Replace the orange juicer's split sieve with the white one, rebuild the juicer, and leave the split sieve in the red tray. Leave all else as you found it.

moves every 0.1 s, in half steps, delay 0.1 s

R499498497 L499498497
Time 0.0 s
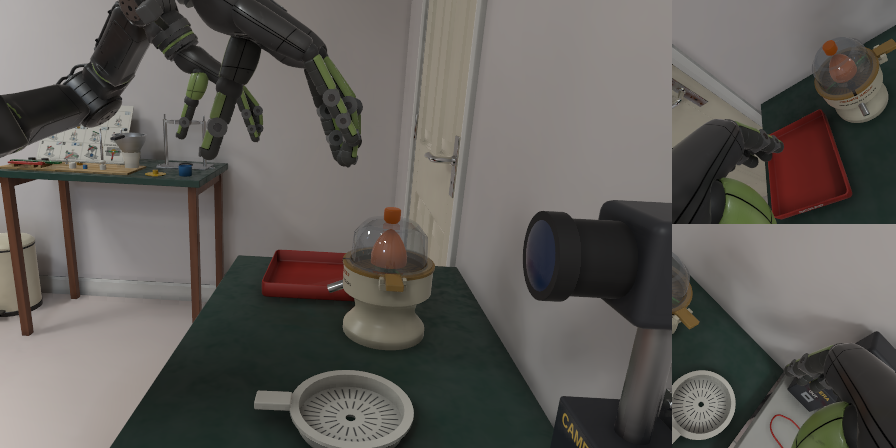C516 R488514356500600500598500519096t515488623i521606624m504606625r487607622l472604602e457490277 L453520448500600500402500481096t515512623i521394624m504394625r487393622l472396602e381510489

B500502499
B500509498
B501518497
B501527495
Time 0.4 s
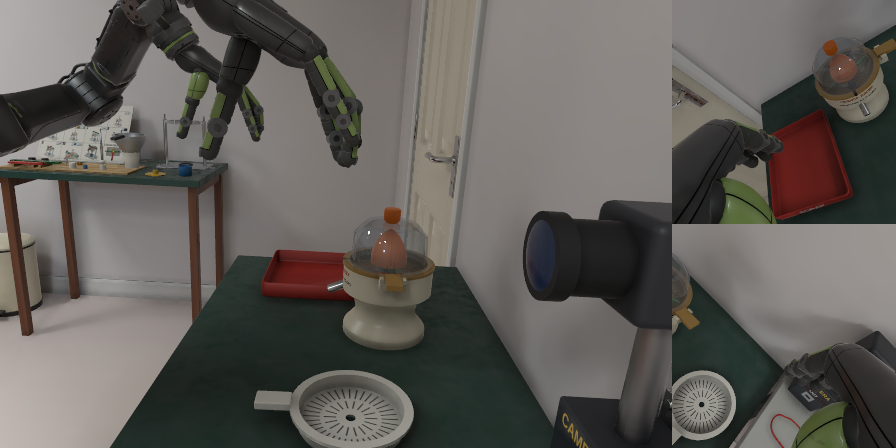C516 R488514356500600500598500519096t515488623i521606624m504606625r487607622l472604602e456490279 L453519449500600500402500481096t515512623i521394624m504394625r487393622l472396602e382510490

L496500509 B501535493
B501542491
B502548490
B502553489
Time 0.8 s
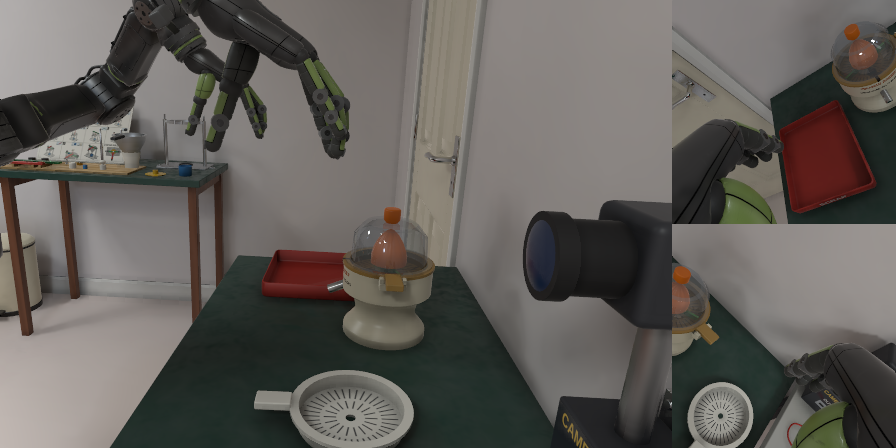C516 R486514371500600500599500517096t515488623i521606624m504606625r487607622l472604602e453490292 L453519464500600500401500484096t515512623i521394624m504394625r487393622l472396602e382511504

B502556489
R497498501 B503559488
B503560488
B502560487
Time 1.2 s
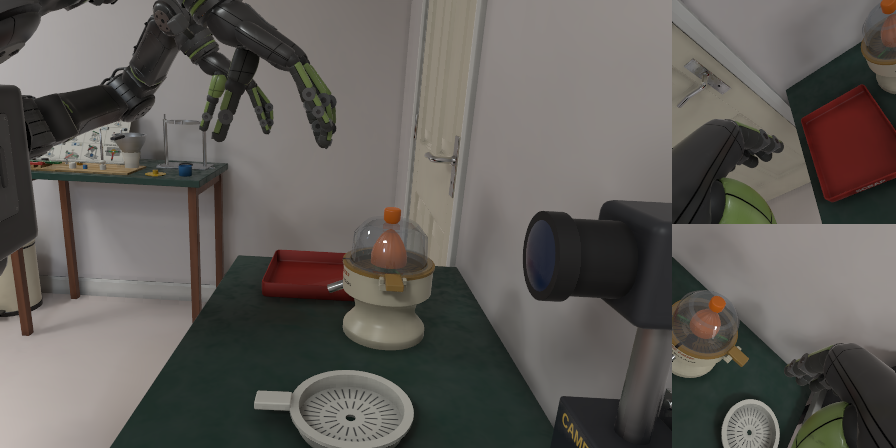C516 R482514392500600500599500513096t515488623i521606624m504606625r487607622l472604602e447491313 L453519486500600500401500487096t515512623i521394624m504394625r487393622l472396602e384510528

B502559488
B502556488
B502552490
B502547491
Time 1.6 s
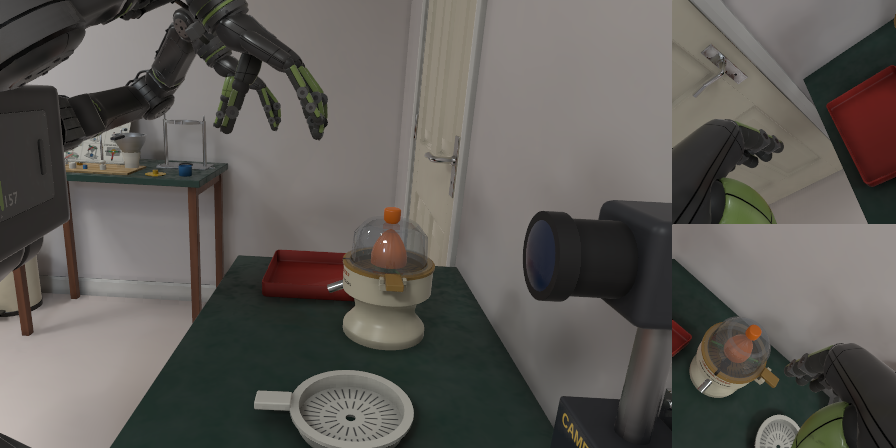C516 R480514413500600500600500510096t515488623i521606624m504606625r487607622l472604602e441490336 L454520509500600499400500491096t515512623i521394624m504394625r487393622l472396602e386510553

B502540492
B501533493
B501525494
B501517496
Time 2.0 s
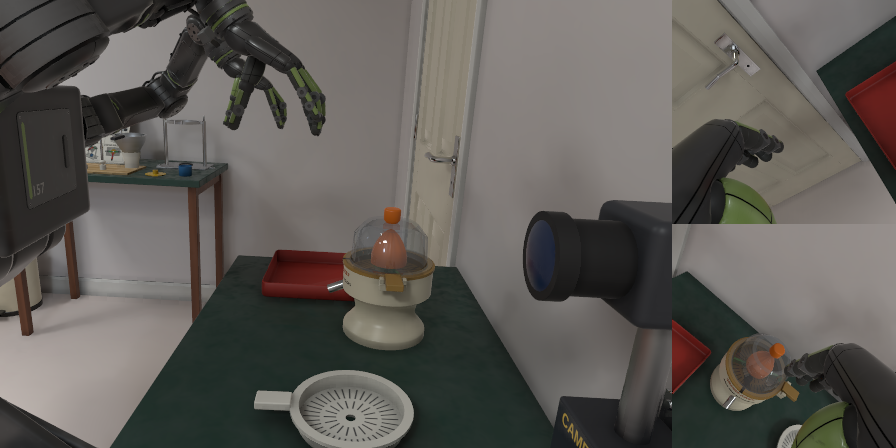C516 R479514427500600500600500507096t515488623i521606624m504606625r487607622l472604602e438491352 L455520523500600499400500493096t515512623i521394624m504394625r487393622l472396602e389510571

B500508498
hold
hold
hold
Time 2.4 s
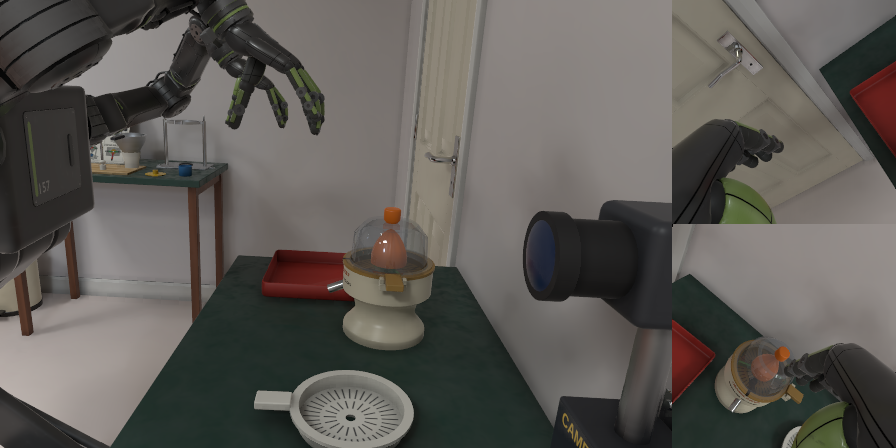C516 R479514429500600500600500507096t515488623i521606624m504606625r487607622l472604602e437491355 L456519525500600500400500494096t515512623i521394624m504394625r487393622l472396602e390510575

hold
hold
hold
hold
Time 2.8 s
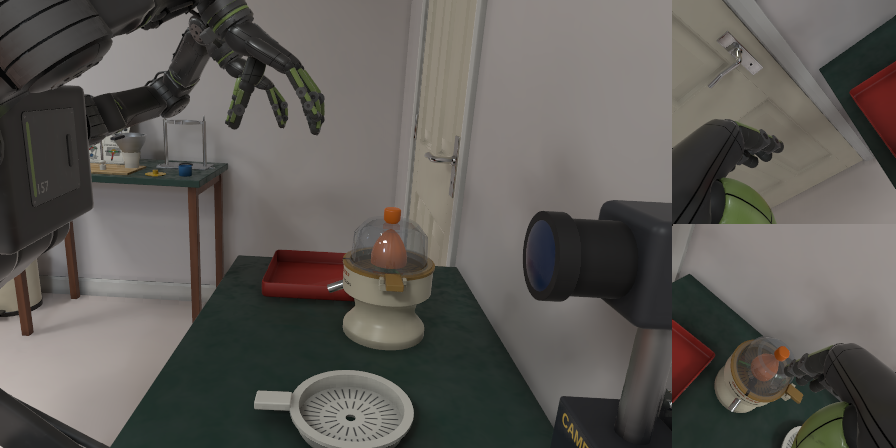C516 R479514430500600500600500507096t515488623i521606624m504606625r487607622l472604602e437490356 L456520526500600500400500494096t515512623i521394624m504394625r487393622l472396602e390510575

hold
hold
hold
Ri501500500r500487501l500497502 L498498499
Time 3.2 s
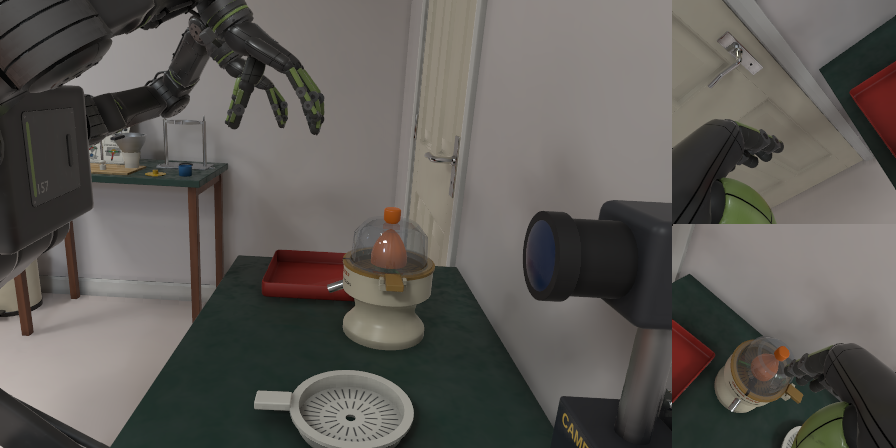C516 R479514429500600500600500507096t515488623i521606624m504606625r487607622l472604602e437490356 L455519526500600500400500494096t515512623i521394624m504394625r487393622l472396602e390510575

Ri502500500m501500500r500460494l502476507
Ri502500500m502500500r502439468l506444494
Rm502500500r503449451l507439465
Rr502476453l504462454
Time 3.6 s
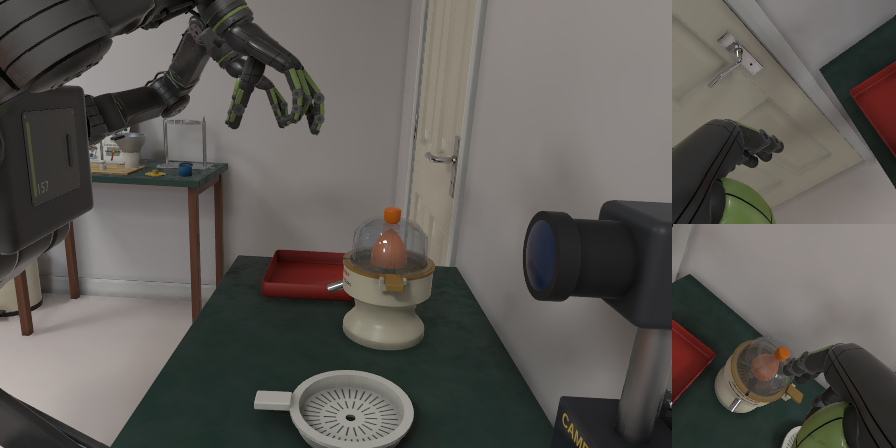C516 R479514429500600500600500507096t515488623i523605624m505606625r488552603l476561605e437490356 L456520526500600500400500494096t515512623i521394624m504394625r487393622l472396602e390511575

Rr501496474l501491465
Rl500500488
Rt500502501i501497501m500498500l501501495
R511504496t500512501i500485501m500488500
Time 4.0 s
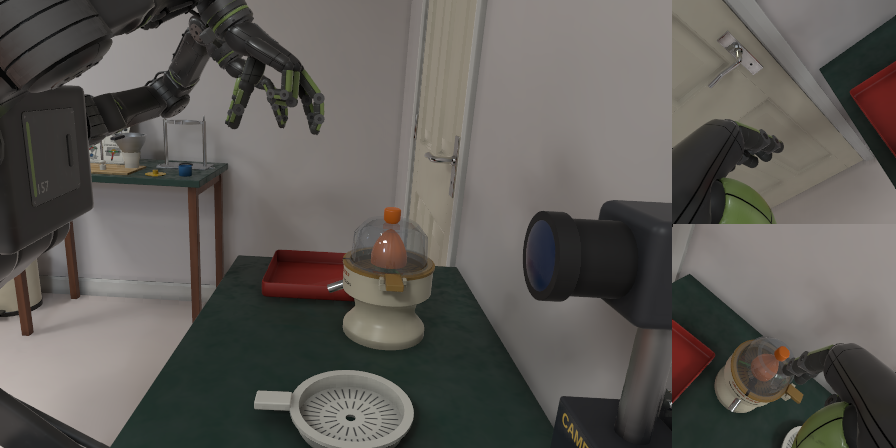C516 R479514429500600500600500507096t515488623i523605624m506606625r490540567l478538562e437490356 L456520526500600500400500494096t515512623i521394624m504394625r487393622l472396602e390511575

R529514496500502500500t500511501
R552526493500504500500t500513501i500489500m500488500
R570534493500504500500t500512500i500490500m500488500
R579538491500504500500t500512500i500489500m500488500
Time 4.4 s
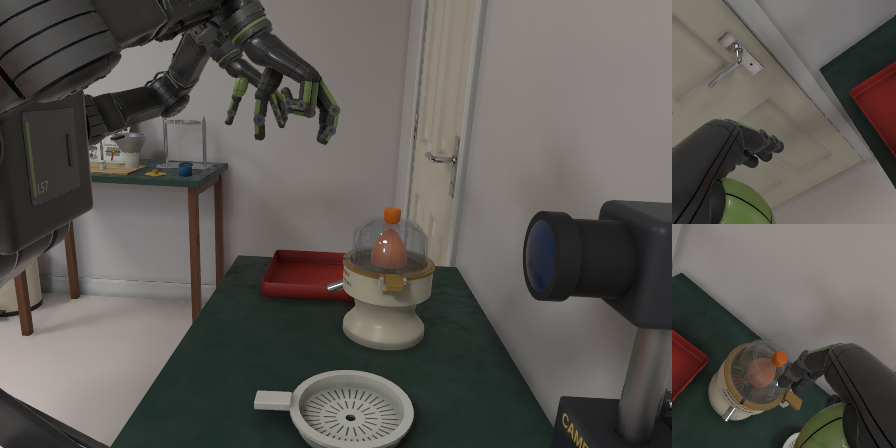C516 R487518429500600500600500505074t515502625i523590626m506592625r490540566l479539560e439493357 L455520526500600500400500494096t515512623i521394624m504394625r487393622l472396602e390511575

R582538490500506500500t500511500i500489500m500488500
R582538490501506498500t500511500i500494500m500488500
R582540490501504498500i500495500m500495500
R580540489501504498500t500502500i500496500m500496500
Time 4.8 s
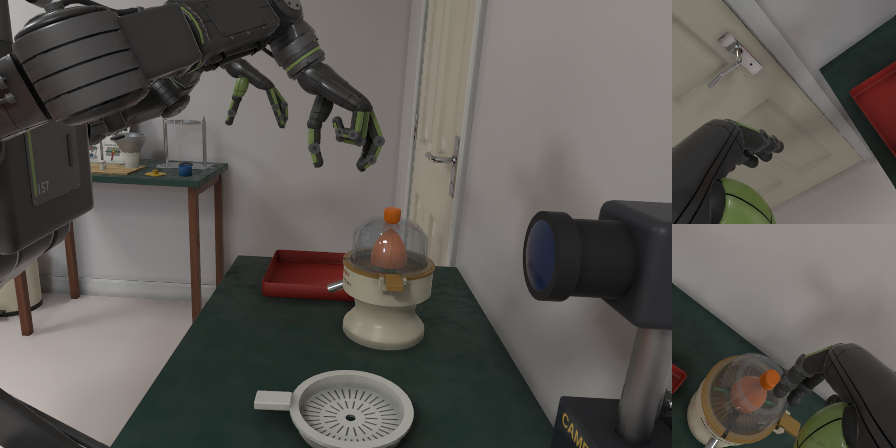C516 R506527428500600500600500501046t515516625i523578626m506577625r490540566l479539560e444498361 L456520526500600500400500494096t515512623i521394624m504394625r487393622l472396602e390511575

R579538491501506498500i500499500m500499500
R565530493t500509498i500494499m500493498r500500498l500501498
R546520495501502498500t500502500i500498500m500499500r500500499l500500499
R525510494t500501500i501500500
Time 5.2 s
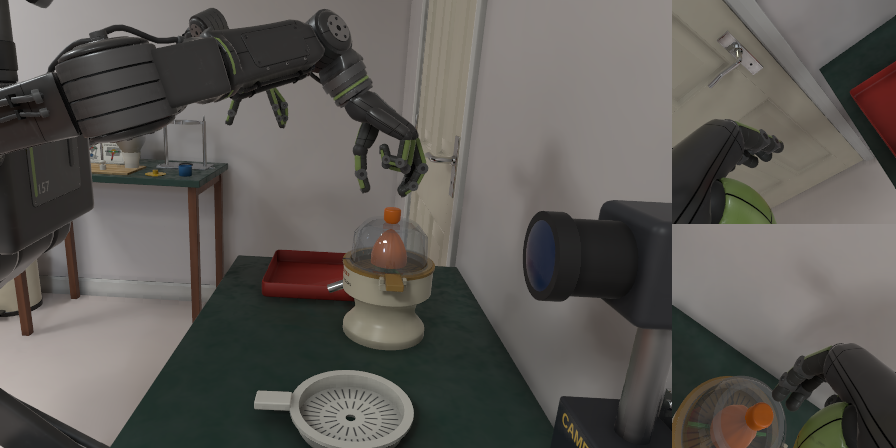C516 R522535426499600500600501498036t515521624i523573625m506572624r490540565l479539559e448503369 L456520526500600500400500494096t515512623i521394624m504394625r487393622l472396602e390511575

Ri500502500r500500501l500500501
R499498497
hold
hold
hold
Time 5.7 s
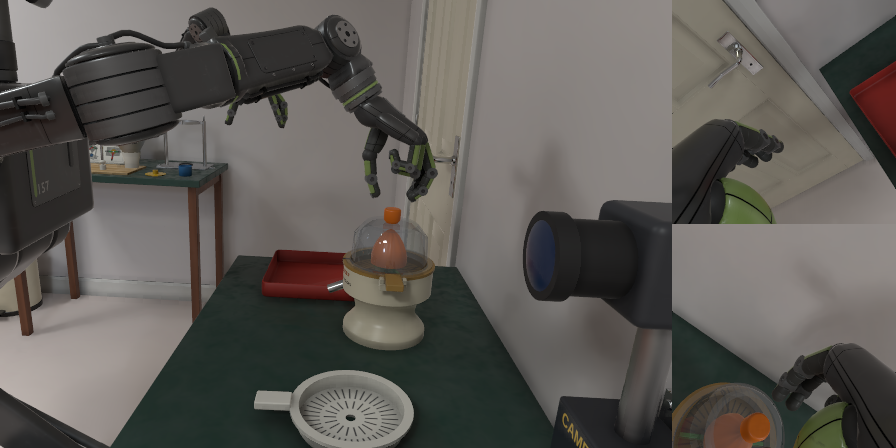C516 R524536426500600500600500498039t515520624i523574625m506574625r490540566l478539560e448504370 L455520526500600500400500494096t515512623i521394624m504394625r487393622l472396602e389511575

R496498498
R495496497
hold
hold
hold
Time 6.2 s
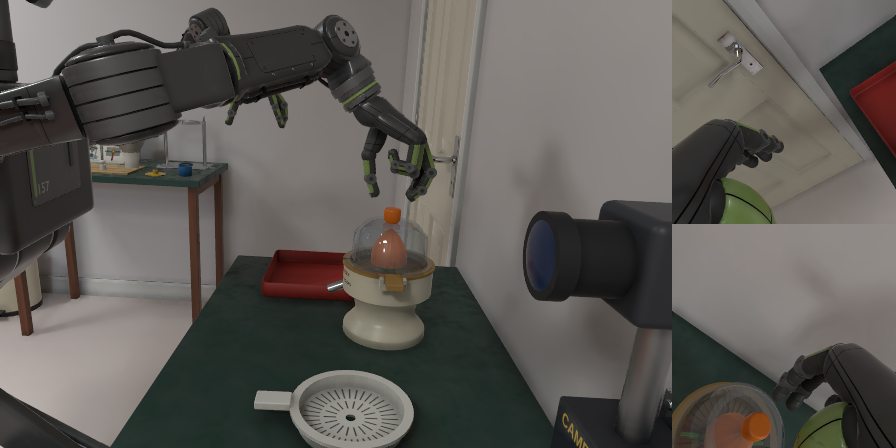C516 R524536426500600500600500498039t515520624i523574625m506574625r490540566l478539560e448504370 L456520526500600500400500494096t515512623i521394624m504394625r487393622l472396602e389511575

R498516504
R498532508t500505500i500496500m500495500
R499538506
R499530502t500505500i500496500m500495500
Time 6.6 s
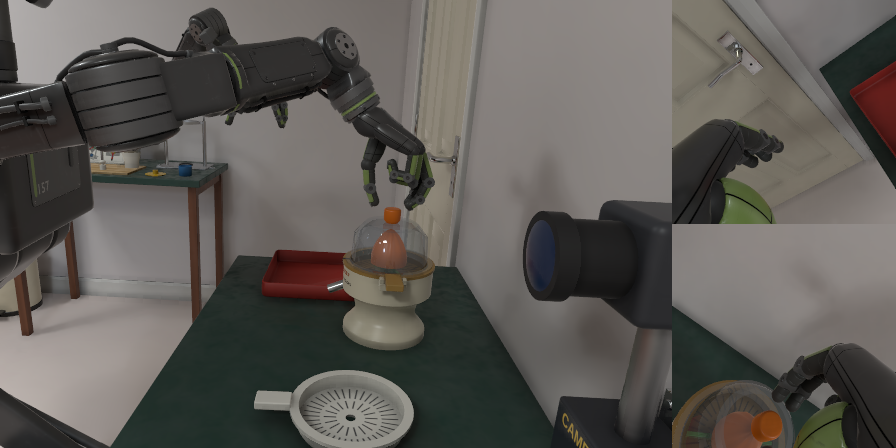C516 R524540427500600500600500498035t515522624i523572625m506572625r490540566l478539560e449506370 L456520526500600500400500494096t515512623i521394624m504394625r487393622l472396602e389511575

R498518499t500504500i500496500m500495500
R497504496t500504500i500496500m500495500
Rt500504500i500496500m500495500
Rt500504500i500496500m500495500
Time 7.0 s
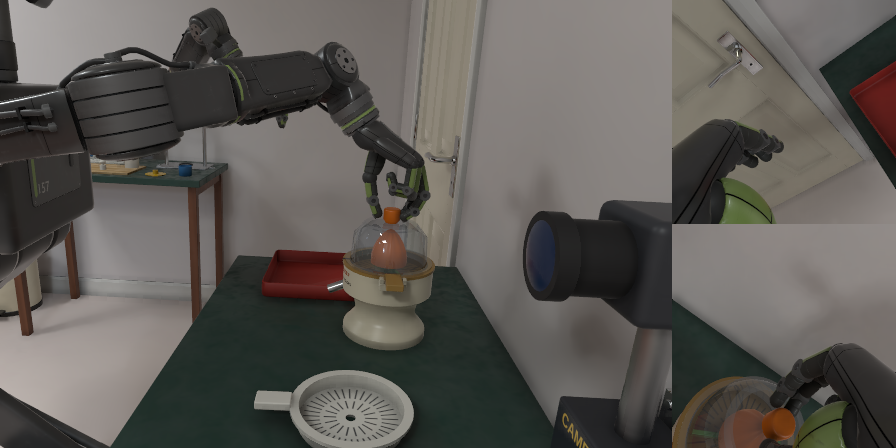C516 R524544428500600500600500498024t515527624i523567625m506566626r490540566l478539560e449508370 L456520526500600500400500494096t515512623i521394624m504394625r487393622l472396602e390511575

Rt500504500i500496500m500497500
Rt500499500i500496500m500500499
Ri500495500
Rt500507498i500498499m500495498
Rt501518495i499495498m500491497r500500497l501500497
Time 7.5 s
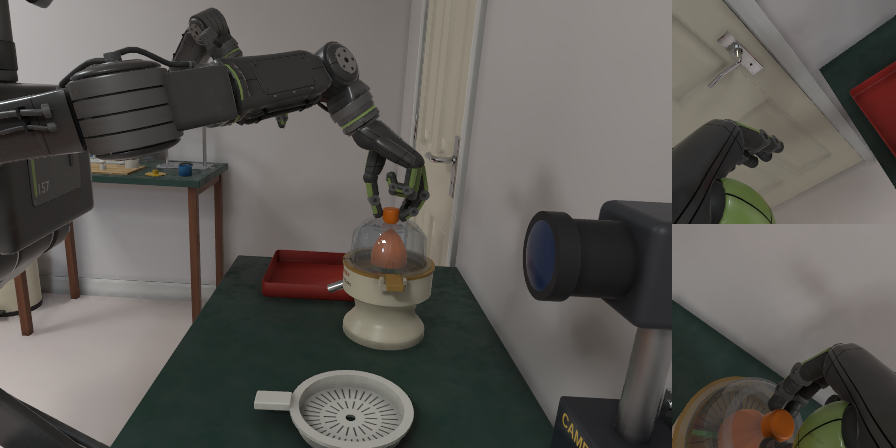C516 R524544428500600500600500498021t515527625i524562626m506565625r490540566l478539560e449508370 L456520526500600500400500494096t515512623i521394624m504394625r487393622l472396602e389511575

Ri499494498
Rt501519494i499492497m500490496r500500497
R499488497i499491497r500500497l501500497
R499476497
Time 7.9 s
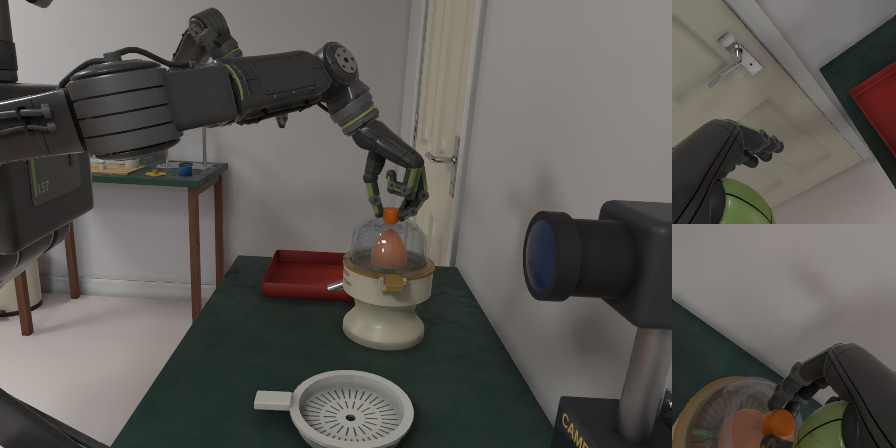C516 R524544428500600500600500498018t516530624i524562625m506563625r490540563l479539557e449508370 L456520526500600500400500494096t515512623i521394624m504394625r487393622l472396602e389511575

R496452498t501519494r500500497
R494432499m499489496r500500497l500500498
R480420500t502520494l500500498
R461424499t502522492i498492497m499487495r500501497l500500498
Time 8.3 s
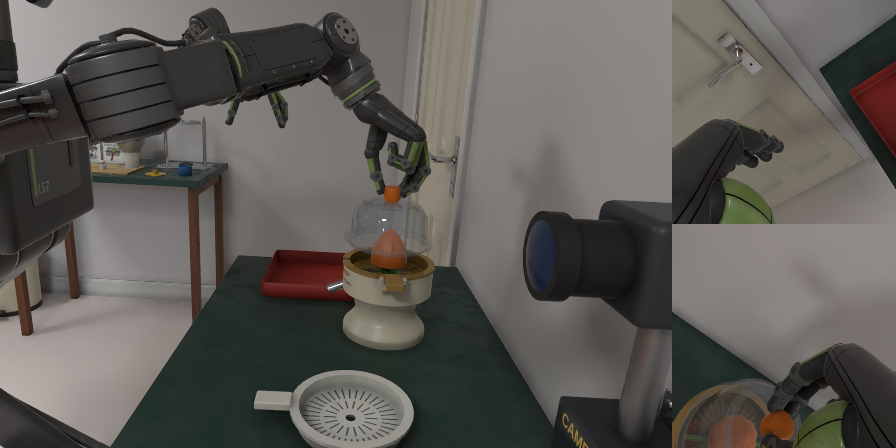C516 R523533428500600500600500498017t516530624i524561624m506564625r490540559l479539554e449503371 L456520526500600500400500494096t515512623i521394624m504394625r487393622l472396602e389511575

R433446497t502524491i498492497m500485493l500501498
R411474496m500484493
R401502493t500522492i499495499m500483493r499501499l500501499
R399524494t499522492m499483492l500501499
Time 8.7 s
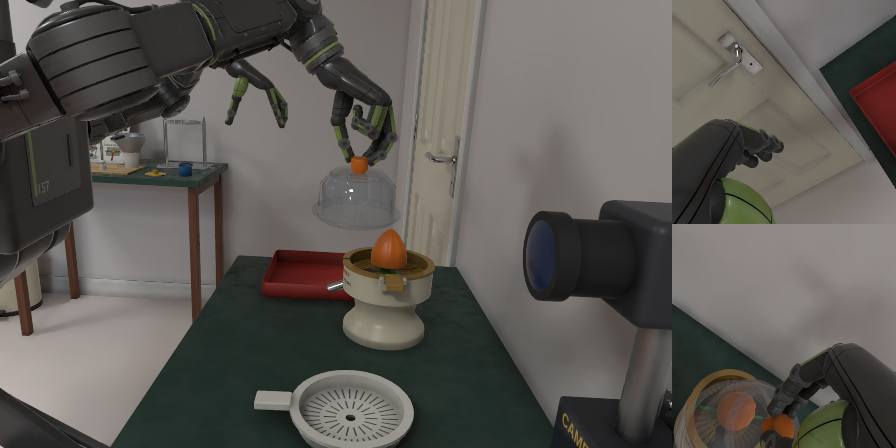C516 R508524427501600500600499498013t517533624i523558623m507564626r490541557l479540552e445497365 L455520526500600500400500494096t515512623i521394624m504394625r487393622l472396602e389511575

R402540498
R408552499r500502499l500501499
R415562498
R419572498
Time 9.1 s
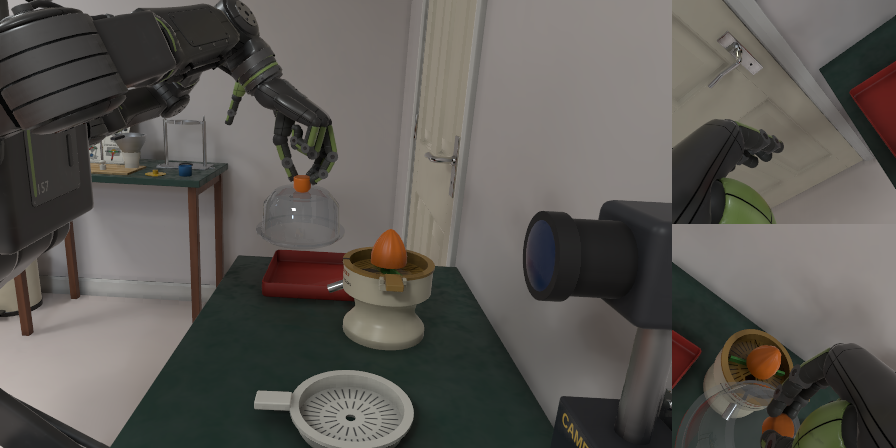C516 R487533427501600500600499498013t517533624i523557624m506564626r490543556l478541551e441500355 L456520526500600500400500494096t515512623i521394624m504394625r487393622l472396602e390511575

R428580497
R437584497
R448590498t498519493i500498499
R459594498t497514495i500500499m499485493
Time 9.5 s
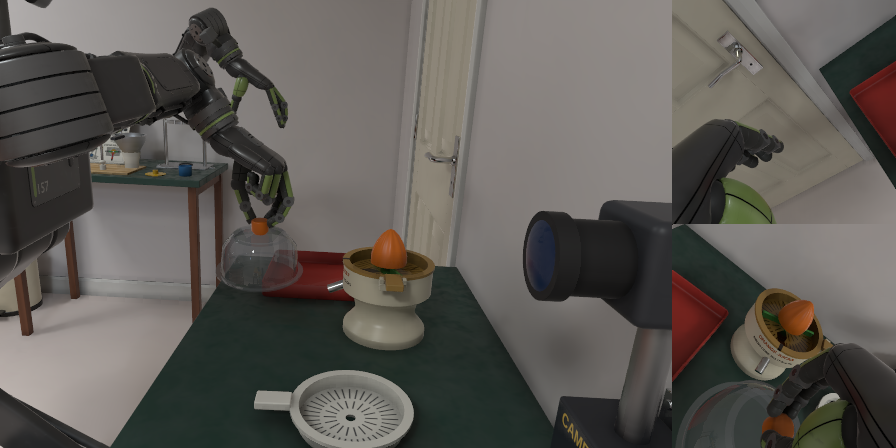C516 R473551426500600500600500498013t517533624i523557624m506564626r490543556l478542550e440507349 L456520526500600500400500494096t515512623i521394624m504394625r487393622l472396602e390511575

R474584499
R485570499500500500500i500499500e505528503
R492550498t497515495e504520502
R496528498t497516495
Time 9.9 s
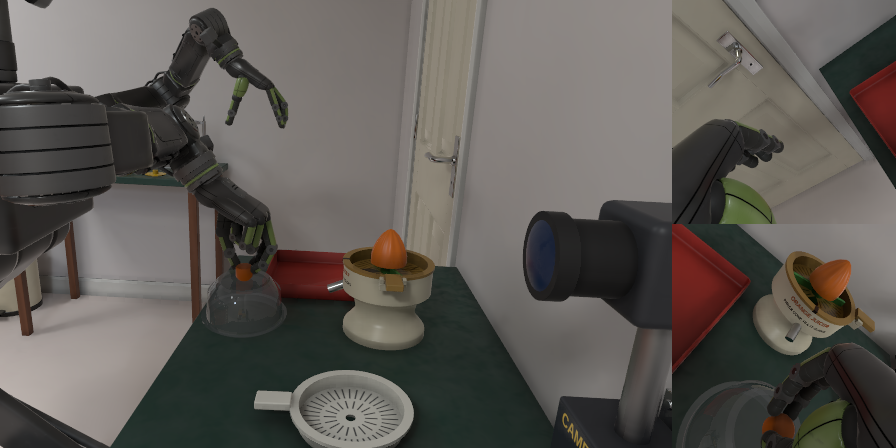C516 R468569426500600500600500498014t517532624i523558624m505564626r490543556l478542550e441515349 L456520526500600500400500494096t515512623i521394624m504394625r487393622l472396602e390511575

R499512497t496515495i499500500
Rt497517495
Rt497519493i500499499m501484493
Rt498521492i500497499m500483492
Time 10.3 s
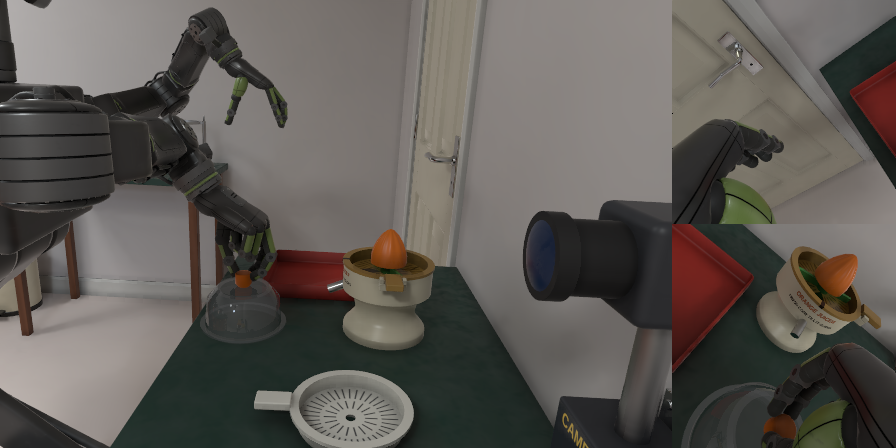C516 R468571427500600501600500498014t516532624i523558624m505564625r490543556l478542550e441517349 L455519526500600500400500494096t515512623i521394624m504394625r487393622l472396602e390511575

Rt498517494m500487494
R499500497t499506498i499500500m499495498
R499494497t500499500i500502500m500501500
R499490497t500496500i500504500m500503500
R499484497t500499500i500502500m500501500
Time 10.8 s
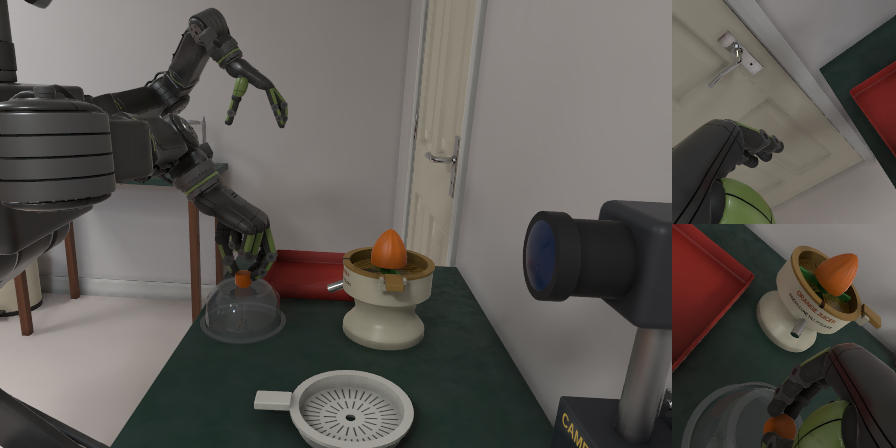C516 R467571426500600500600500498015t516531624i523558624m505565625r490543556l478542550e441517349 L456520526500600500400500494096t515512623i521394624m504394625r487393622l472396602e390511575

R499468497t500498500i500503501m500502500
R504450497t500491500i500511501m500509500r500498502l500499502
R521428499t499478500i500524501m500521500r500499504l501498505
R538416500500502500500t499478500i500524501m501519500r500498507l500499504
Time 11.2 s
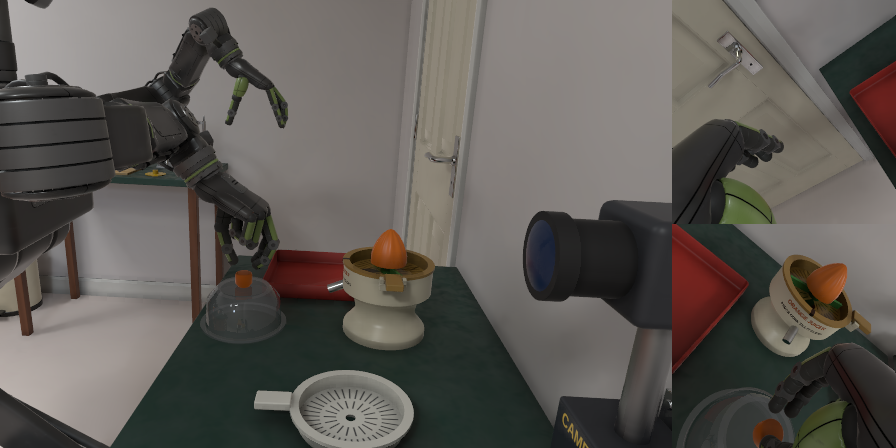C516 R468564426500600500600500498024t516527624i523564624m505569625r490543556l478541551e441513349 L456520526500600500400500494096t515512623i521394624m504394625r487393622l472396602e390511575

R555418500t499485500l501498504
R569428499i501506500r500500504l501499504
R578438499i501502500r500500502l501499504
R585446498r500500502
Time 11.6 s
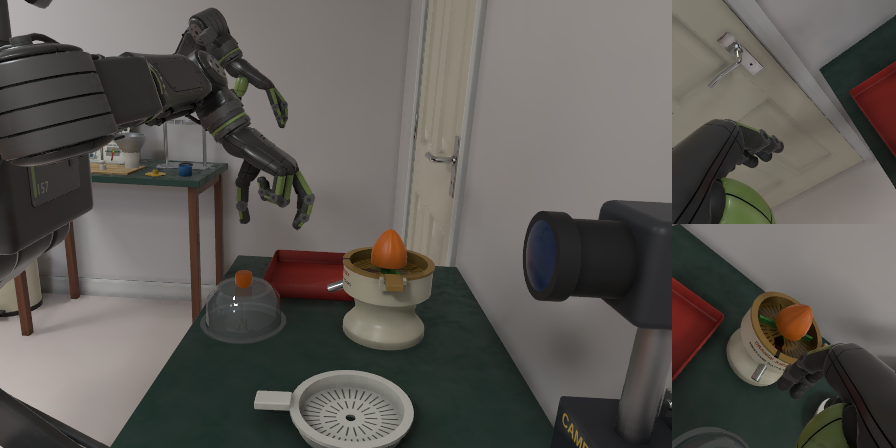C516 R480547427500600500600500497066t515506624i523587625m506588625r490541563l479539556e441506351 L456520526500600500400500494096t515512623i521394624m504394625r487393622l472396602e390511575

R589456498
R593466499501502498500r500500501
R598478499r500499501
R598492499501502498500
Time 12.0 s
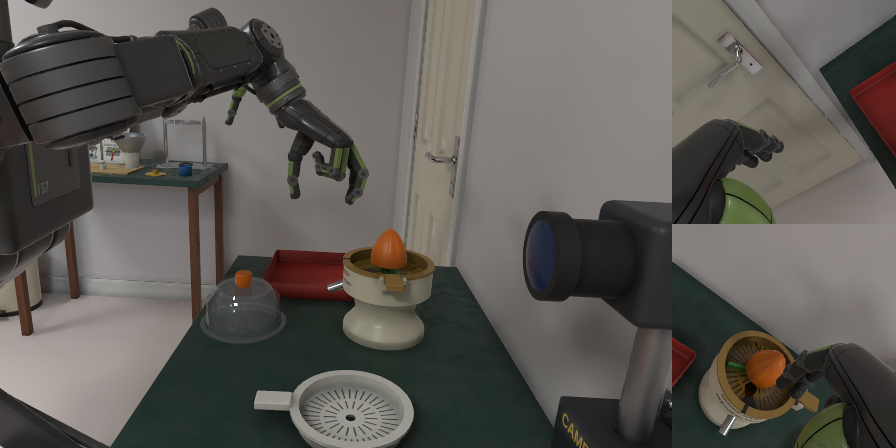C516 R500538427499600500600501497067t515505624i524588625m506588625r490541565l479539559e444503358 L456520526500600500400500494096t515512623i521394624m504394625r487393622l472396602e390511575

R591512499
R580530498
R552540498
R523542498
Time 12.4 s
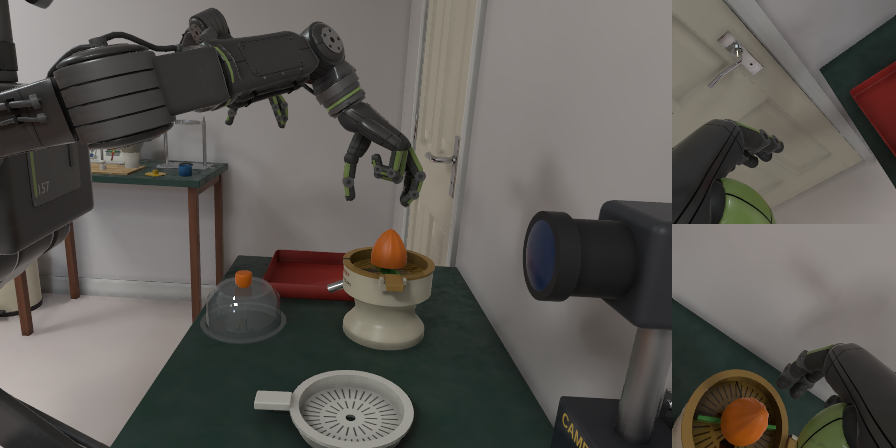C516 R521539428499600500600501496067t515505624i524588625m506588625r490540566l479539559e448505369 L456520526500600500400500494096t515512623i521394624m504394625r487393622l472396602e390511575

R506526496
hold
hold
hold
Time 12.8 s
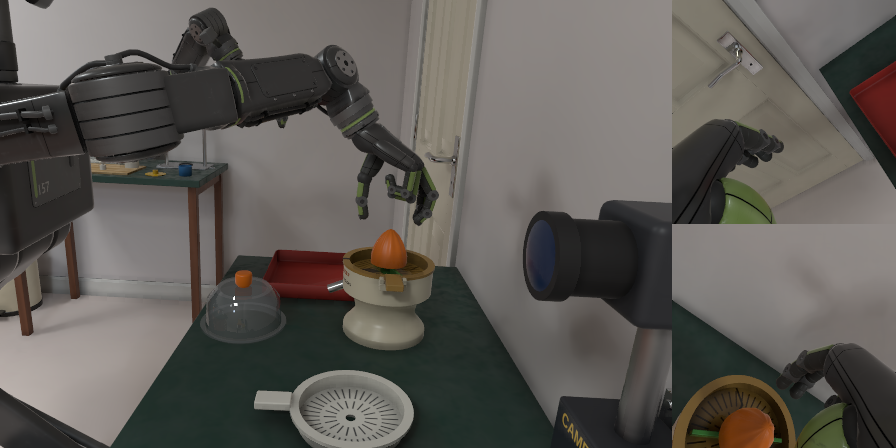C516 R524545427500600500600500496067t515505624i524588625m506588625r490540566l479539559e449508370 L455519526500600500400500494096t515512623i521394624m504394625r487393622l472396602e390511575

R498516499
R498532499
R498542499
R498544499500502500500
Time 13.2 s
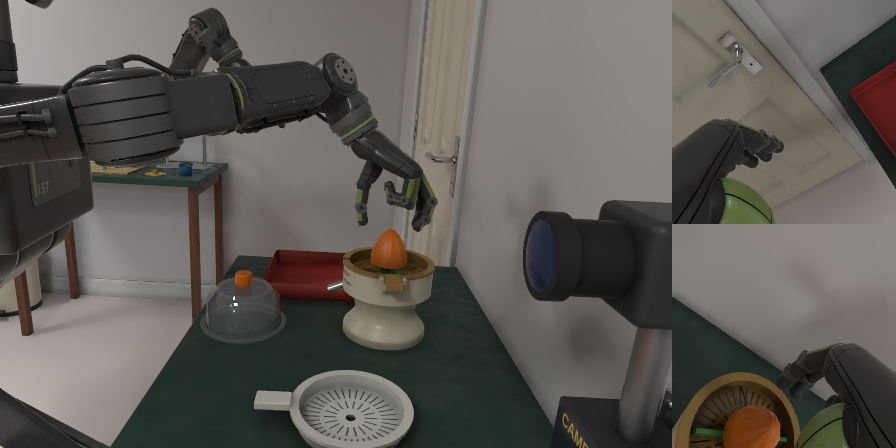C516 R524549428500600500600500496067t515505624i524588625m506588625r490540566l479539559e449510369 L455520526500600500400500494096t515512623i521394624m504394625r487393622l472396602e390511575

R498540499
R498532499t500506500i500495500m500495500
R498526499
R496524498t500506500i500495500m500495500
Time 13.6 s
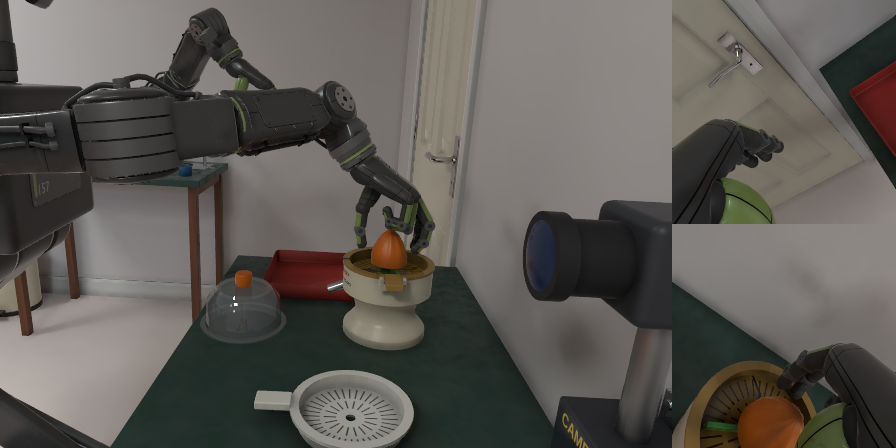C516 R524558428500600500600500495066t515506624i524587625m506587625r490540566l479539559e450514369 L456520526500600500400500494096t515512623i521394624m504394625r487393622l472396602e390511575

R497514496t500505500i500495500m500495500
R499502497t500504500i500495500m500495500
Rt500504500i500495500m501500500
Rt500504500i499500500m500501500
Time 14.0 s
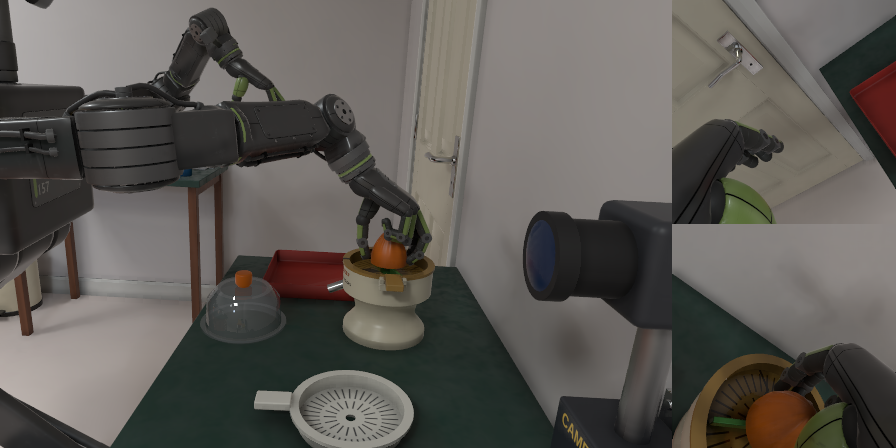C516 R524561428500600500600500495052t515514624i524581626m506581625r490540566l479539559e450516368 L456520526500600500400500494096t515512623i521394624m504394625r487393622l472396602e390511575

Rt500507499i499496499m500495499
Rt502526495i499486498m499486497r500501498l500501498
Rt504541486i498476495m499477493r500500497
Rt505546483i498474494m499476492r500500497l501500497
Rt505547482i497473494m500475492r500500497l501501498
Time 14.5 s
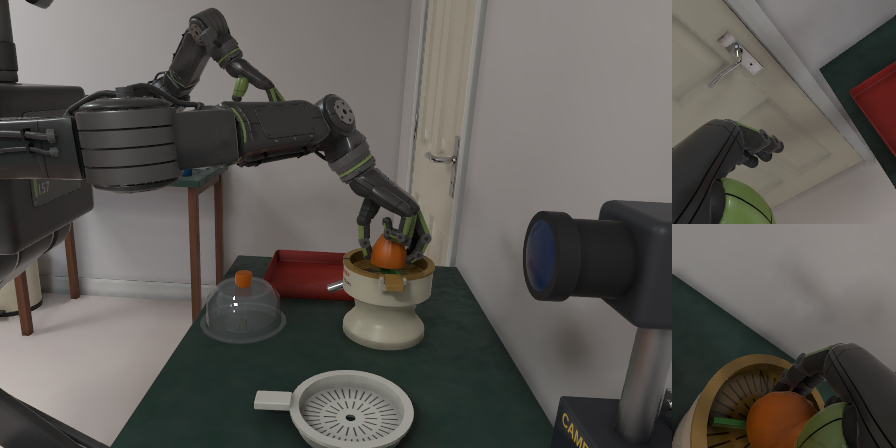C516 R524561428500600500600500495047t515517624i524578625m505579625r490540564l479540557e450516368 L456520526500600500400500494096t515512623i521394624m504394625r487393622l472396602e390511575

Rr500500497l501501498
Ri497473493m500475492r500500497l500500498
Rt504547481r500500497l500500498
hold
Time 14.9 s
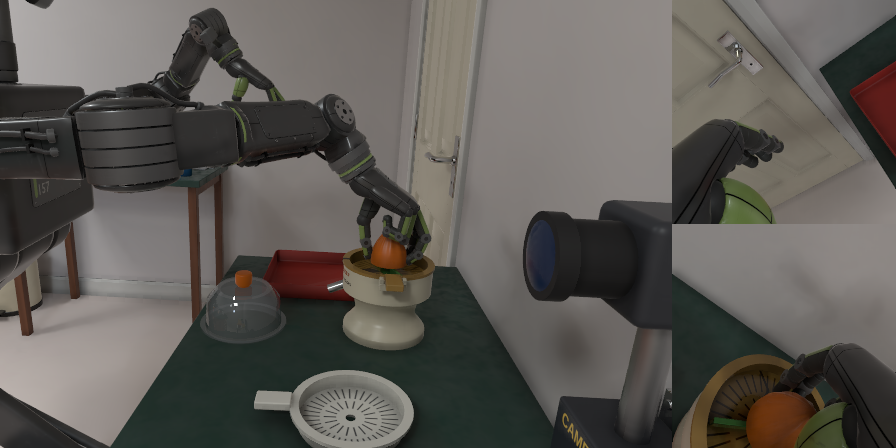C516 R524561428500600500600500495046t515517624i524578625m506579625r490540560l479540555e450516368 L456520526500600500400500494096t515512623i521394624m504394625r487393622l472396602e390511575

Rr500501497l500501498
R497484496
R496462498
R496452498r499501499l500501499
R495468497
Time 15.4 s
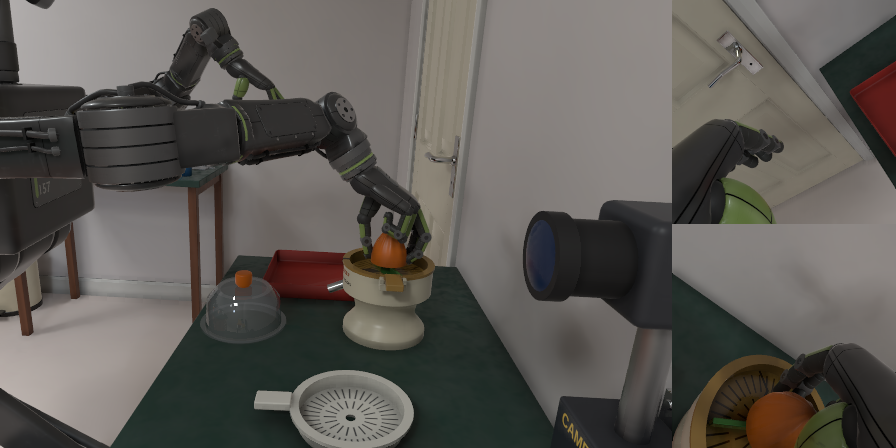C516 R524559428500600500600500495046t515517624i524578625m505579625r490541557l479541552e450515369 L456520526500600500400500494096t515512623i521394624m504394625r487393622l472396602e390511575

hold
Rr500501499l500500499
hold
hold
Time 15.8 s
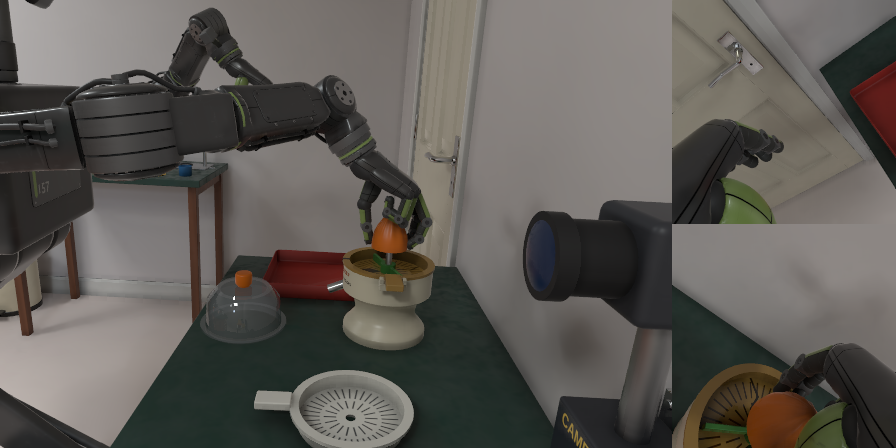C516 R524555428500600500600500495046t514517624i524578625m505579625r490542556l478542551e450513369 L456520526500600500400500494096t515512623i521394624m504394625r487393622l472396602e390511575

hold
R499500497
hold
R497498496
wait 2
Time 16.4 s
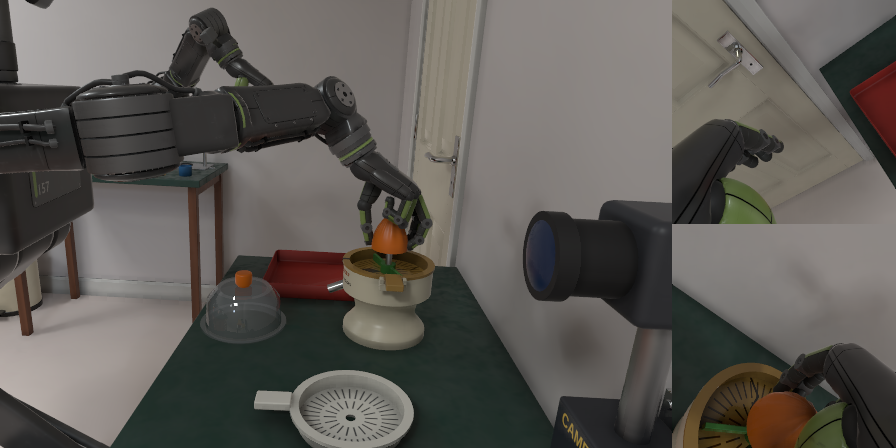C516 R524555428500600500600500495046t515517624i524578625m506579625r490542556l478542551e450513369 L456520526500600500400500494096t515512623i521394624m504394625r487393622l472396602e390511575

R497476496
R494452493
R478442481
R462448469
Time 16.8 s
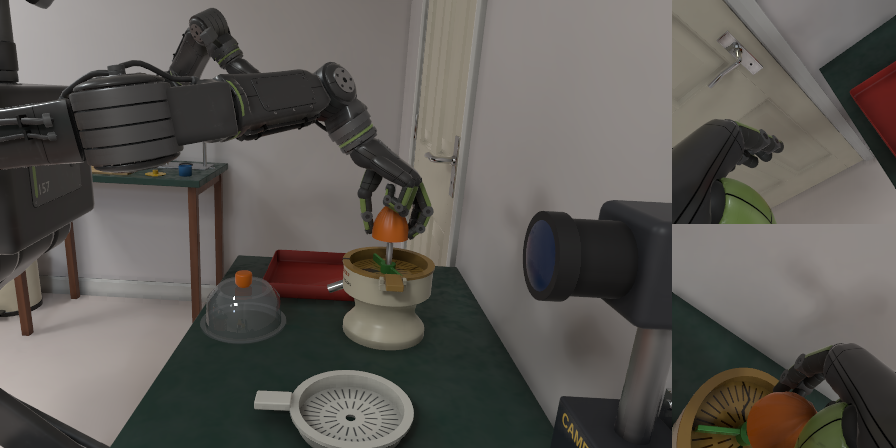C516 R523549427500600500600500495046t514517624i524578625m505579625r490542556l478542551e449511369 L456520526500600500400500494096t515512623i521394624m504394625r487393622l472396602e390511575

R445472452
R431500439
R430528438
R434548443
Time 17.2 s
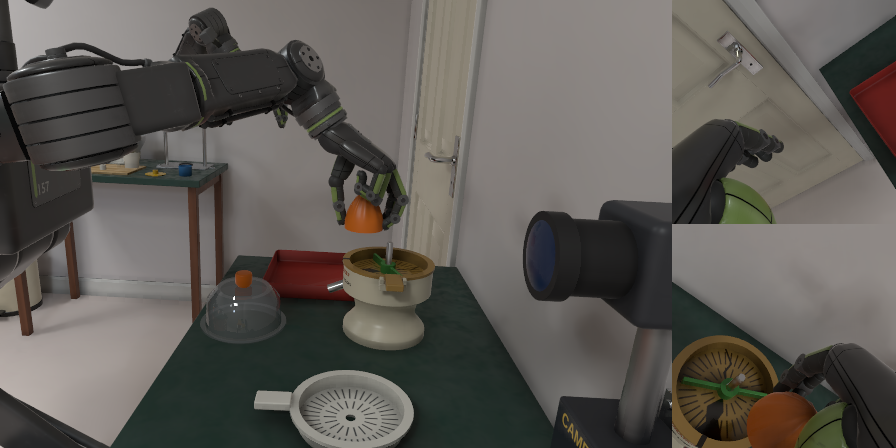C516 R511545416501600500600499495046t514517624i524578625m505579625r490542556l478542551e444508355 L455520526500600500400500494096t515512623i521394624m504394625r487393622l472396602e390511575

R442566449
R448576456
R457584464
R465588470
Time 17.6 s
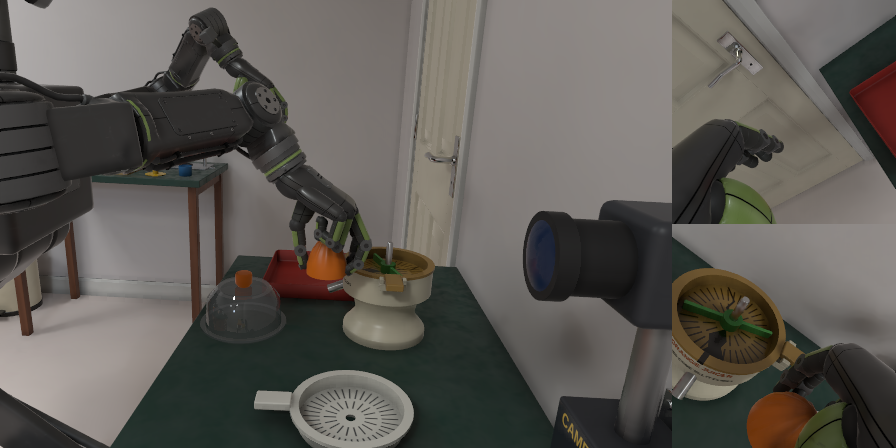C516 R499561406500600501600500495046t514517624i524578625m505579625r490542556l478542551e435515341 L456520526500600500400500494096t515512623i521394624m504394625r487393622l472396602e390511575

R474592479e484532482
R483594485497500501500
R489582490
R494566495500500500500
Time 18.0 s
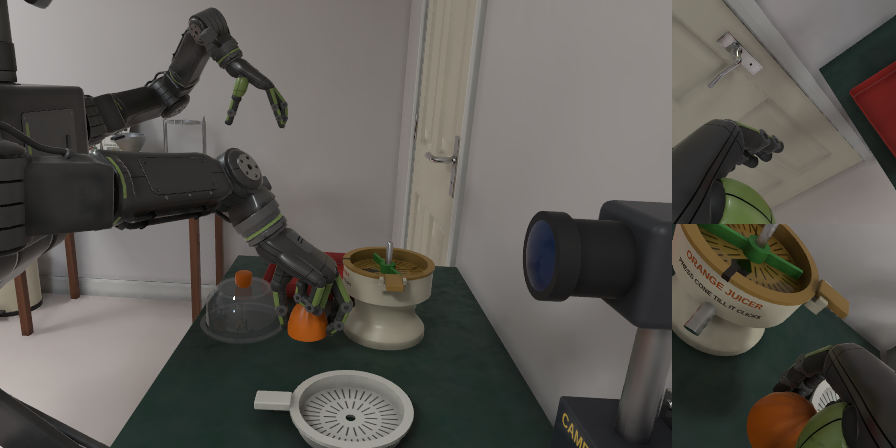C516 R494581401499600500600501495046t514517624i524578625m505579625r490542556l478542551e431523336 L456520526500600500400500494096t515512623i521394624m504394625r487393622l472396602e390511575

R497546496
R498528499
R498510499
hold
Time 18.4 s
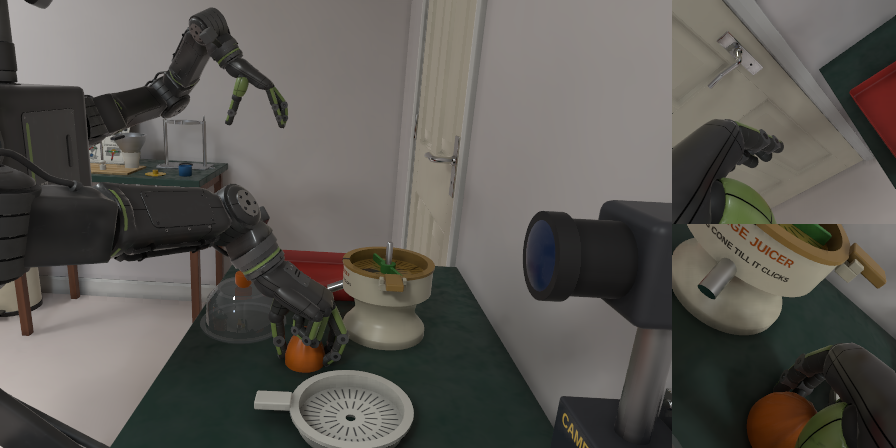C516 R494591401499600500600501495046t514517624i524578625m505579625r490542556l478542551e431528336 L456519526500600500400500494096t515512623i521394624m504394625r487393622l472396602e390511575

hold
R498500499
Rt503537488i498480496m500481495
Rt501513498i499493499m500493499
Rt500499500i500501500m500501500
Rt500497500i500503500m500503500
Rt500496500i500505500m500505500
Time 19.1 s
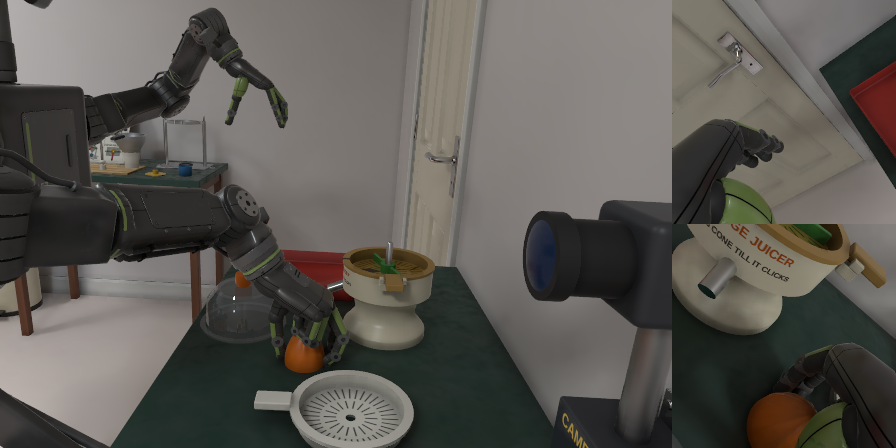C516 R494591401499600500600501495050t514515624i524579625m505581625r490542556l478542551e431528336 L456520526500600500400500494096t515512623i521394624m504394625r487393622l472396602e390511575

Rt501494500i500506500m500506500r500500503l500499504
R498498499t501492500i500510500m501511500r500499504l500499503
R498494499t501492500i500513500m501514500r500498507l501498506
R498488499t500496500i500508500m501512500r500500504l501500503
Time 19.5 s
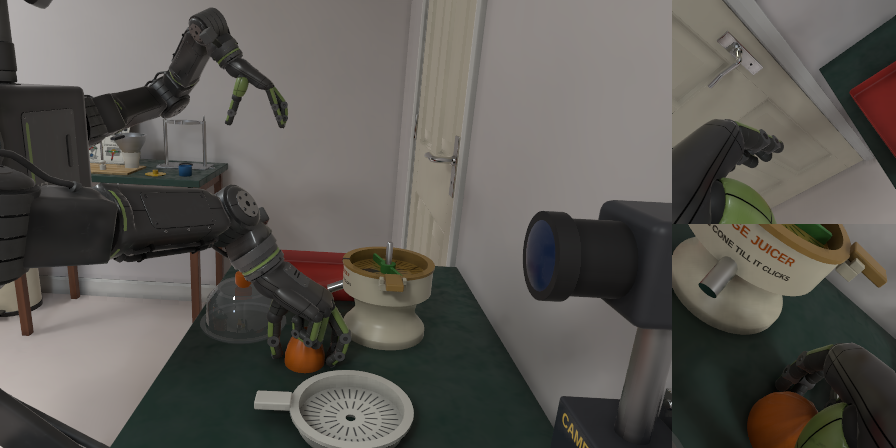C516 R494591401499600500600501495066t515508624i524588626m506589625r490542559l478541554e431528336 L456520526500600500400500494096t515512623i521394624m504394625r487393622l472396602e390511575

R500472500i500498500m500502500r500500504l500500503
R500452500m500493500r500500502l500500502
R501428503m500492500r500500502
R505410504500498500500r500500502
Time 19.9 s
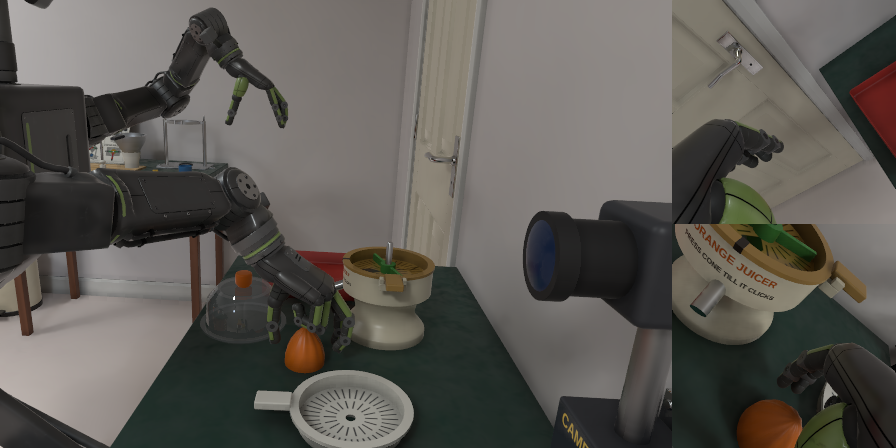C516 R494583401499600500600501495071t514505624i524589626m506592625r490541564l478540558e431526335 L456520526500600500400500494096t515512623i521394624m504394625r487393622l472396602e390511575

R510402511500496500500m500498500l501500501
R518404517500496500500t501506500i500495500m500494500r500499501l501499501
R528410524500494500500t501512500i500489500m500488500r500499501
R536416532500490500500t500512500i500489500m500488500
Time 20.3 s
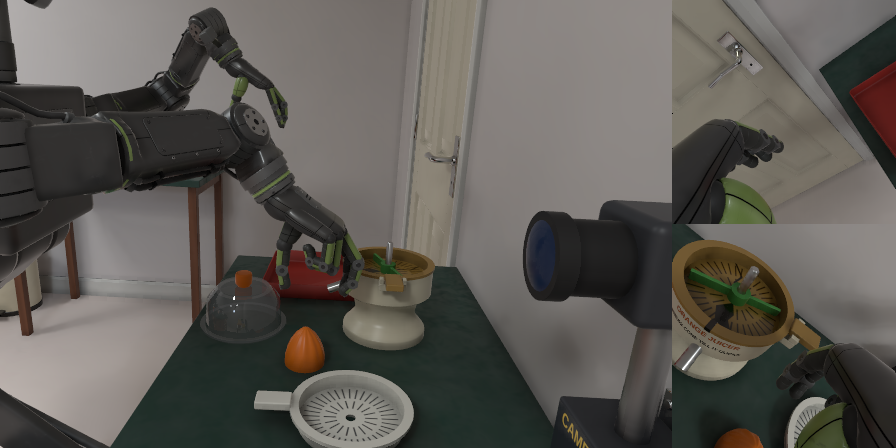C516 R497563404500600500600500498063t515508624i524586626m506586625r490541566l479539559e432518337 L455519526500600500400500494096t515512623i521394624m504394625r487393622l472396602e390511575

R545426541500488500500t500505500m500493500e532464546
R553436547500488500500t500511499i499495500m500495499r500500499l500500499e534468554
R561450553503488499500t500502500i500496500m500496500r500500499l500500501e538476564
R566470557503486499500t500503500m500497500r499500500l500500501
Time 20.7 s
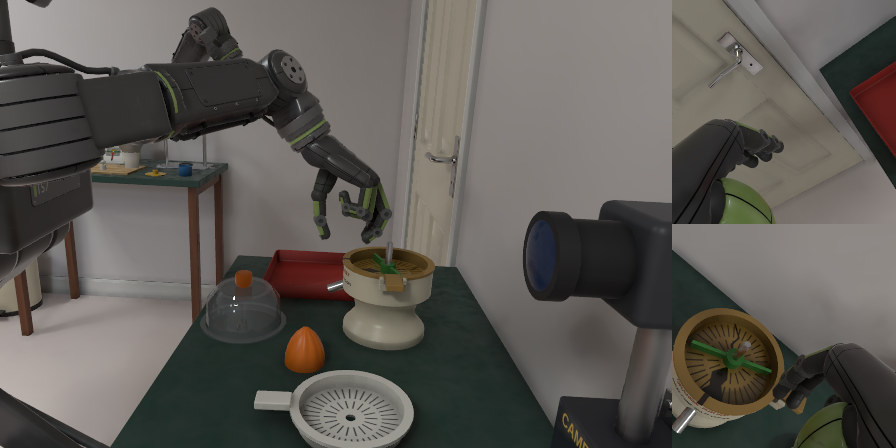C516 R508547414499600500600501507040t515520624i523576626m506575625r490540566l479539559e439510347 L456519526500600500400500494096t515512623i521394624m504394625r487393622l472396602e390510575

R566494557501484498500t501514497i500490498m500491498r500500499l500501499
R559514552501486498500t500499500i500499500m500499500r500500501l500501500
R542528533501492498500t500497500m500502500
R522532515499496497500r500500501l500500501
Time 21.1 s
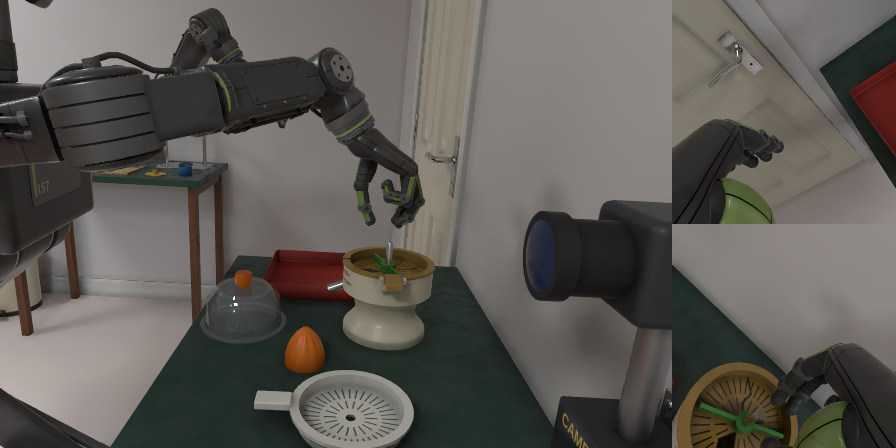C516 R522547426499600500599501517030t515526623i524570625m506570624r490540566l478540559e447510363 L456520526500600500400500494096t515512623i521394624m504394625r487393622l472396602e390511575

R505522503t500497501
hold
hold
hold
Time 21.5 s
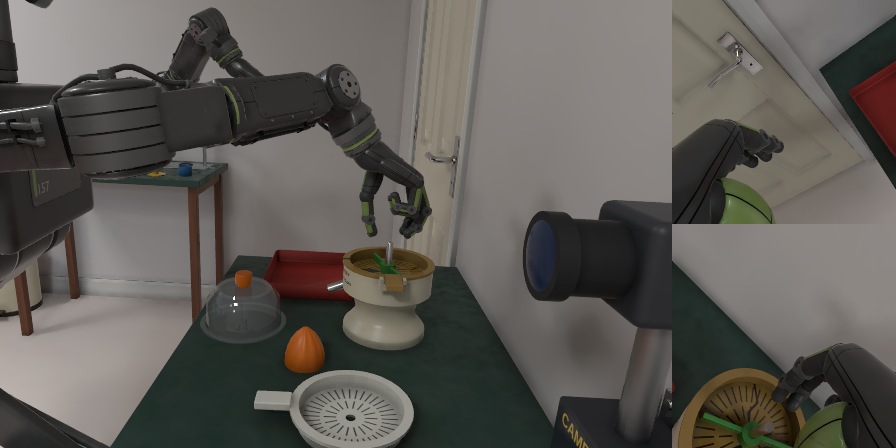C516 R524551428500600500598500518038t515520625i524573626m506573625r490540566l478539560e449512365 L455519526500600500400500494096t515512623i521394624m504394625r487393622l472396602e390511575

R499520497
R499540497
R497546496502498501500
R496542498t500507500i500494500m500496501
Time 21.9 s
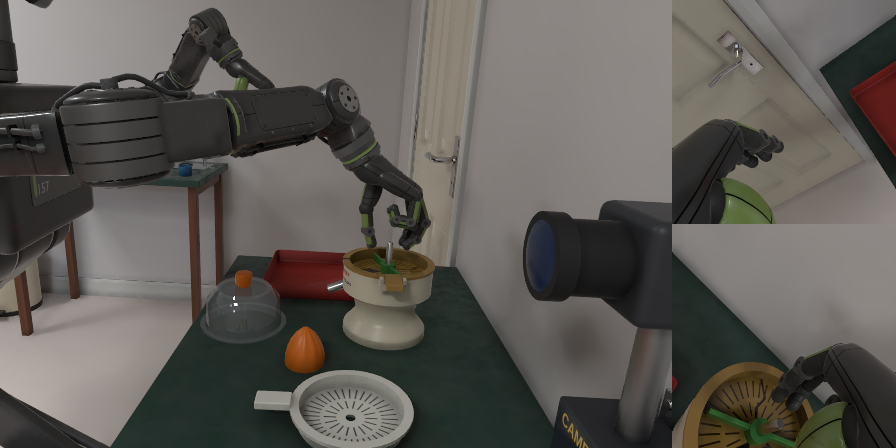C516 R524557428500600500598500518038t515520625i524573626m506574625r490540566l478539560e449514365 L456520526500600500400500494096t515512623i521394624m504394625r487393622l472396602e389511575

R496538498500500500500
R498530499i500494500m500495500
R499514497t500505500i500494500m500494500
Rt500505500i500494500m500494500
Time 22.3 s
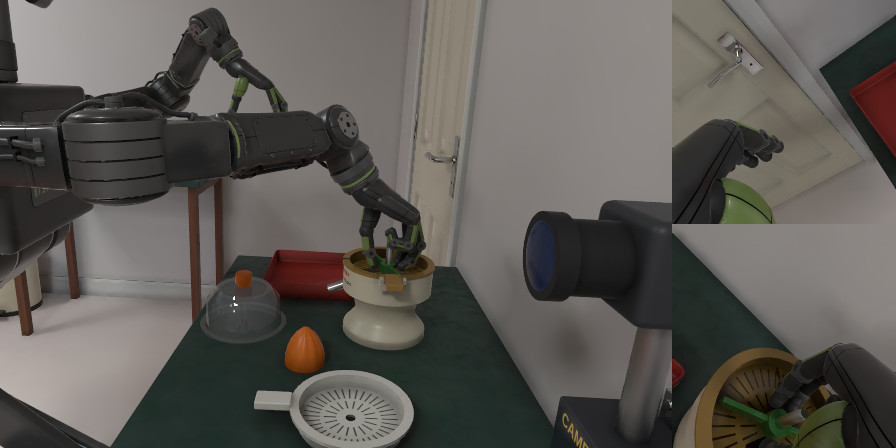C516 R524565428500600500598500519026t515527625i524566626m506569625r490540566l478539560e449518364 L456520526500600500400500494096t515512623i521394624m504394625r487393622l472396602e390511575

Rt500505500i500494500m500495500
R498498499t500505500i500494500m500494500
Rt500502499i500498499m500498499
Rt500508497i499496498m500496498r500500499l501500499
Rt501515495i499493497m500494497r500500497l501500497
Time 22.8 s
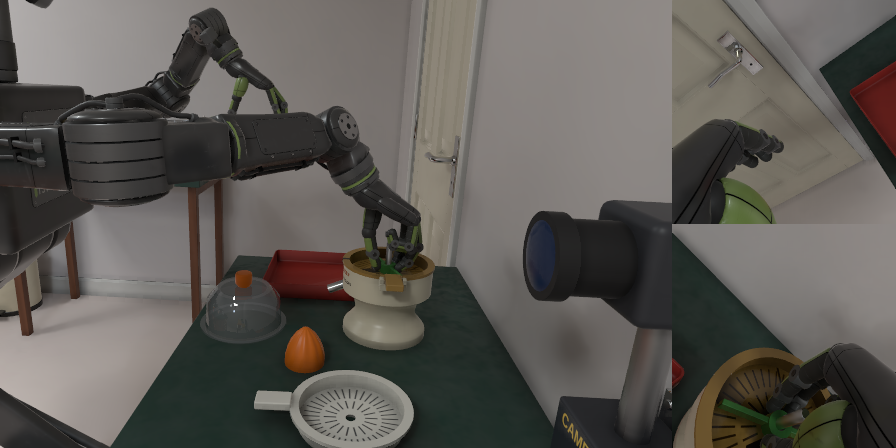C516 R524565428500600500598500519017t515530625i524561626m506564626r490540566l478539560e449519364 L456520526500600500400500494096t515512623i521394624m504394625r487393622l472396602e389511575

R496498498t502518494i498491497m499492496
Rr500500497l501500497
Rm499491496r500500497l501500498
R497496496m500491497l501500498
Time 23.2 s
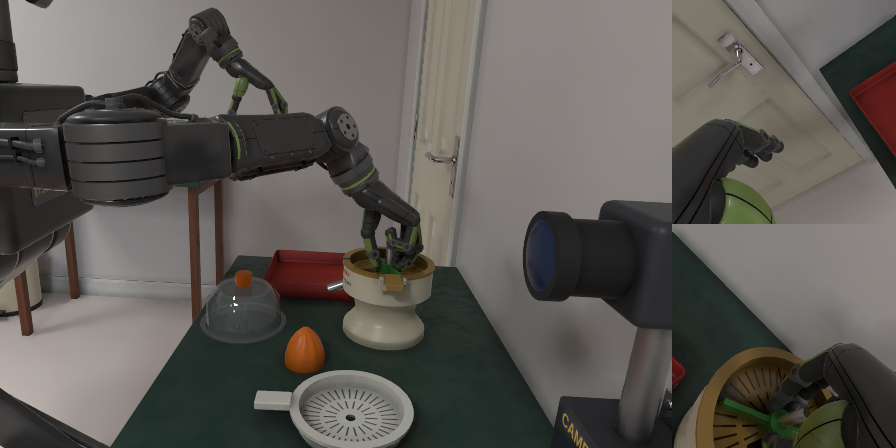C516 R524565428500600500598500519015t515533624i524561625m506564625r490540563l479540557e449519364 L456520526500600500400500494096t515512623i521394624m504394625r487393622l472396602e389511575

R497488496i499491497r500500497l500500498
R499476497
R498454499t501515495r500501497l500500498
R496434498
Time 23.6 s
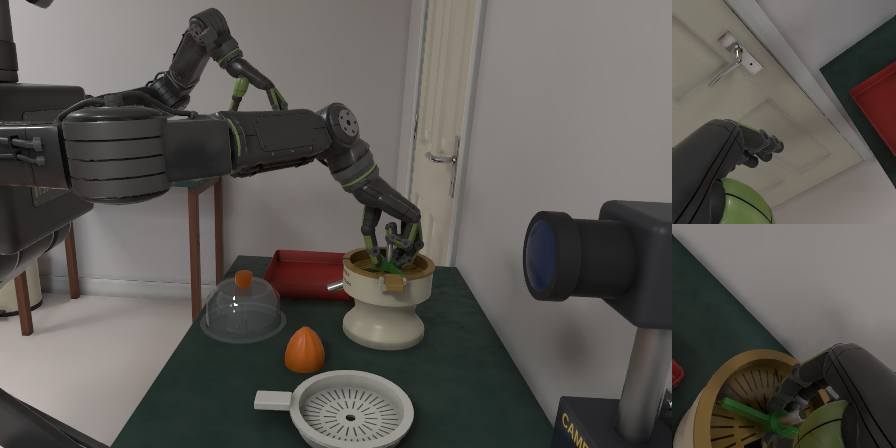C516 R524563428500600500598500519015t515533624i524561625m506564625r490540560l479540554e449518364 L456520526500600500400500494096t515512623i521394624m504394625r487393622l472396602e389511575

R494420495r500501498l500501498
R485416489500502500500
R465430477500506500500r500501498
R444454460500510500500
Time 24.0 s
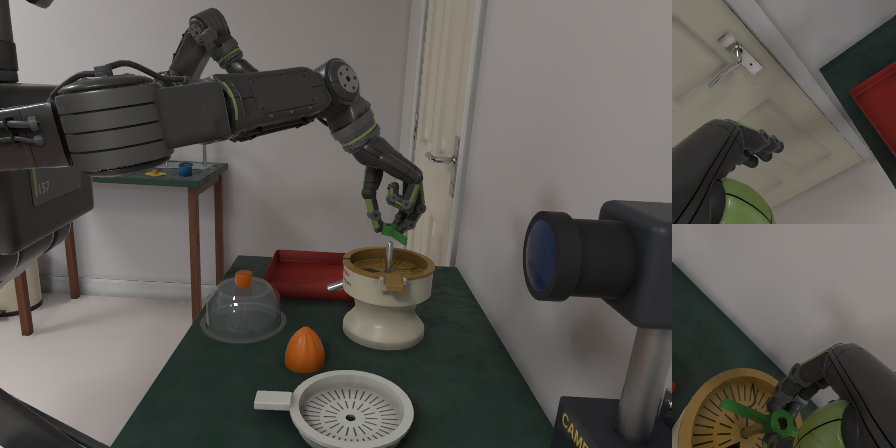C516 R523547427500600500598500518015t515533624i524561625m506563625r490541558l479540552e448510364 L456520526500600500400500494096t515512623i521394624m504394625r487393622l472396602e389511575

R427484448500512500500r499501499l500501499
R417510441500514500500
R413530441500516500500
R414542442501514503500r500501499
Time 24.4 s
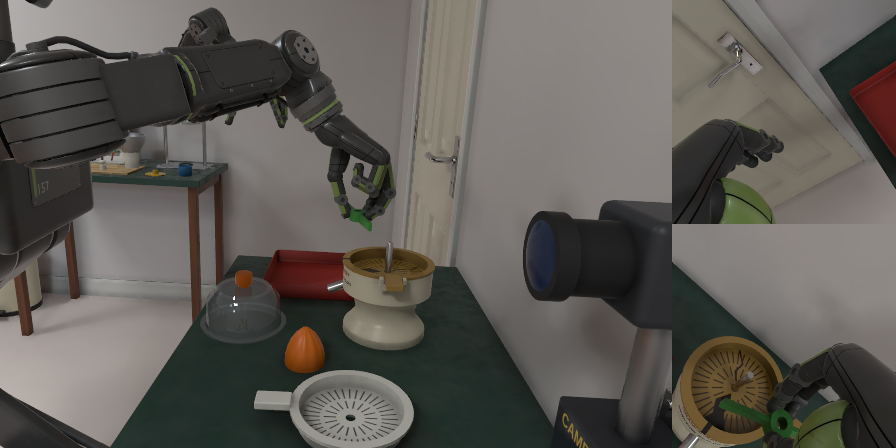C516 R508543417500600500600500509015t515532624i524561625m506563625r490542556l478541551e441508350 L455519526500600500400500494096t515512623i521394624m504394625r487393622l472396602e390511575

R418550444499514502500
R421556447499514502500
R424562449499512502500
R426566450500512500500
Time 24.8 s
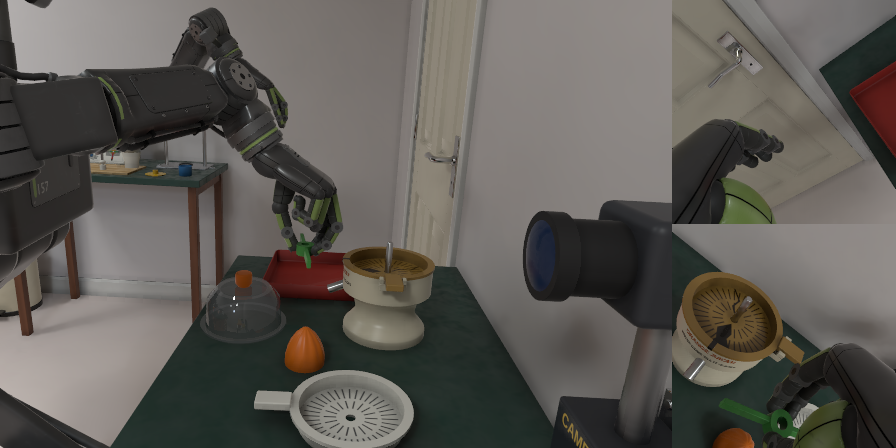C516 R490554404500600500600500498015t515532624i524561625m506563625r490543556l478542551e430513336 L455520526500600500400500494096t515512623i521394624m504394625r487393622l472396602e390511575

R429570453500512500500
R433572455499512502500
R438578458499510502500
R446582464500510500500
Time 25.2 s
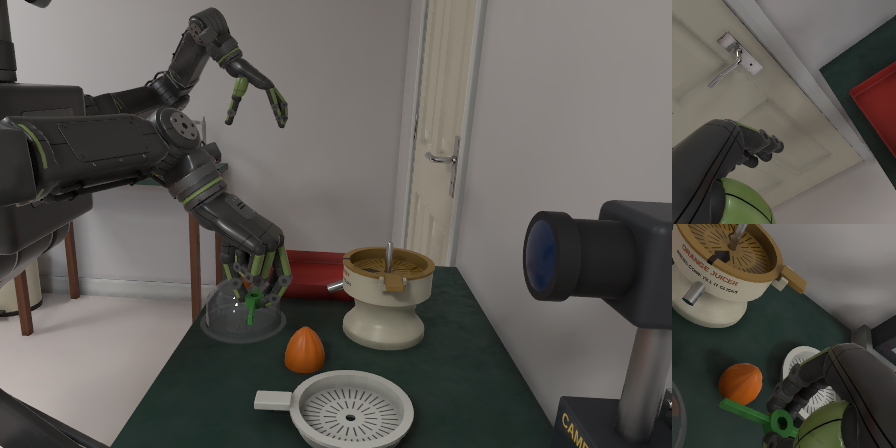C516 R475569394500600500599500489015t515533624i524561625m506563625r490543556l478542551e419520325 L456519526500600500400500494096t515512623i521394624m504394625r487393622l472396602e390511575

R459578474e470522484
R475570484499504502500
R488550492
R495532497
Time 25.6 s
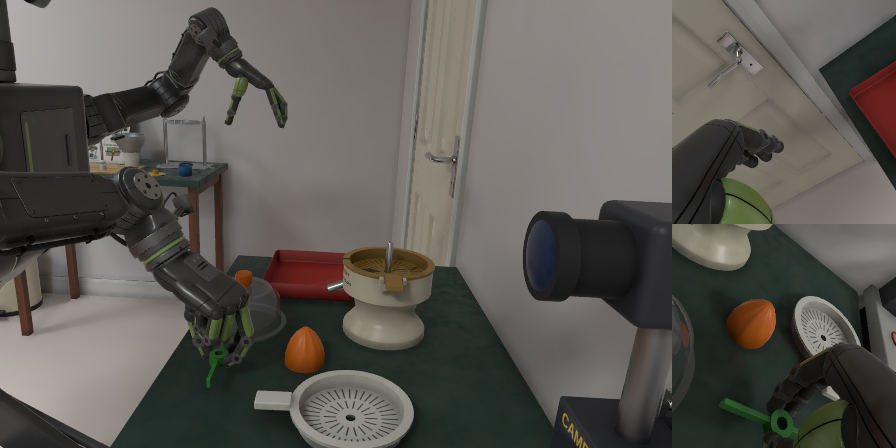C516 R466586388500600500599500484014t515532624i524561625m506563625r490543556l478542551e412526321 L455519525500600500400500494096t515512623i521394624m504394625r487393622l472396602e390511575

R498514499
hold
hold
hold
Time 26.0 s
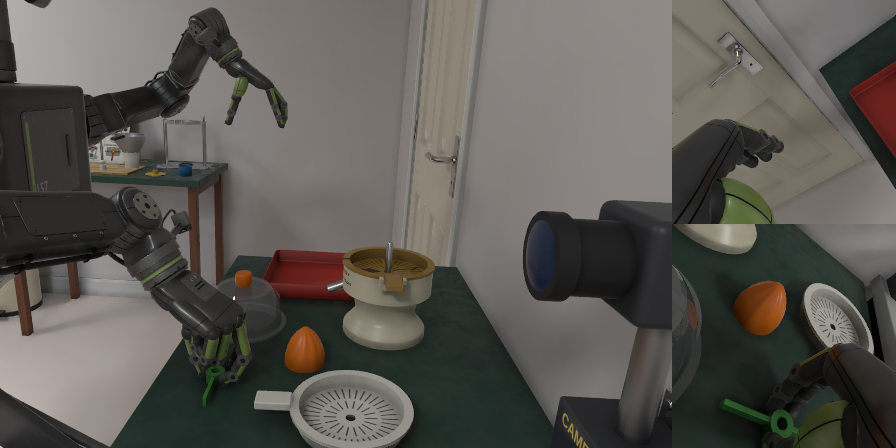C516 R465591388499600500599501484015t515532624i524560625m506563625r490543556l478542551e412527321 L455519526500600500400500494096t515512623i521394624m504394625r487393622l472396602e390511575

hold
R500498500t501512496i499494498m500493497
R500496500t500504499i500498499m500498499
R500492500t500499500i500501500m500501500
R500486500t500497500i500503500m500503500
R500470500t500495500i500505500m500505500
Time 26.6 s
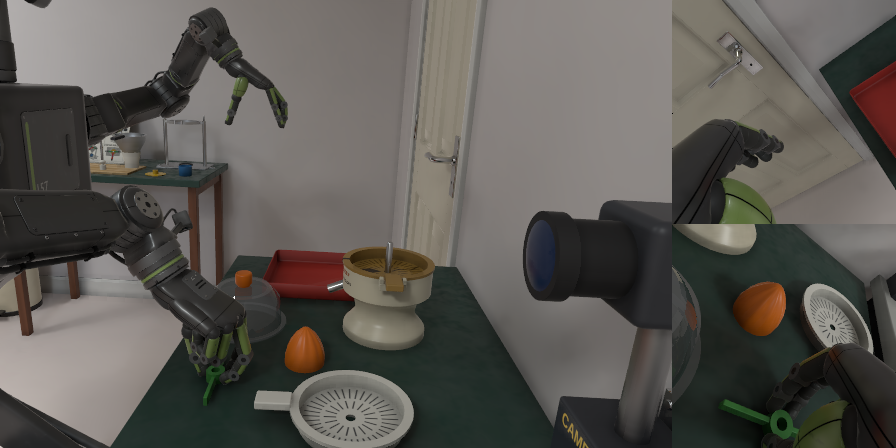C516 R466590388499600500599501484017t515531624i524561625m506564625r490543556l478542551e412527321 L455519526500600500400500494096t515512623i521394624m504394625r487393622l472396602e390511575

R502452501t500489500i500512500m500510500r500500503l500499504
R514430504t500492500i500510500m500507500r500499503l500499503
R526414506500498500500r500498507l501498506
R541412511500496500500r500499504l501499503
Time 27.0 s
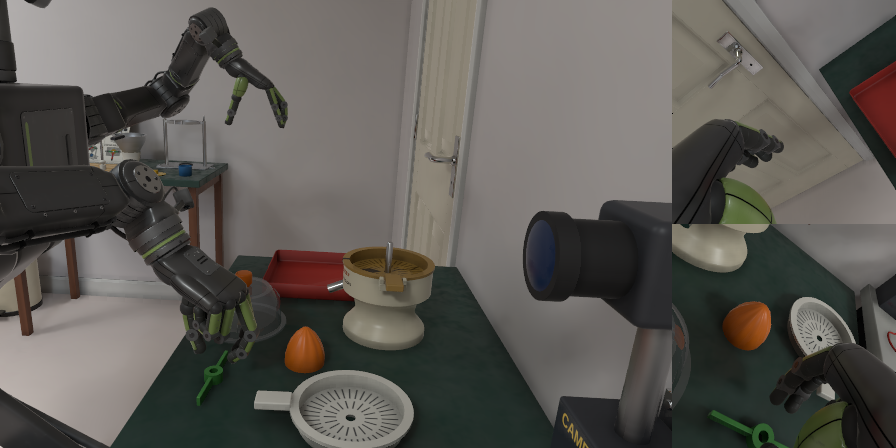C516 R467580388500600500599500484035t515522624i524572625m506573625r490542558l478541554e412524321 L455519526500600500400500494096t515512623i521394624m504394625r487393622l472396602e390511575

R553416514500496500500r500500504l500500503
R563424516500496500500r500500502l500500502e537468524
R569432517500494500500r500500502e539466529
R576438518500494500500r500500502
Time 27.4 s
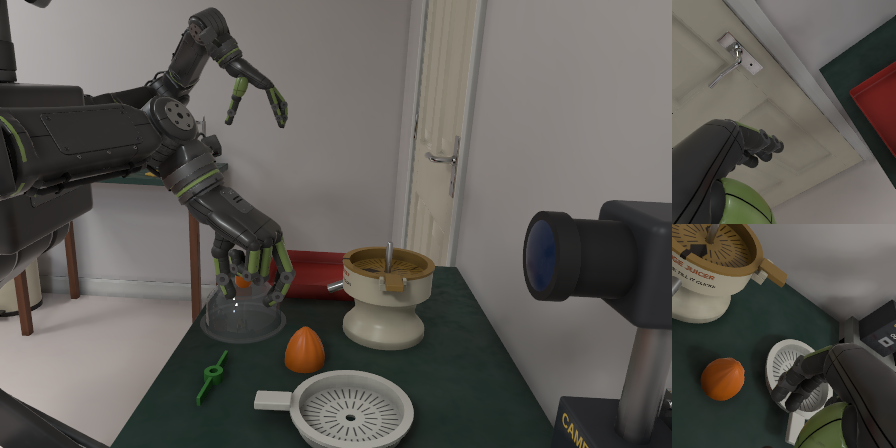C516 R479562391499600500599501487038t515521624i524573625m506573625r490541563l478540558e419517325 L455519526500600500400500494096t515512623i521394624m504394625r487393622l472396602e390511575

R580444518501494498500r500500502l501500501
R584452519501494498500
R585460520501494498500r500499501
R587468521501494498500
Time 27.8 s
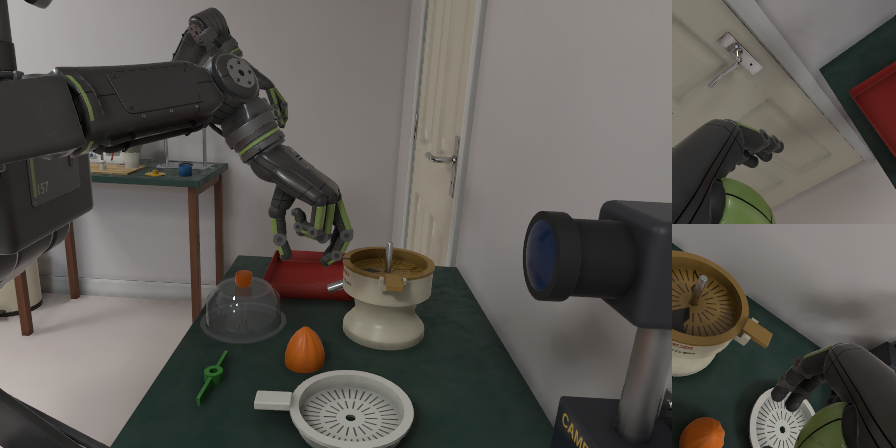C516 R496550395499600500600501491038t515520624i524573625m506573625r490541565l479539559e428512334 L456519526500600500400500494096t515512623i521394624m504394625r487393622l472396602e390511575

R590478520501494498500
R586500518501494498500
R574520517501496498500
R549534510
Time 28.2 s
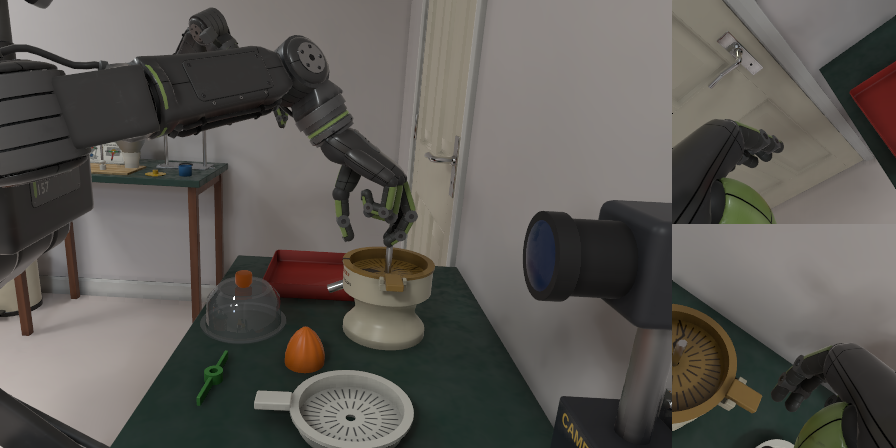C516 R516546400499600500600501496038t515520624i524573625m506573625r490540566l479539559e438510346 L456520526500600500400500494096t515512623i521394624m504394625r487393622l472396602e390511575

R523536502499498497500
R505524498
hold
hold
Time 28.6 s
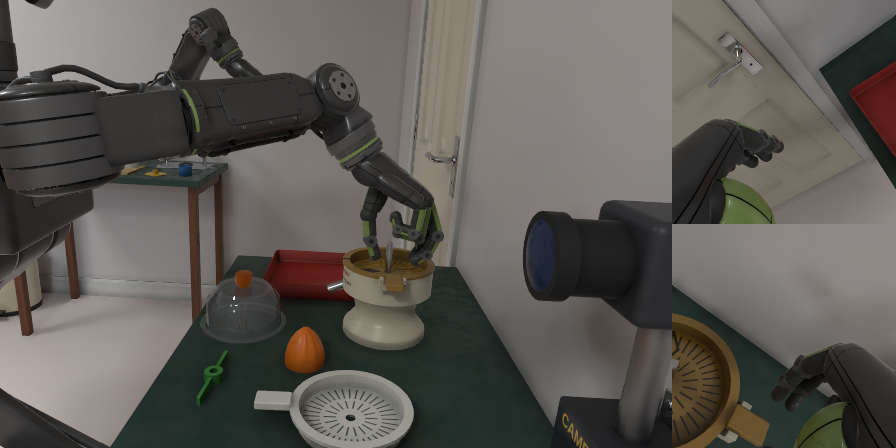C516 R524552402500600500600500498038t515520624i524573625m506573625r490540566l479539559e442513350 L456520526500600500400500494096t515512623i521394624m504394625r487393622l472396602e390511575

hold
hold
hold
R498512499
R500526500
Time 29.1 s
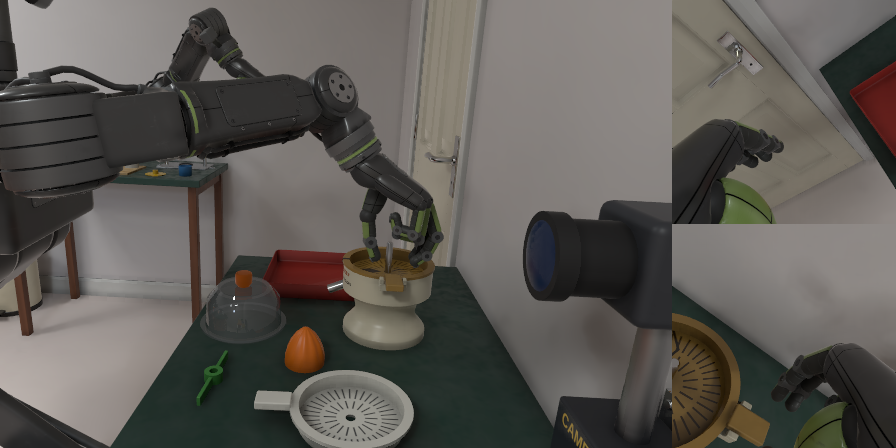C516 R523553402500600500600500498038t515520624i524573625m506573625r490540566l479539559e442513350 L456520526500600500400500494096t515512623i521394624m504394625r487393622l472396602e390511575

R501534498
R501532498t500504500i499496500m500495500
R498528499
R498520499t500504500i500496500m500495500
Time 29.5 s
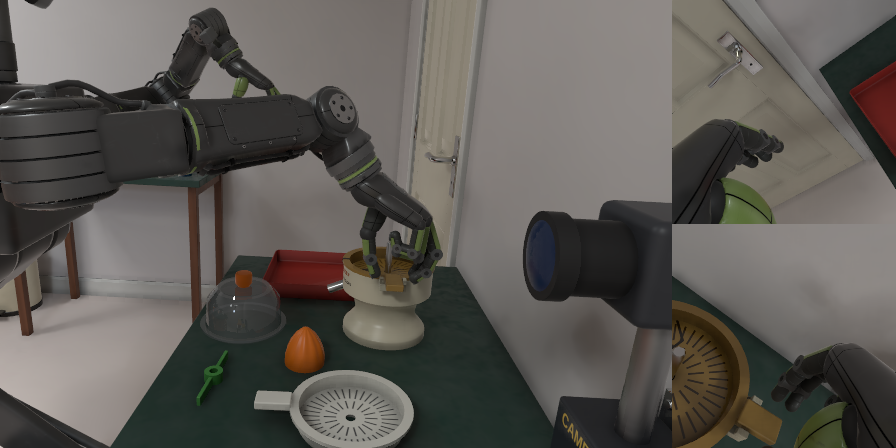C516 R524559402500600500600500498036t515521624i524573625m506572625r490540566l479539559e442517350 L456520526500600500400500494096t515512623i521394624m504394625r487393622l472396602e390511575

R498512499t500503500i500496500m500495500
Rt500503500i500496500m500495500
Rt500503500i500496500m500495500
Rt500503500i500496500m500495500
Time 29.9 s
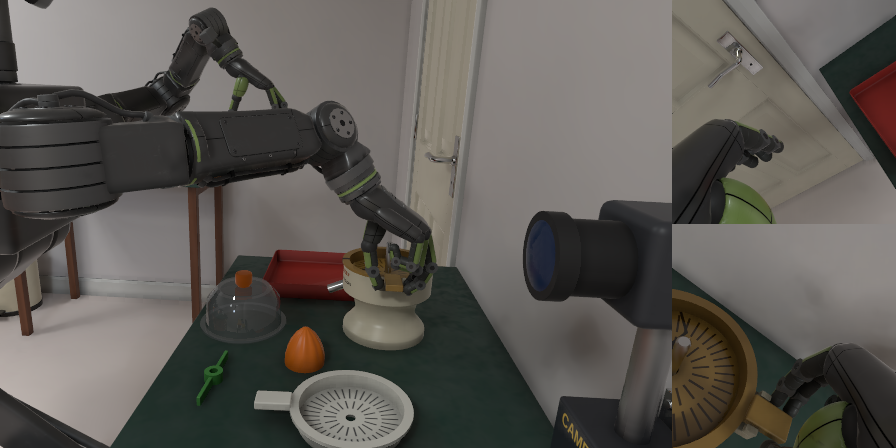C516 R524563402500600500600500498025t515526624i524567625m506565625r490540566l479539559e442518350 L456520526500600500400500494096t515512623i521394624m504394625r487393622l472396602e390511575

Rt500504500i500496500m500500499
Rt500499500i500496500
Rt500501500i500499500m500498499
Rt501511497i499496498m500493498r500500499l500500499
Rt502521494i499492497m499489497r500500497l500500497
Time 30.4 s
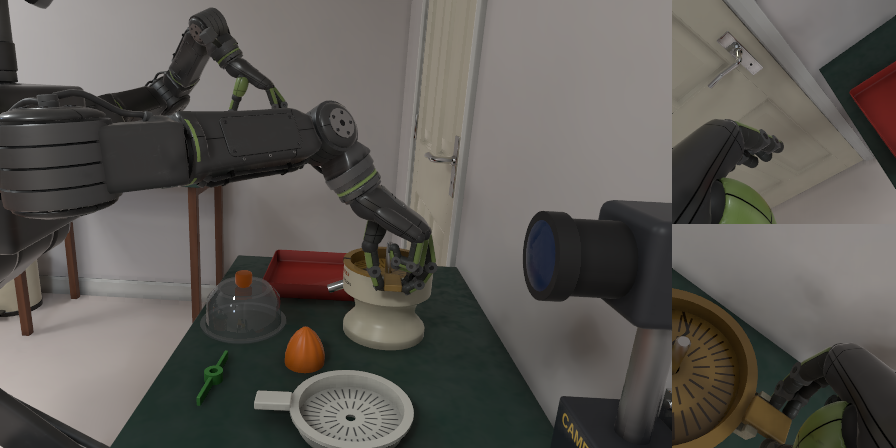C516 R524563402500600500600500498022t515526624i524564626m506564625r490540566l479539559e442518350 L456520526500600500400500494096t515512623i521394624m504394625r487393622l472396602e390511575

Rt502526491i498488496m499487495
Rr500500497
Rr500500497l501501498
R498496499l501501498
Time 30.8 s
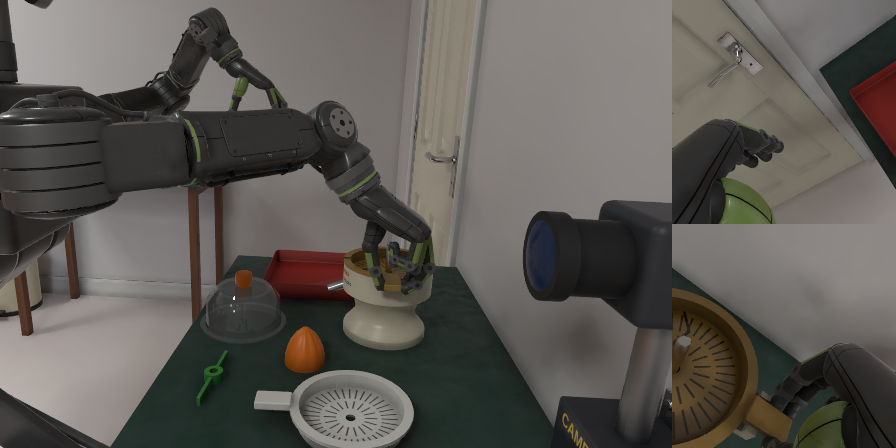C516 R524563402500600500600500498018t515529624i523563625m506562625r490540563l479539556e442518350 L456520526500600500400500494096t515512623i521394624m504394625r487393622l472396602e390511575

Rt502518495i499492498m500490497r500500497l501501498
Rt501517495r500500497l500500498
Rl500500498
Rm499490496r500501498l500500498
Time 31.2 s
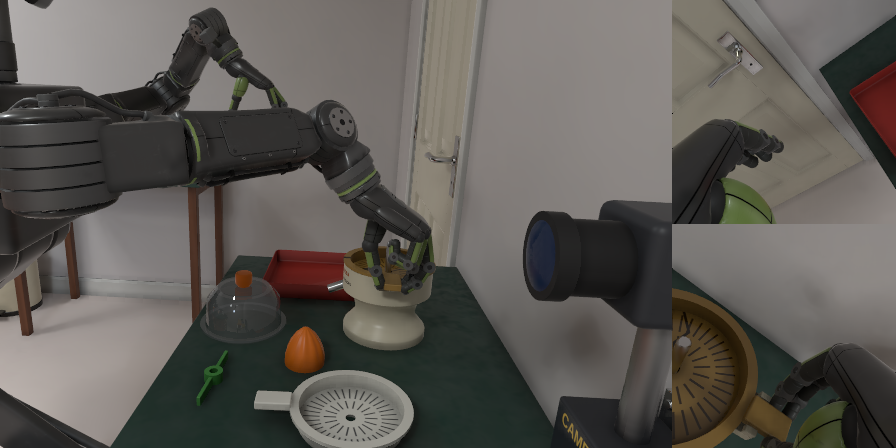C516 R524563402500600500600500498019t515528624i523563625m507562626r490540559l479541554e442518350 L456520526500600500400500494096t515512623i521394624m504394625r487393622l472396602e390511575

hold
R498494499
R498484499i500493498r500501499l500501499
R498468499
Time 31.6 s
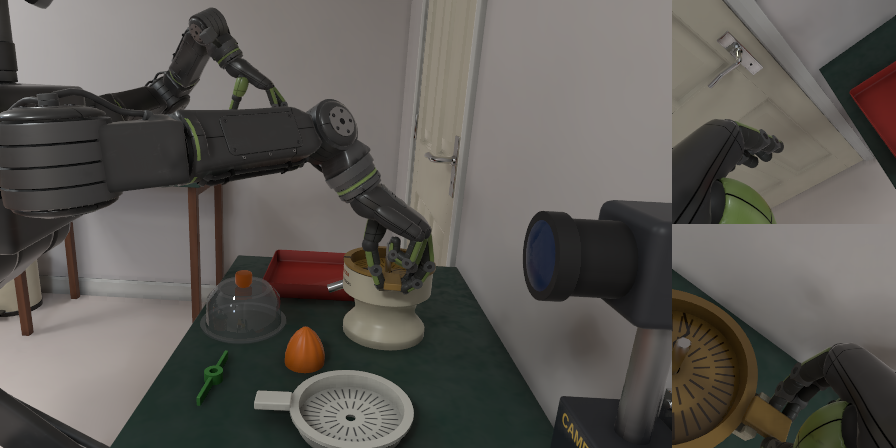C516 R524562402500600500600500498019t515528624i523563625m506562626r490541558l479541552e442518350 L456520526500600500400500494096t515512623i521394624m504394625r487393622l472396602e390511575

R498448499
R497432501500502500500r499501499
R496422500500506500500t501519494i498492497m499490495
R487424514502514501500t501518495r499501499
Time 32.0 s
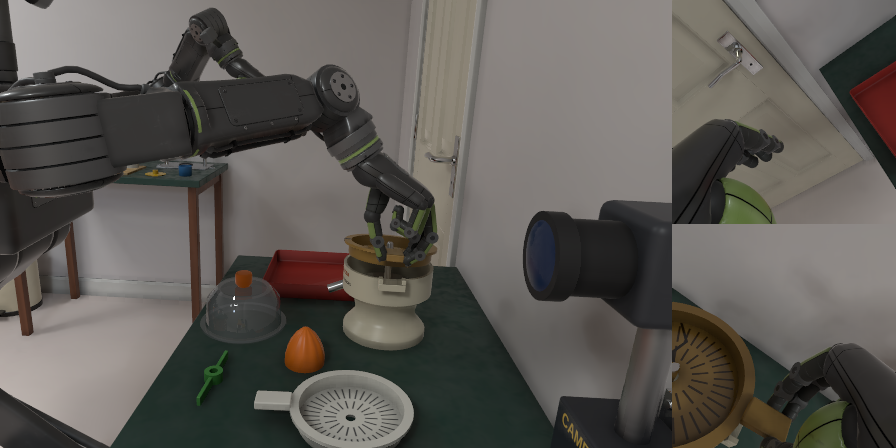C516 R524550403500600500600500497019t515528624i524563625m506562626r490542556l478542551e442513351 L456520526500600500400500494096t515512623i521394624m504394625r487393622l472396602e390511575

R476434533500524500500i499493498m500491496r500501499
R461456555500532500500t501520493i499492497m500490496
R452478570500536500500t502523492i499491497m500489495e515464549
R445498580499536502500t502526491i498489496m499488495e518474557
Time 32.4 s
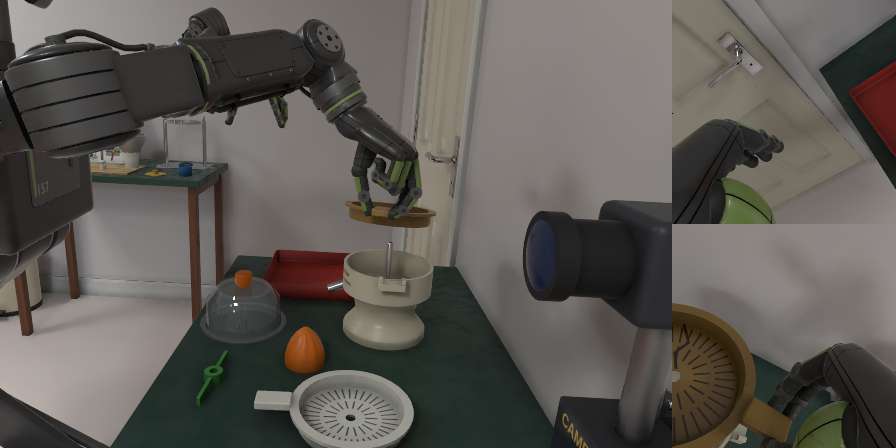C516 R518539411500600500597500477019t515528624i524562625m506561625r490543556l478542551e444506357 L456519526500600500400500494096t515512623i521394624m504394625r487393622l472396602e390511575

R443510584499534502500t502525491
R444522582500534500500
R445530580500534500500
R444538577500534500500e516496578
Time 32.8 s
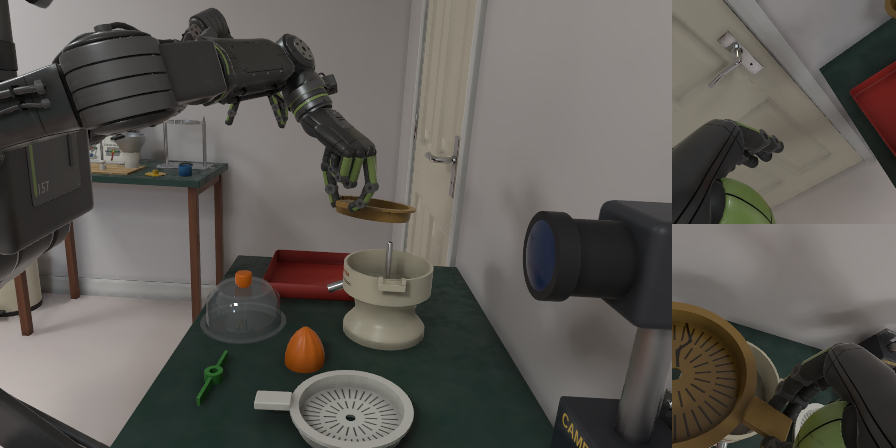C516 R505542430500600500588500452018t515529624i523563625m506561625r490543556l478542551e448502370 L456520526500600500400500494096t515512623i521394624m504394625r487393622l472396602e390511575

R446544576500532500500e510490582
R449548576502530501500e504488586
R449554571502530501500e500492589
R452558566500530500500e499504588
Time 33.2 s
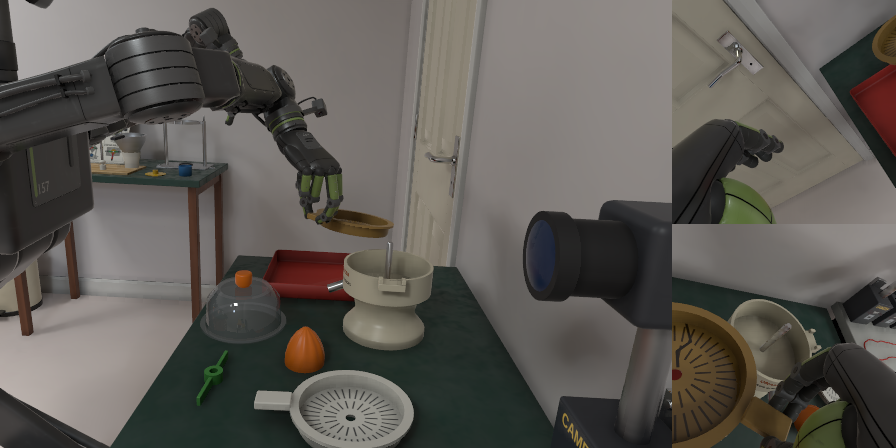C516 R494553447500600500574500433018t515529624i523563625m506562625r490543556l478542551e450500388 L456520526500600500400500494096t515512623i521394624m504394625r487393622l472396602e390511575

R456564561500530500500e504538581
R461574555500528500500e509576570
R466584548500526500500e503580563
R473582534502524501500t500521493i499491497m500489495e499566555
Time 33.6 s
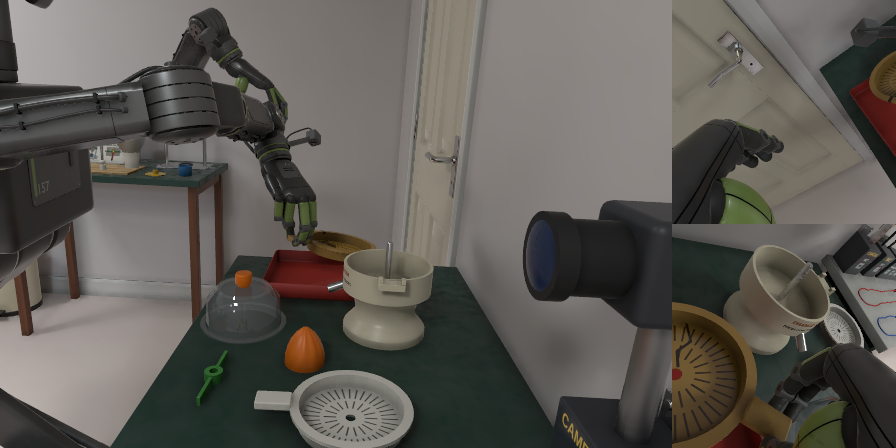C516 R484569460499600500558500418018t515529624i523563625m506562625r490543556l478542551e451508405 L456519526500600500400500494096t515512623i521394624m504394625r487393622l472396602e390510575

R482572520501518498500t500523492i499490497m500488495e497564539
R490556507501512498500t501524491i499489496m500487494e499556522
R496538500t500517495i500493498m500490496e499536511
R499518497e500516504
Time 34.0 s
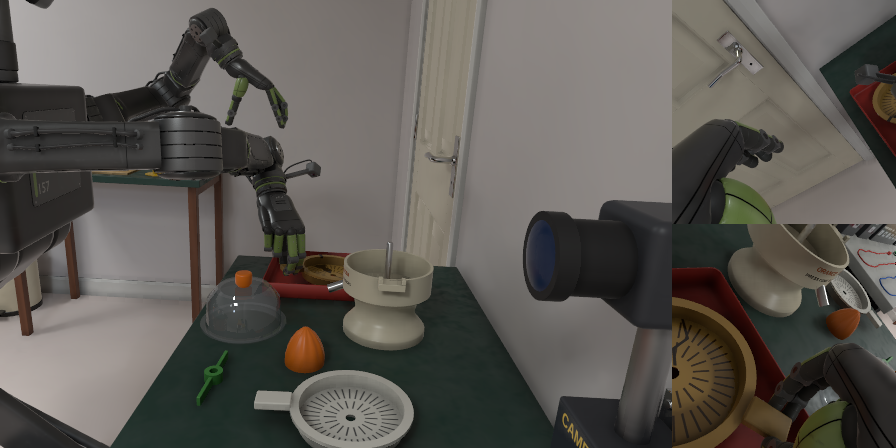C516 R481584464500600500547500412018t515529624i523562625m507562625r490543556l478542551e450522414 L456520526500600500400500494096t515512623i521394624m504394625r487393622l472396602e390510575

R499506497
hold
hold
R498496499t500514497i499495499m499493497
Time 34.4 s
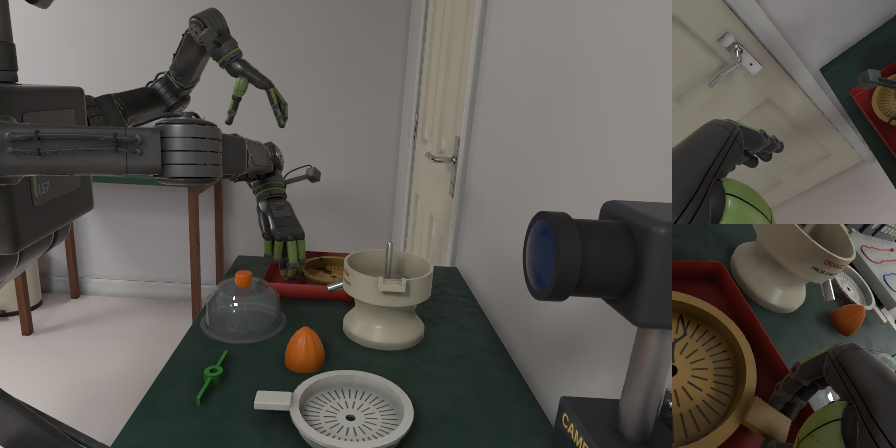C516 R481585464500600500547500412019t515528624i524562625m507562625r490543556l478542551e450524414 L456520526500600500400500494096t515512623i521394624m504394625r487393622l472396602e390511575

R498494499t500505499i500499500m500497499
R499490497t500499500i500501500m500501500
R499484497t500497500i500503500m500503500
R498468495t500495500i500505500m500505500
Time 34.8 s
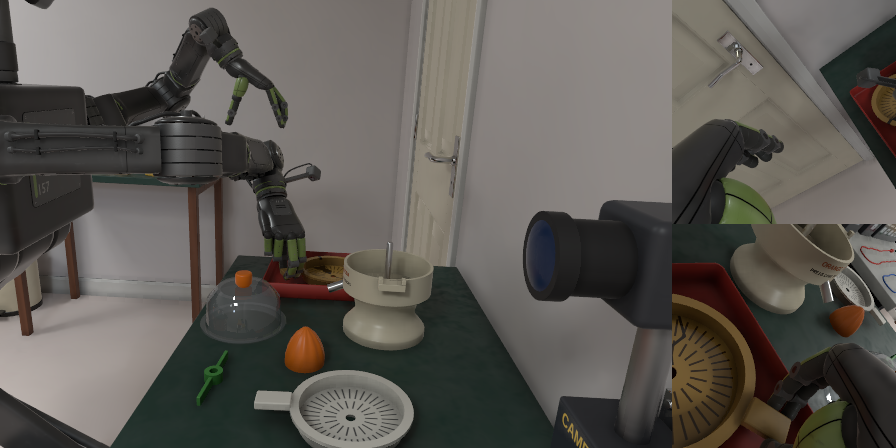C516 R482584464500600500547500412022t515526625i524563625m507563626r490543556l478542551e450524414 L456520526500600500400500494096t515512623i521394624m504394625r487393622l472396602e390511575

R498450490500502500500t500492500i500510500m500512500r500498504l500500503
R498434472500504500500t500495500i500508500m500509500r500499504l500499503
R500426449500508500500r500498507l501498506
R499432427500510500500e507446439
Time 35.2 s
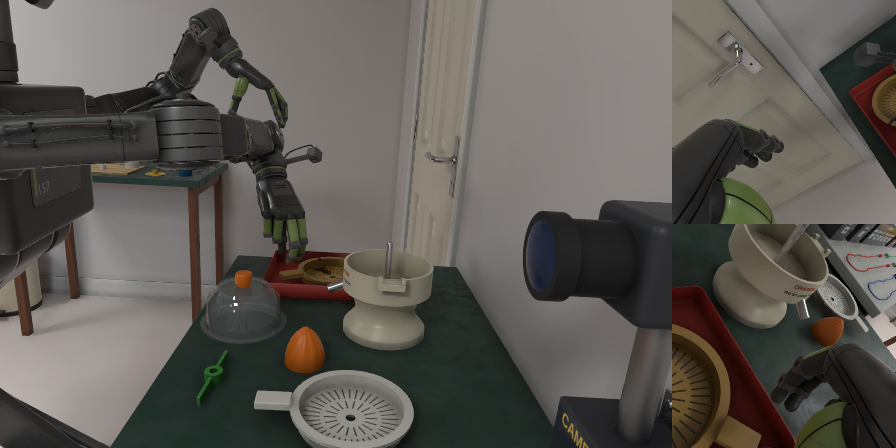C516 R482573460500600500545500411038t514520625i524572625m507574626r490541559l478541554e451518411 L456520526500600499400500494096t515512623i521394624m504394625r487393622l472396602e390511575

R499446413500512500500r500500504l500500503e500432429
R499460404500514500500r500500502l500500502e492424428
R499472402499514502500r500500502e483424432
R500478401499516502500t501501500e476428433
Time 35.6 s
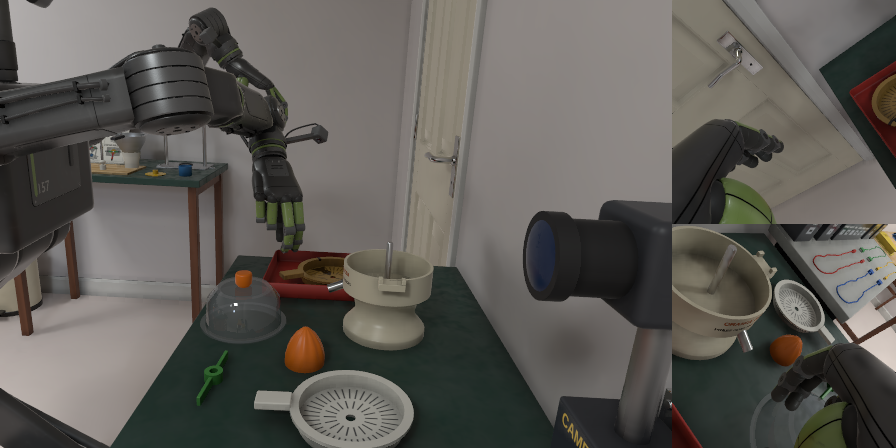C516 R482563441501600500536500407039t514519625i524573625m507574625r490541564l478540558e451504395 L456520526500600500400500494096t515512623i521394624m504394625r487393622l472396602e390510575

R498484400500516500500r500500501l500500501e474442433
R499490398500516500500r500500501e473454434
R500496396499516502500e474470433
R499500398499516502500
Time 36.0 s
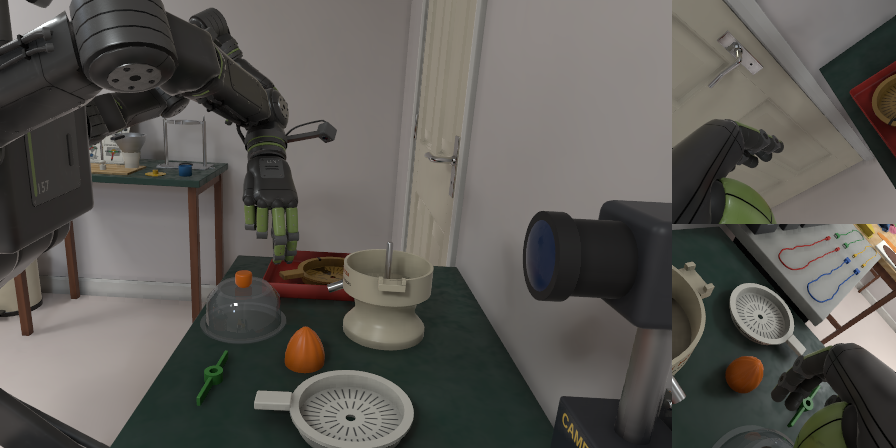C516 R483560419500600500525500403038t515520625i524573625m507574625r490540566l478540559e446490379 L455520526500600500400500494096t515512623i521394624m504394625r487393622l472396602e390510575

R499504398500516500500l501499500
R499510398500514500500
R499514398498514499500
R498520400498516499500
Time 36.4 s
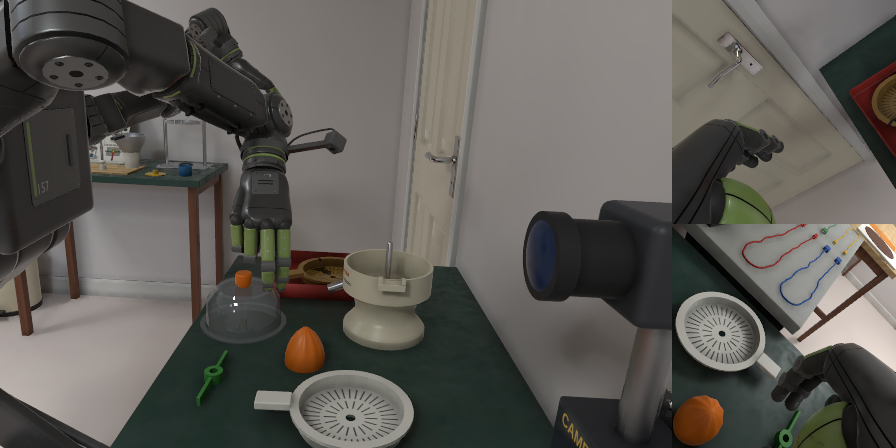C516 R483562397500600501513501401038t515520625i524573625m507574625r490540566l479539559e441490363 L456520526500600500400500494096t515512623i521394624m504394625r487393622l472396602e390511575

R499528402500516500500
R499540407500514500500
R499548418498512499500
R499546446498508499500
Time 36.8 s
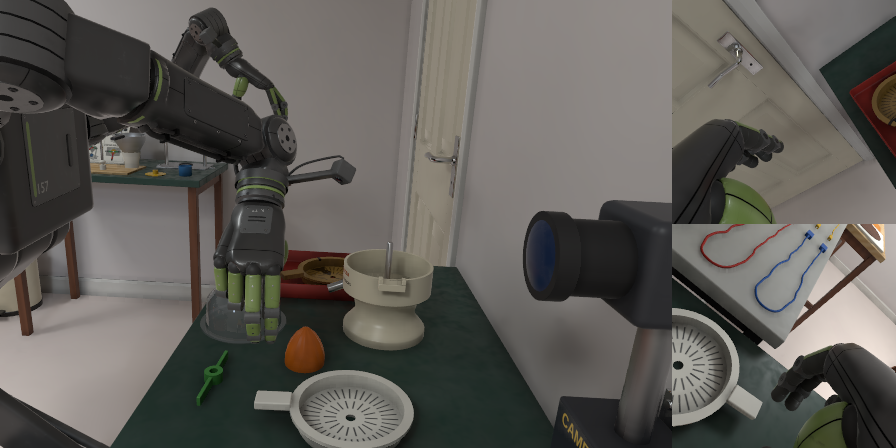C516 R483569376500600501502501400038t515520625i524573625m507574625r490540566l479539559e435495349 L456519526500600500400500494096t515512623i521394624m504394625r487393622l472396602e389511575

R499538473500504500500
R499522488
hold
R497498501
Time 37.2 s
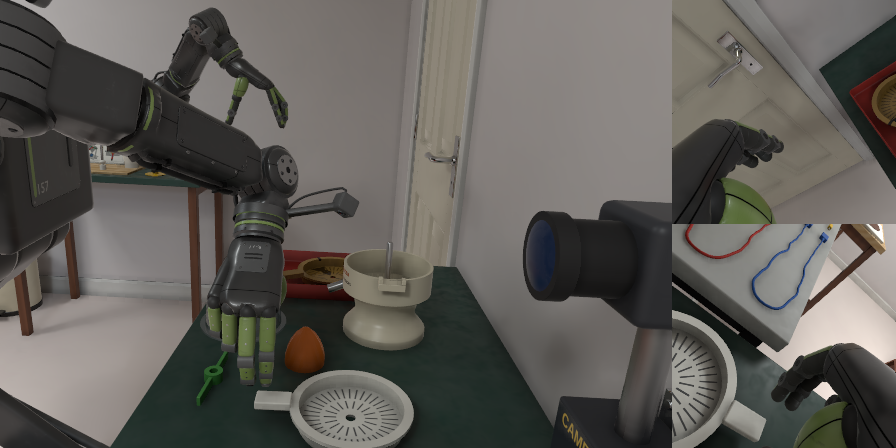C516 R484577370500600501499501400038t515520625i524573625m507574625r490540566l479539559e434500345 L456520526500600500400500494096t515512623i521394624m504394625r487393622l472396602e390511575

hold
hold
R498498499
R501506498
R503520495
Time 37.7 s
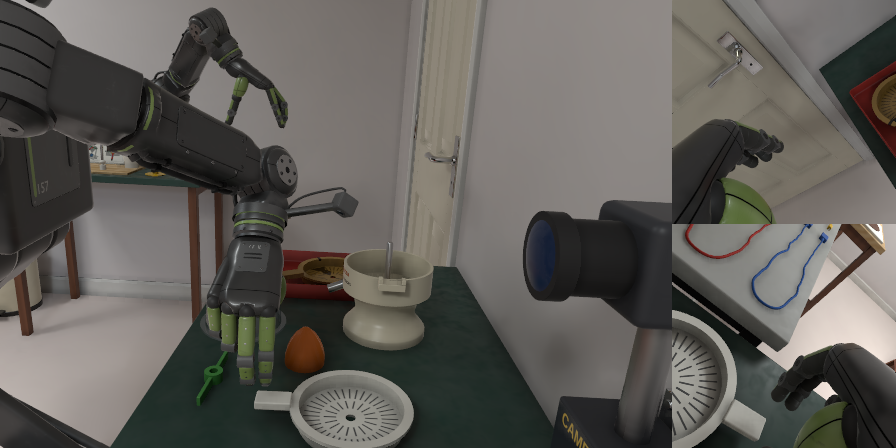C516 R483577370500600500499500400038t515520625i524573625m507574625r490540566l479539559e435500345 L456520526500600500400500494096t515512623i521394624m504394625r487393622l472396602e390511575

R505530494
R504532495498500499500
R502532496t500505500i500496500m499494500
R501526498
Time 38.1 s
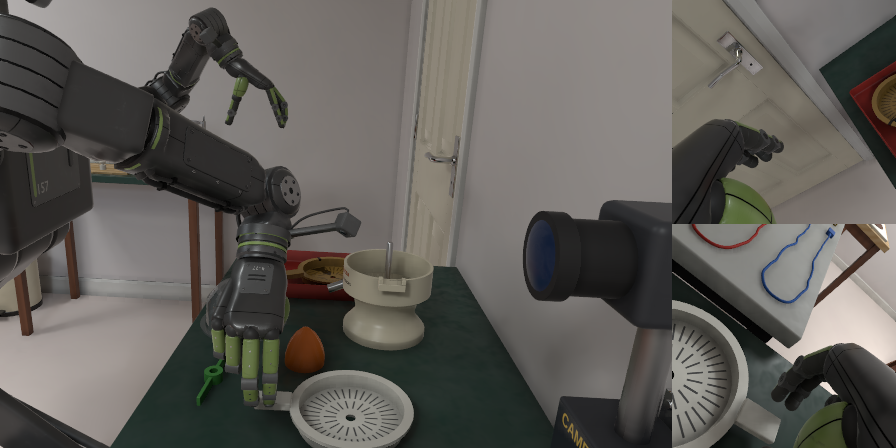C516 R485583369500600500500500400038t515520625i524573625m507574625r490540566l479539559e436503346 L456520526500600500400500494096t515512623i521394624m504394625r487393622l472396602e390511575

R498518499t500505500i500495500m500494500
Rt500505500i500495500m500494500
Rt500505500i500496500m500495500
Rt500505500i500495500m500494500
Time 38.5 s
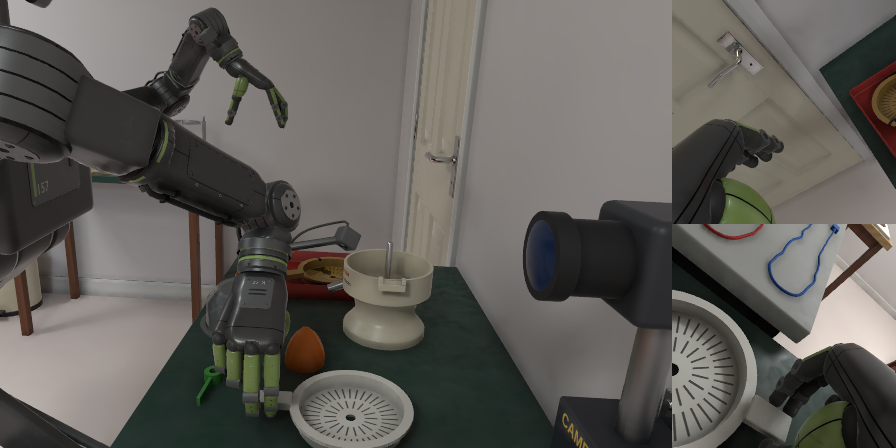C516 R485587369500600500500500400024t515527625i524567625m506566626r490540566l479539559e437505346 L456520526500600500400500494096t515512623i521394624m504394625r487393622l472396602e390511575

Rt499500500i500495500m500499500
Ri500495500
Rt500508498i499498499m500496498
Rt502519495i498495498m500491497r500500497l500501498
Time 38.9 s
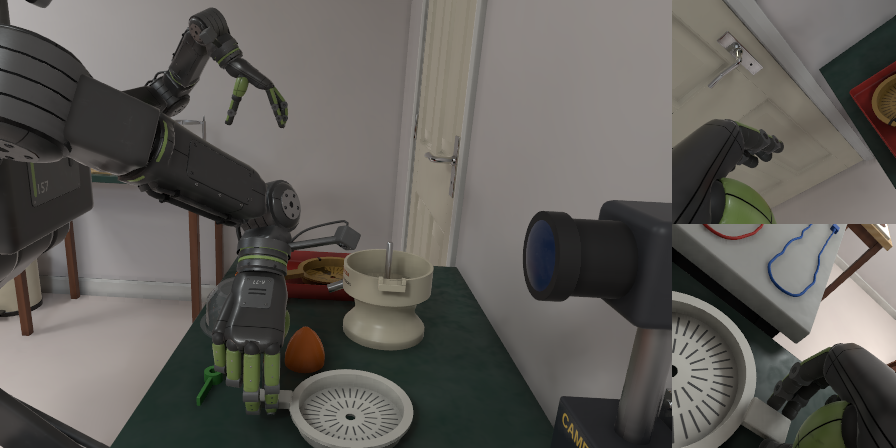C516 R485587369500600500500500400022t515526625i524563626m506564626r490540566l479539559e437505346 L456520526500600500400500494096t515512623i521394624m504394625r487393622l472396602e390511575

R498500499t503527491i498491497m499488495l501500497
Rt503527490i498489496m499487494r500500497l501500497
Ri499488496m499486494r500500497l501500497
Rr500500497
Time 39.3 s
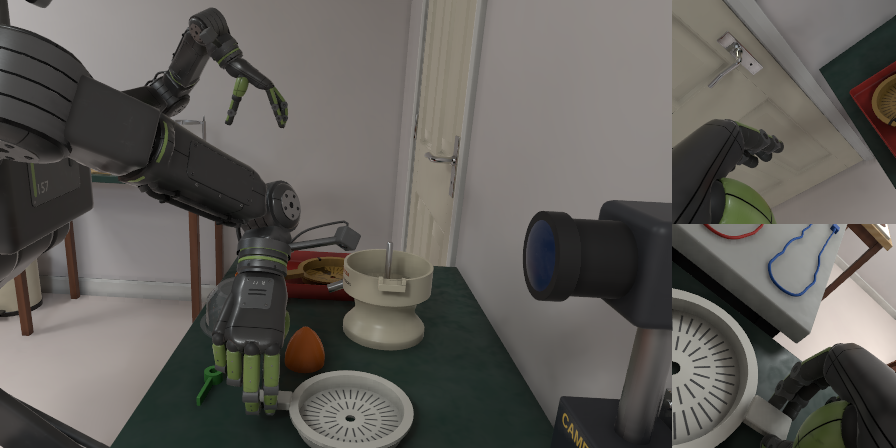C516 R485587369500600500500500400018t515530624i523563625m506563625r490540563l479539556e437505346 L456520526500600500400500494096t515512623i521394624m504394625r487393622l472396602e390511575

R498500499r500500497l500500498
Ri498488496r500500497l500500498
hold
Rr500501497l500501498
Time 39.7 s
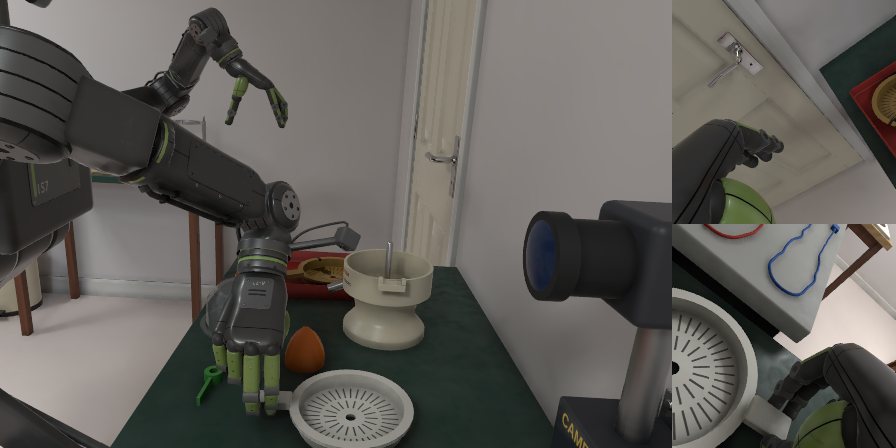C516 R485587369500600500500500400018t515530624i524563625m506563625r490540559l479539554e437505346 L456520526500600500400500494096t515512623i521394624m504394625r487393622l472396602e390511575

R498498499
R498490499
R498478499500498500500r499501499l500501499
R500456500500494500500
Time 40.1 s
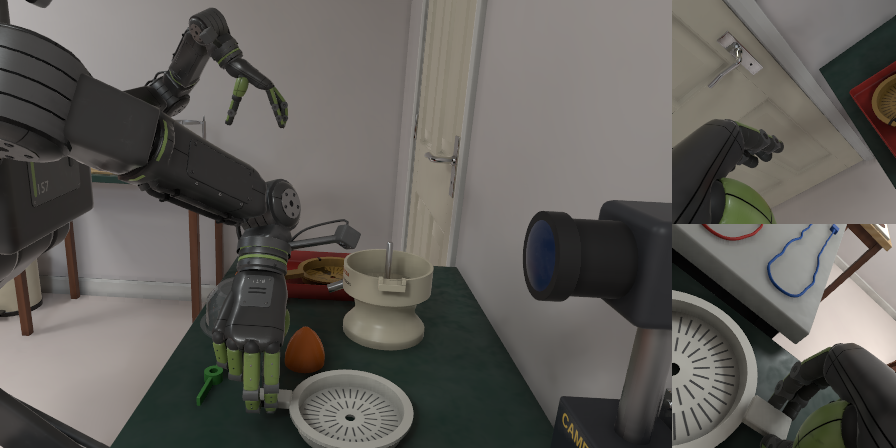C516 R485586369500600499500499400018t515530624i524563625m506563625r491541557l479540552e437505346 L456520526500600500400500494096t515512623i521394624m504394625r487393622l472396602e390511575

R504432502503488499500
R508412506503482499500r500502499l500501499
R512402512501476498500
R518404517501470498500
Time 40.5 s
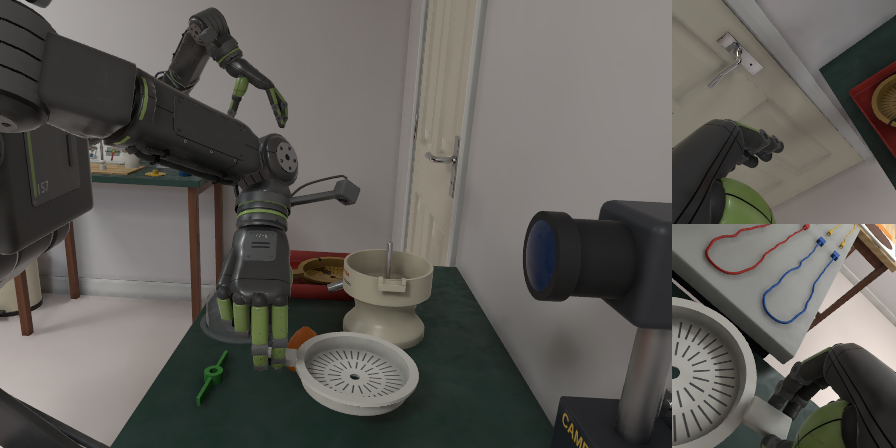C516 R486570370500600500511500401018t516530624i524563625m506563625r490542556l478542551e433499344 L455519526500600500400500494096t515512623i521394624m504394625r487393622l472396602e390511575

R526410521501466498500e484460506
R529420523501466498500e489464510
R532432526503466499500e493474510
R534444527503464499500
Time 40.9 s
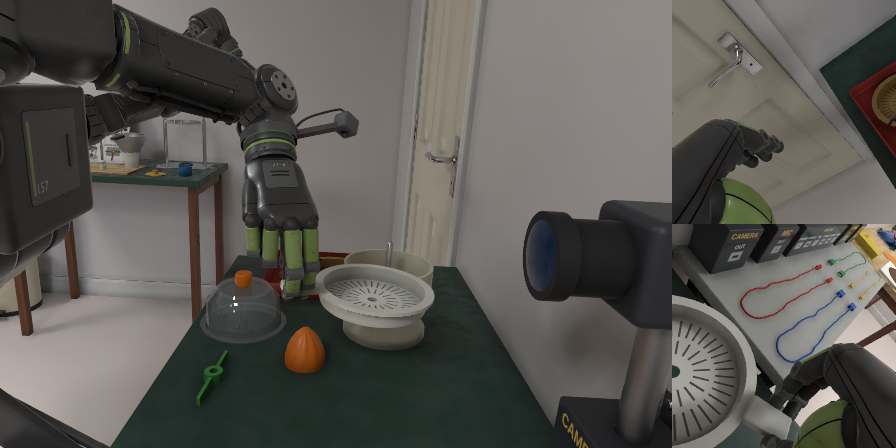C516 R492552376501600501535501406018t516530624i524563625m506563625r490543556l478542550e430490345 L456519526500600500400500494096t515512623i521394624m504394625r487393622l472396602e390510575

R534450527502464496500
R534458527502464496500
R535464530502464496500
R536470528501464498500
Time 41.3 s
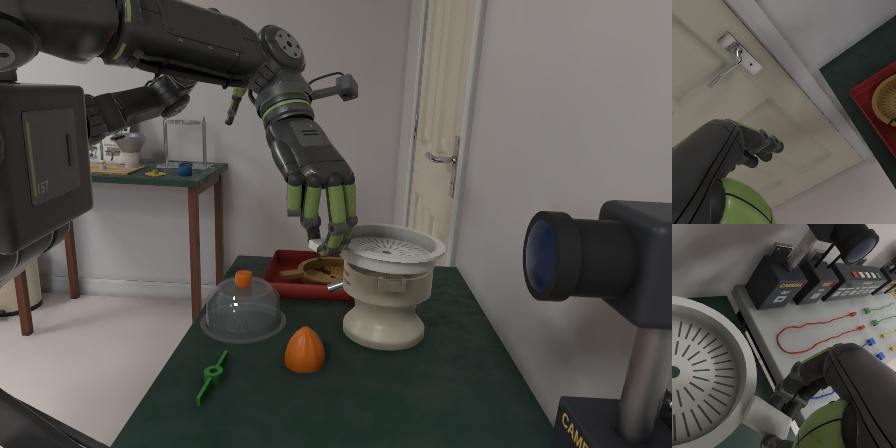C516 R500542382501600503559501420018t516530624i524563625m506563625r490543556l478542550e429487346 L456520526500600500400500494096t515512623i521394624m504394625r487393622l472396602e390510575

R536476528501464498500
R536482528504466497500
R535486530504466497500
R534490527502464496500
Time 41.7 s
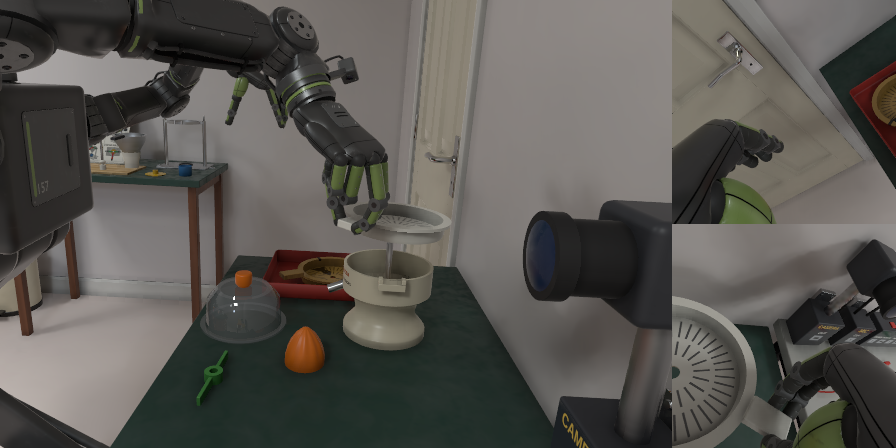C516 R509537389501600504579502438018t516530624i524563625m506563625r490543556l478542550e431487349 L456520526500600500400500494096t515512623i521394624m504394625r487393622l472396602e390510575

R534494527502464496500
R534500527503466499500
R532504526503466499500
R531510523502464496500t501525491
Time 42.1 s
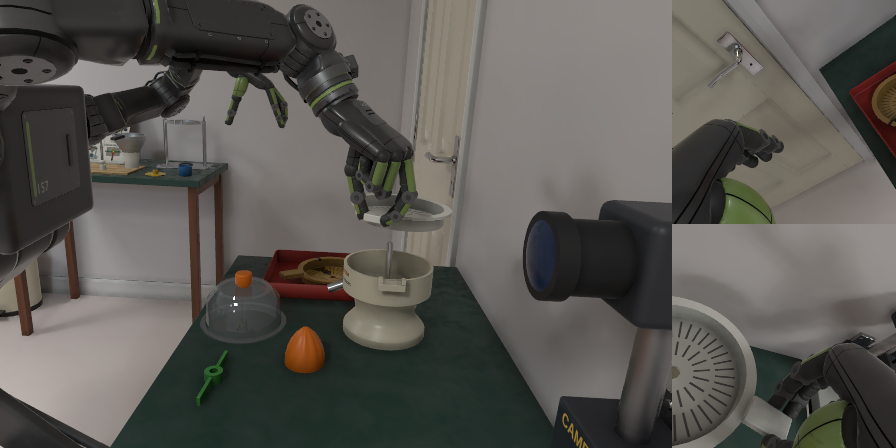C516 R516537395500600505592502462018t516530624i524563625m506563625r490543556l478542550e434490351 L456520526500600500400500494096t515512623i521394624m504394625r487393622l472396602e389510575

R529516523502464496500
R526526521504466497500
R521534516504466497500
R513534510503472499500
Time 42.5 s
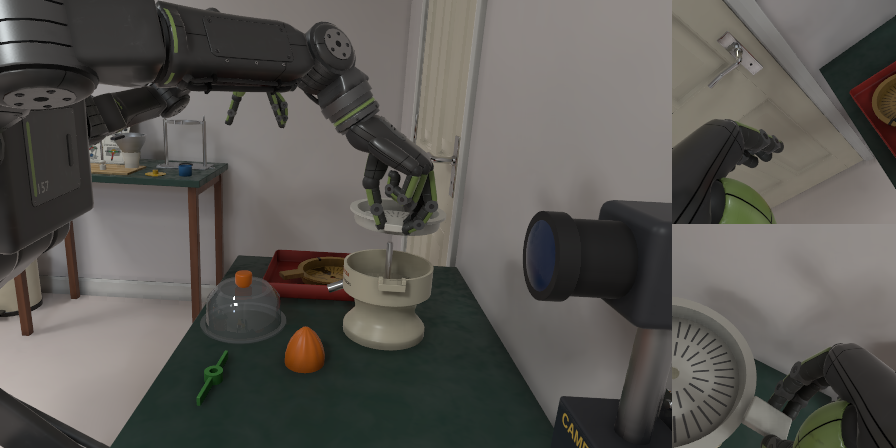C516 R523542401500600506599501488018t515530624i524563625m506563625r490543556l478542550e437495352 L456520526500600500400500494096t515512623i521394624m504394625r487393622l472396602e389510575

R505528504501482498500e504514497
R500516500501492498500
hold
hold
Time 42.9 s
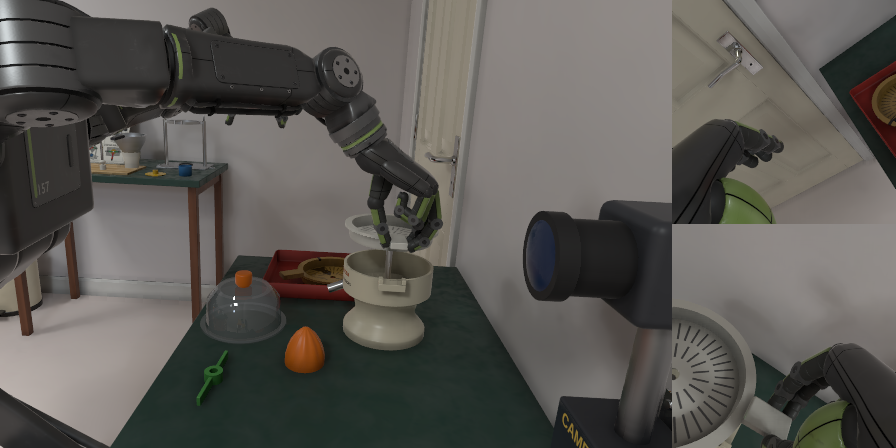C516 R524548402500600506600500500018t515530624i524563625m506563625r490543556l478542550e438498351 L456520526500600500400500494096t515512623i521394624m504394625r487393622l472396602e390511575

hold
R499502497
R499506497
R499508497
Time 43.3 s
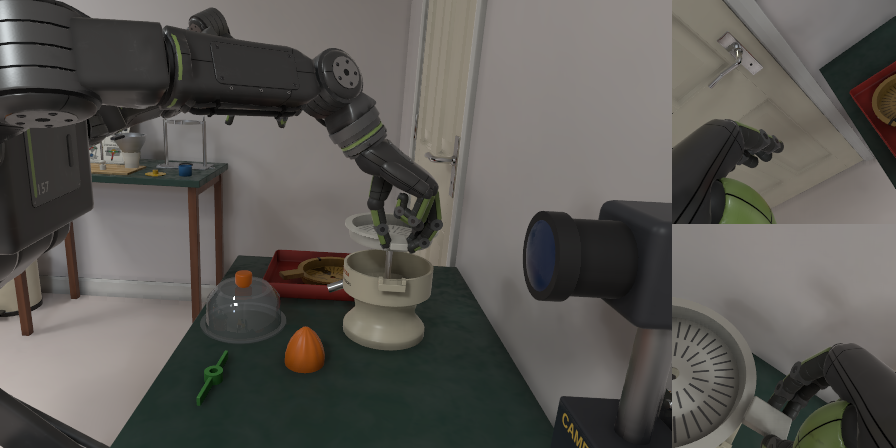C516 R524548402500600507600500500018t515530624i524563625m506563625r490543556l478542550e438499351 L456519526500600500400500494096t515512623i521394624m504394625r487393622l472396602e390511575

R498508499
R498512499
R498514499
hold
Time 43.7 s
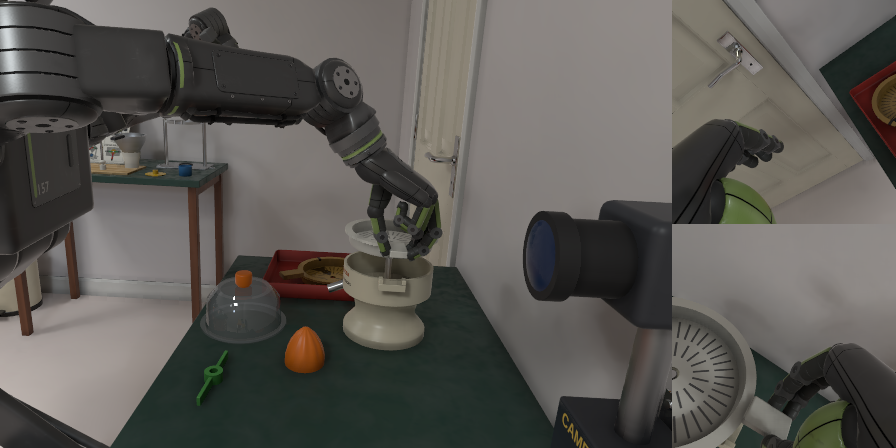C516 R524551402500600507600500500018t515530624i524563625m506563625r490543556l478542550e439500351 L456520526500600500400500494096t515512623i521394624m504394625r487393622l472396602e390511575

R497500496
hold
hold
hold
hold
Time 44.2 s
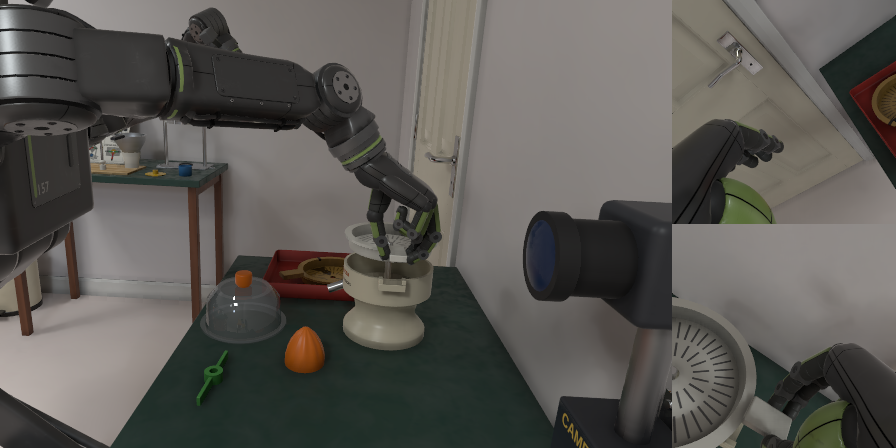C516 R524552402500600507600500500018t515530624i524563625m506563625r490543556l478542550e439500351 L456520526500600500400500494096t515512623i521394624m504394625r487393622l472396602e390511575

R498496499
hold
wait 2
R498510499501500498500
R496524500
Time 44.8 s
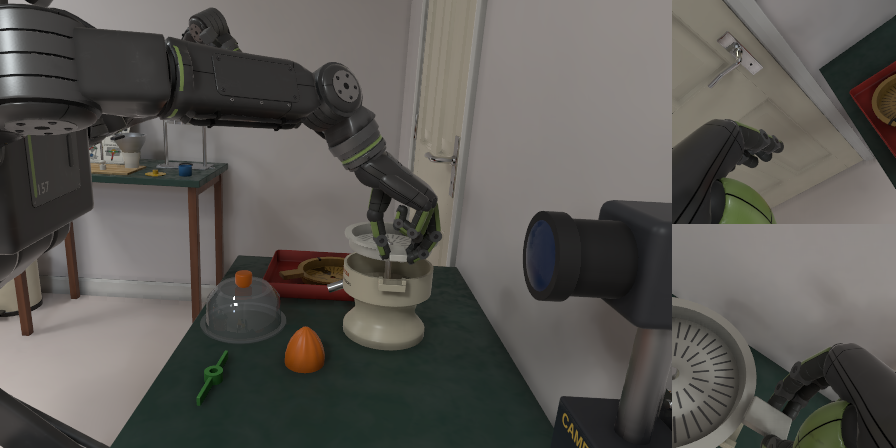C516 R525552402500600507600500500018t515530624i524563625m506563625r490543556l478542550e439500351 L456520526500600500400500494096t515512623i521394624m504394625r487393622l472396602e390511575

R494536499499502497500
R496538500
R496534498499502497500
R496526498
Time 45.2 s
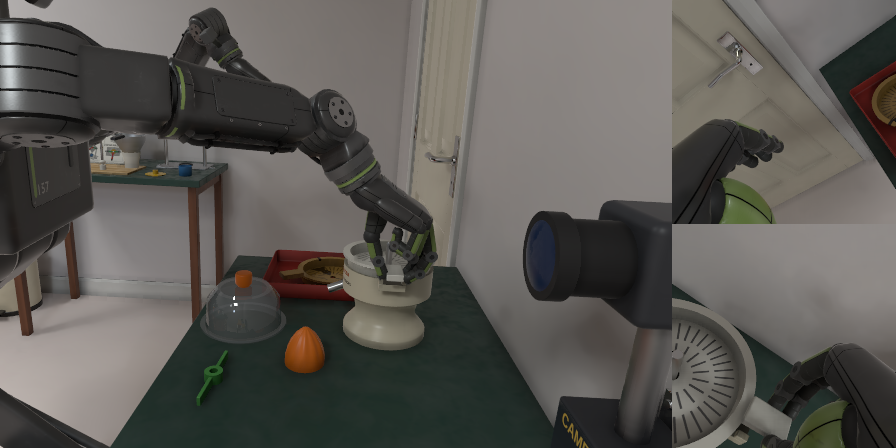C516 R524560402502600506600498499018t515530624i524563625m506563625r490543556l478542550e439503350 L456520526500600500400500494096t515512623i521394624m504394625r487393622l472396602e390511575

hold
R498502499
hold
hold
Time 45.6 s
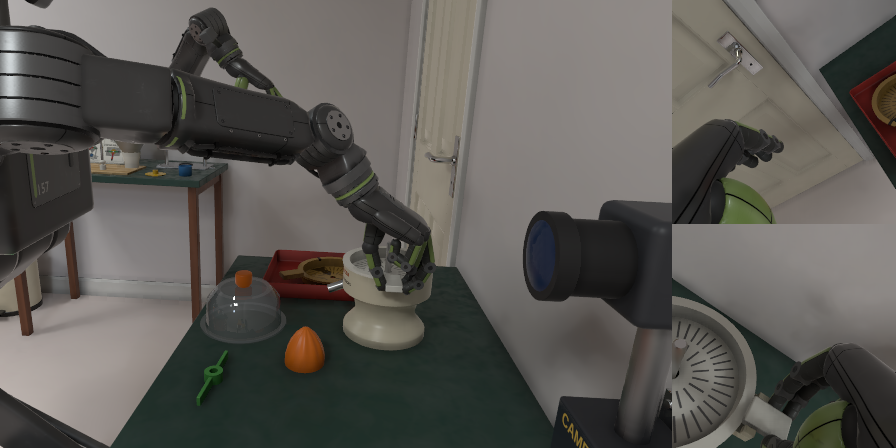C516 R524563402502600506600498498018t515530624i524563625m506563625r490543556l478542550e439504349 L456520526500600500400500494096t515512623i521394624m504394625r487393622l472396602e390511575

R498496499t502519494i499491497m500489496
R498494499t500507498i500497499m500496499
R498490499t500499500i500501500m500501500
R498484499t500497500i500503500m499503500
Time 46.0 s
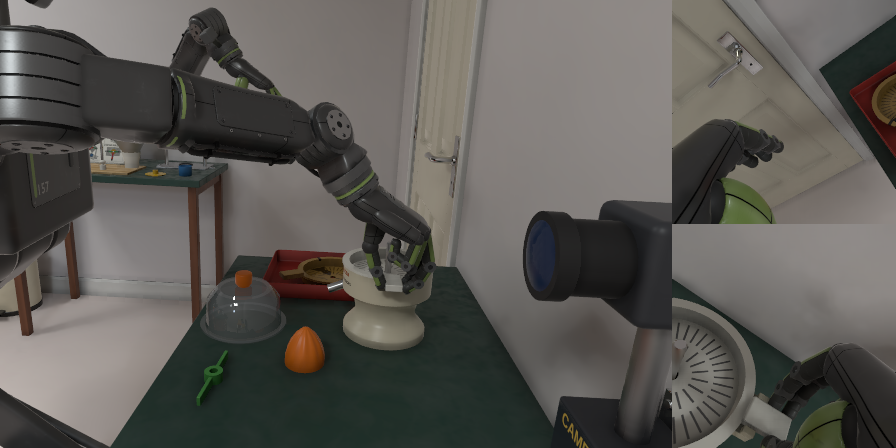C516 R524562402502600506600498498020t515529624i524564625m507563626r490543556l478542550e439504350 L456520526500600500400500494096t515512623i521394624m504394625r487393622l472396602e390511575

R496466500t500496500i500505500m500505500
R488448497t500491500i500510500m500510500r500498504l500498504
R465442490t500493500i500507500m500508500l500499503
R439448485t500496500m500504500r500498507l501498506e462468464
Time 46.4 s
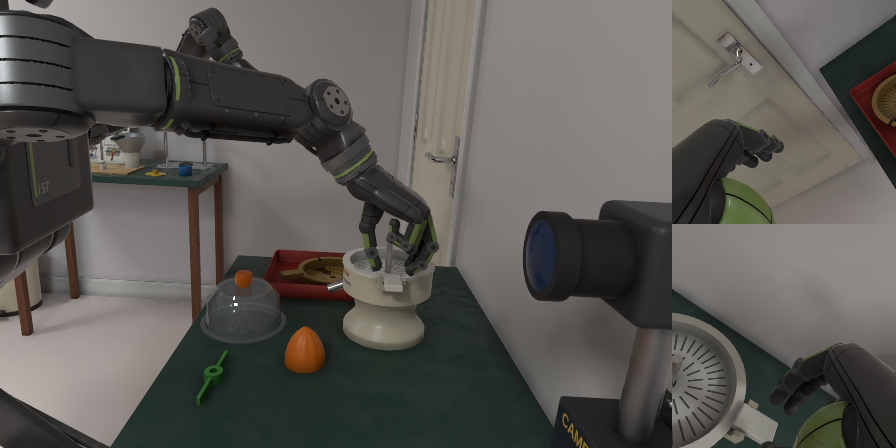C516 R522554402503600506600498498034t515522625i524572625m506571626r490542558l478541552e438502349 L456520526500600500400500494096t515512623i521394624m504394625r487393622l472396602e390511575

R415470478497500501500r500500504l501499502
R401494476496502503500r500500504l500500502
R397516474496502503500r500500502l500500502
R398530477r500500502
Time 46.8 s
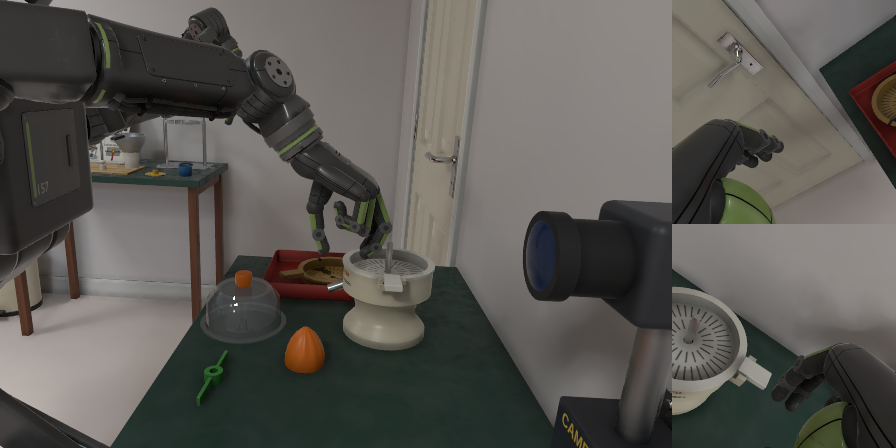C516 R503550397502600504600498497038t515520625i524573625m506573626r490541563l478540556e428497339 L455519526500600500400500494096t515512623i521394624m504394625r487393622l472396602e390511575

R403542476496500503500r500500502
R405550477l500500502
R408558479496502503500r500499501e456526462
R415564480
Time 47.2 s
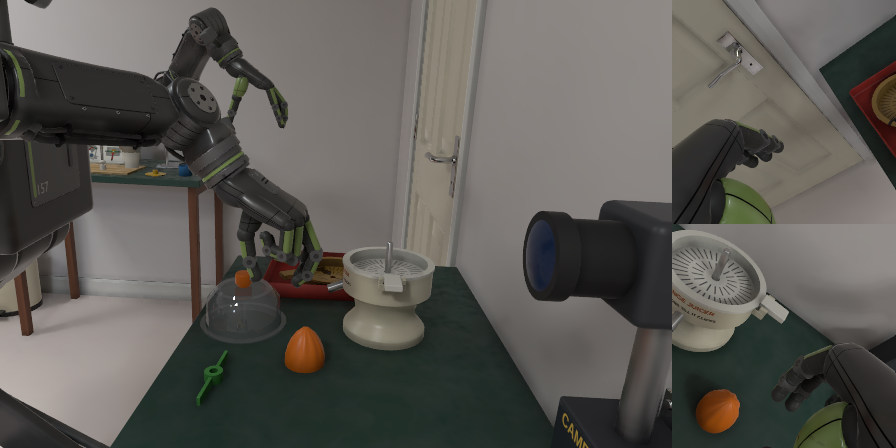C516 R482560392501600502600499497038t515520625i524573625m506573626r490541566l478539559e417502327 L456520526500600500400500494096t515512623i521394624m504394625r487393622l472396602e390511575

R424572482497500501500l501500501
R434578485496500503500
R459568489
R478552494e496532494
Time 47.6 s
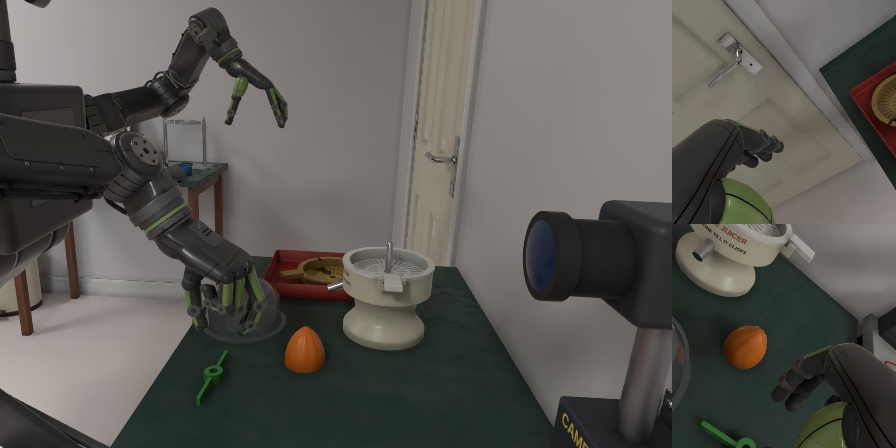C516 R467576388500600500600500496038t515520625i524573625m506573626r490540566l479539560e409510320 L455519526500600500400500494096t515512623i521394624m504394625r487393622l472396602e390511575

R492528498
hold
R500498500
hold
hold
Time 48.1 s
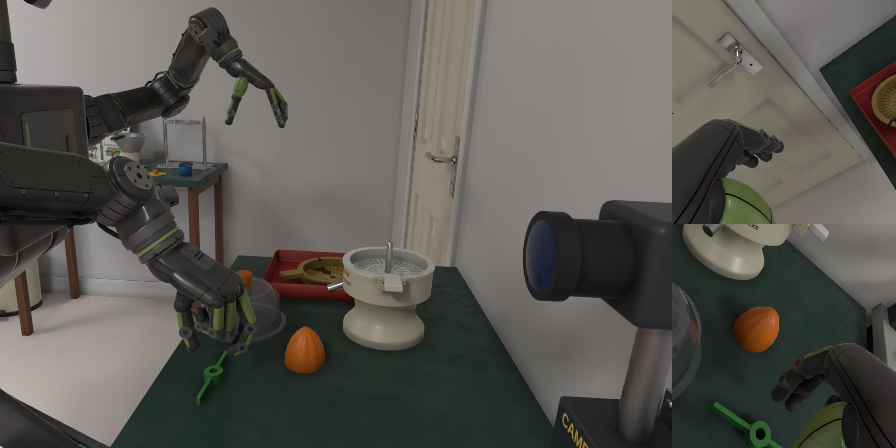C516 R465581387500600500600500497038t515520625i524573625m506573626r490540566l479539560e408515320 L455519526500600500400500494096t515512623i521394624m504394625r487393622l472396602e390511575

hold
hold
R500500500
hold
R500498500
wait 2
R496512498500504500500
R494524499500508500500
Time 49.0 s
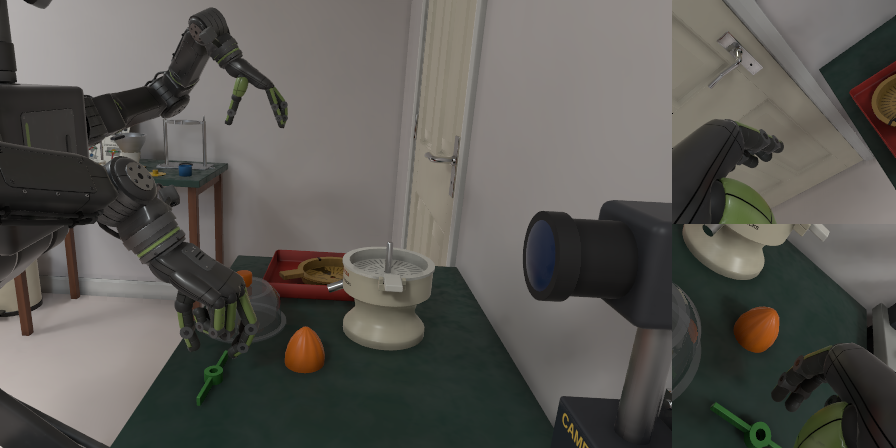C516 R466581387500600500600500496038t515520625i524573625m506573626r490540566l479539560e409515320 L455519526500600500400500494096t515512623i521394624m504394625r487393622l472396602e390511575

R494528499500508500500
R496528498t500506500i500495500m500494500
R498526499501502498500
R497520501i500495500m500494500
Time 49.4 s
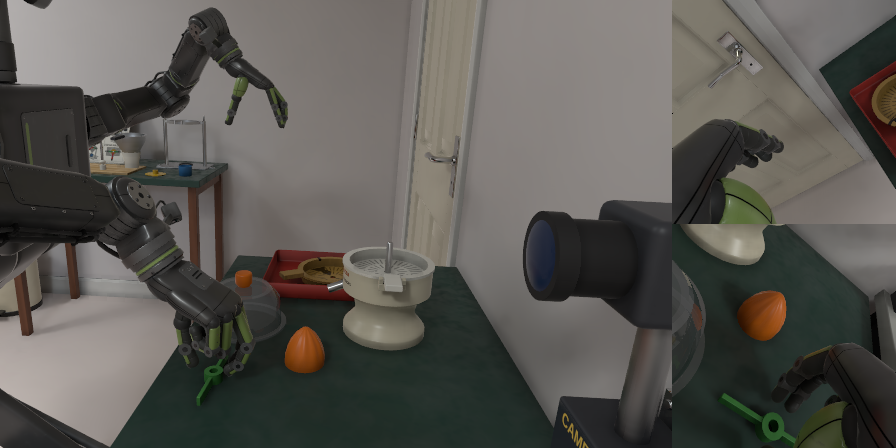C516 R465588387500600500600500492033t515523625i524571625m506570626r490540566l479539560e411516321 L455519526500600500400500494096t515512623i521394624m504394625r487393622l472396602e390511575

R498510499t500505500i500495500m500494500
Rt500504500i500495500m500494500
Rt500505500i500495500m500494499
Rt500505500i500495500m500494499
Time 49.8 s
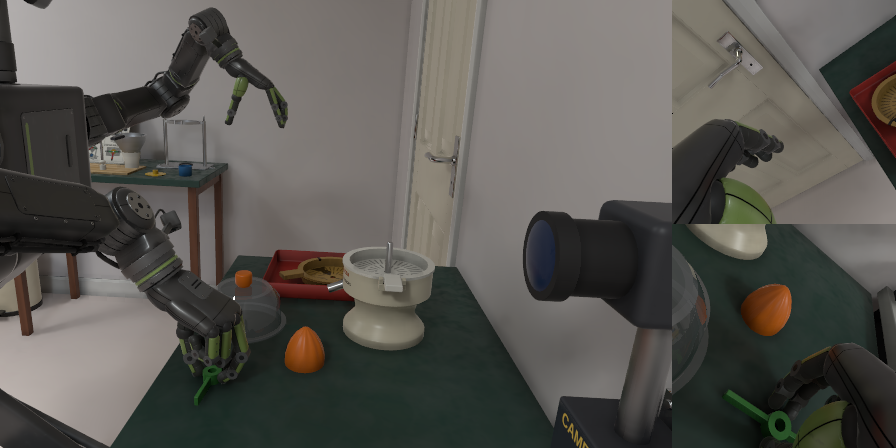C516 R465590387500600501600500491021t515528625i524565625m506563626r490540566l479539560e411518321 L455519526500600500400500494096t515512623i521394624m504394625r487393622l472396602e390511575

Rt500500499i500495500m500499499
Ri500495500
Rt500504499i499500500m500498499
Rt501512498i499498499m500495499r500500499l500500499
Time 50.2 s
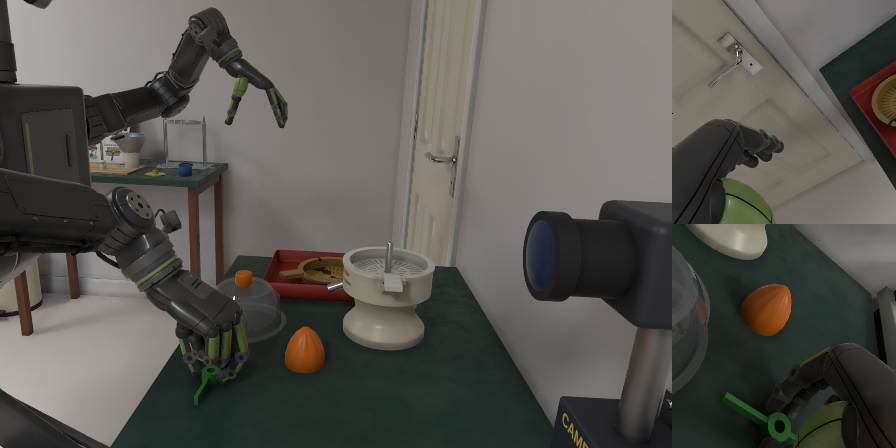C516 R464590387500600501600500491019t515527624i524560626m506562625r490540566l479539560e411518321 L455519526500600500400500494096t515512623i521394624m504394625r487393622l472396602e390511575

Rt501517496i499496498m500493498r500500497l500500497
Rt501515496i499494498
Rt501513497m499492497r500500497l501500497
R500492500r500500497l501501498
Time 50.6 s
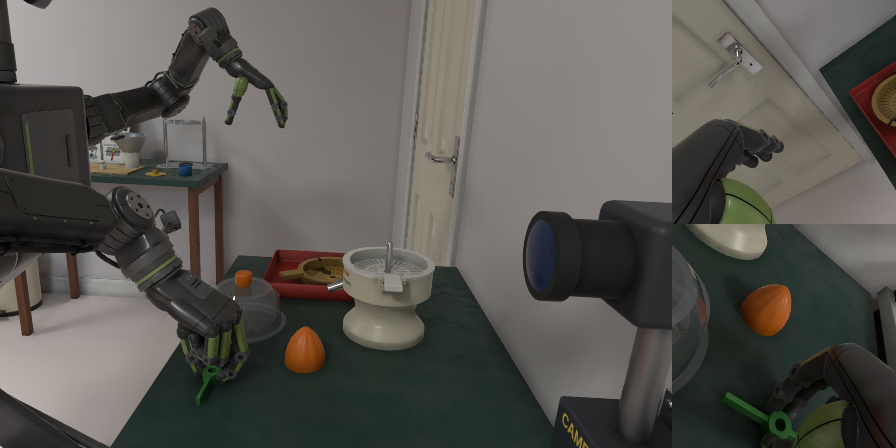C516 R464590387500600501600500491016t515531624i524561625m507562626r490540563l479540557e411518321 L455519526500600500400500494096t515512623i521394624m504394625r487393622l472396602e390511575

R499480502r500500497l501501498
R503456504r500500497l500500498
R510436507
R524422516r500501497l500500498
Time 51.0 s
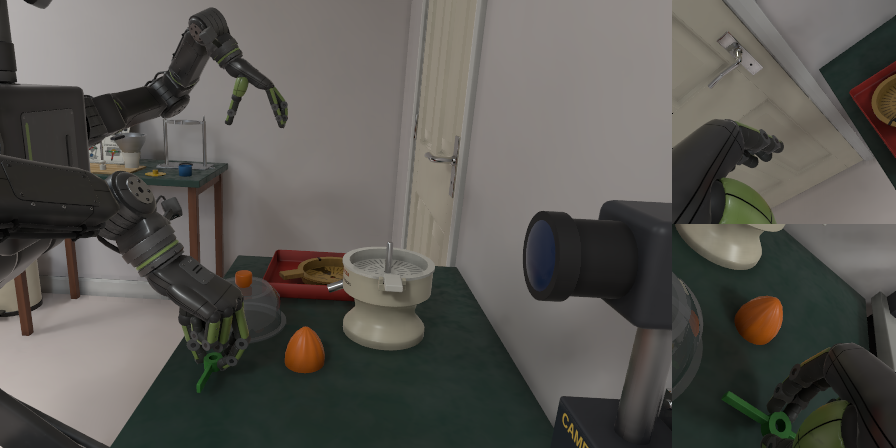C516 R465583388501600501600500491016t515531625i524561625m506562626r490540560l479540554e411516321 L455519526500600500400500494096t515512623i521394624m504394625r487393622l472396602e390511575

R535414525e527452523
R545414532
R552420535r499501498l500501498
R557428538
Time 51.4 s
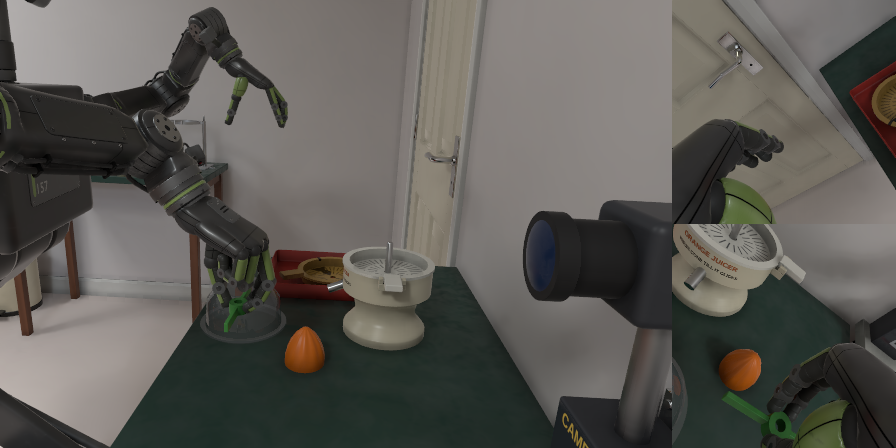C516 R474566393501600500600500491016t515531625i524561625m506562626r490541558l479540553e415507325 L455519526500600500400500494096t515512623i521394624m504394625r487393622l472396602e390510575

R561430540
R565436541t500513496m500492496r500502499l500501499
R567440545
R569444546
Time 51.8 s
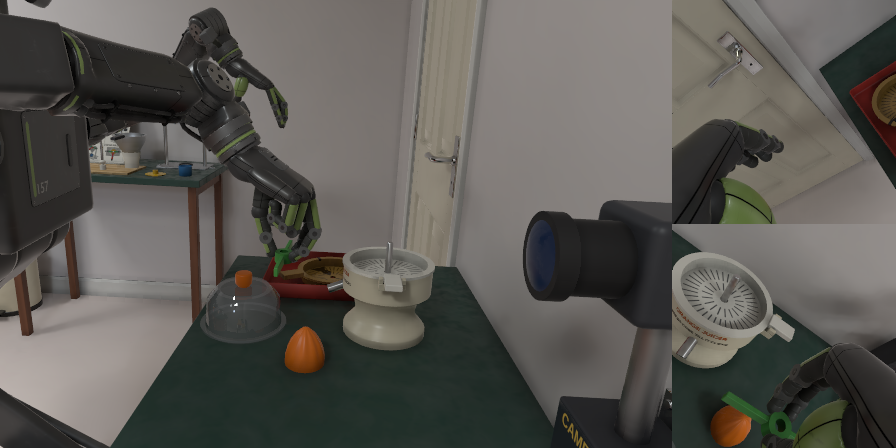C516 R488551403500600500600500491015t515531625i524560625m506562625r490542556l478542551e425499335 L456520526500600500400500494096t515512623i521394624m504394625r487393622l472396602e390511575

R571448547500500500500e542470566
R573454547e542474571
R576460549e541484572
R578470550t501514495m500491496
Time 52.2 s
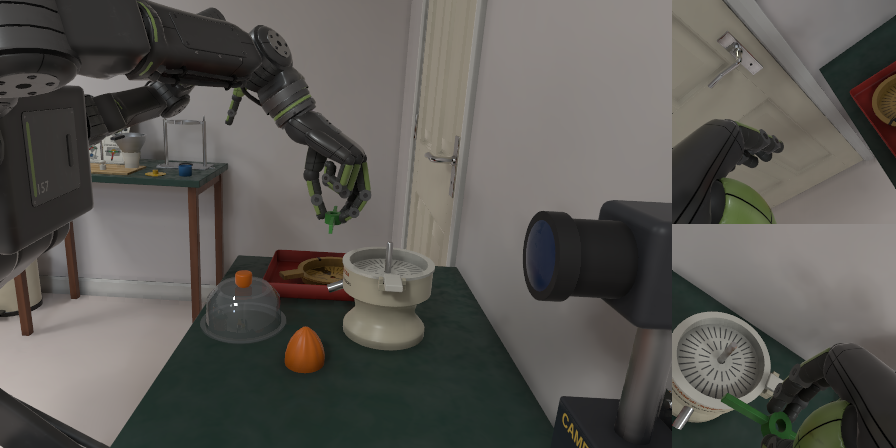C516 R504541414500600499600500491015t515530625i524560625m506562625r490543556l478542551e434492349 L456519526500600500400500494096t515512623i521394624m504394625r487393622l472396602e390511575

R578482550t501516495i499494498m500490496
R572502545t501518495i499493498
R562524538501500498500
R540536523m499489496
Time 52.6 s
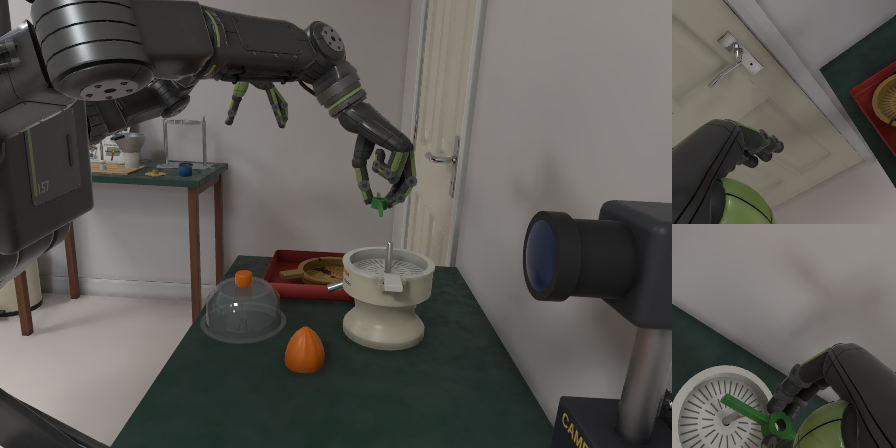C516 R521539425499600500600501491015t515531624i524560625m507562625r490543556l478542551e444493367 L456520526500600500400500494096t515512623i521394624m504394625r487393622l472396602e390511575

R519536507m499489495
R505522498t501515496i499494498m499490496
Rt501512496i499496498m500491496
hold
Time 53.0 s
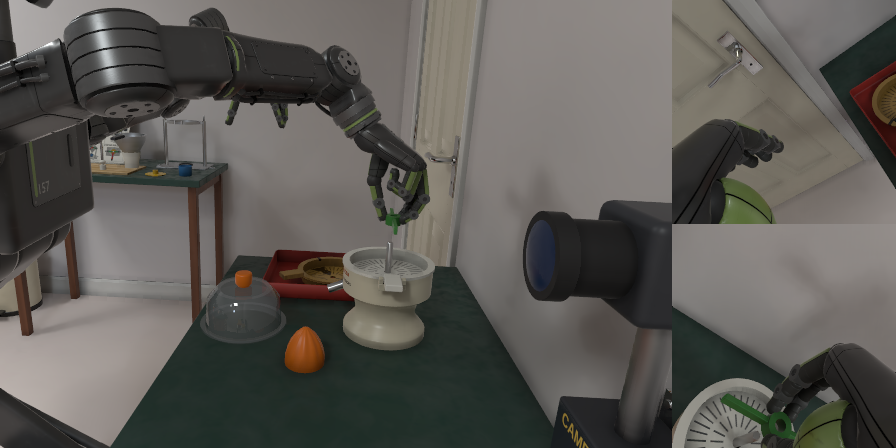C516 R525545428500600500600500491015t515531625i524560625m506562625r490543556l478542551e447497373 L456520526500600500400500494096t515512623i521394624m504394625r487393622l472396602e390510575

hold
hold
hold
R497498496
R495498496
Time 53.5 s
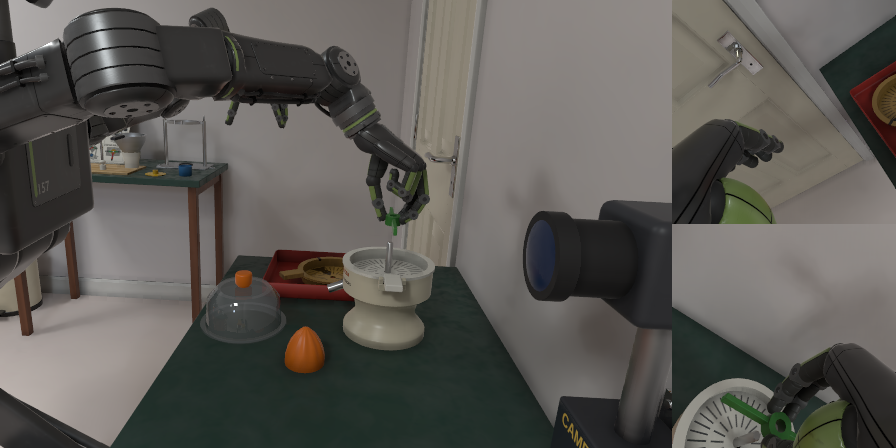C516 R525545428500600500600500491016t515530624i524560625m507561625r490543556l478542551e447497373 L456520526500600500400500494096t515512623i521394624m504394625r487393622l472396602e389511575

hold
hold
hold
R498522499498500499500
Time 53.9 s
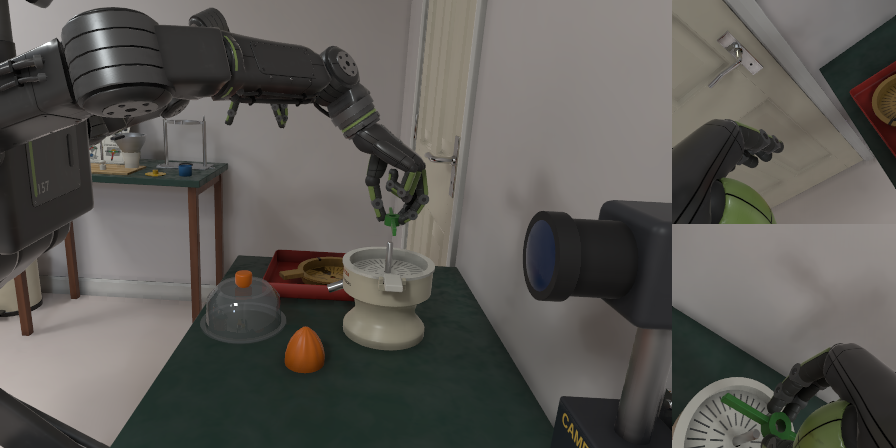C516 R525545427500600500600500491016t515530624i524560625m507561625r490543556l478542551e447497372 L456520526500600500400500494096t515512623i521394624m504394625r487393622l472396602e390511575

R497544501497500496500
R497544501497500496500
R498532499
R496540498
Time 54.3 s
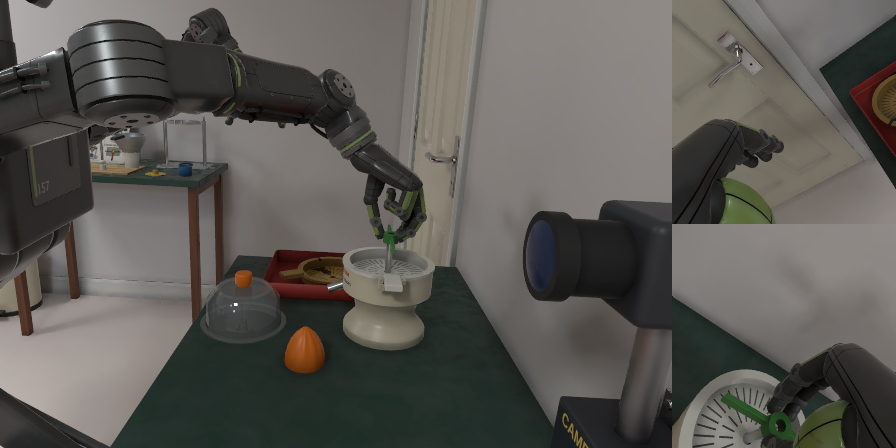C516 R525553428502600498600498491016t515530624i524560625m507561625r490543556l478542551e448500372 L456520526500600500400500494096t515512623i521394624m504394625r487393622l472396602e390511575

R497554496
R499550497
R499534497
R498516499
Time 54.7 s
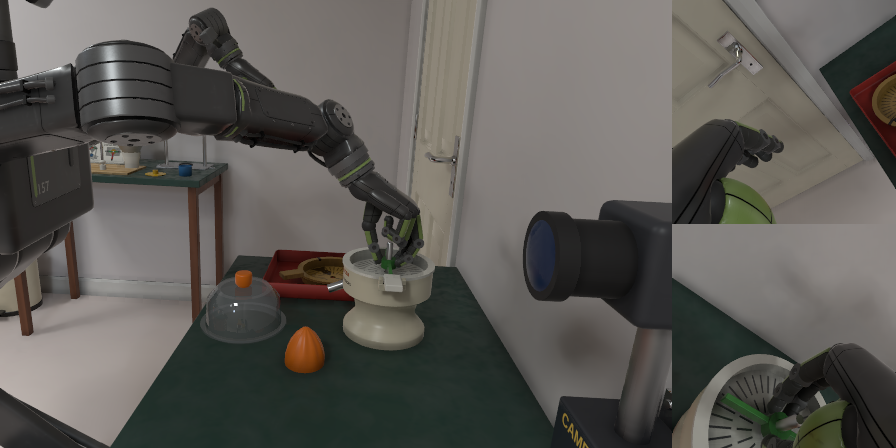C516 R525564428502600498600498491016t515530624i524560625m507561625r490543556l478542551e449504372 L456520526500600500400500494096t515512623i521394624m504394625r487393622l472396602e390511575

hold
Rt501514496i500496499m499491496
Rt501513497i500497500
Rt501510498i500498500m499493498
Rt500503499i499499499m500498499
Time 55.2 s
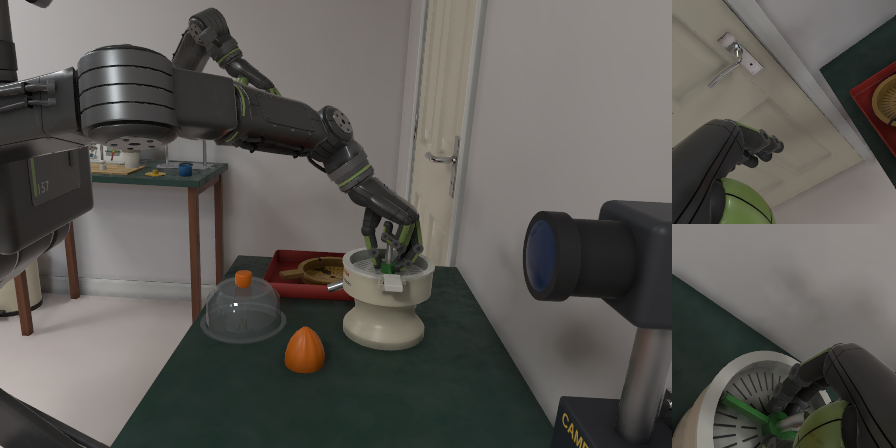C516 R525565428502600498600498491015t515530624i524560625m506561625r490543556l478542551e449505372 L455520526500600500400500494096t515512623i521394624m504394625r487393622l472396602e390511575

R497496496t500499500i499501499m501501500
R497492496t500497500i500503500m501503500
R499484497t500500499i500501500m500501500
R498468499500500500500t500498500i500502500m500502500
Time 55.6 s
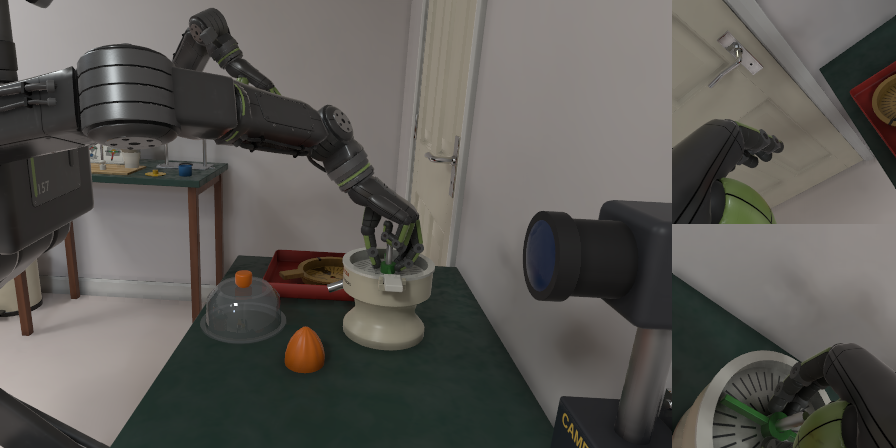C516 R525565428502600498600498491019t515528625i523562625m507563625r490543556l478542551e449505372 L456520526500600500400500494096t515512623i521394624m504394625r487393622l472396602e390511575

R496450498t500492500i500509500m500509500r500499502l500499501
R490426493t500480500i500522501m500521500r500498506l501497503
R483412485t500479500i500523501m500522500r500499504l500499504
R469422472502498501500i500516500r500497504l500499503e478458472
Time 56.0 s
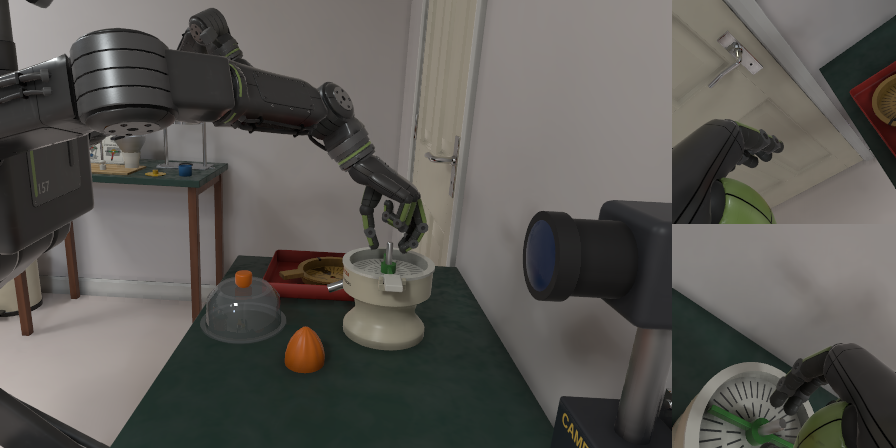C516 R524554427502600498600498491038t515520625i524572625m507573626r490542558l478541552e448501371 L456520526500600500400500494096t515512623i521394624m504394625r487393622l472396602e389511575

R456446462r500499505l501499506
R443482451502498501500t500498500
R435514445501496503500i500501500r500501503
R436540443r500500502
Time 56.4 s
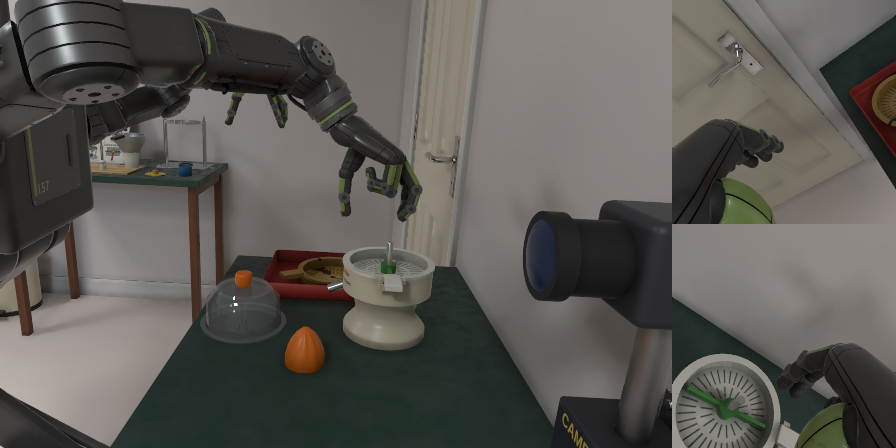C516 R515543420502600499600498492068t515505624i524588625m507588625r490540564l479539558e441494361 L455520526500600499400500494096t515512623i521394624m504394625r487393622l472396602e390511575

R441556448502498501500r500500501
R444566454502498501500
R447572457
R454578461501498503500
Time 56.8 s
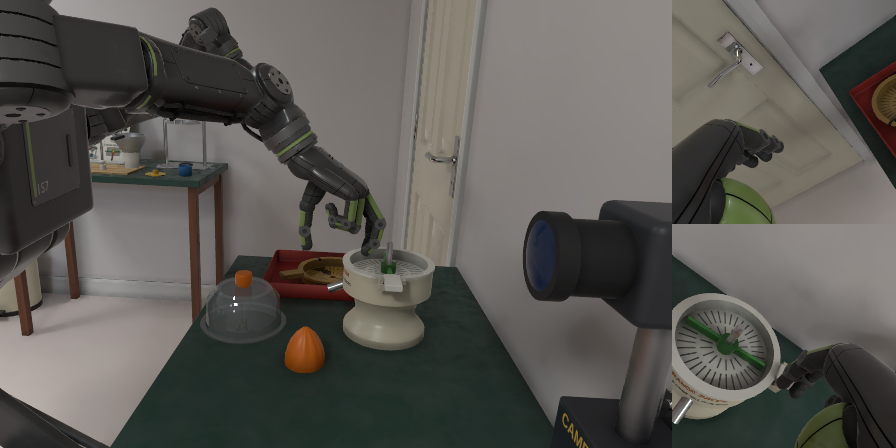C516 R502554408501600500600499495068t515505624i524588625m507588625r490540566l479539559e434499345 L456520526500600500400500494096t515512623i521394624m504394625r487393622l472396602e390511575

R461578466
R473564478500498500500e490526480
R485546489e497514492
R494522495
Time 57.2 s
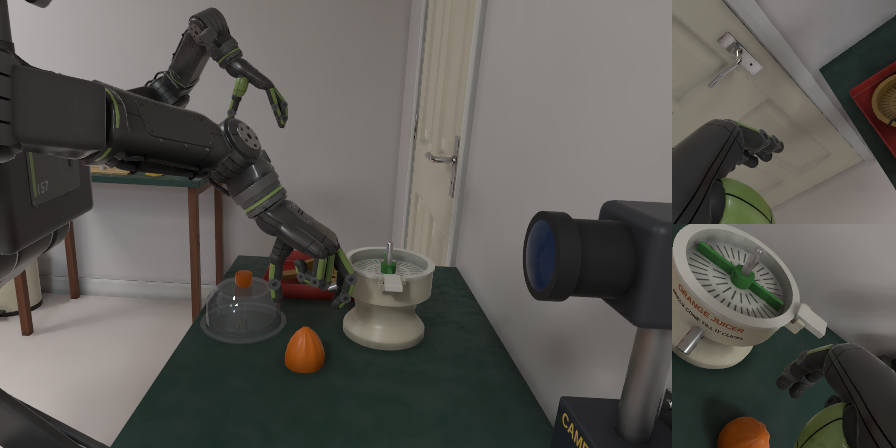C516 R494571402500600501600500496068t515505624i524588625m507588625r490540566l479539559e430506337 L456519526500600500400500494096t515512623i521394624m504394625r487393622l472396602e390511575

R496506498
hold
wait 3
R500496500
hold
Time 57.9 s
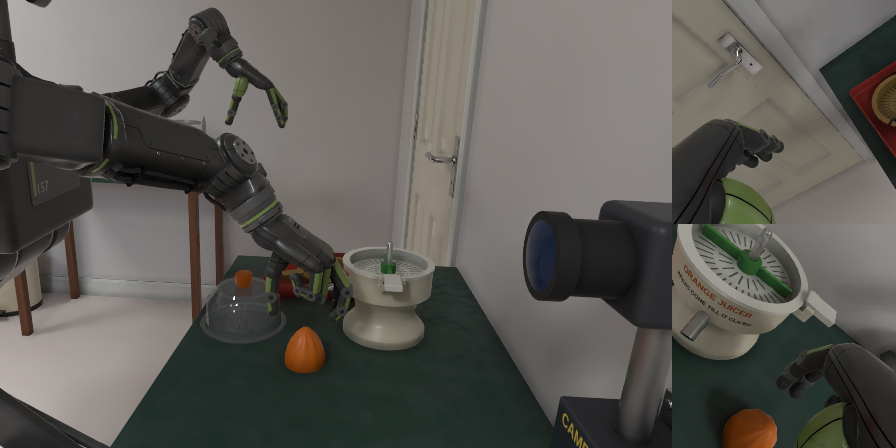C516 R493574401500600500600500496068t515505624i524588625m507588625r490540566l479539559e430507337 L456520526500600500400500494096t515512623i521394624m504394625r487393622l472396602e389510575

hold
hold
R499520497
R497540496
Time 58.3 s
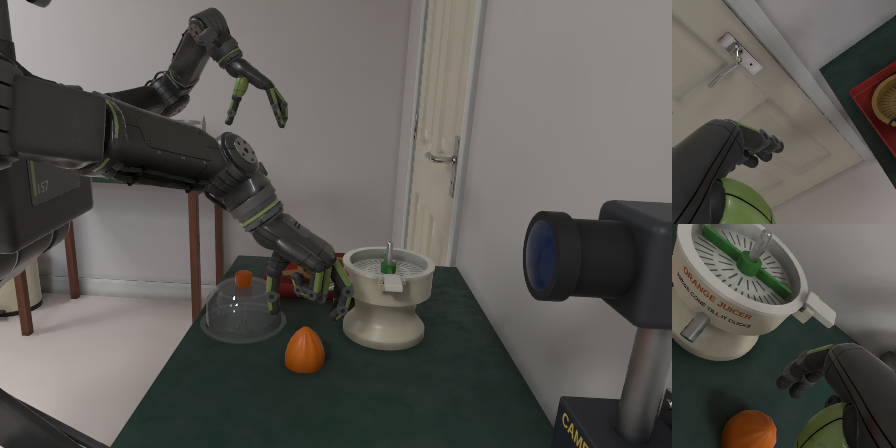C516 R494574401500600500600500496068t515505624i524588625m507588625r490540566l479539559e430507337 L456519526500600500400500494096t515512623i521394624m504394625r487393622l472396602e389510575

R497546496
R497540496t500505500i500495500m500495500
R496536498
R498530499i500495500m500495500
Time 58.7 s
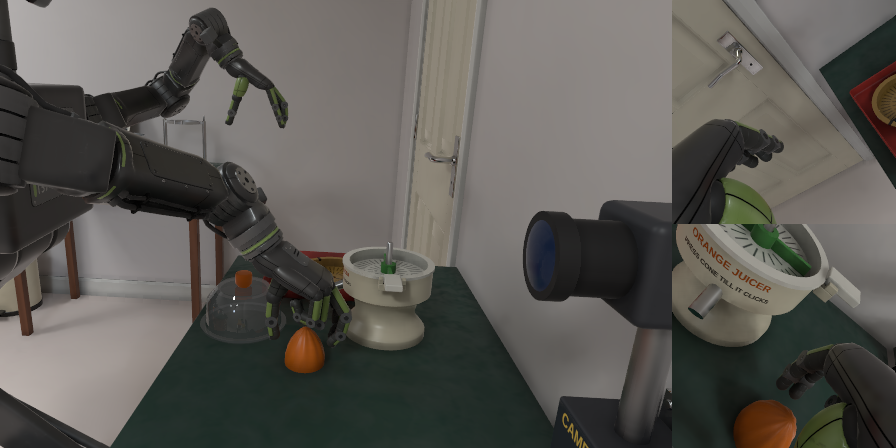C516 R493584401500600500600500497063t515507625i524586625m507586625r490540566l479539559e431511337 L456520526500600500400500494096t515512623i521394624m504394625r487393622l472396602e390510575

R498516499t500504500i500495500m500495500
R498502499500500500500t500504500i500495500m500495500
R498498499t500504500i500495500m500495500
Rt500504500i500495500m500495500
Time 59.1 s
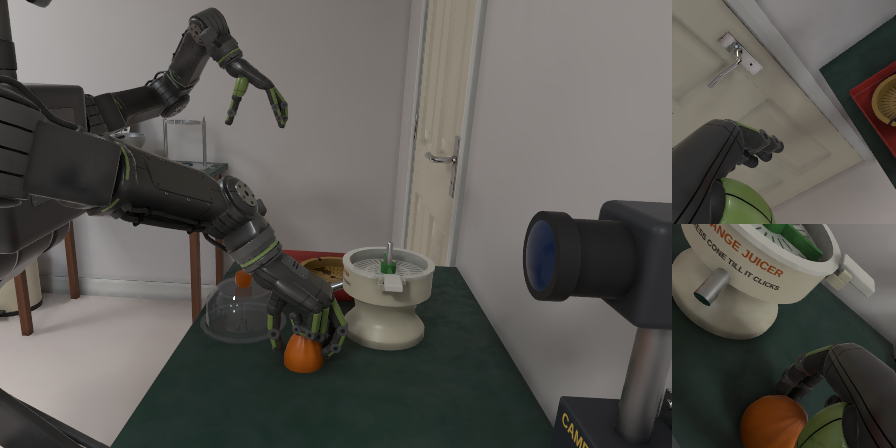C516 R493587401500600500600500496052t515512624i524579625m507580626r490540566l479539559e432513337 L456520526500600500400500494096t515512623i521394624m504394625r487393622l472396602e390510575

Rt500504500i500495500m500495500
Rt500504500i500495500m500495500
Rt500499500i500495500m500500499
Rt501507499i500497499m500497498
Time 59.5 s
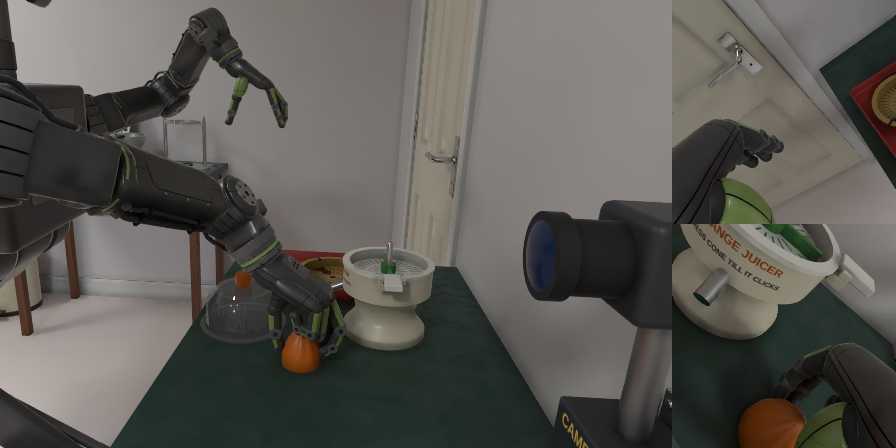C516 R493587401500600500600500496046t515514625i524574626m507575626r490540566l479539559e432513337 L456520526500600500400500494096t515512623i521394624m504394625r487393622l472396602e389510575

Rt502521496i499492498m499491497r500501498l500501498
Rt503534492i498487497m499485496r500500497l500500497
Rt503535490i498484496m499484495r500500497
Rt502534490i498482496m500482495r500500497l501500498
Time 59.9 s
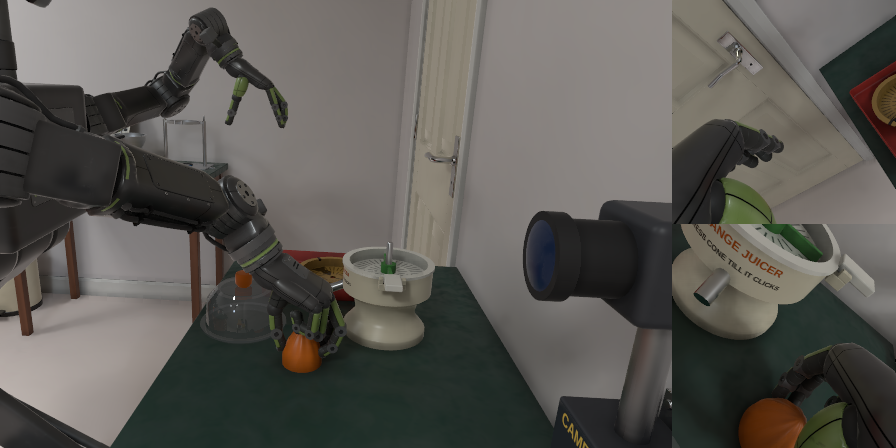C516 R493587401500600500600500496042t515517624i523574625m506575625r490540564l479539557e432513337 L456520526500600500400500494096t515512623i521394624m504394625r487393622l472396602e389510575

R498498499m500481494r500500497l501501498
R498492499r500500497l501501498
R498482499t503534490r500500497l500500498
R500460500l500500498
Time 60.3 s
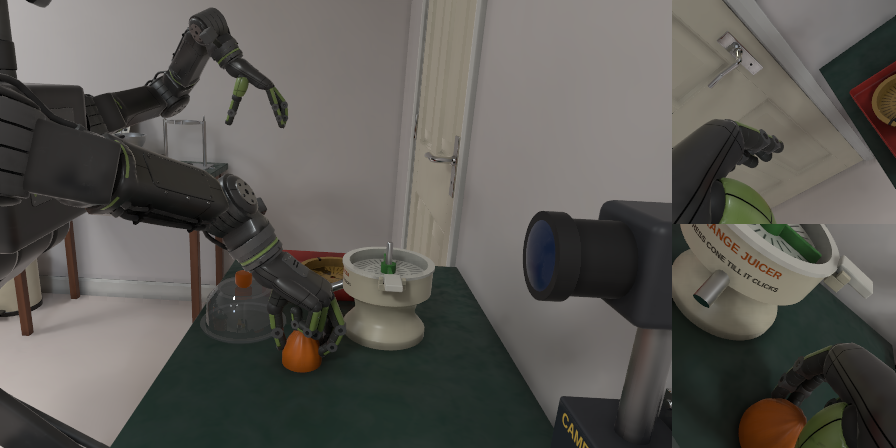C516 R493587401500600500600500496042t514517624i524573625m506575625r490540560l479540555e432513337 L456520526500600500400500494096t515512623i521394624m504394625r487393622l472396602e390510575

R502438501r500501497l500500498
R503418504
R507406508e492452507
R516404514r499501499l500501499
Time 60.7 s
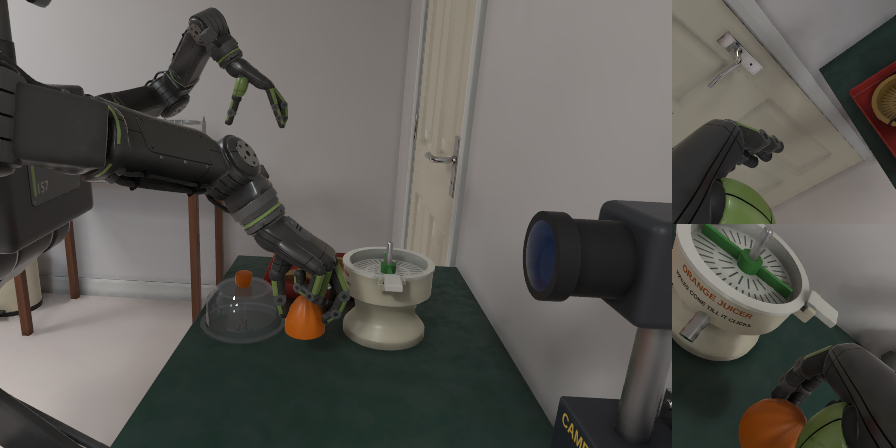C516 R494572401500600500600500496042t514517624i524573625m506575625r490541557l479540552e430508337 L456520526500600500400500494096t515512623i521394624m504394625r487393622l472396602e389510575

R522406519
R530412525
R537418530r500501499l500501499
R546426539
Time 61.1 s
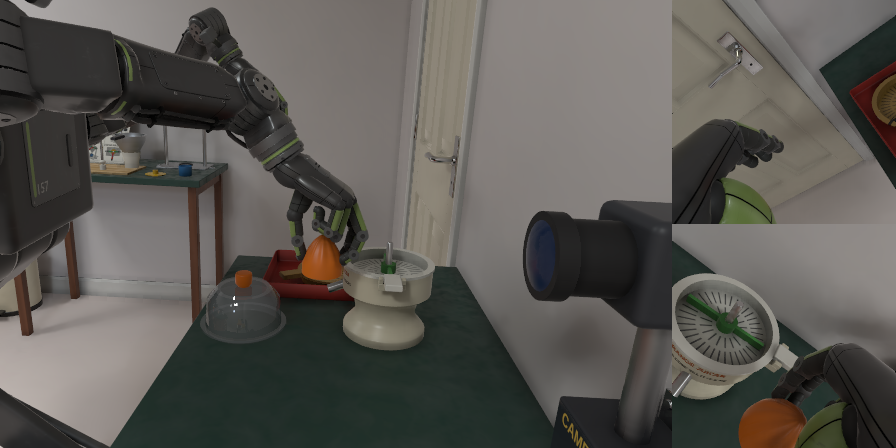C516 R500553406500600500600500496042t514517624i524573625m506575625r490542557l479541552e431499342 L456519526500600500400500494096t515512623i521394624m504394625r487393622l472396602e390511575

R556438546
R564456552500500500500
R567476556
R567500556
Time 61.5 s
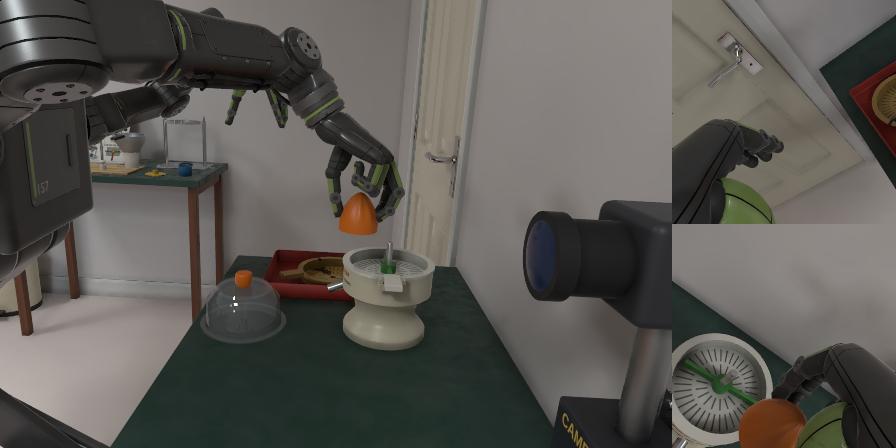C516 R513541417499600500600501496042t514517624i524573625m506575625r490542556l478542551e439494355 L456520526500600500400500494096t515512623i521394624m504394625r487393622l472396602e390511575

R560520550
R540532532501500498500
R520534514
R506520501
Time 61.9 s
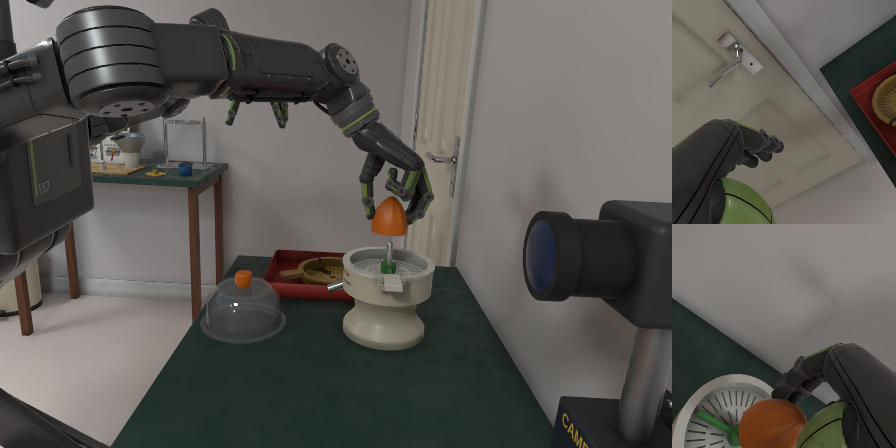C516 R524546427499600500600501497042t514517624i524573625m506575625r490542556l478542551e446497371 L456520526500600500400500494096t515512623i521394624m504394625r487393622l472396602e390511575

hold
hold
hold
R498504499
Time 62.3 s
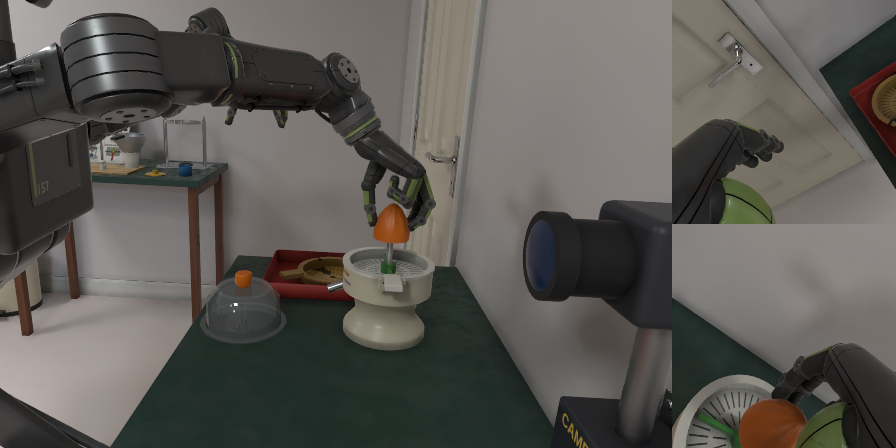C516 R525548427500600500600500496042t514517624i524573625m506575625r490542556l478542551e447499371 L455519526500600500400500494096t515512623i521394624m504394625r487393622l472396602e390511575

R498512499
R498514499
R499512497
R498514499
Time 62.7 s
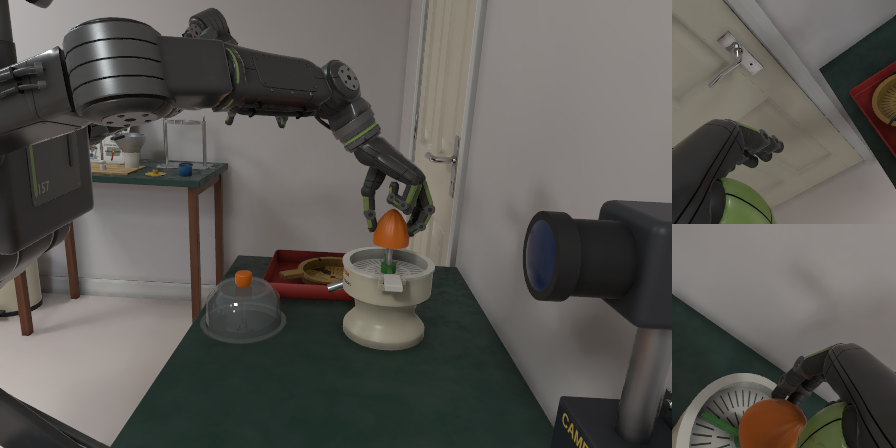C516 R525550428500600500600500496042t514517624i524573625m506575625r490542556l478542551e447499371 L456520526500600500400500494096t515512623i521394624m504394625r487393622l472396602e390511575

R498514499
R499508497
hold
hold
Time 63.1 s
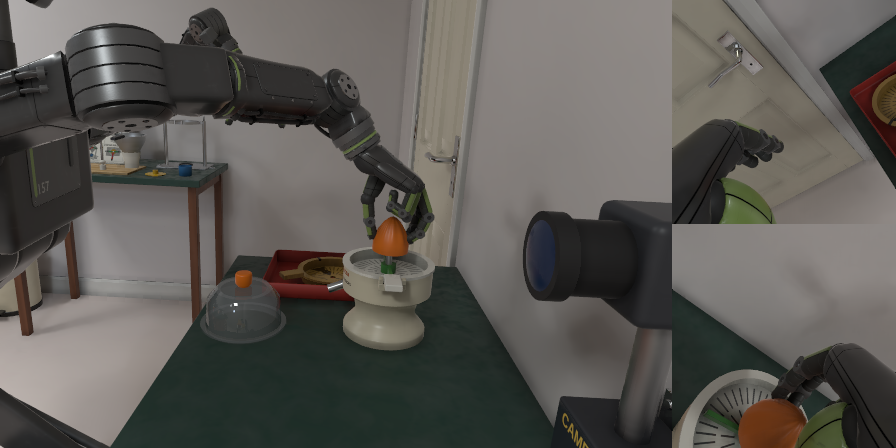C516 R525553428500600500600500496041t515517624i524573625m506574625r490542556l478542551e448501371 L456520526500600500400500494096t515512623i521394624m504394625r487393622l472396602e390511575

hold
hold
R497498496
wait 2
R499518497t504539487i498480495m500479492r500501500e501502503
R499538497t505543484i498478494m499477491
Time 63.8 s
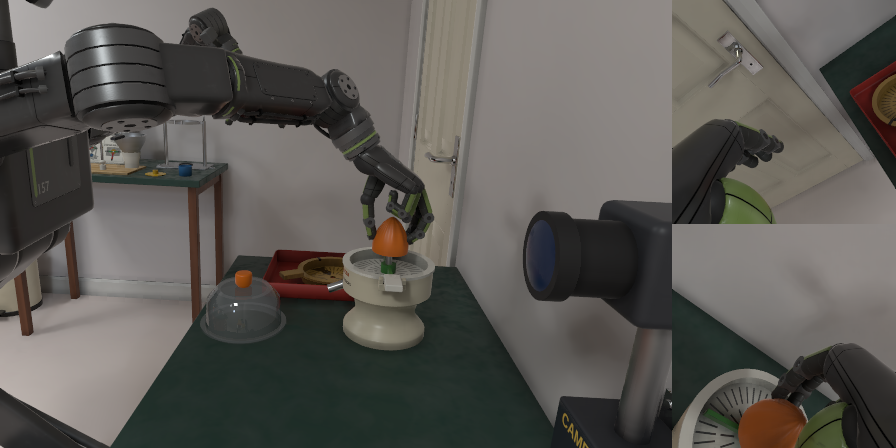C516 R525553428500600500600500496041t515517624i524573625m506574625r490542556l478542551e448501371 L456520526500600500400500494096t515512623i521394624m504394625r487393622l472396602e390511575

R499542497t505544484m499476491
R499536497i497478493
R498542495t505545483m500477491
R498552495m500478492
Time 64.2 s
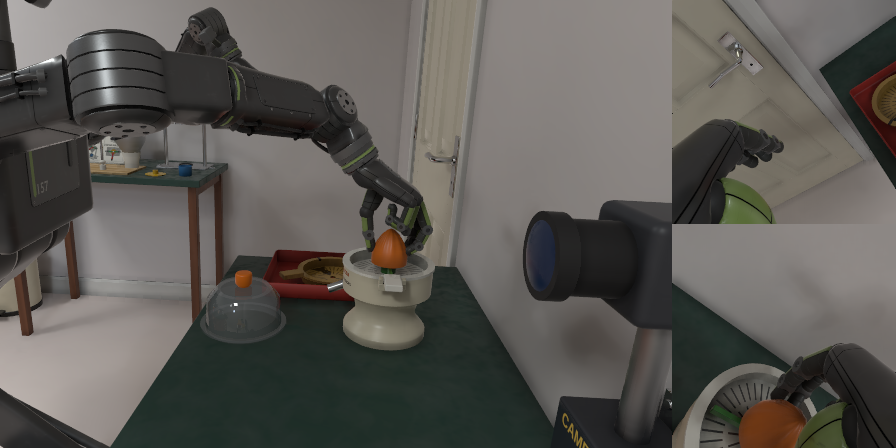C516 R525558428501600501600499497041t514516624i524572625m506574625r490543556l478542551e448502371 L455519526501600500400501494096t515512623i521394624m504394625r487393622l472396602e390511575

R498552495
hold
hold
R500532496
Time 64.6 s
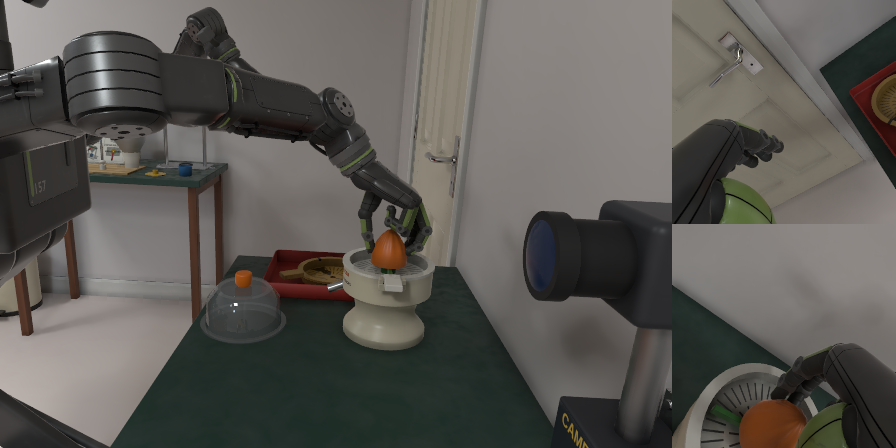C516 R525558428502600501600498496042t514516624i524571625m506574624r490543556l478542551e448503371 L454519526501600500400501494096t515512623i521394624m504394625r487393622l472396602e390511575

R499514497
R499500497
R499488497
R497486496
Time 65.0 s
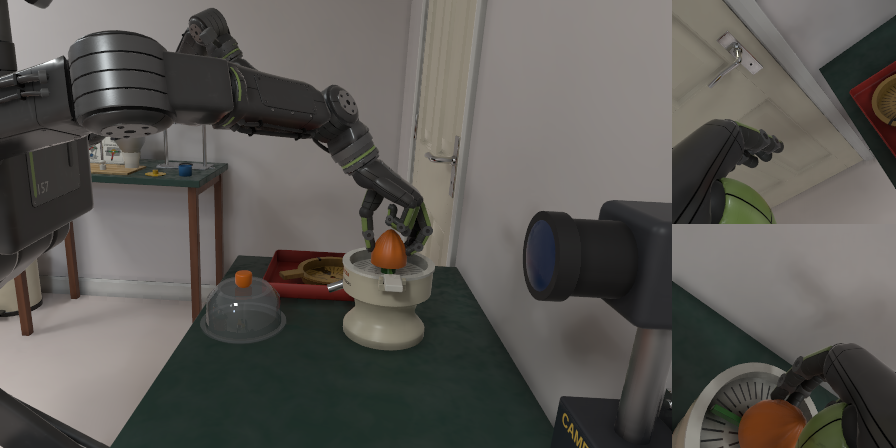C516 R525558428500600500600500496041t514516624i524571625m507574625r490543556l478542551e448502371 L456520526500600500400500494096t515512623i521394624m504394625r487393622l472396602e390511575

hold
hold
hold
R499494497t503535490i498484496m499483494
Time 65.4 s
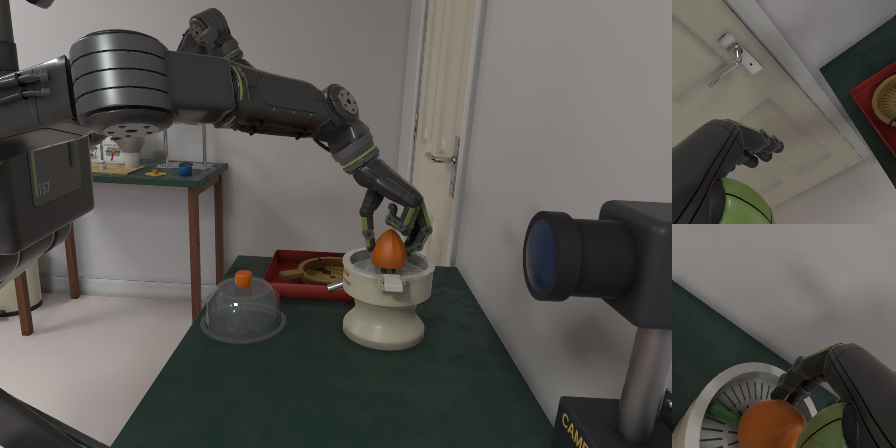C516 R525558428500600500600500496041t514517624i524571625m507574625r490543556l478542551e448502371 L456520526500600500400500494096t515512623i521394624m504394625r487393622l472396602e390511575

R499498497t501512498i499494499m500494498
Rt500499500i500501500m500501500
R499500497t500497500i500503500m500504500
Rt500496500i500505500m500505500
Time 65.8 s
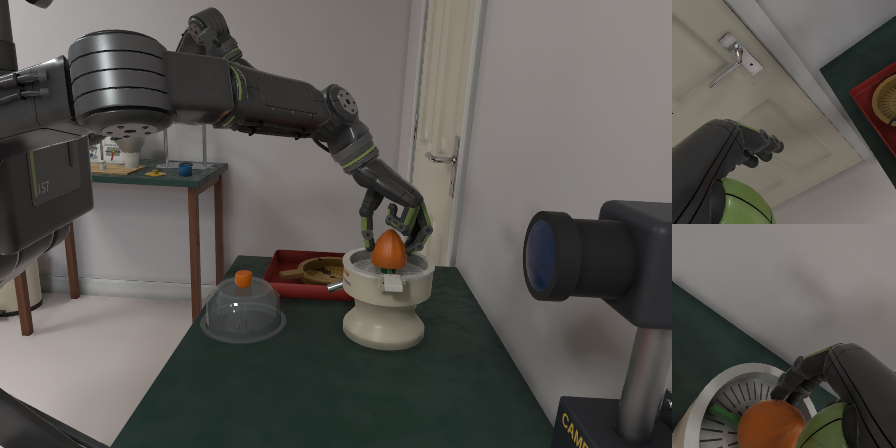C516 R525558428500600500600500496045t515514624i524573625m507575625r490543556l478542551e448502371 L455519526500600500400500494096t515512623i521394624m504394625r487393622l472396602e389511575

Rt500494500i499510500m500509500r500498503l500498504
Rt500496500i499507500m500504500l500499503
Rt501500500r500498507l501498506
Rt501503500r500500504
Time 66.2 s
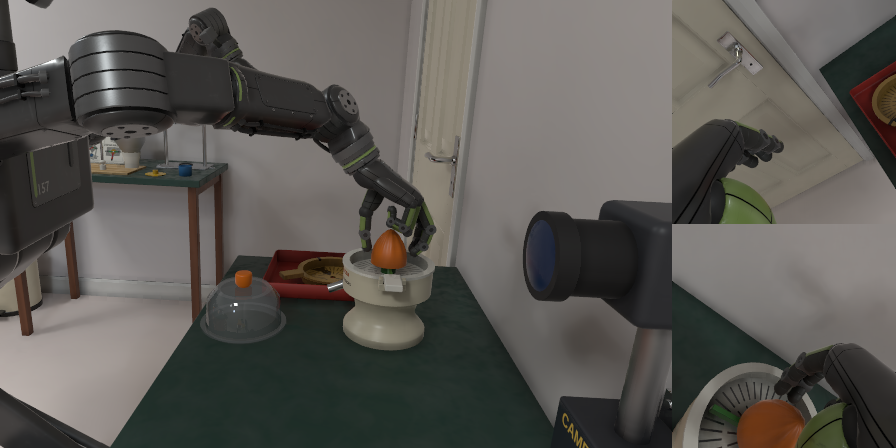C516 R525558427500600500600500496058t514509624i524581625m507582625r490541559l478540554e448502371 L456520526500600500400500494096t515512623i521394624m504394625r487393622l472396602e390511575

R496498498t500496500i500507500m499507500r500500503l500500503
R496494498t500495500r500500502l500500502
R499486497l500500502
R499468497r500500502
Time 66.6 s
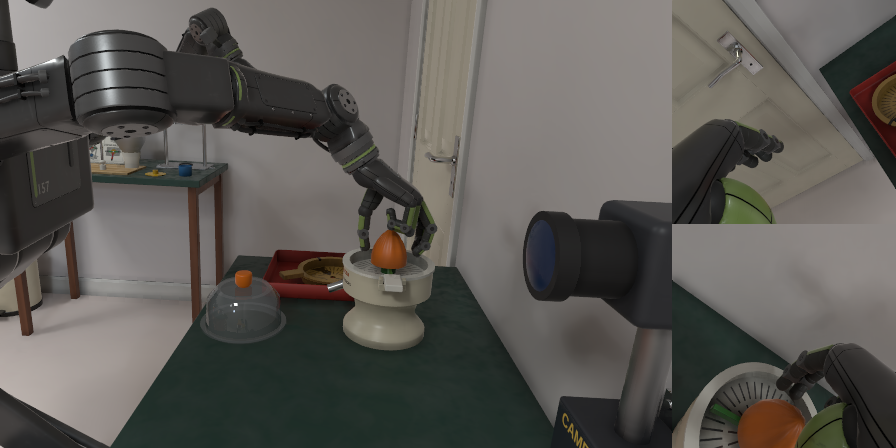C516 R525558428500600500600500496066t515506624i524588625m506588625r490541564l478539558e448502371 L456520526500600500400500494096t515512623i521394624m504394625r487393622l472396602e390511575

R494450499r500500502
R474432499
R453424498t500507500i500494500m500494500r500499501
R427440496t500512500i500488500m500488500
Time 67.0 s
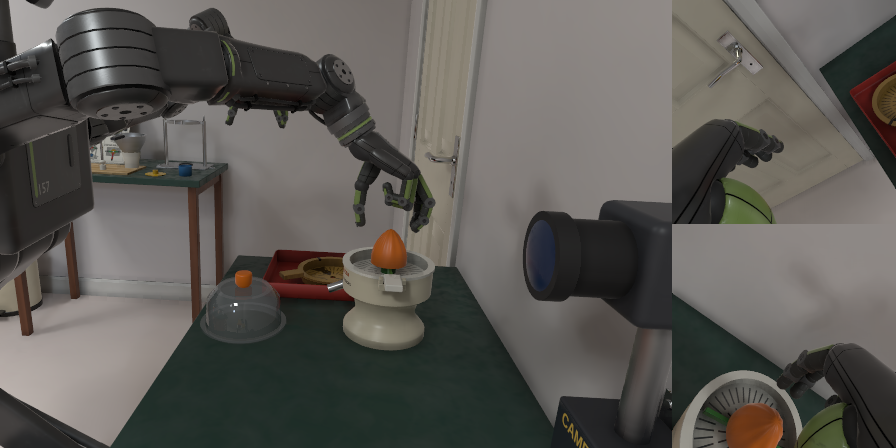C516 R522546428500600500600500496068t515505624i524588625m506588625r490541566l478539559e446498370 L456520526500600500400500494096t515512623i521394624m504394625r487393622l472396602e390511575

R407464496t500512500i500488500m500488500
R398488496t500504500i500498500m500498500e467470453
R395506497t501518497i499492499m500492498r500500498l501500499
R395522497t500499500i500499500m500499500r499500500l501500500
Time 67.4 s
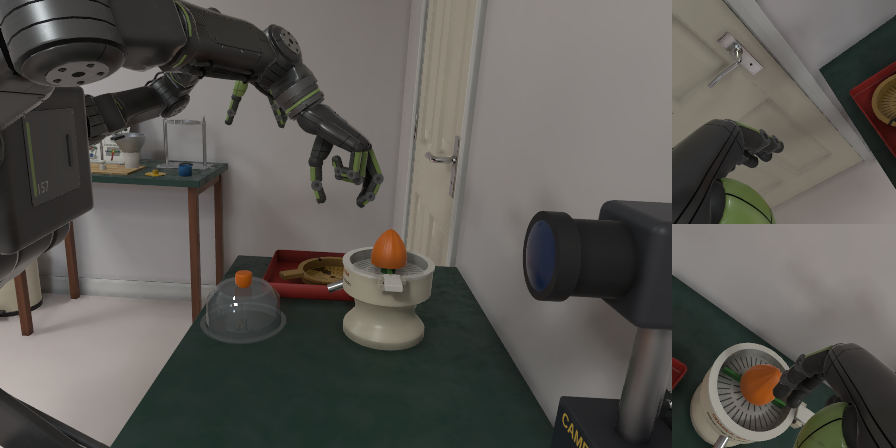C516 R502540427501600500600499496046t515517624i523578625m506578625r490540566l478539559e439490361 L455519526500600500400500494096t515512623i521394624m504394625r487393622l472396602e390511575

R399532499t501515497i500490499m500490498r500500499l500500499
R403540499t500494501i501501500m500500501r500500501l500500501
R409550497500500500500
R417562498e498508490
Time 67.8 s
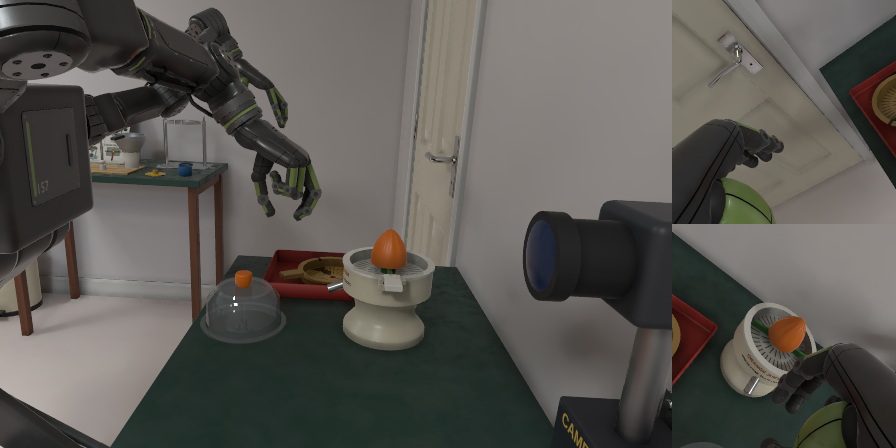C516 R480548427501600500600500496032t516525623i524572625m506572625r490540565l479539559e435489353 L455520526500600500400500494096t515512623i521394624m504394625r487393622l472396602e389510575

R430570498e506512501
R454562498
R477548498
R492528498
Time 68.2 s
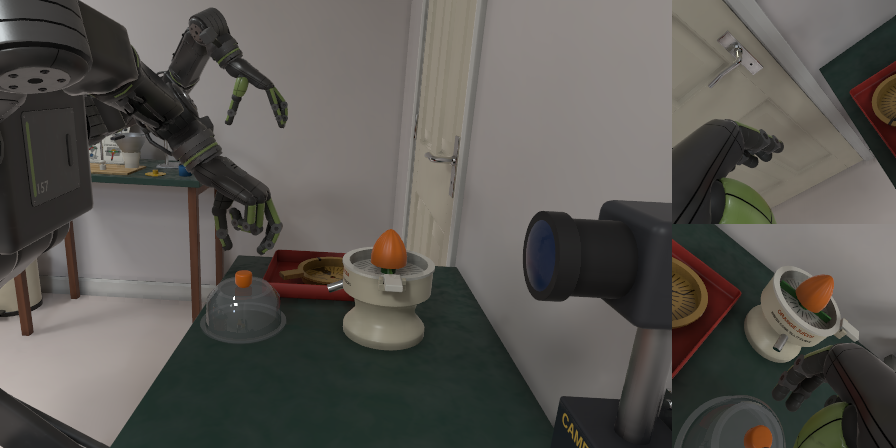C516 R467561426500600500600500496040t515519624i524575625m506574625r490540566l479539560e436491352 L455520526500600500400500494096t515512623i521394624m504394625r487393622l472396602e390511575

R496508498
hold
hold
R497514492
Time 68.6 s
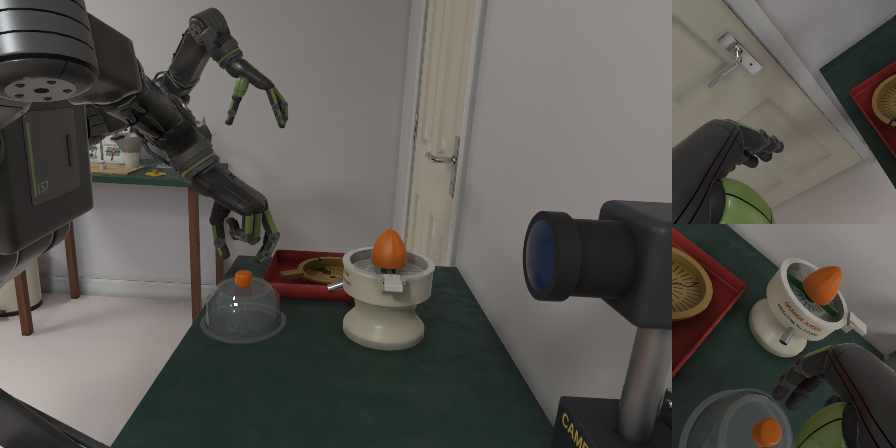C516 R467564426500600500600500496040t515519624i524575625m506574625r490540566l479539560e437493353 L456520526500600500400500494096t515512623i521394624m504394625r487393622l472396602e390511575

R497530488t500505500i500496500m500495500
R498534490
R498530495t500505500i500496500m500495500
R497518496t500504500i500496500m500495500
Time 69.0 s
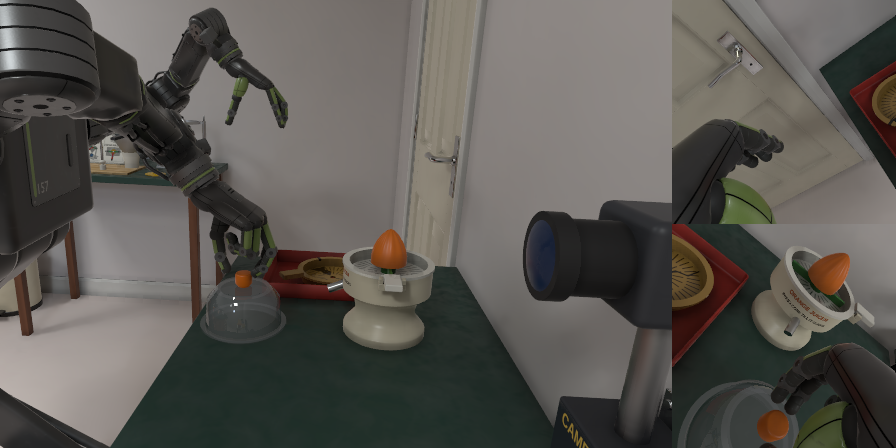C516 R467570425500600500600500496032t515523624i524571625m506569625r490540566l479539560e438496352 L456520526500600500400500494096t515512623i521394624m504394625r487393622l472396602e390511575

Rt499504500m500495500
R498498499t499504500i500496500m500495500
Rt500504500i500496500m500495500
Rt500504500i500496500m500495500
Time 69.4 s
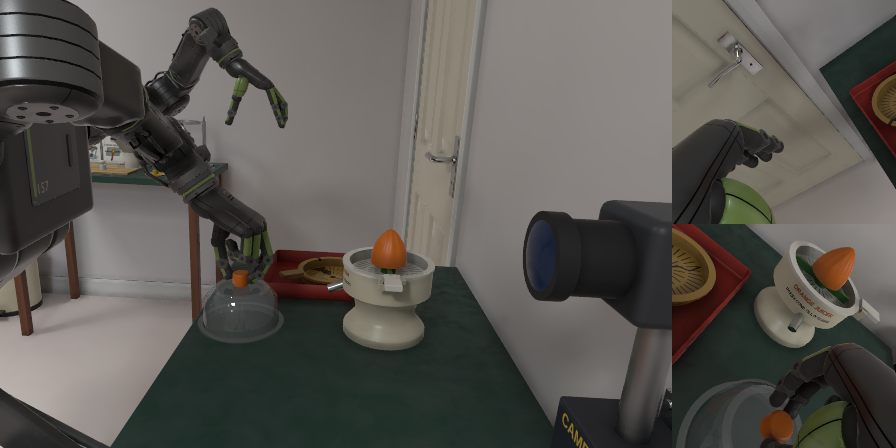C516 R467572425500600500600500497023t515527624i524567625m506564626r490540566l479539560e439498352 L456520526500600500400500494096t515512623i521394624m504394625r487393622l472396602e390511575

Rt500499500i500496501m501500500
Ri500496500
Ri500495500m500501499
Ri500494500
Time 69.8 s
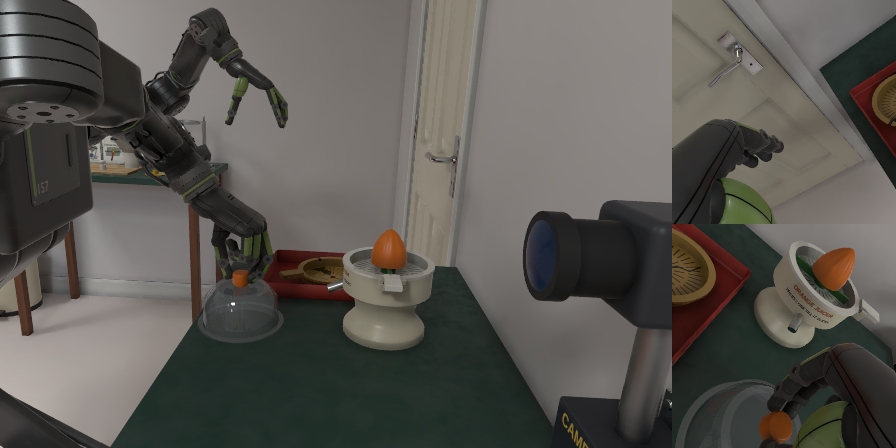C516 R467572425500600500600500496022t515526625i524562626m507564626r490540566l479539560e439498352 L456520526500600500400500494096t515512623i521394624m504394625r487393622l472396602e390511575

Rt500502500i500499500m500498500
R496496498t501510498i499498499m500495499r500500499l500500499
R496490498t501515497i499496498m500494498r500500497l500500497
R499478497t501515496i499494498m500494497l501500497
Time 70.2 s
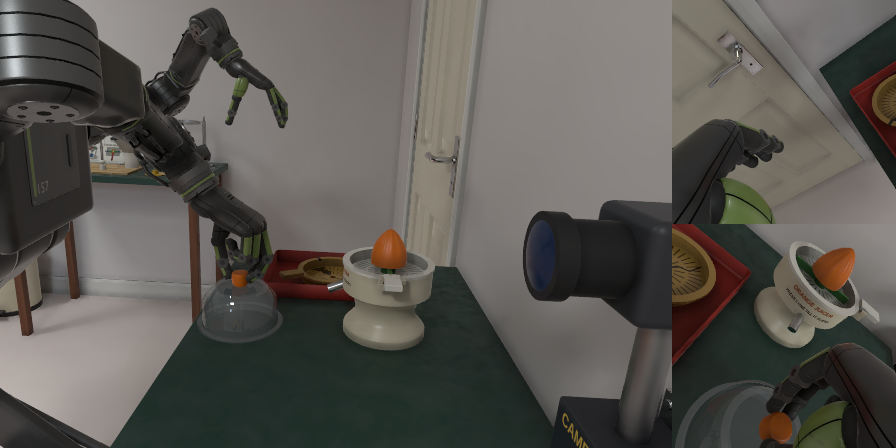C516 R466571425500600500600500497019t515528624i524561626m506563626r490540565l479539559e439498352 L456520526500600500400500494096t515512623i521394624m504394625r487393622l472396602e390511575

R504454497t501515495i498492497m499492496r500500497
R507430499t502517495i498491497m499491496r500500497l501501498
R514412498t502520494i498490496m499490496l501500498e474456494
R525402498t502522493i498489496m500489496r500500497l500500498
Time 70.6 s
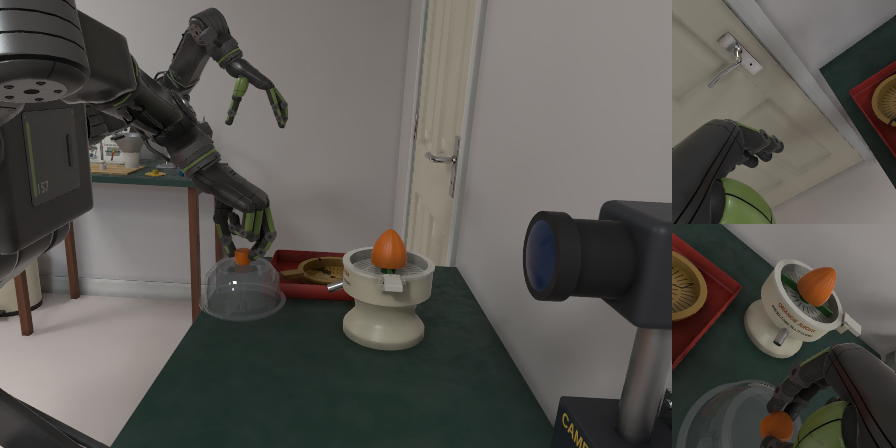C516 R468560425500600500600500496017t515529624i524560625m506562625r490540562l479540556e436493351 L456520526500600500400500494096t515512623i521394624m504394625r487393622l472396602e390511575

R539402501t502525491i498488495m500488495r500500497l500500498
R551410500l500500498
R560418499r500501498l500501498
R569424499500500500500r500501498l500501498
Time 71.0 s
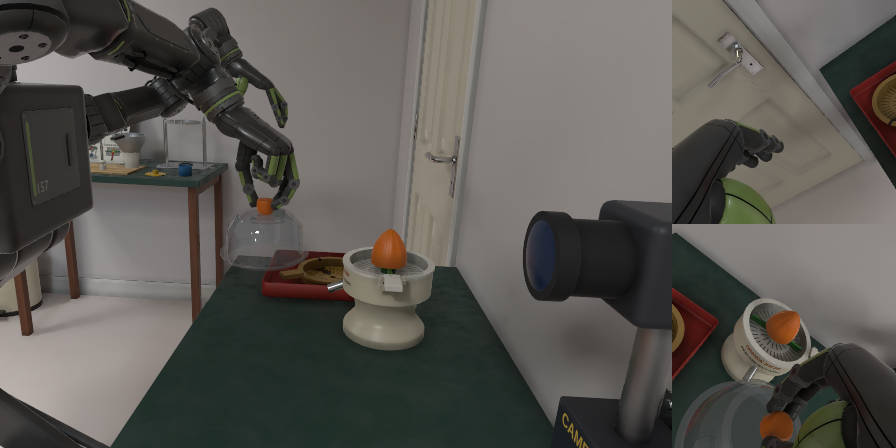C516 R478540425500600500600500496017t515529624i524560625m506562625r490540559l479540553e432486351 L456520526500600500400500494096t515512623i521394624m504394625r487393622l472396602e390510575

R577434501
R584444500
R590458500r499501499l500501499e522496543
R598470499e525502549
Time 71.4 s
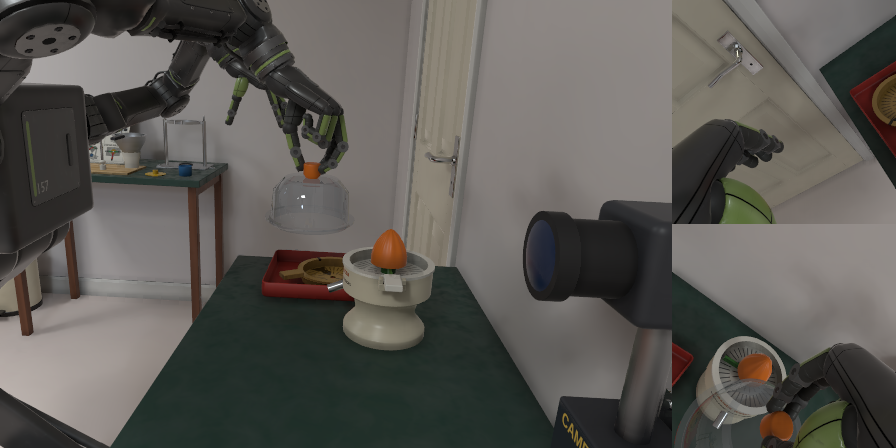C516 R496526426499600500600501496017t515529624i524560625m506562625r490541557l478541551e434484357 L456520526500600500400500494096t515512623i521394624m504394625r487393622l472396602e390510575

R599488500
R598510499r500502499
R582540499501500498500
R565562497
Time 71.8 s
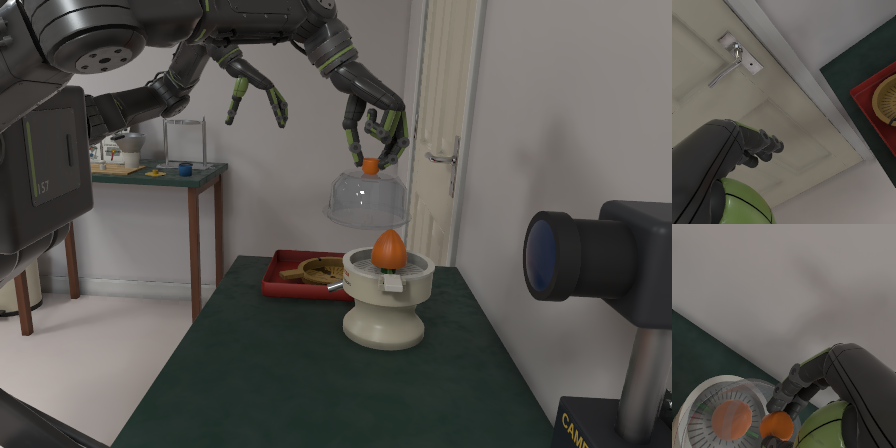C516 R518526427499600500600501497017t515529624i524560625m506562625r490542556l478542551e441486369 L456520526500600500400500494096t515512623i521394624m504394625r487393622l472396602e390511575

R539562496
R514550498
R501526498
hold
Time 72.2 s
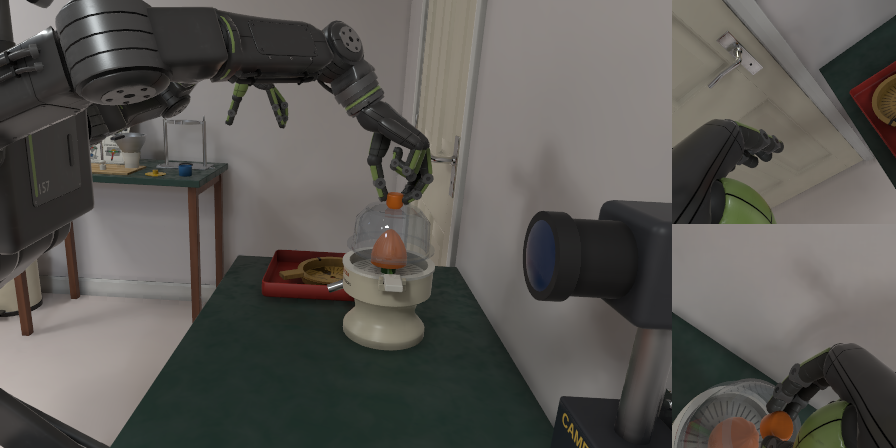C516 R525538427500600500600500497017t515529624i524560625m506562625r490543556l478542551e446494373 L456520526500600500400500494096t515512623i521394624m504394625r487393622l472396602e390510575

hold
hold
R497508496
R495518496
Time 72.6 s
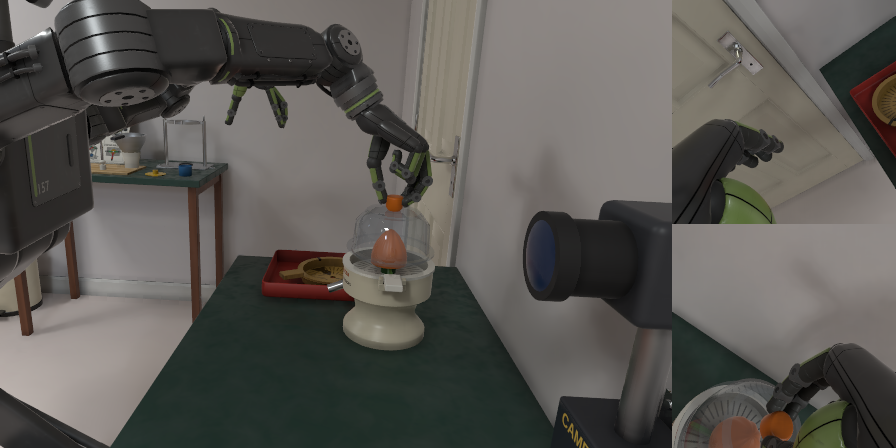C516 R525539427500600500600500497017t515529624i524560625m506562625r490543556l478542551e446494372 L455520526500600500400500494096t515512623i521394624m504394625r487393622l472396602e389511575

R497524496
R497522496
R496514498
hold
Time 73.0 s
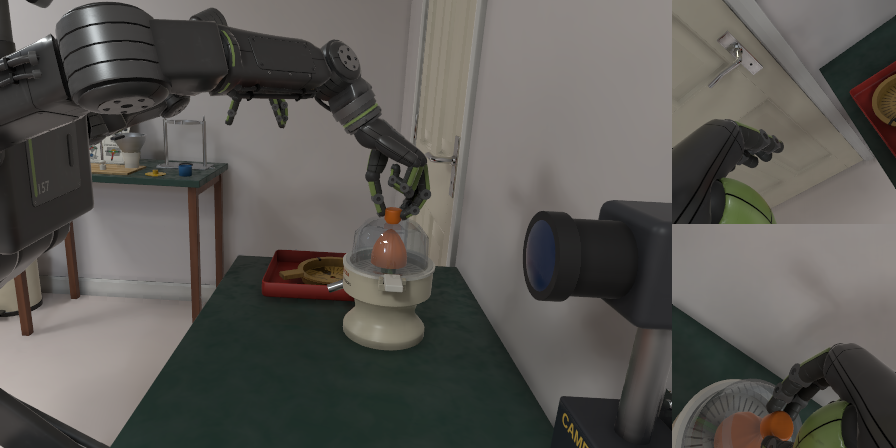C516 R525543427500600500600500497016t515529624i524560625m506562625r490543556l478542551e446496371 L456520526500600500400500494096t515512623i521394624m504394625r487393622l472396602e389511575

hold
R499504497
Rt502518494i498491497m499491496
R499500497t501506498i499497499m500497499
R497498496t500499500i500501500m500501500
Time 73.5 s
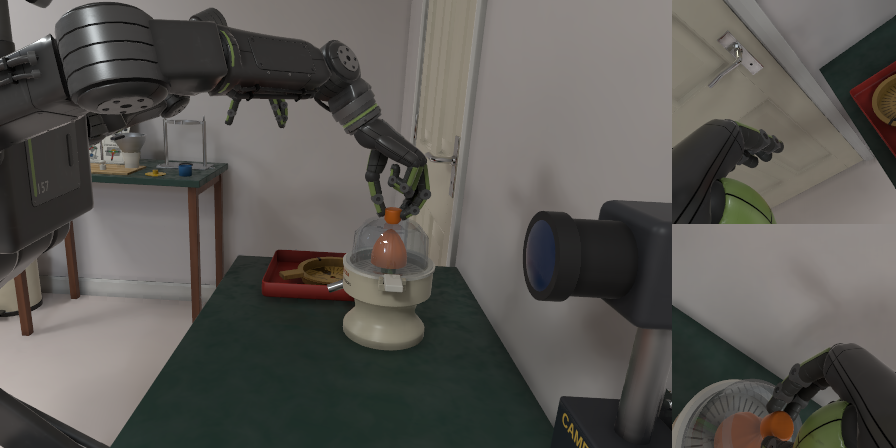C516 R525543427500600500600500497017t515529624i524560625m506562625r490543556l478542551e446496371 L455520526500600500400500494096t515512623i521394624m504394625r487393622l472396602e390510575

R496494498t500497500i500503500m500503500
R496486498t500496500i500505500m500505500
R498470499t500490500i500514500m500512500r500498504l500499504
R495456497t500493500i500512500m500510500r500499503l500499503
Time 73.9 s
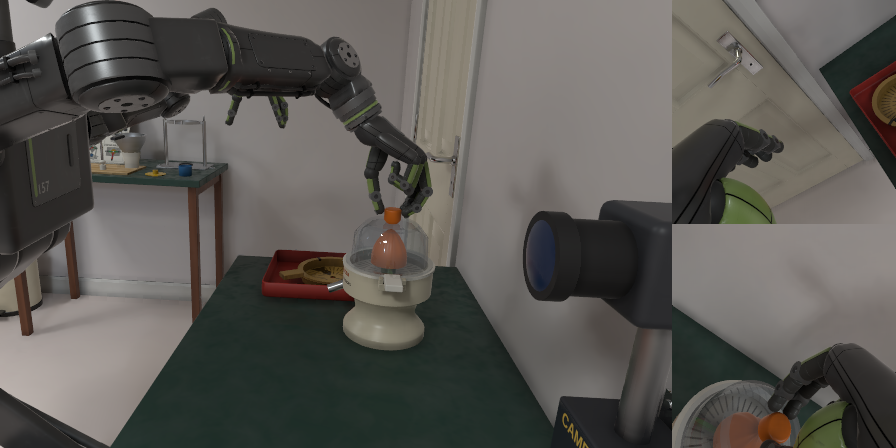C516 R525542427500600500600500497025t515525624i524564625m506566625r490543556l478542551e446496371 L456520526500600500400500494096t515512623i521394624m504394625r487393622l472396602e390510575

R481438498i500507500m500506500r500498507l501498506
R464430501r500499504l500499503
R439442502l500500503
R420462502r500500502l500500502e470462466
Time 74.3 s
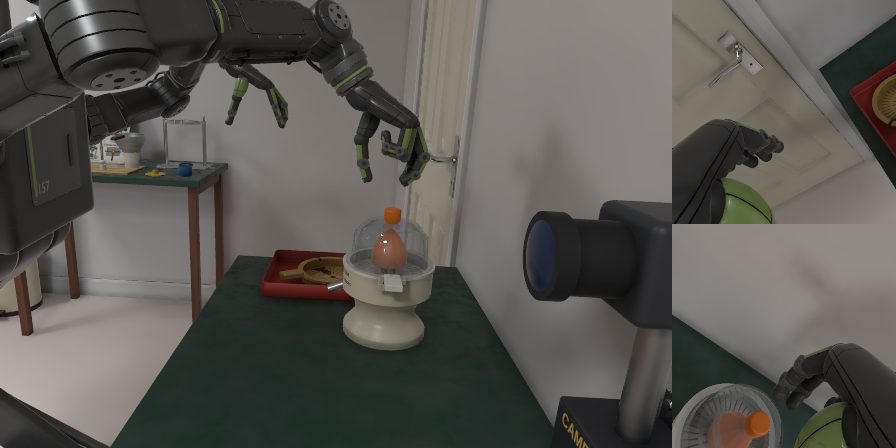C516 R520529427500600500600500496040t515519624i524574625m506575625r490540562l478540556e444490371 L456520526500600500400500494096t515512623i521394624m504394625r487393622l472396602e389511575

R413474501r500500502
R416480500r500500502
R433488502r500500502l501500501
R453492500r500500502
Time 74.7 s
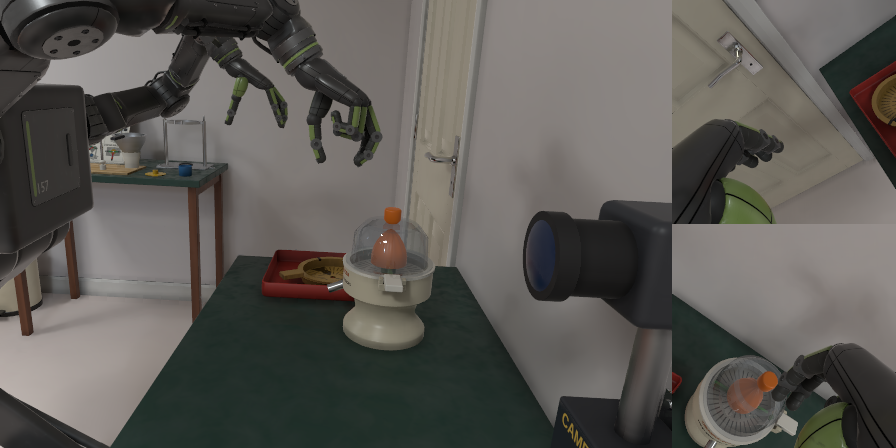C516 R502524428501600500600499496041t515519624i524574625m506575625r490540564l478540558e437483363 L455519526500600500400500494096t515512623i521394624m504394625r487393622l472396602e389510575

R476494500
R492496498l500499501
hold
hold
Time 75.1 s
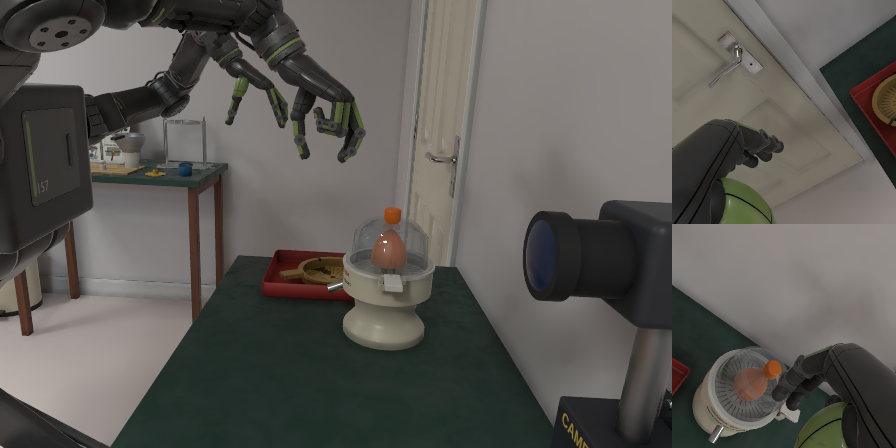C516 R497523428500600500600500496041t515519624i524574625m506575625r490540566l479539559e435482360 L456520526500600500400500494096t515512623i521394624m504394625r487393622l472396602e390510575

hold
hold
hold
hold
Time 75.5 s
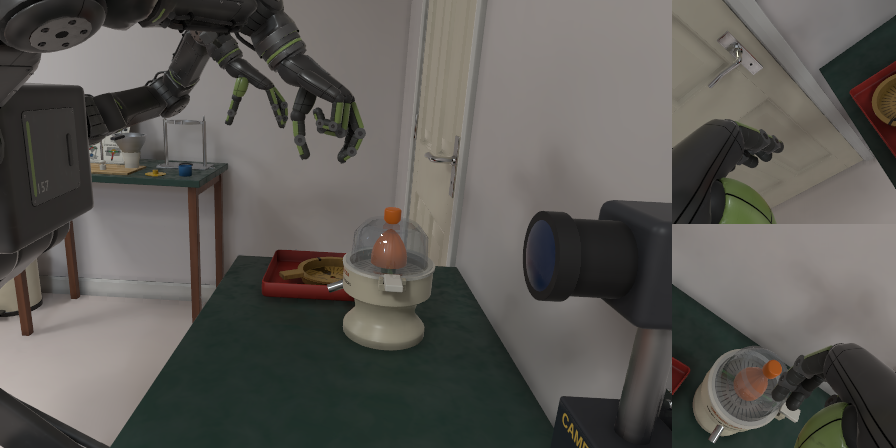C516 R497523428500600500600500496041t515519624i524574625m506575625r490540566l479539560e435482360 L456520526500600500400500494096t515512623i521394624m504394625r487393622l472396602e390510575

hold
hold
hold
hold
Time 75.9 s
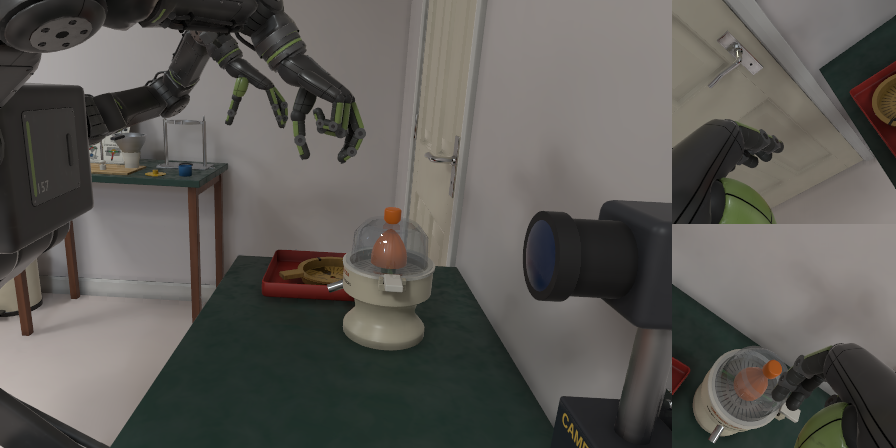C516 R497523428500600500600500496041t515519624i524574625m506575625r490540566l479539560e435482361 L456520526500600500400500494096t515512623i521394624m504394625r487393622l472396602e389510575

done
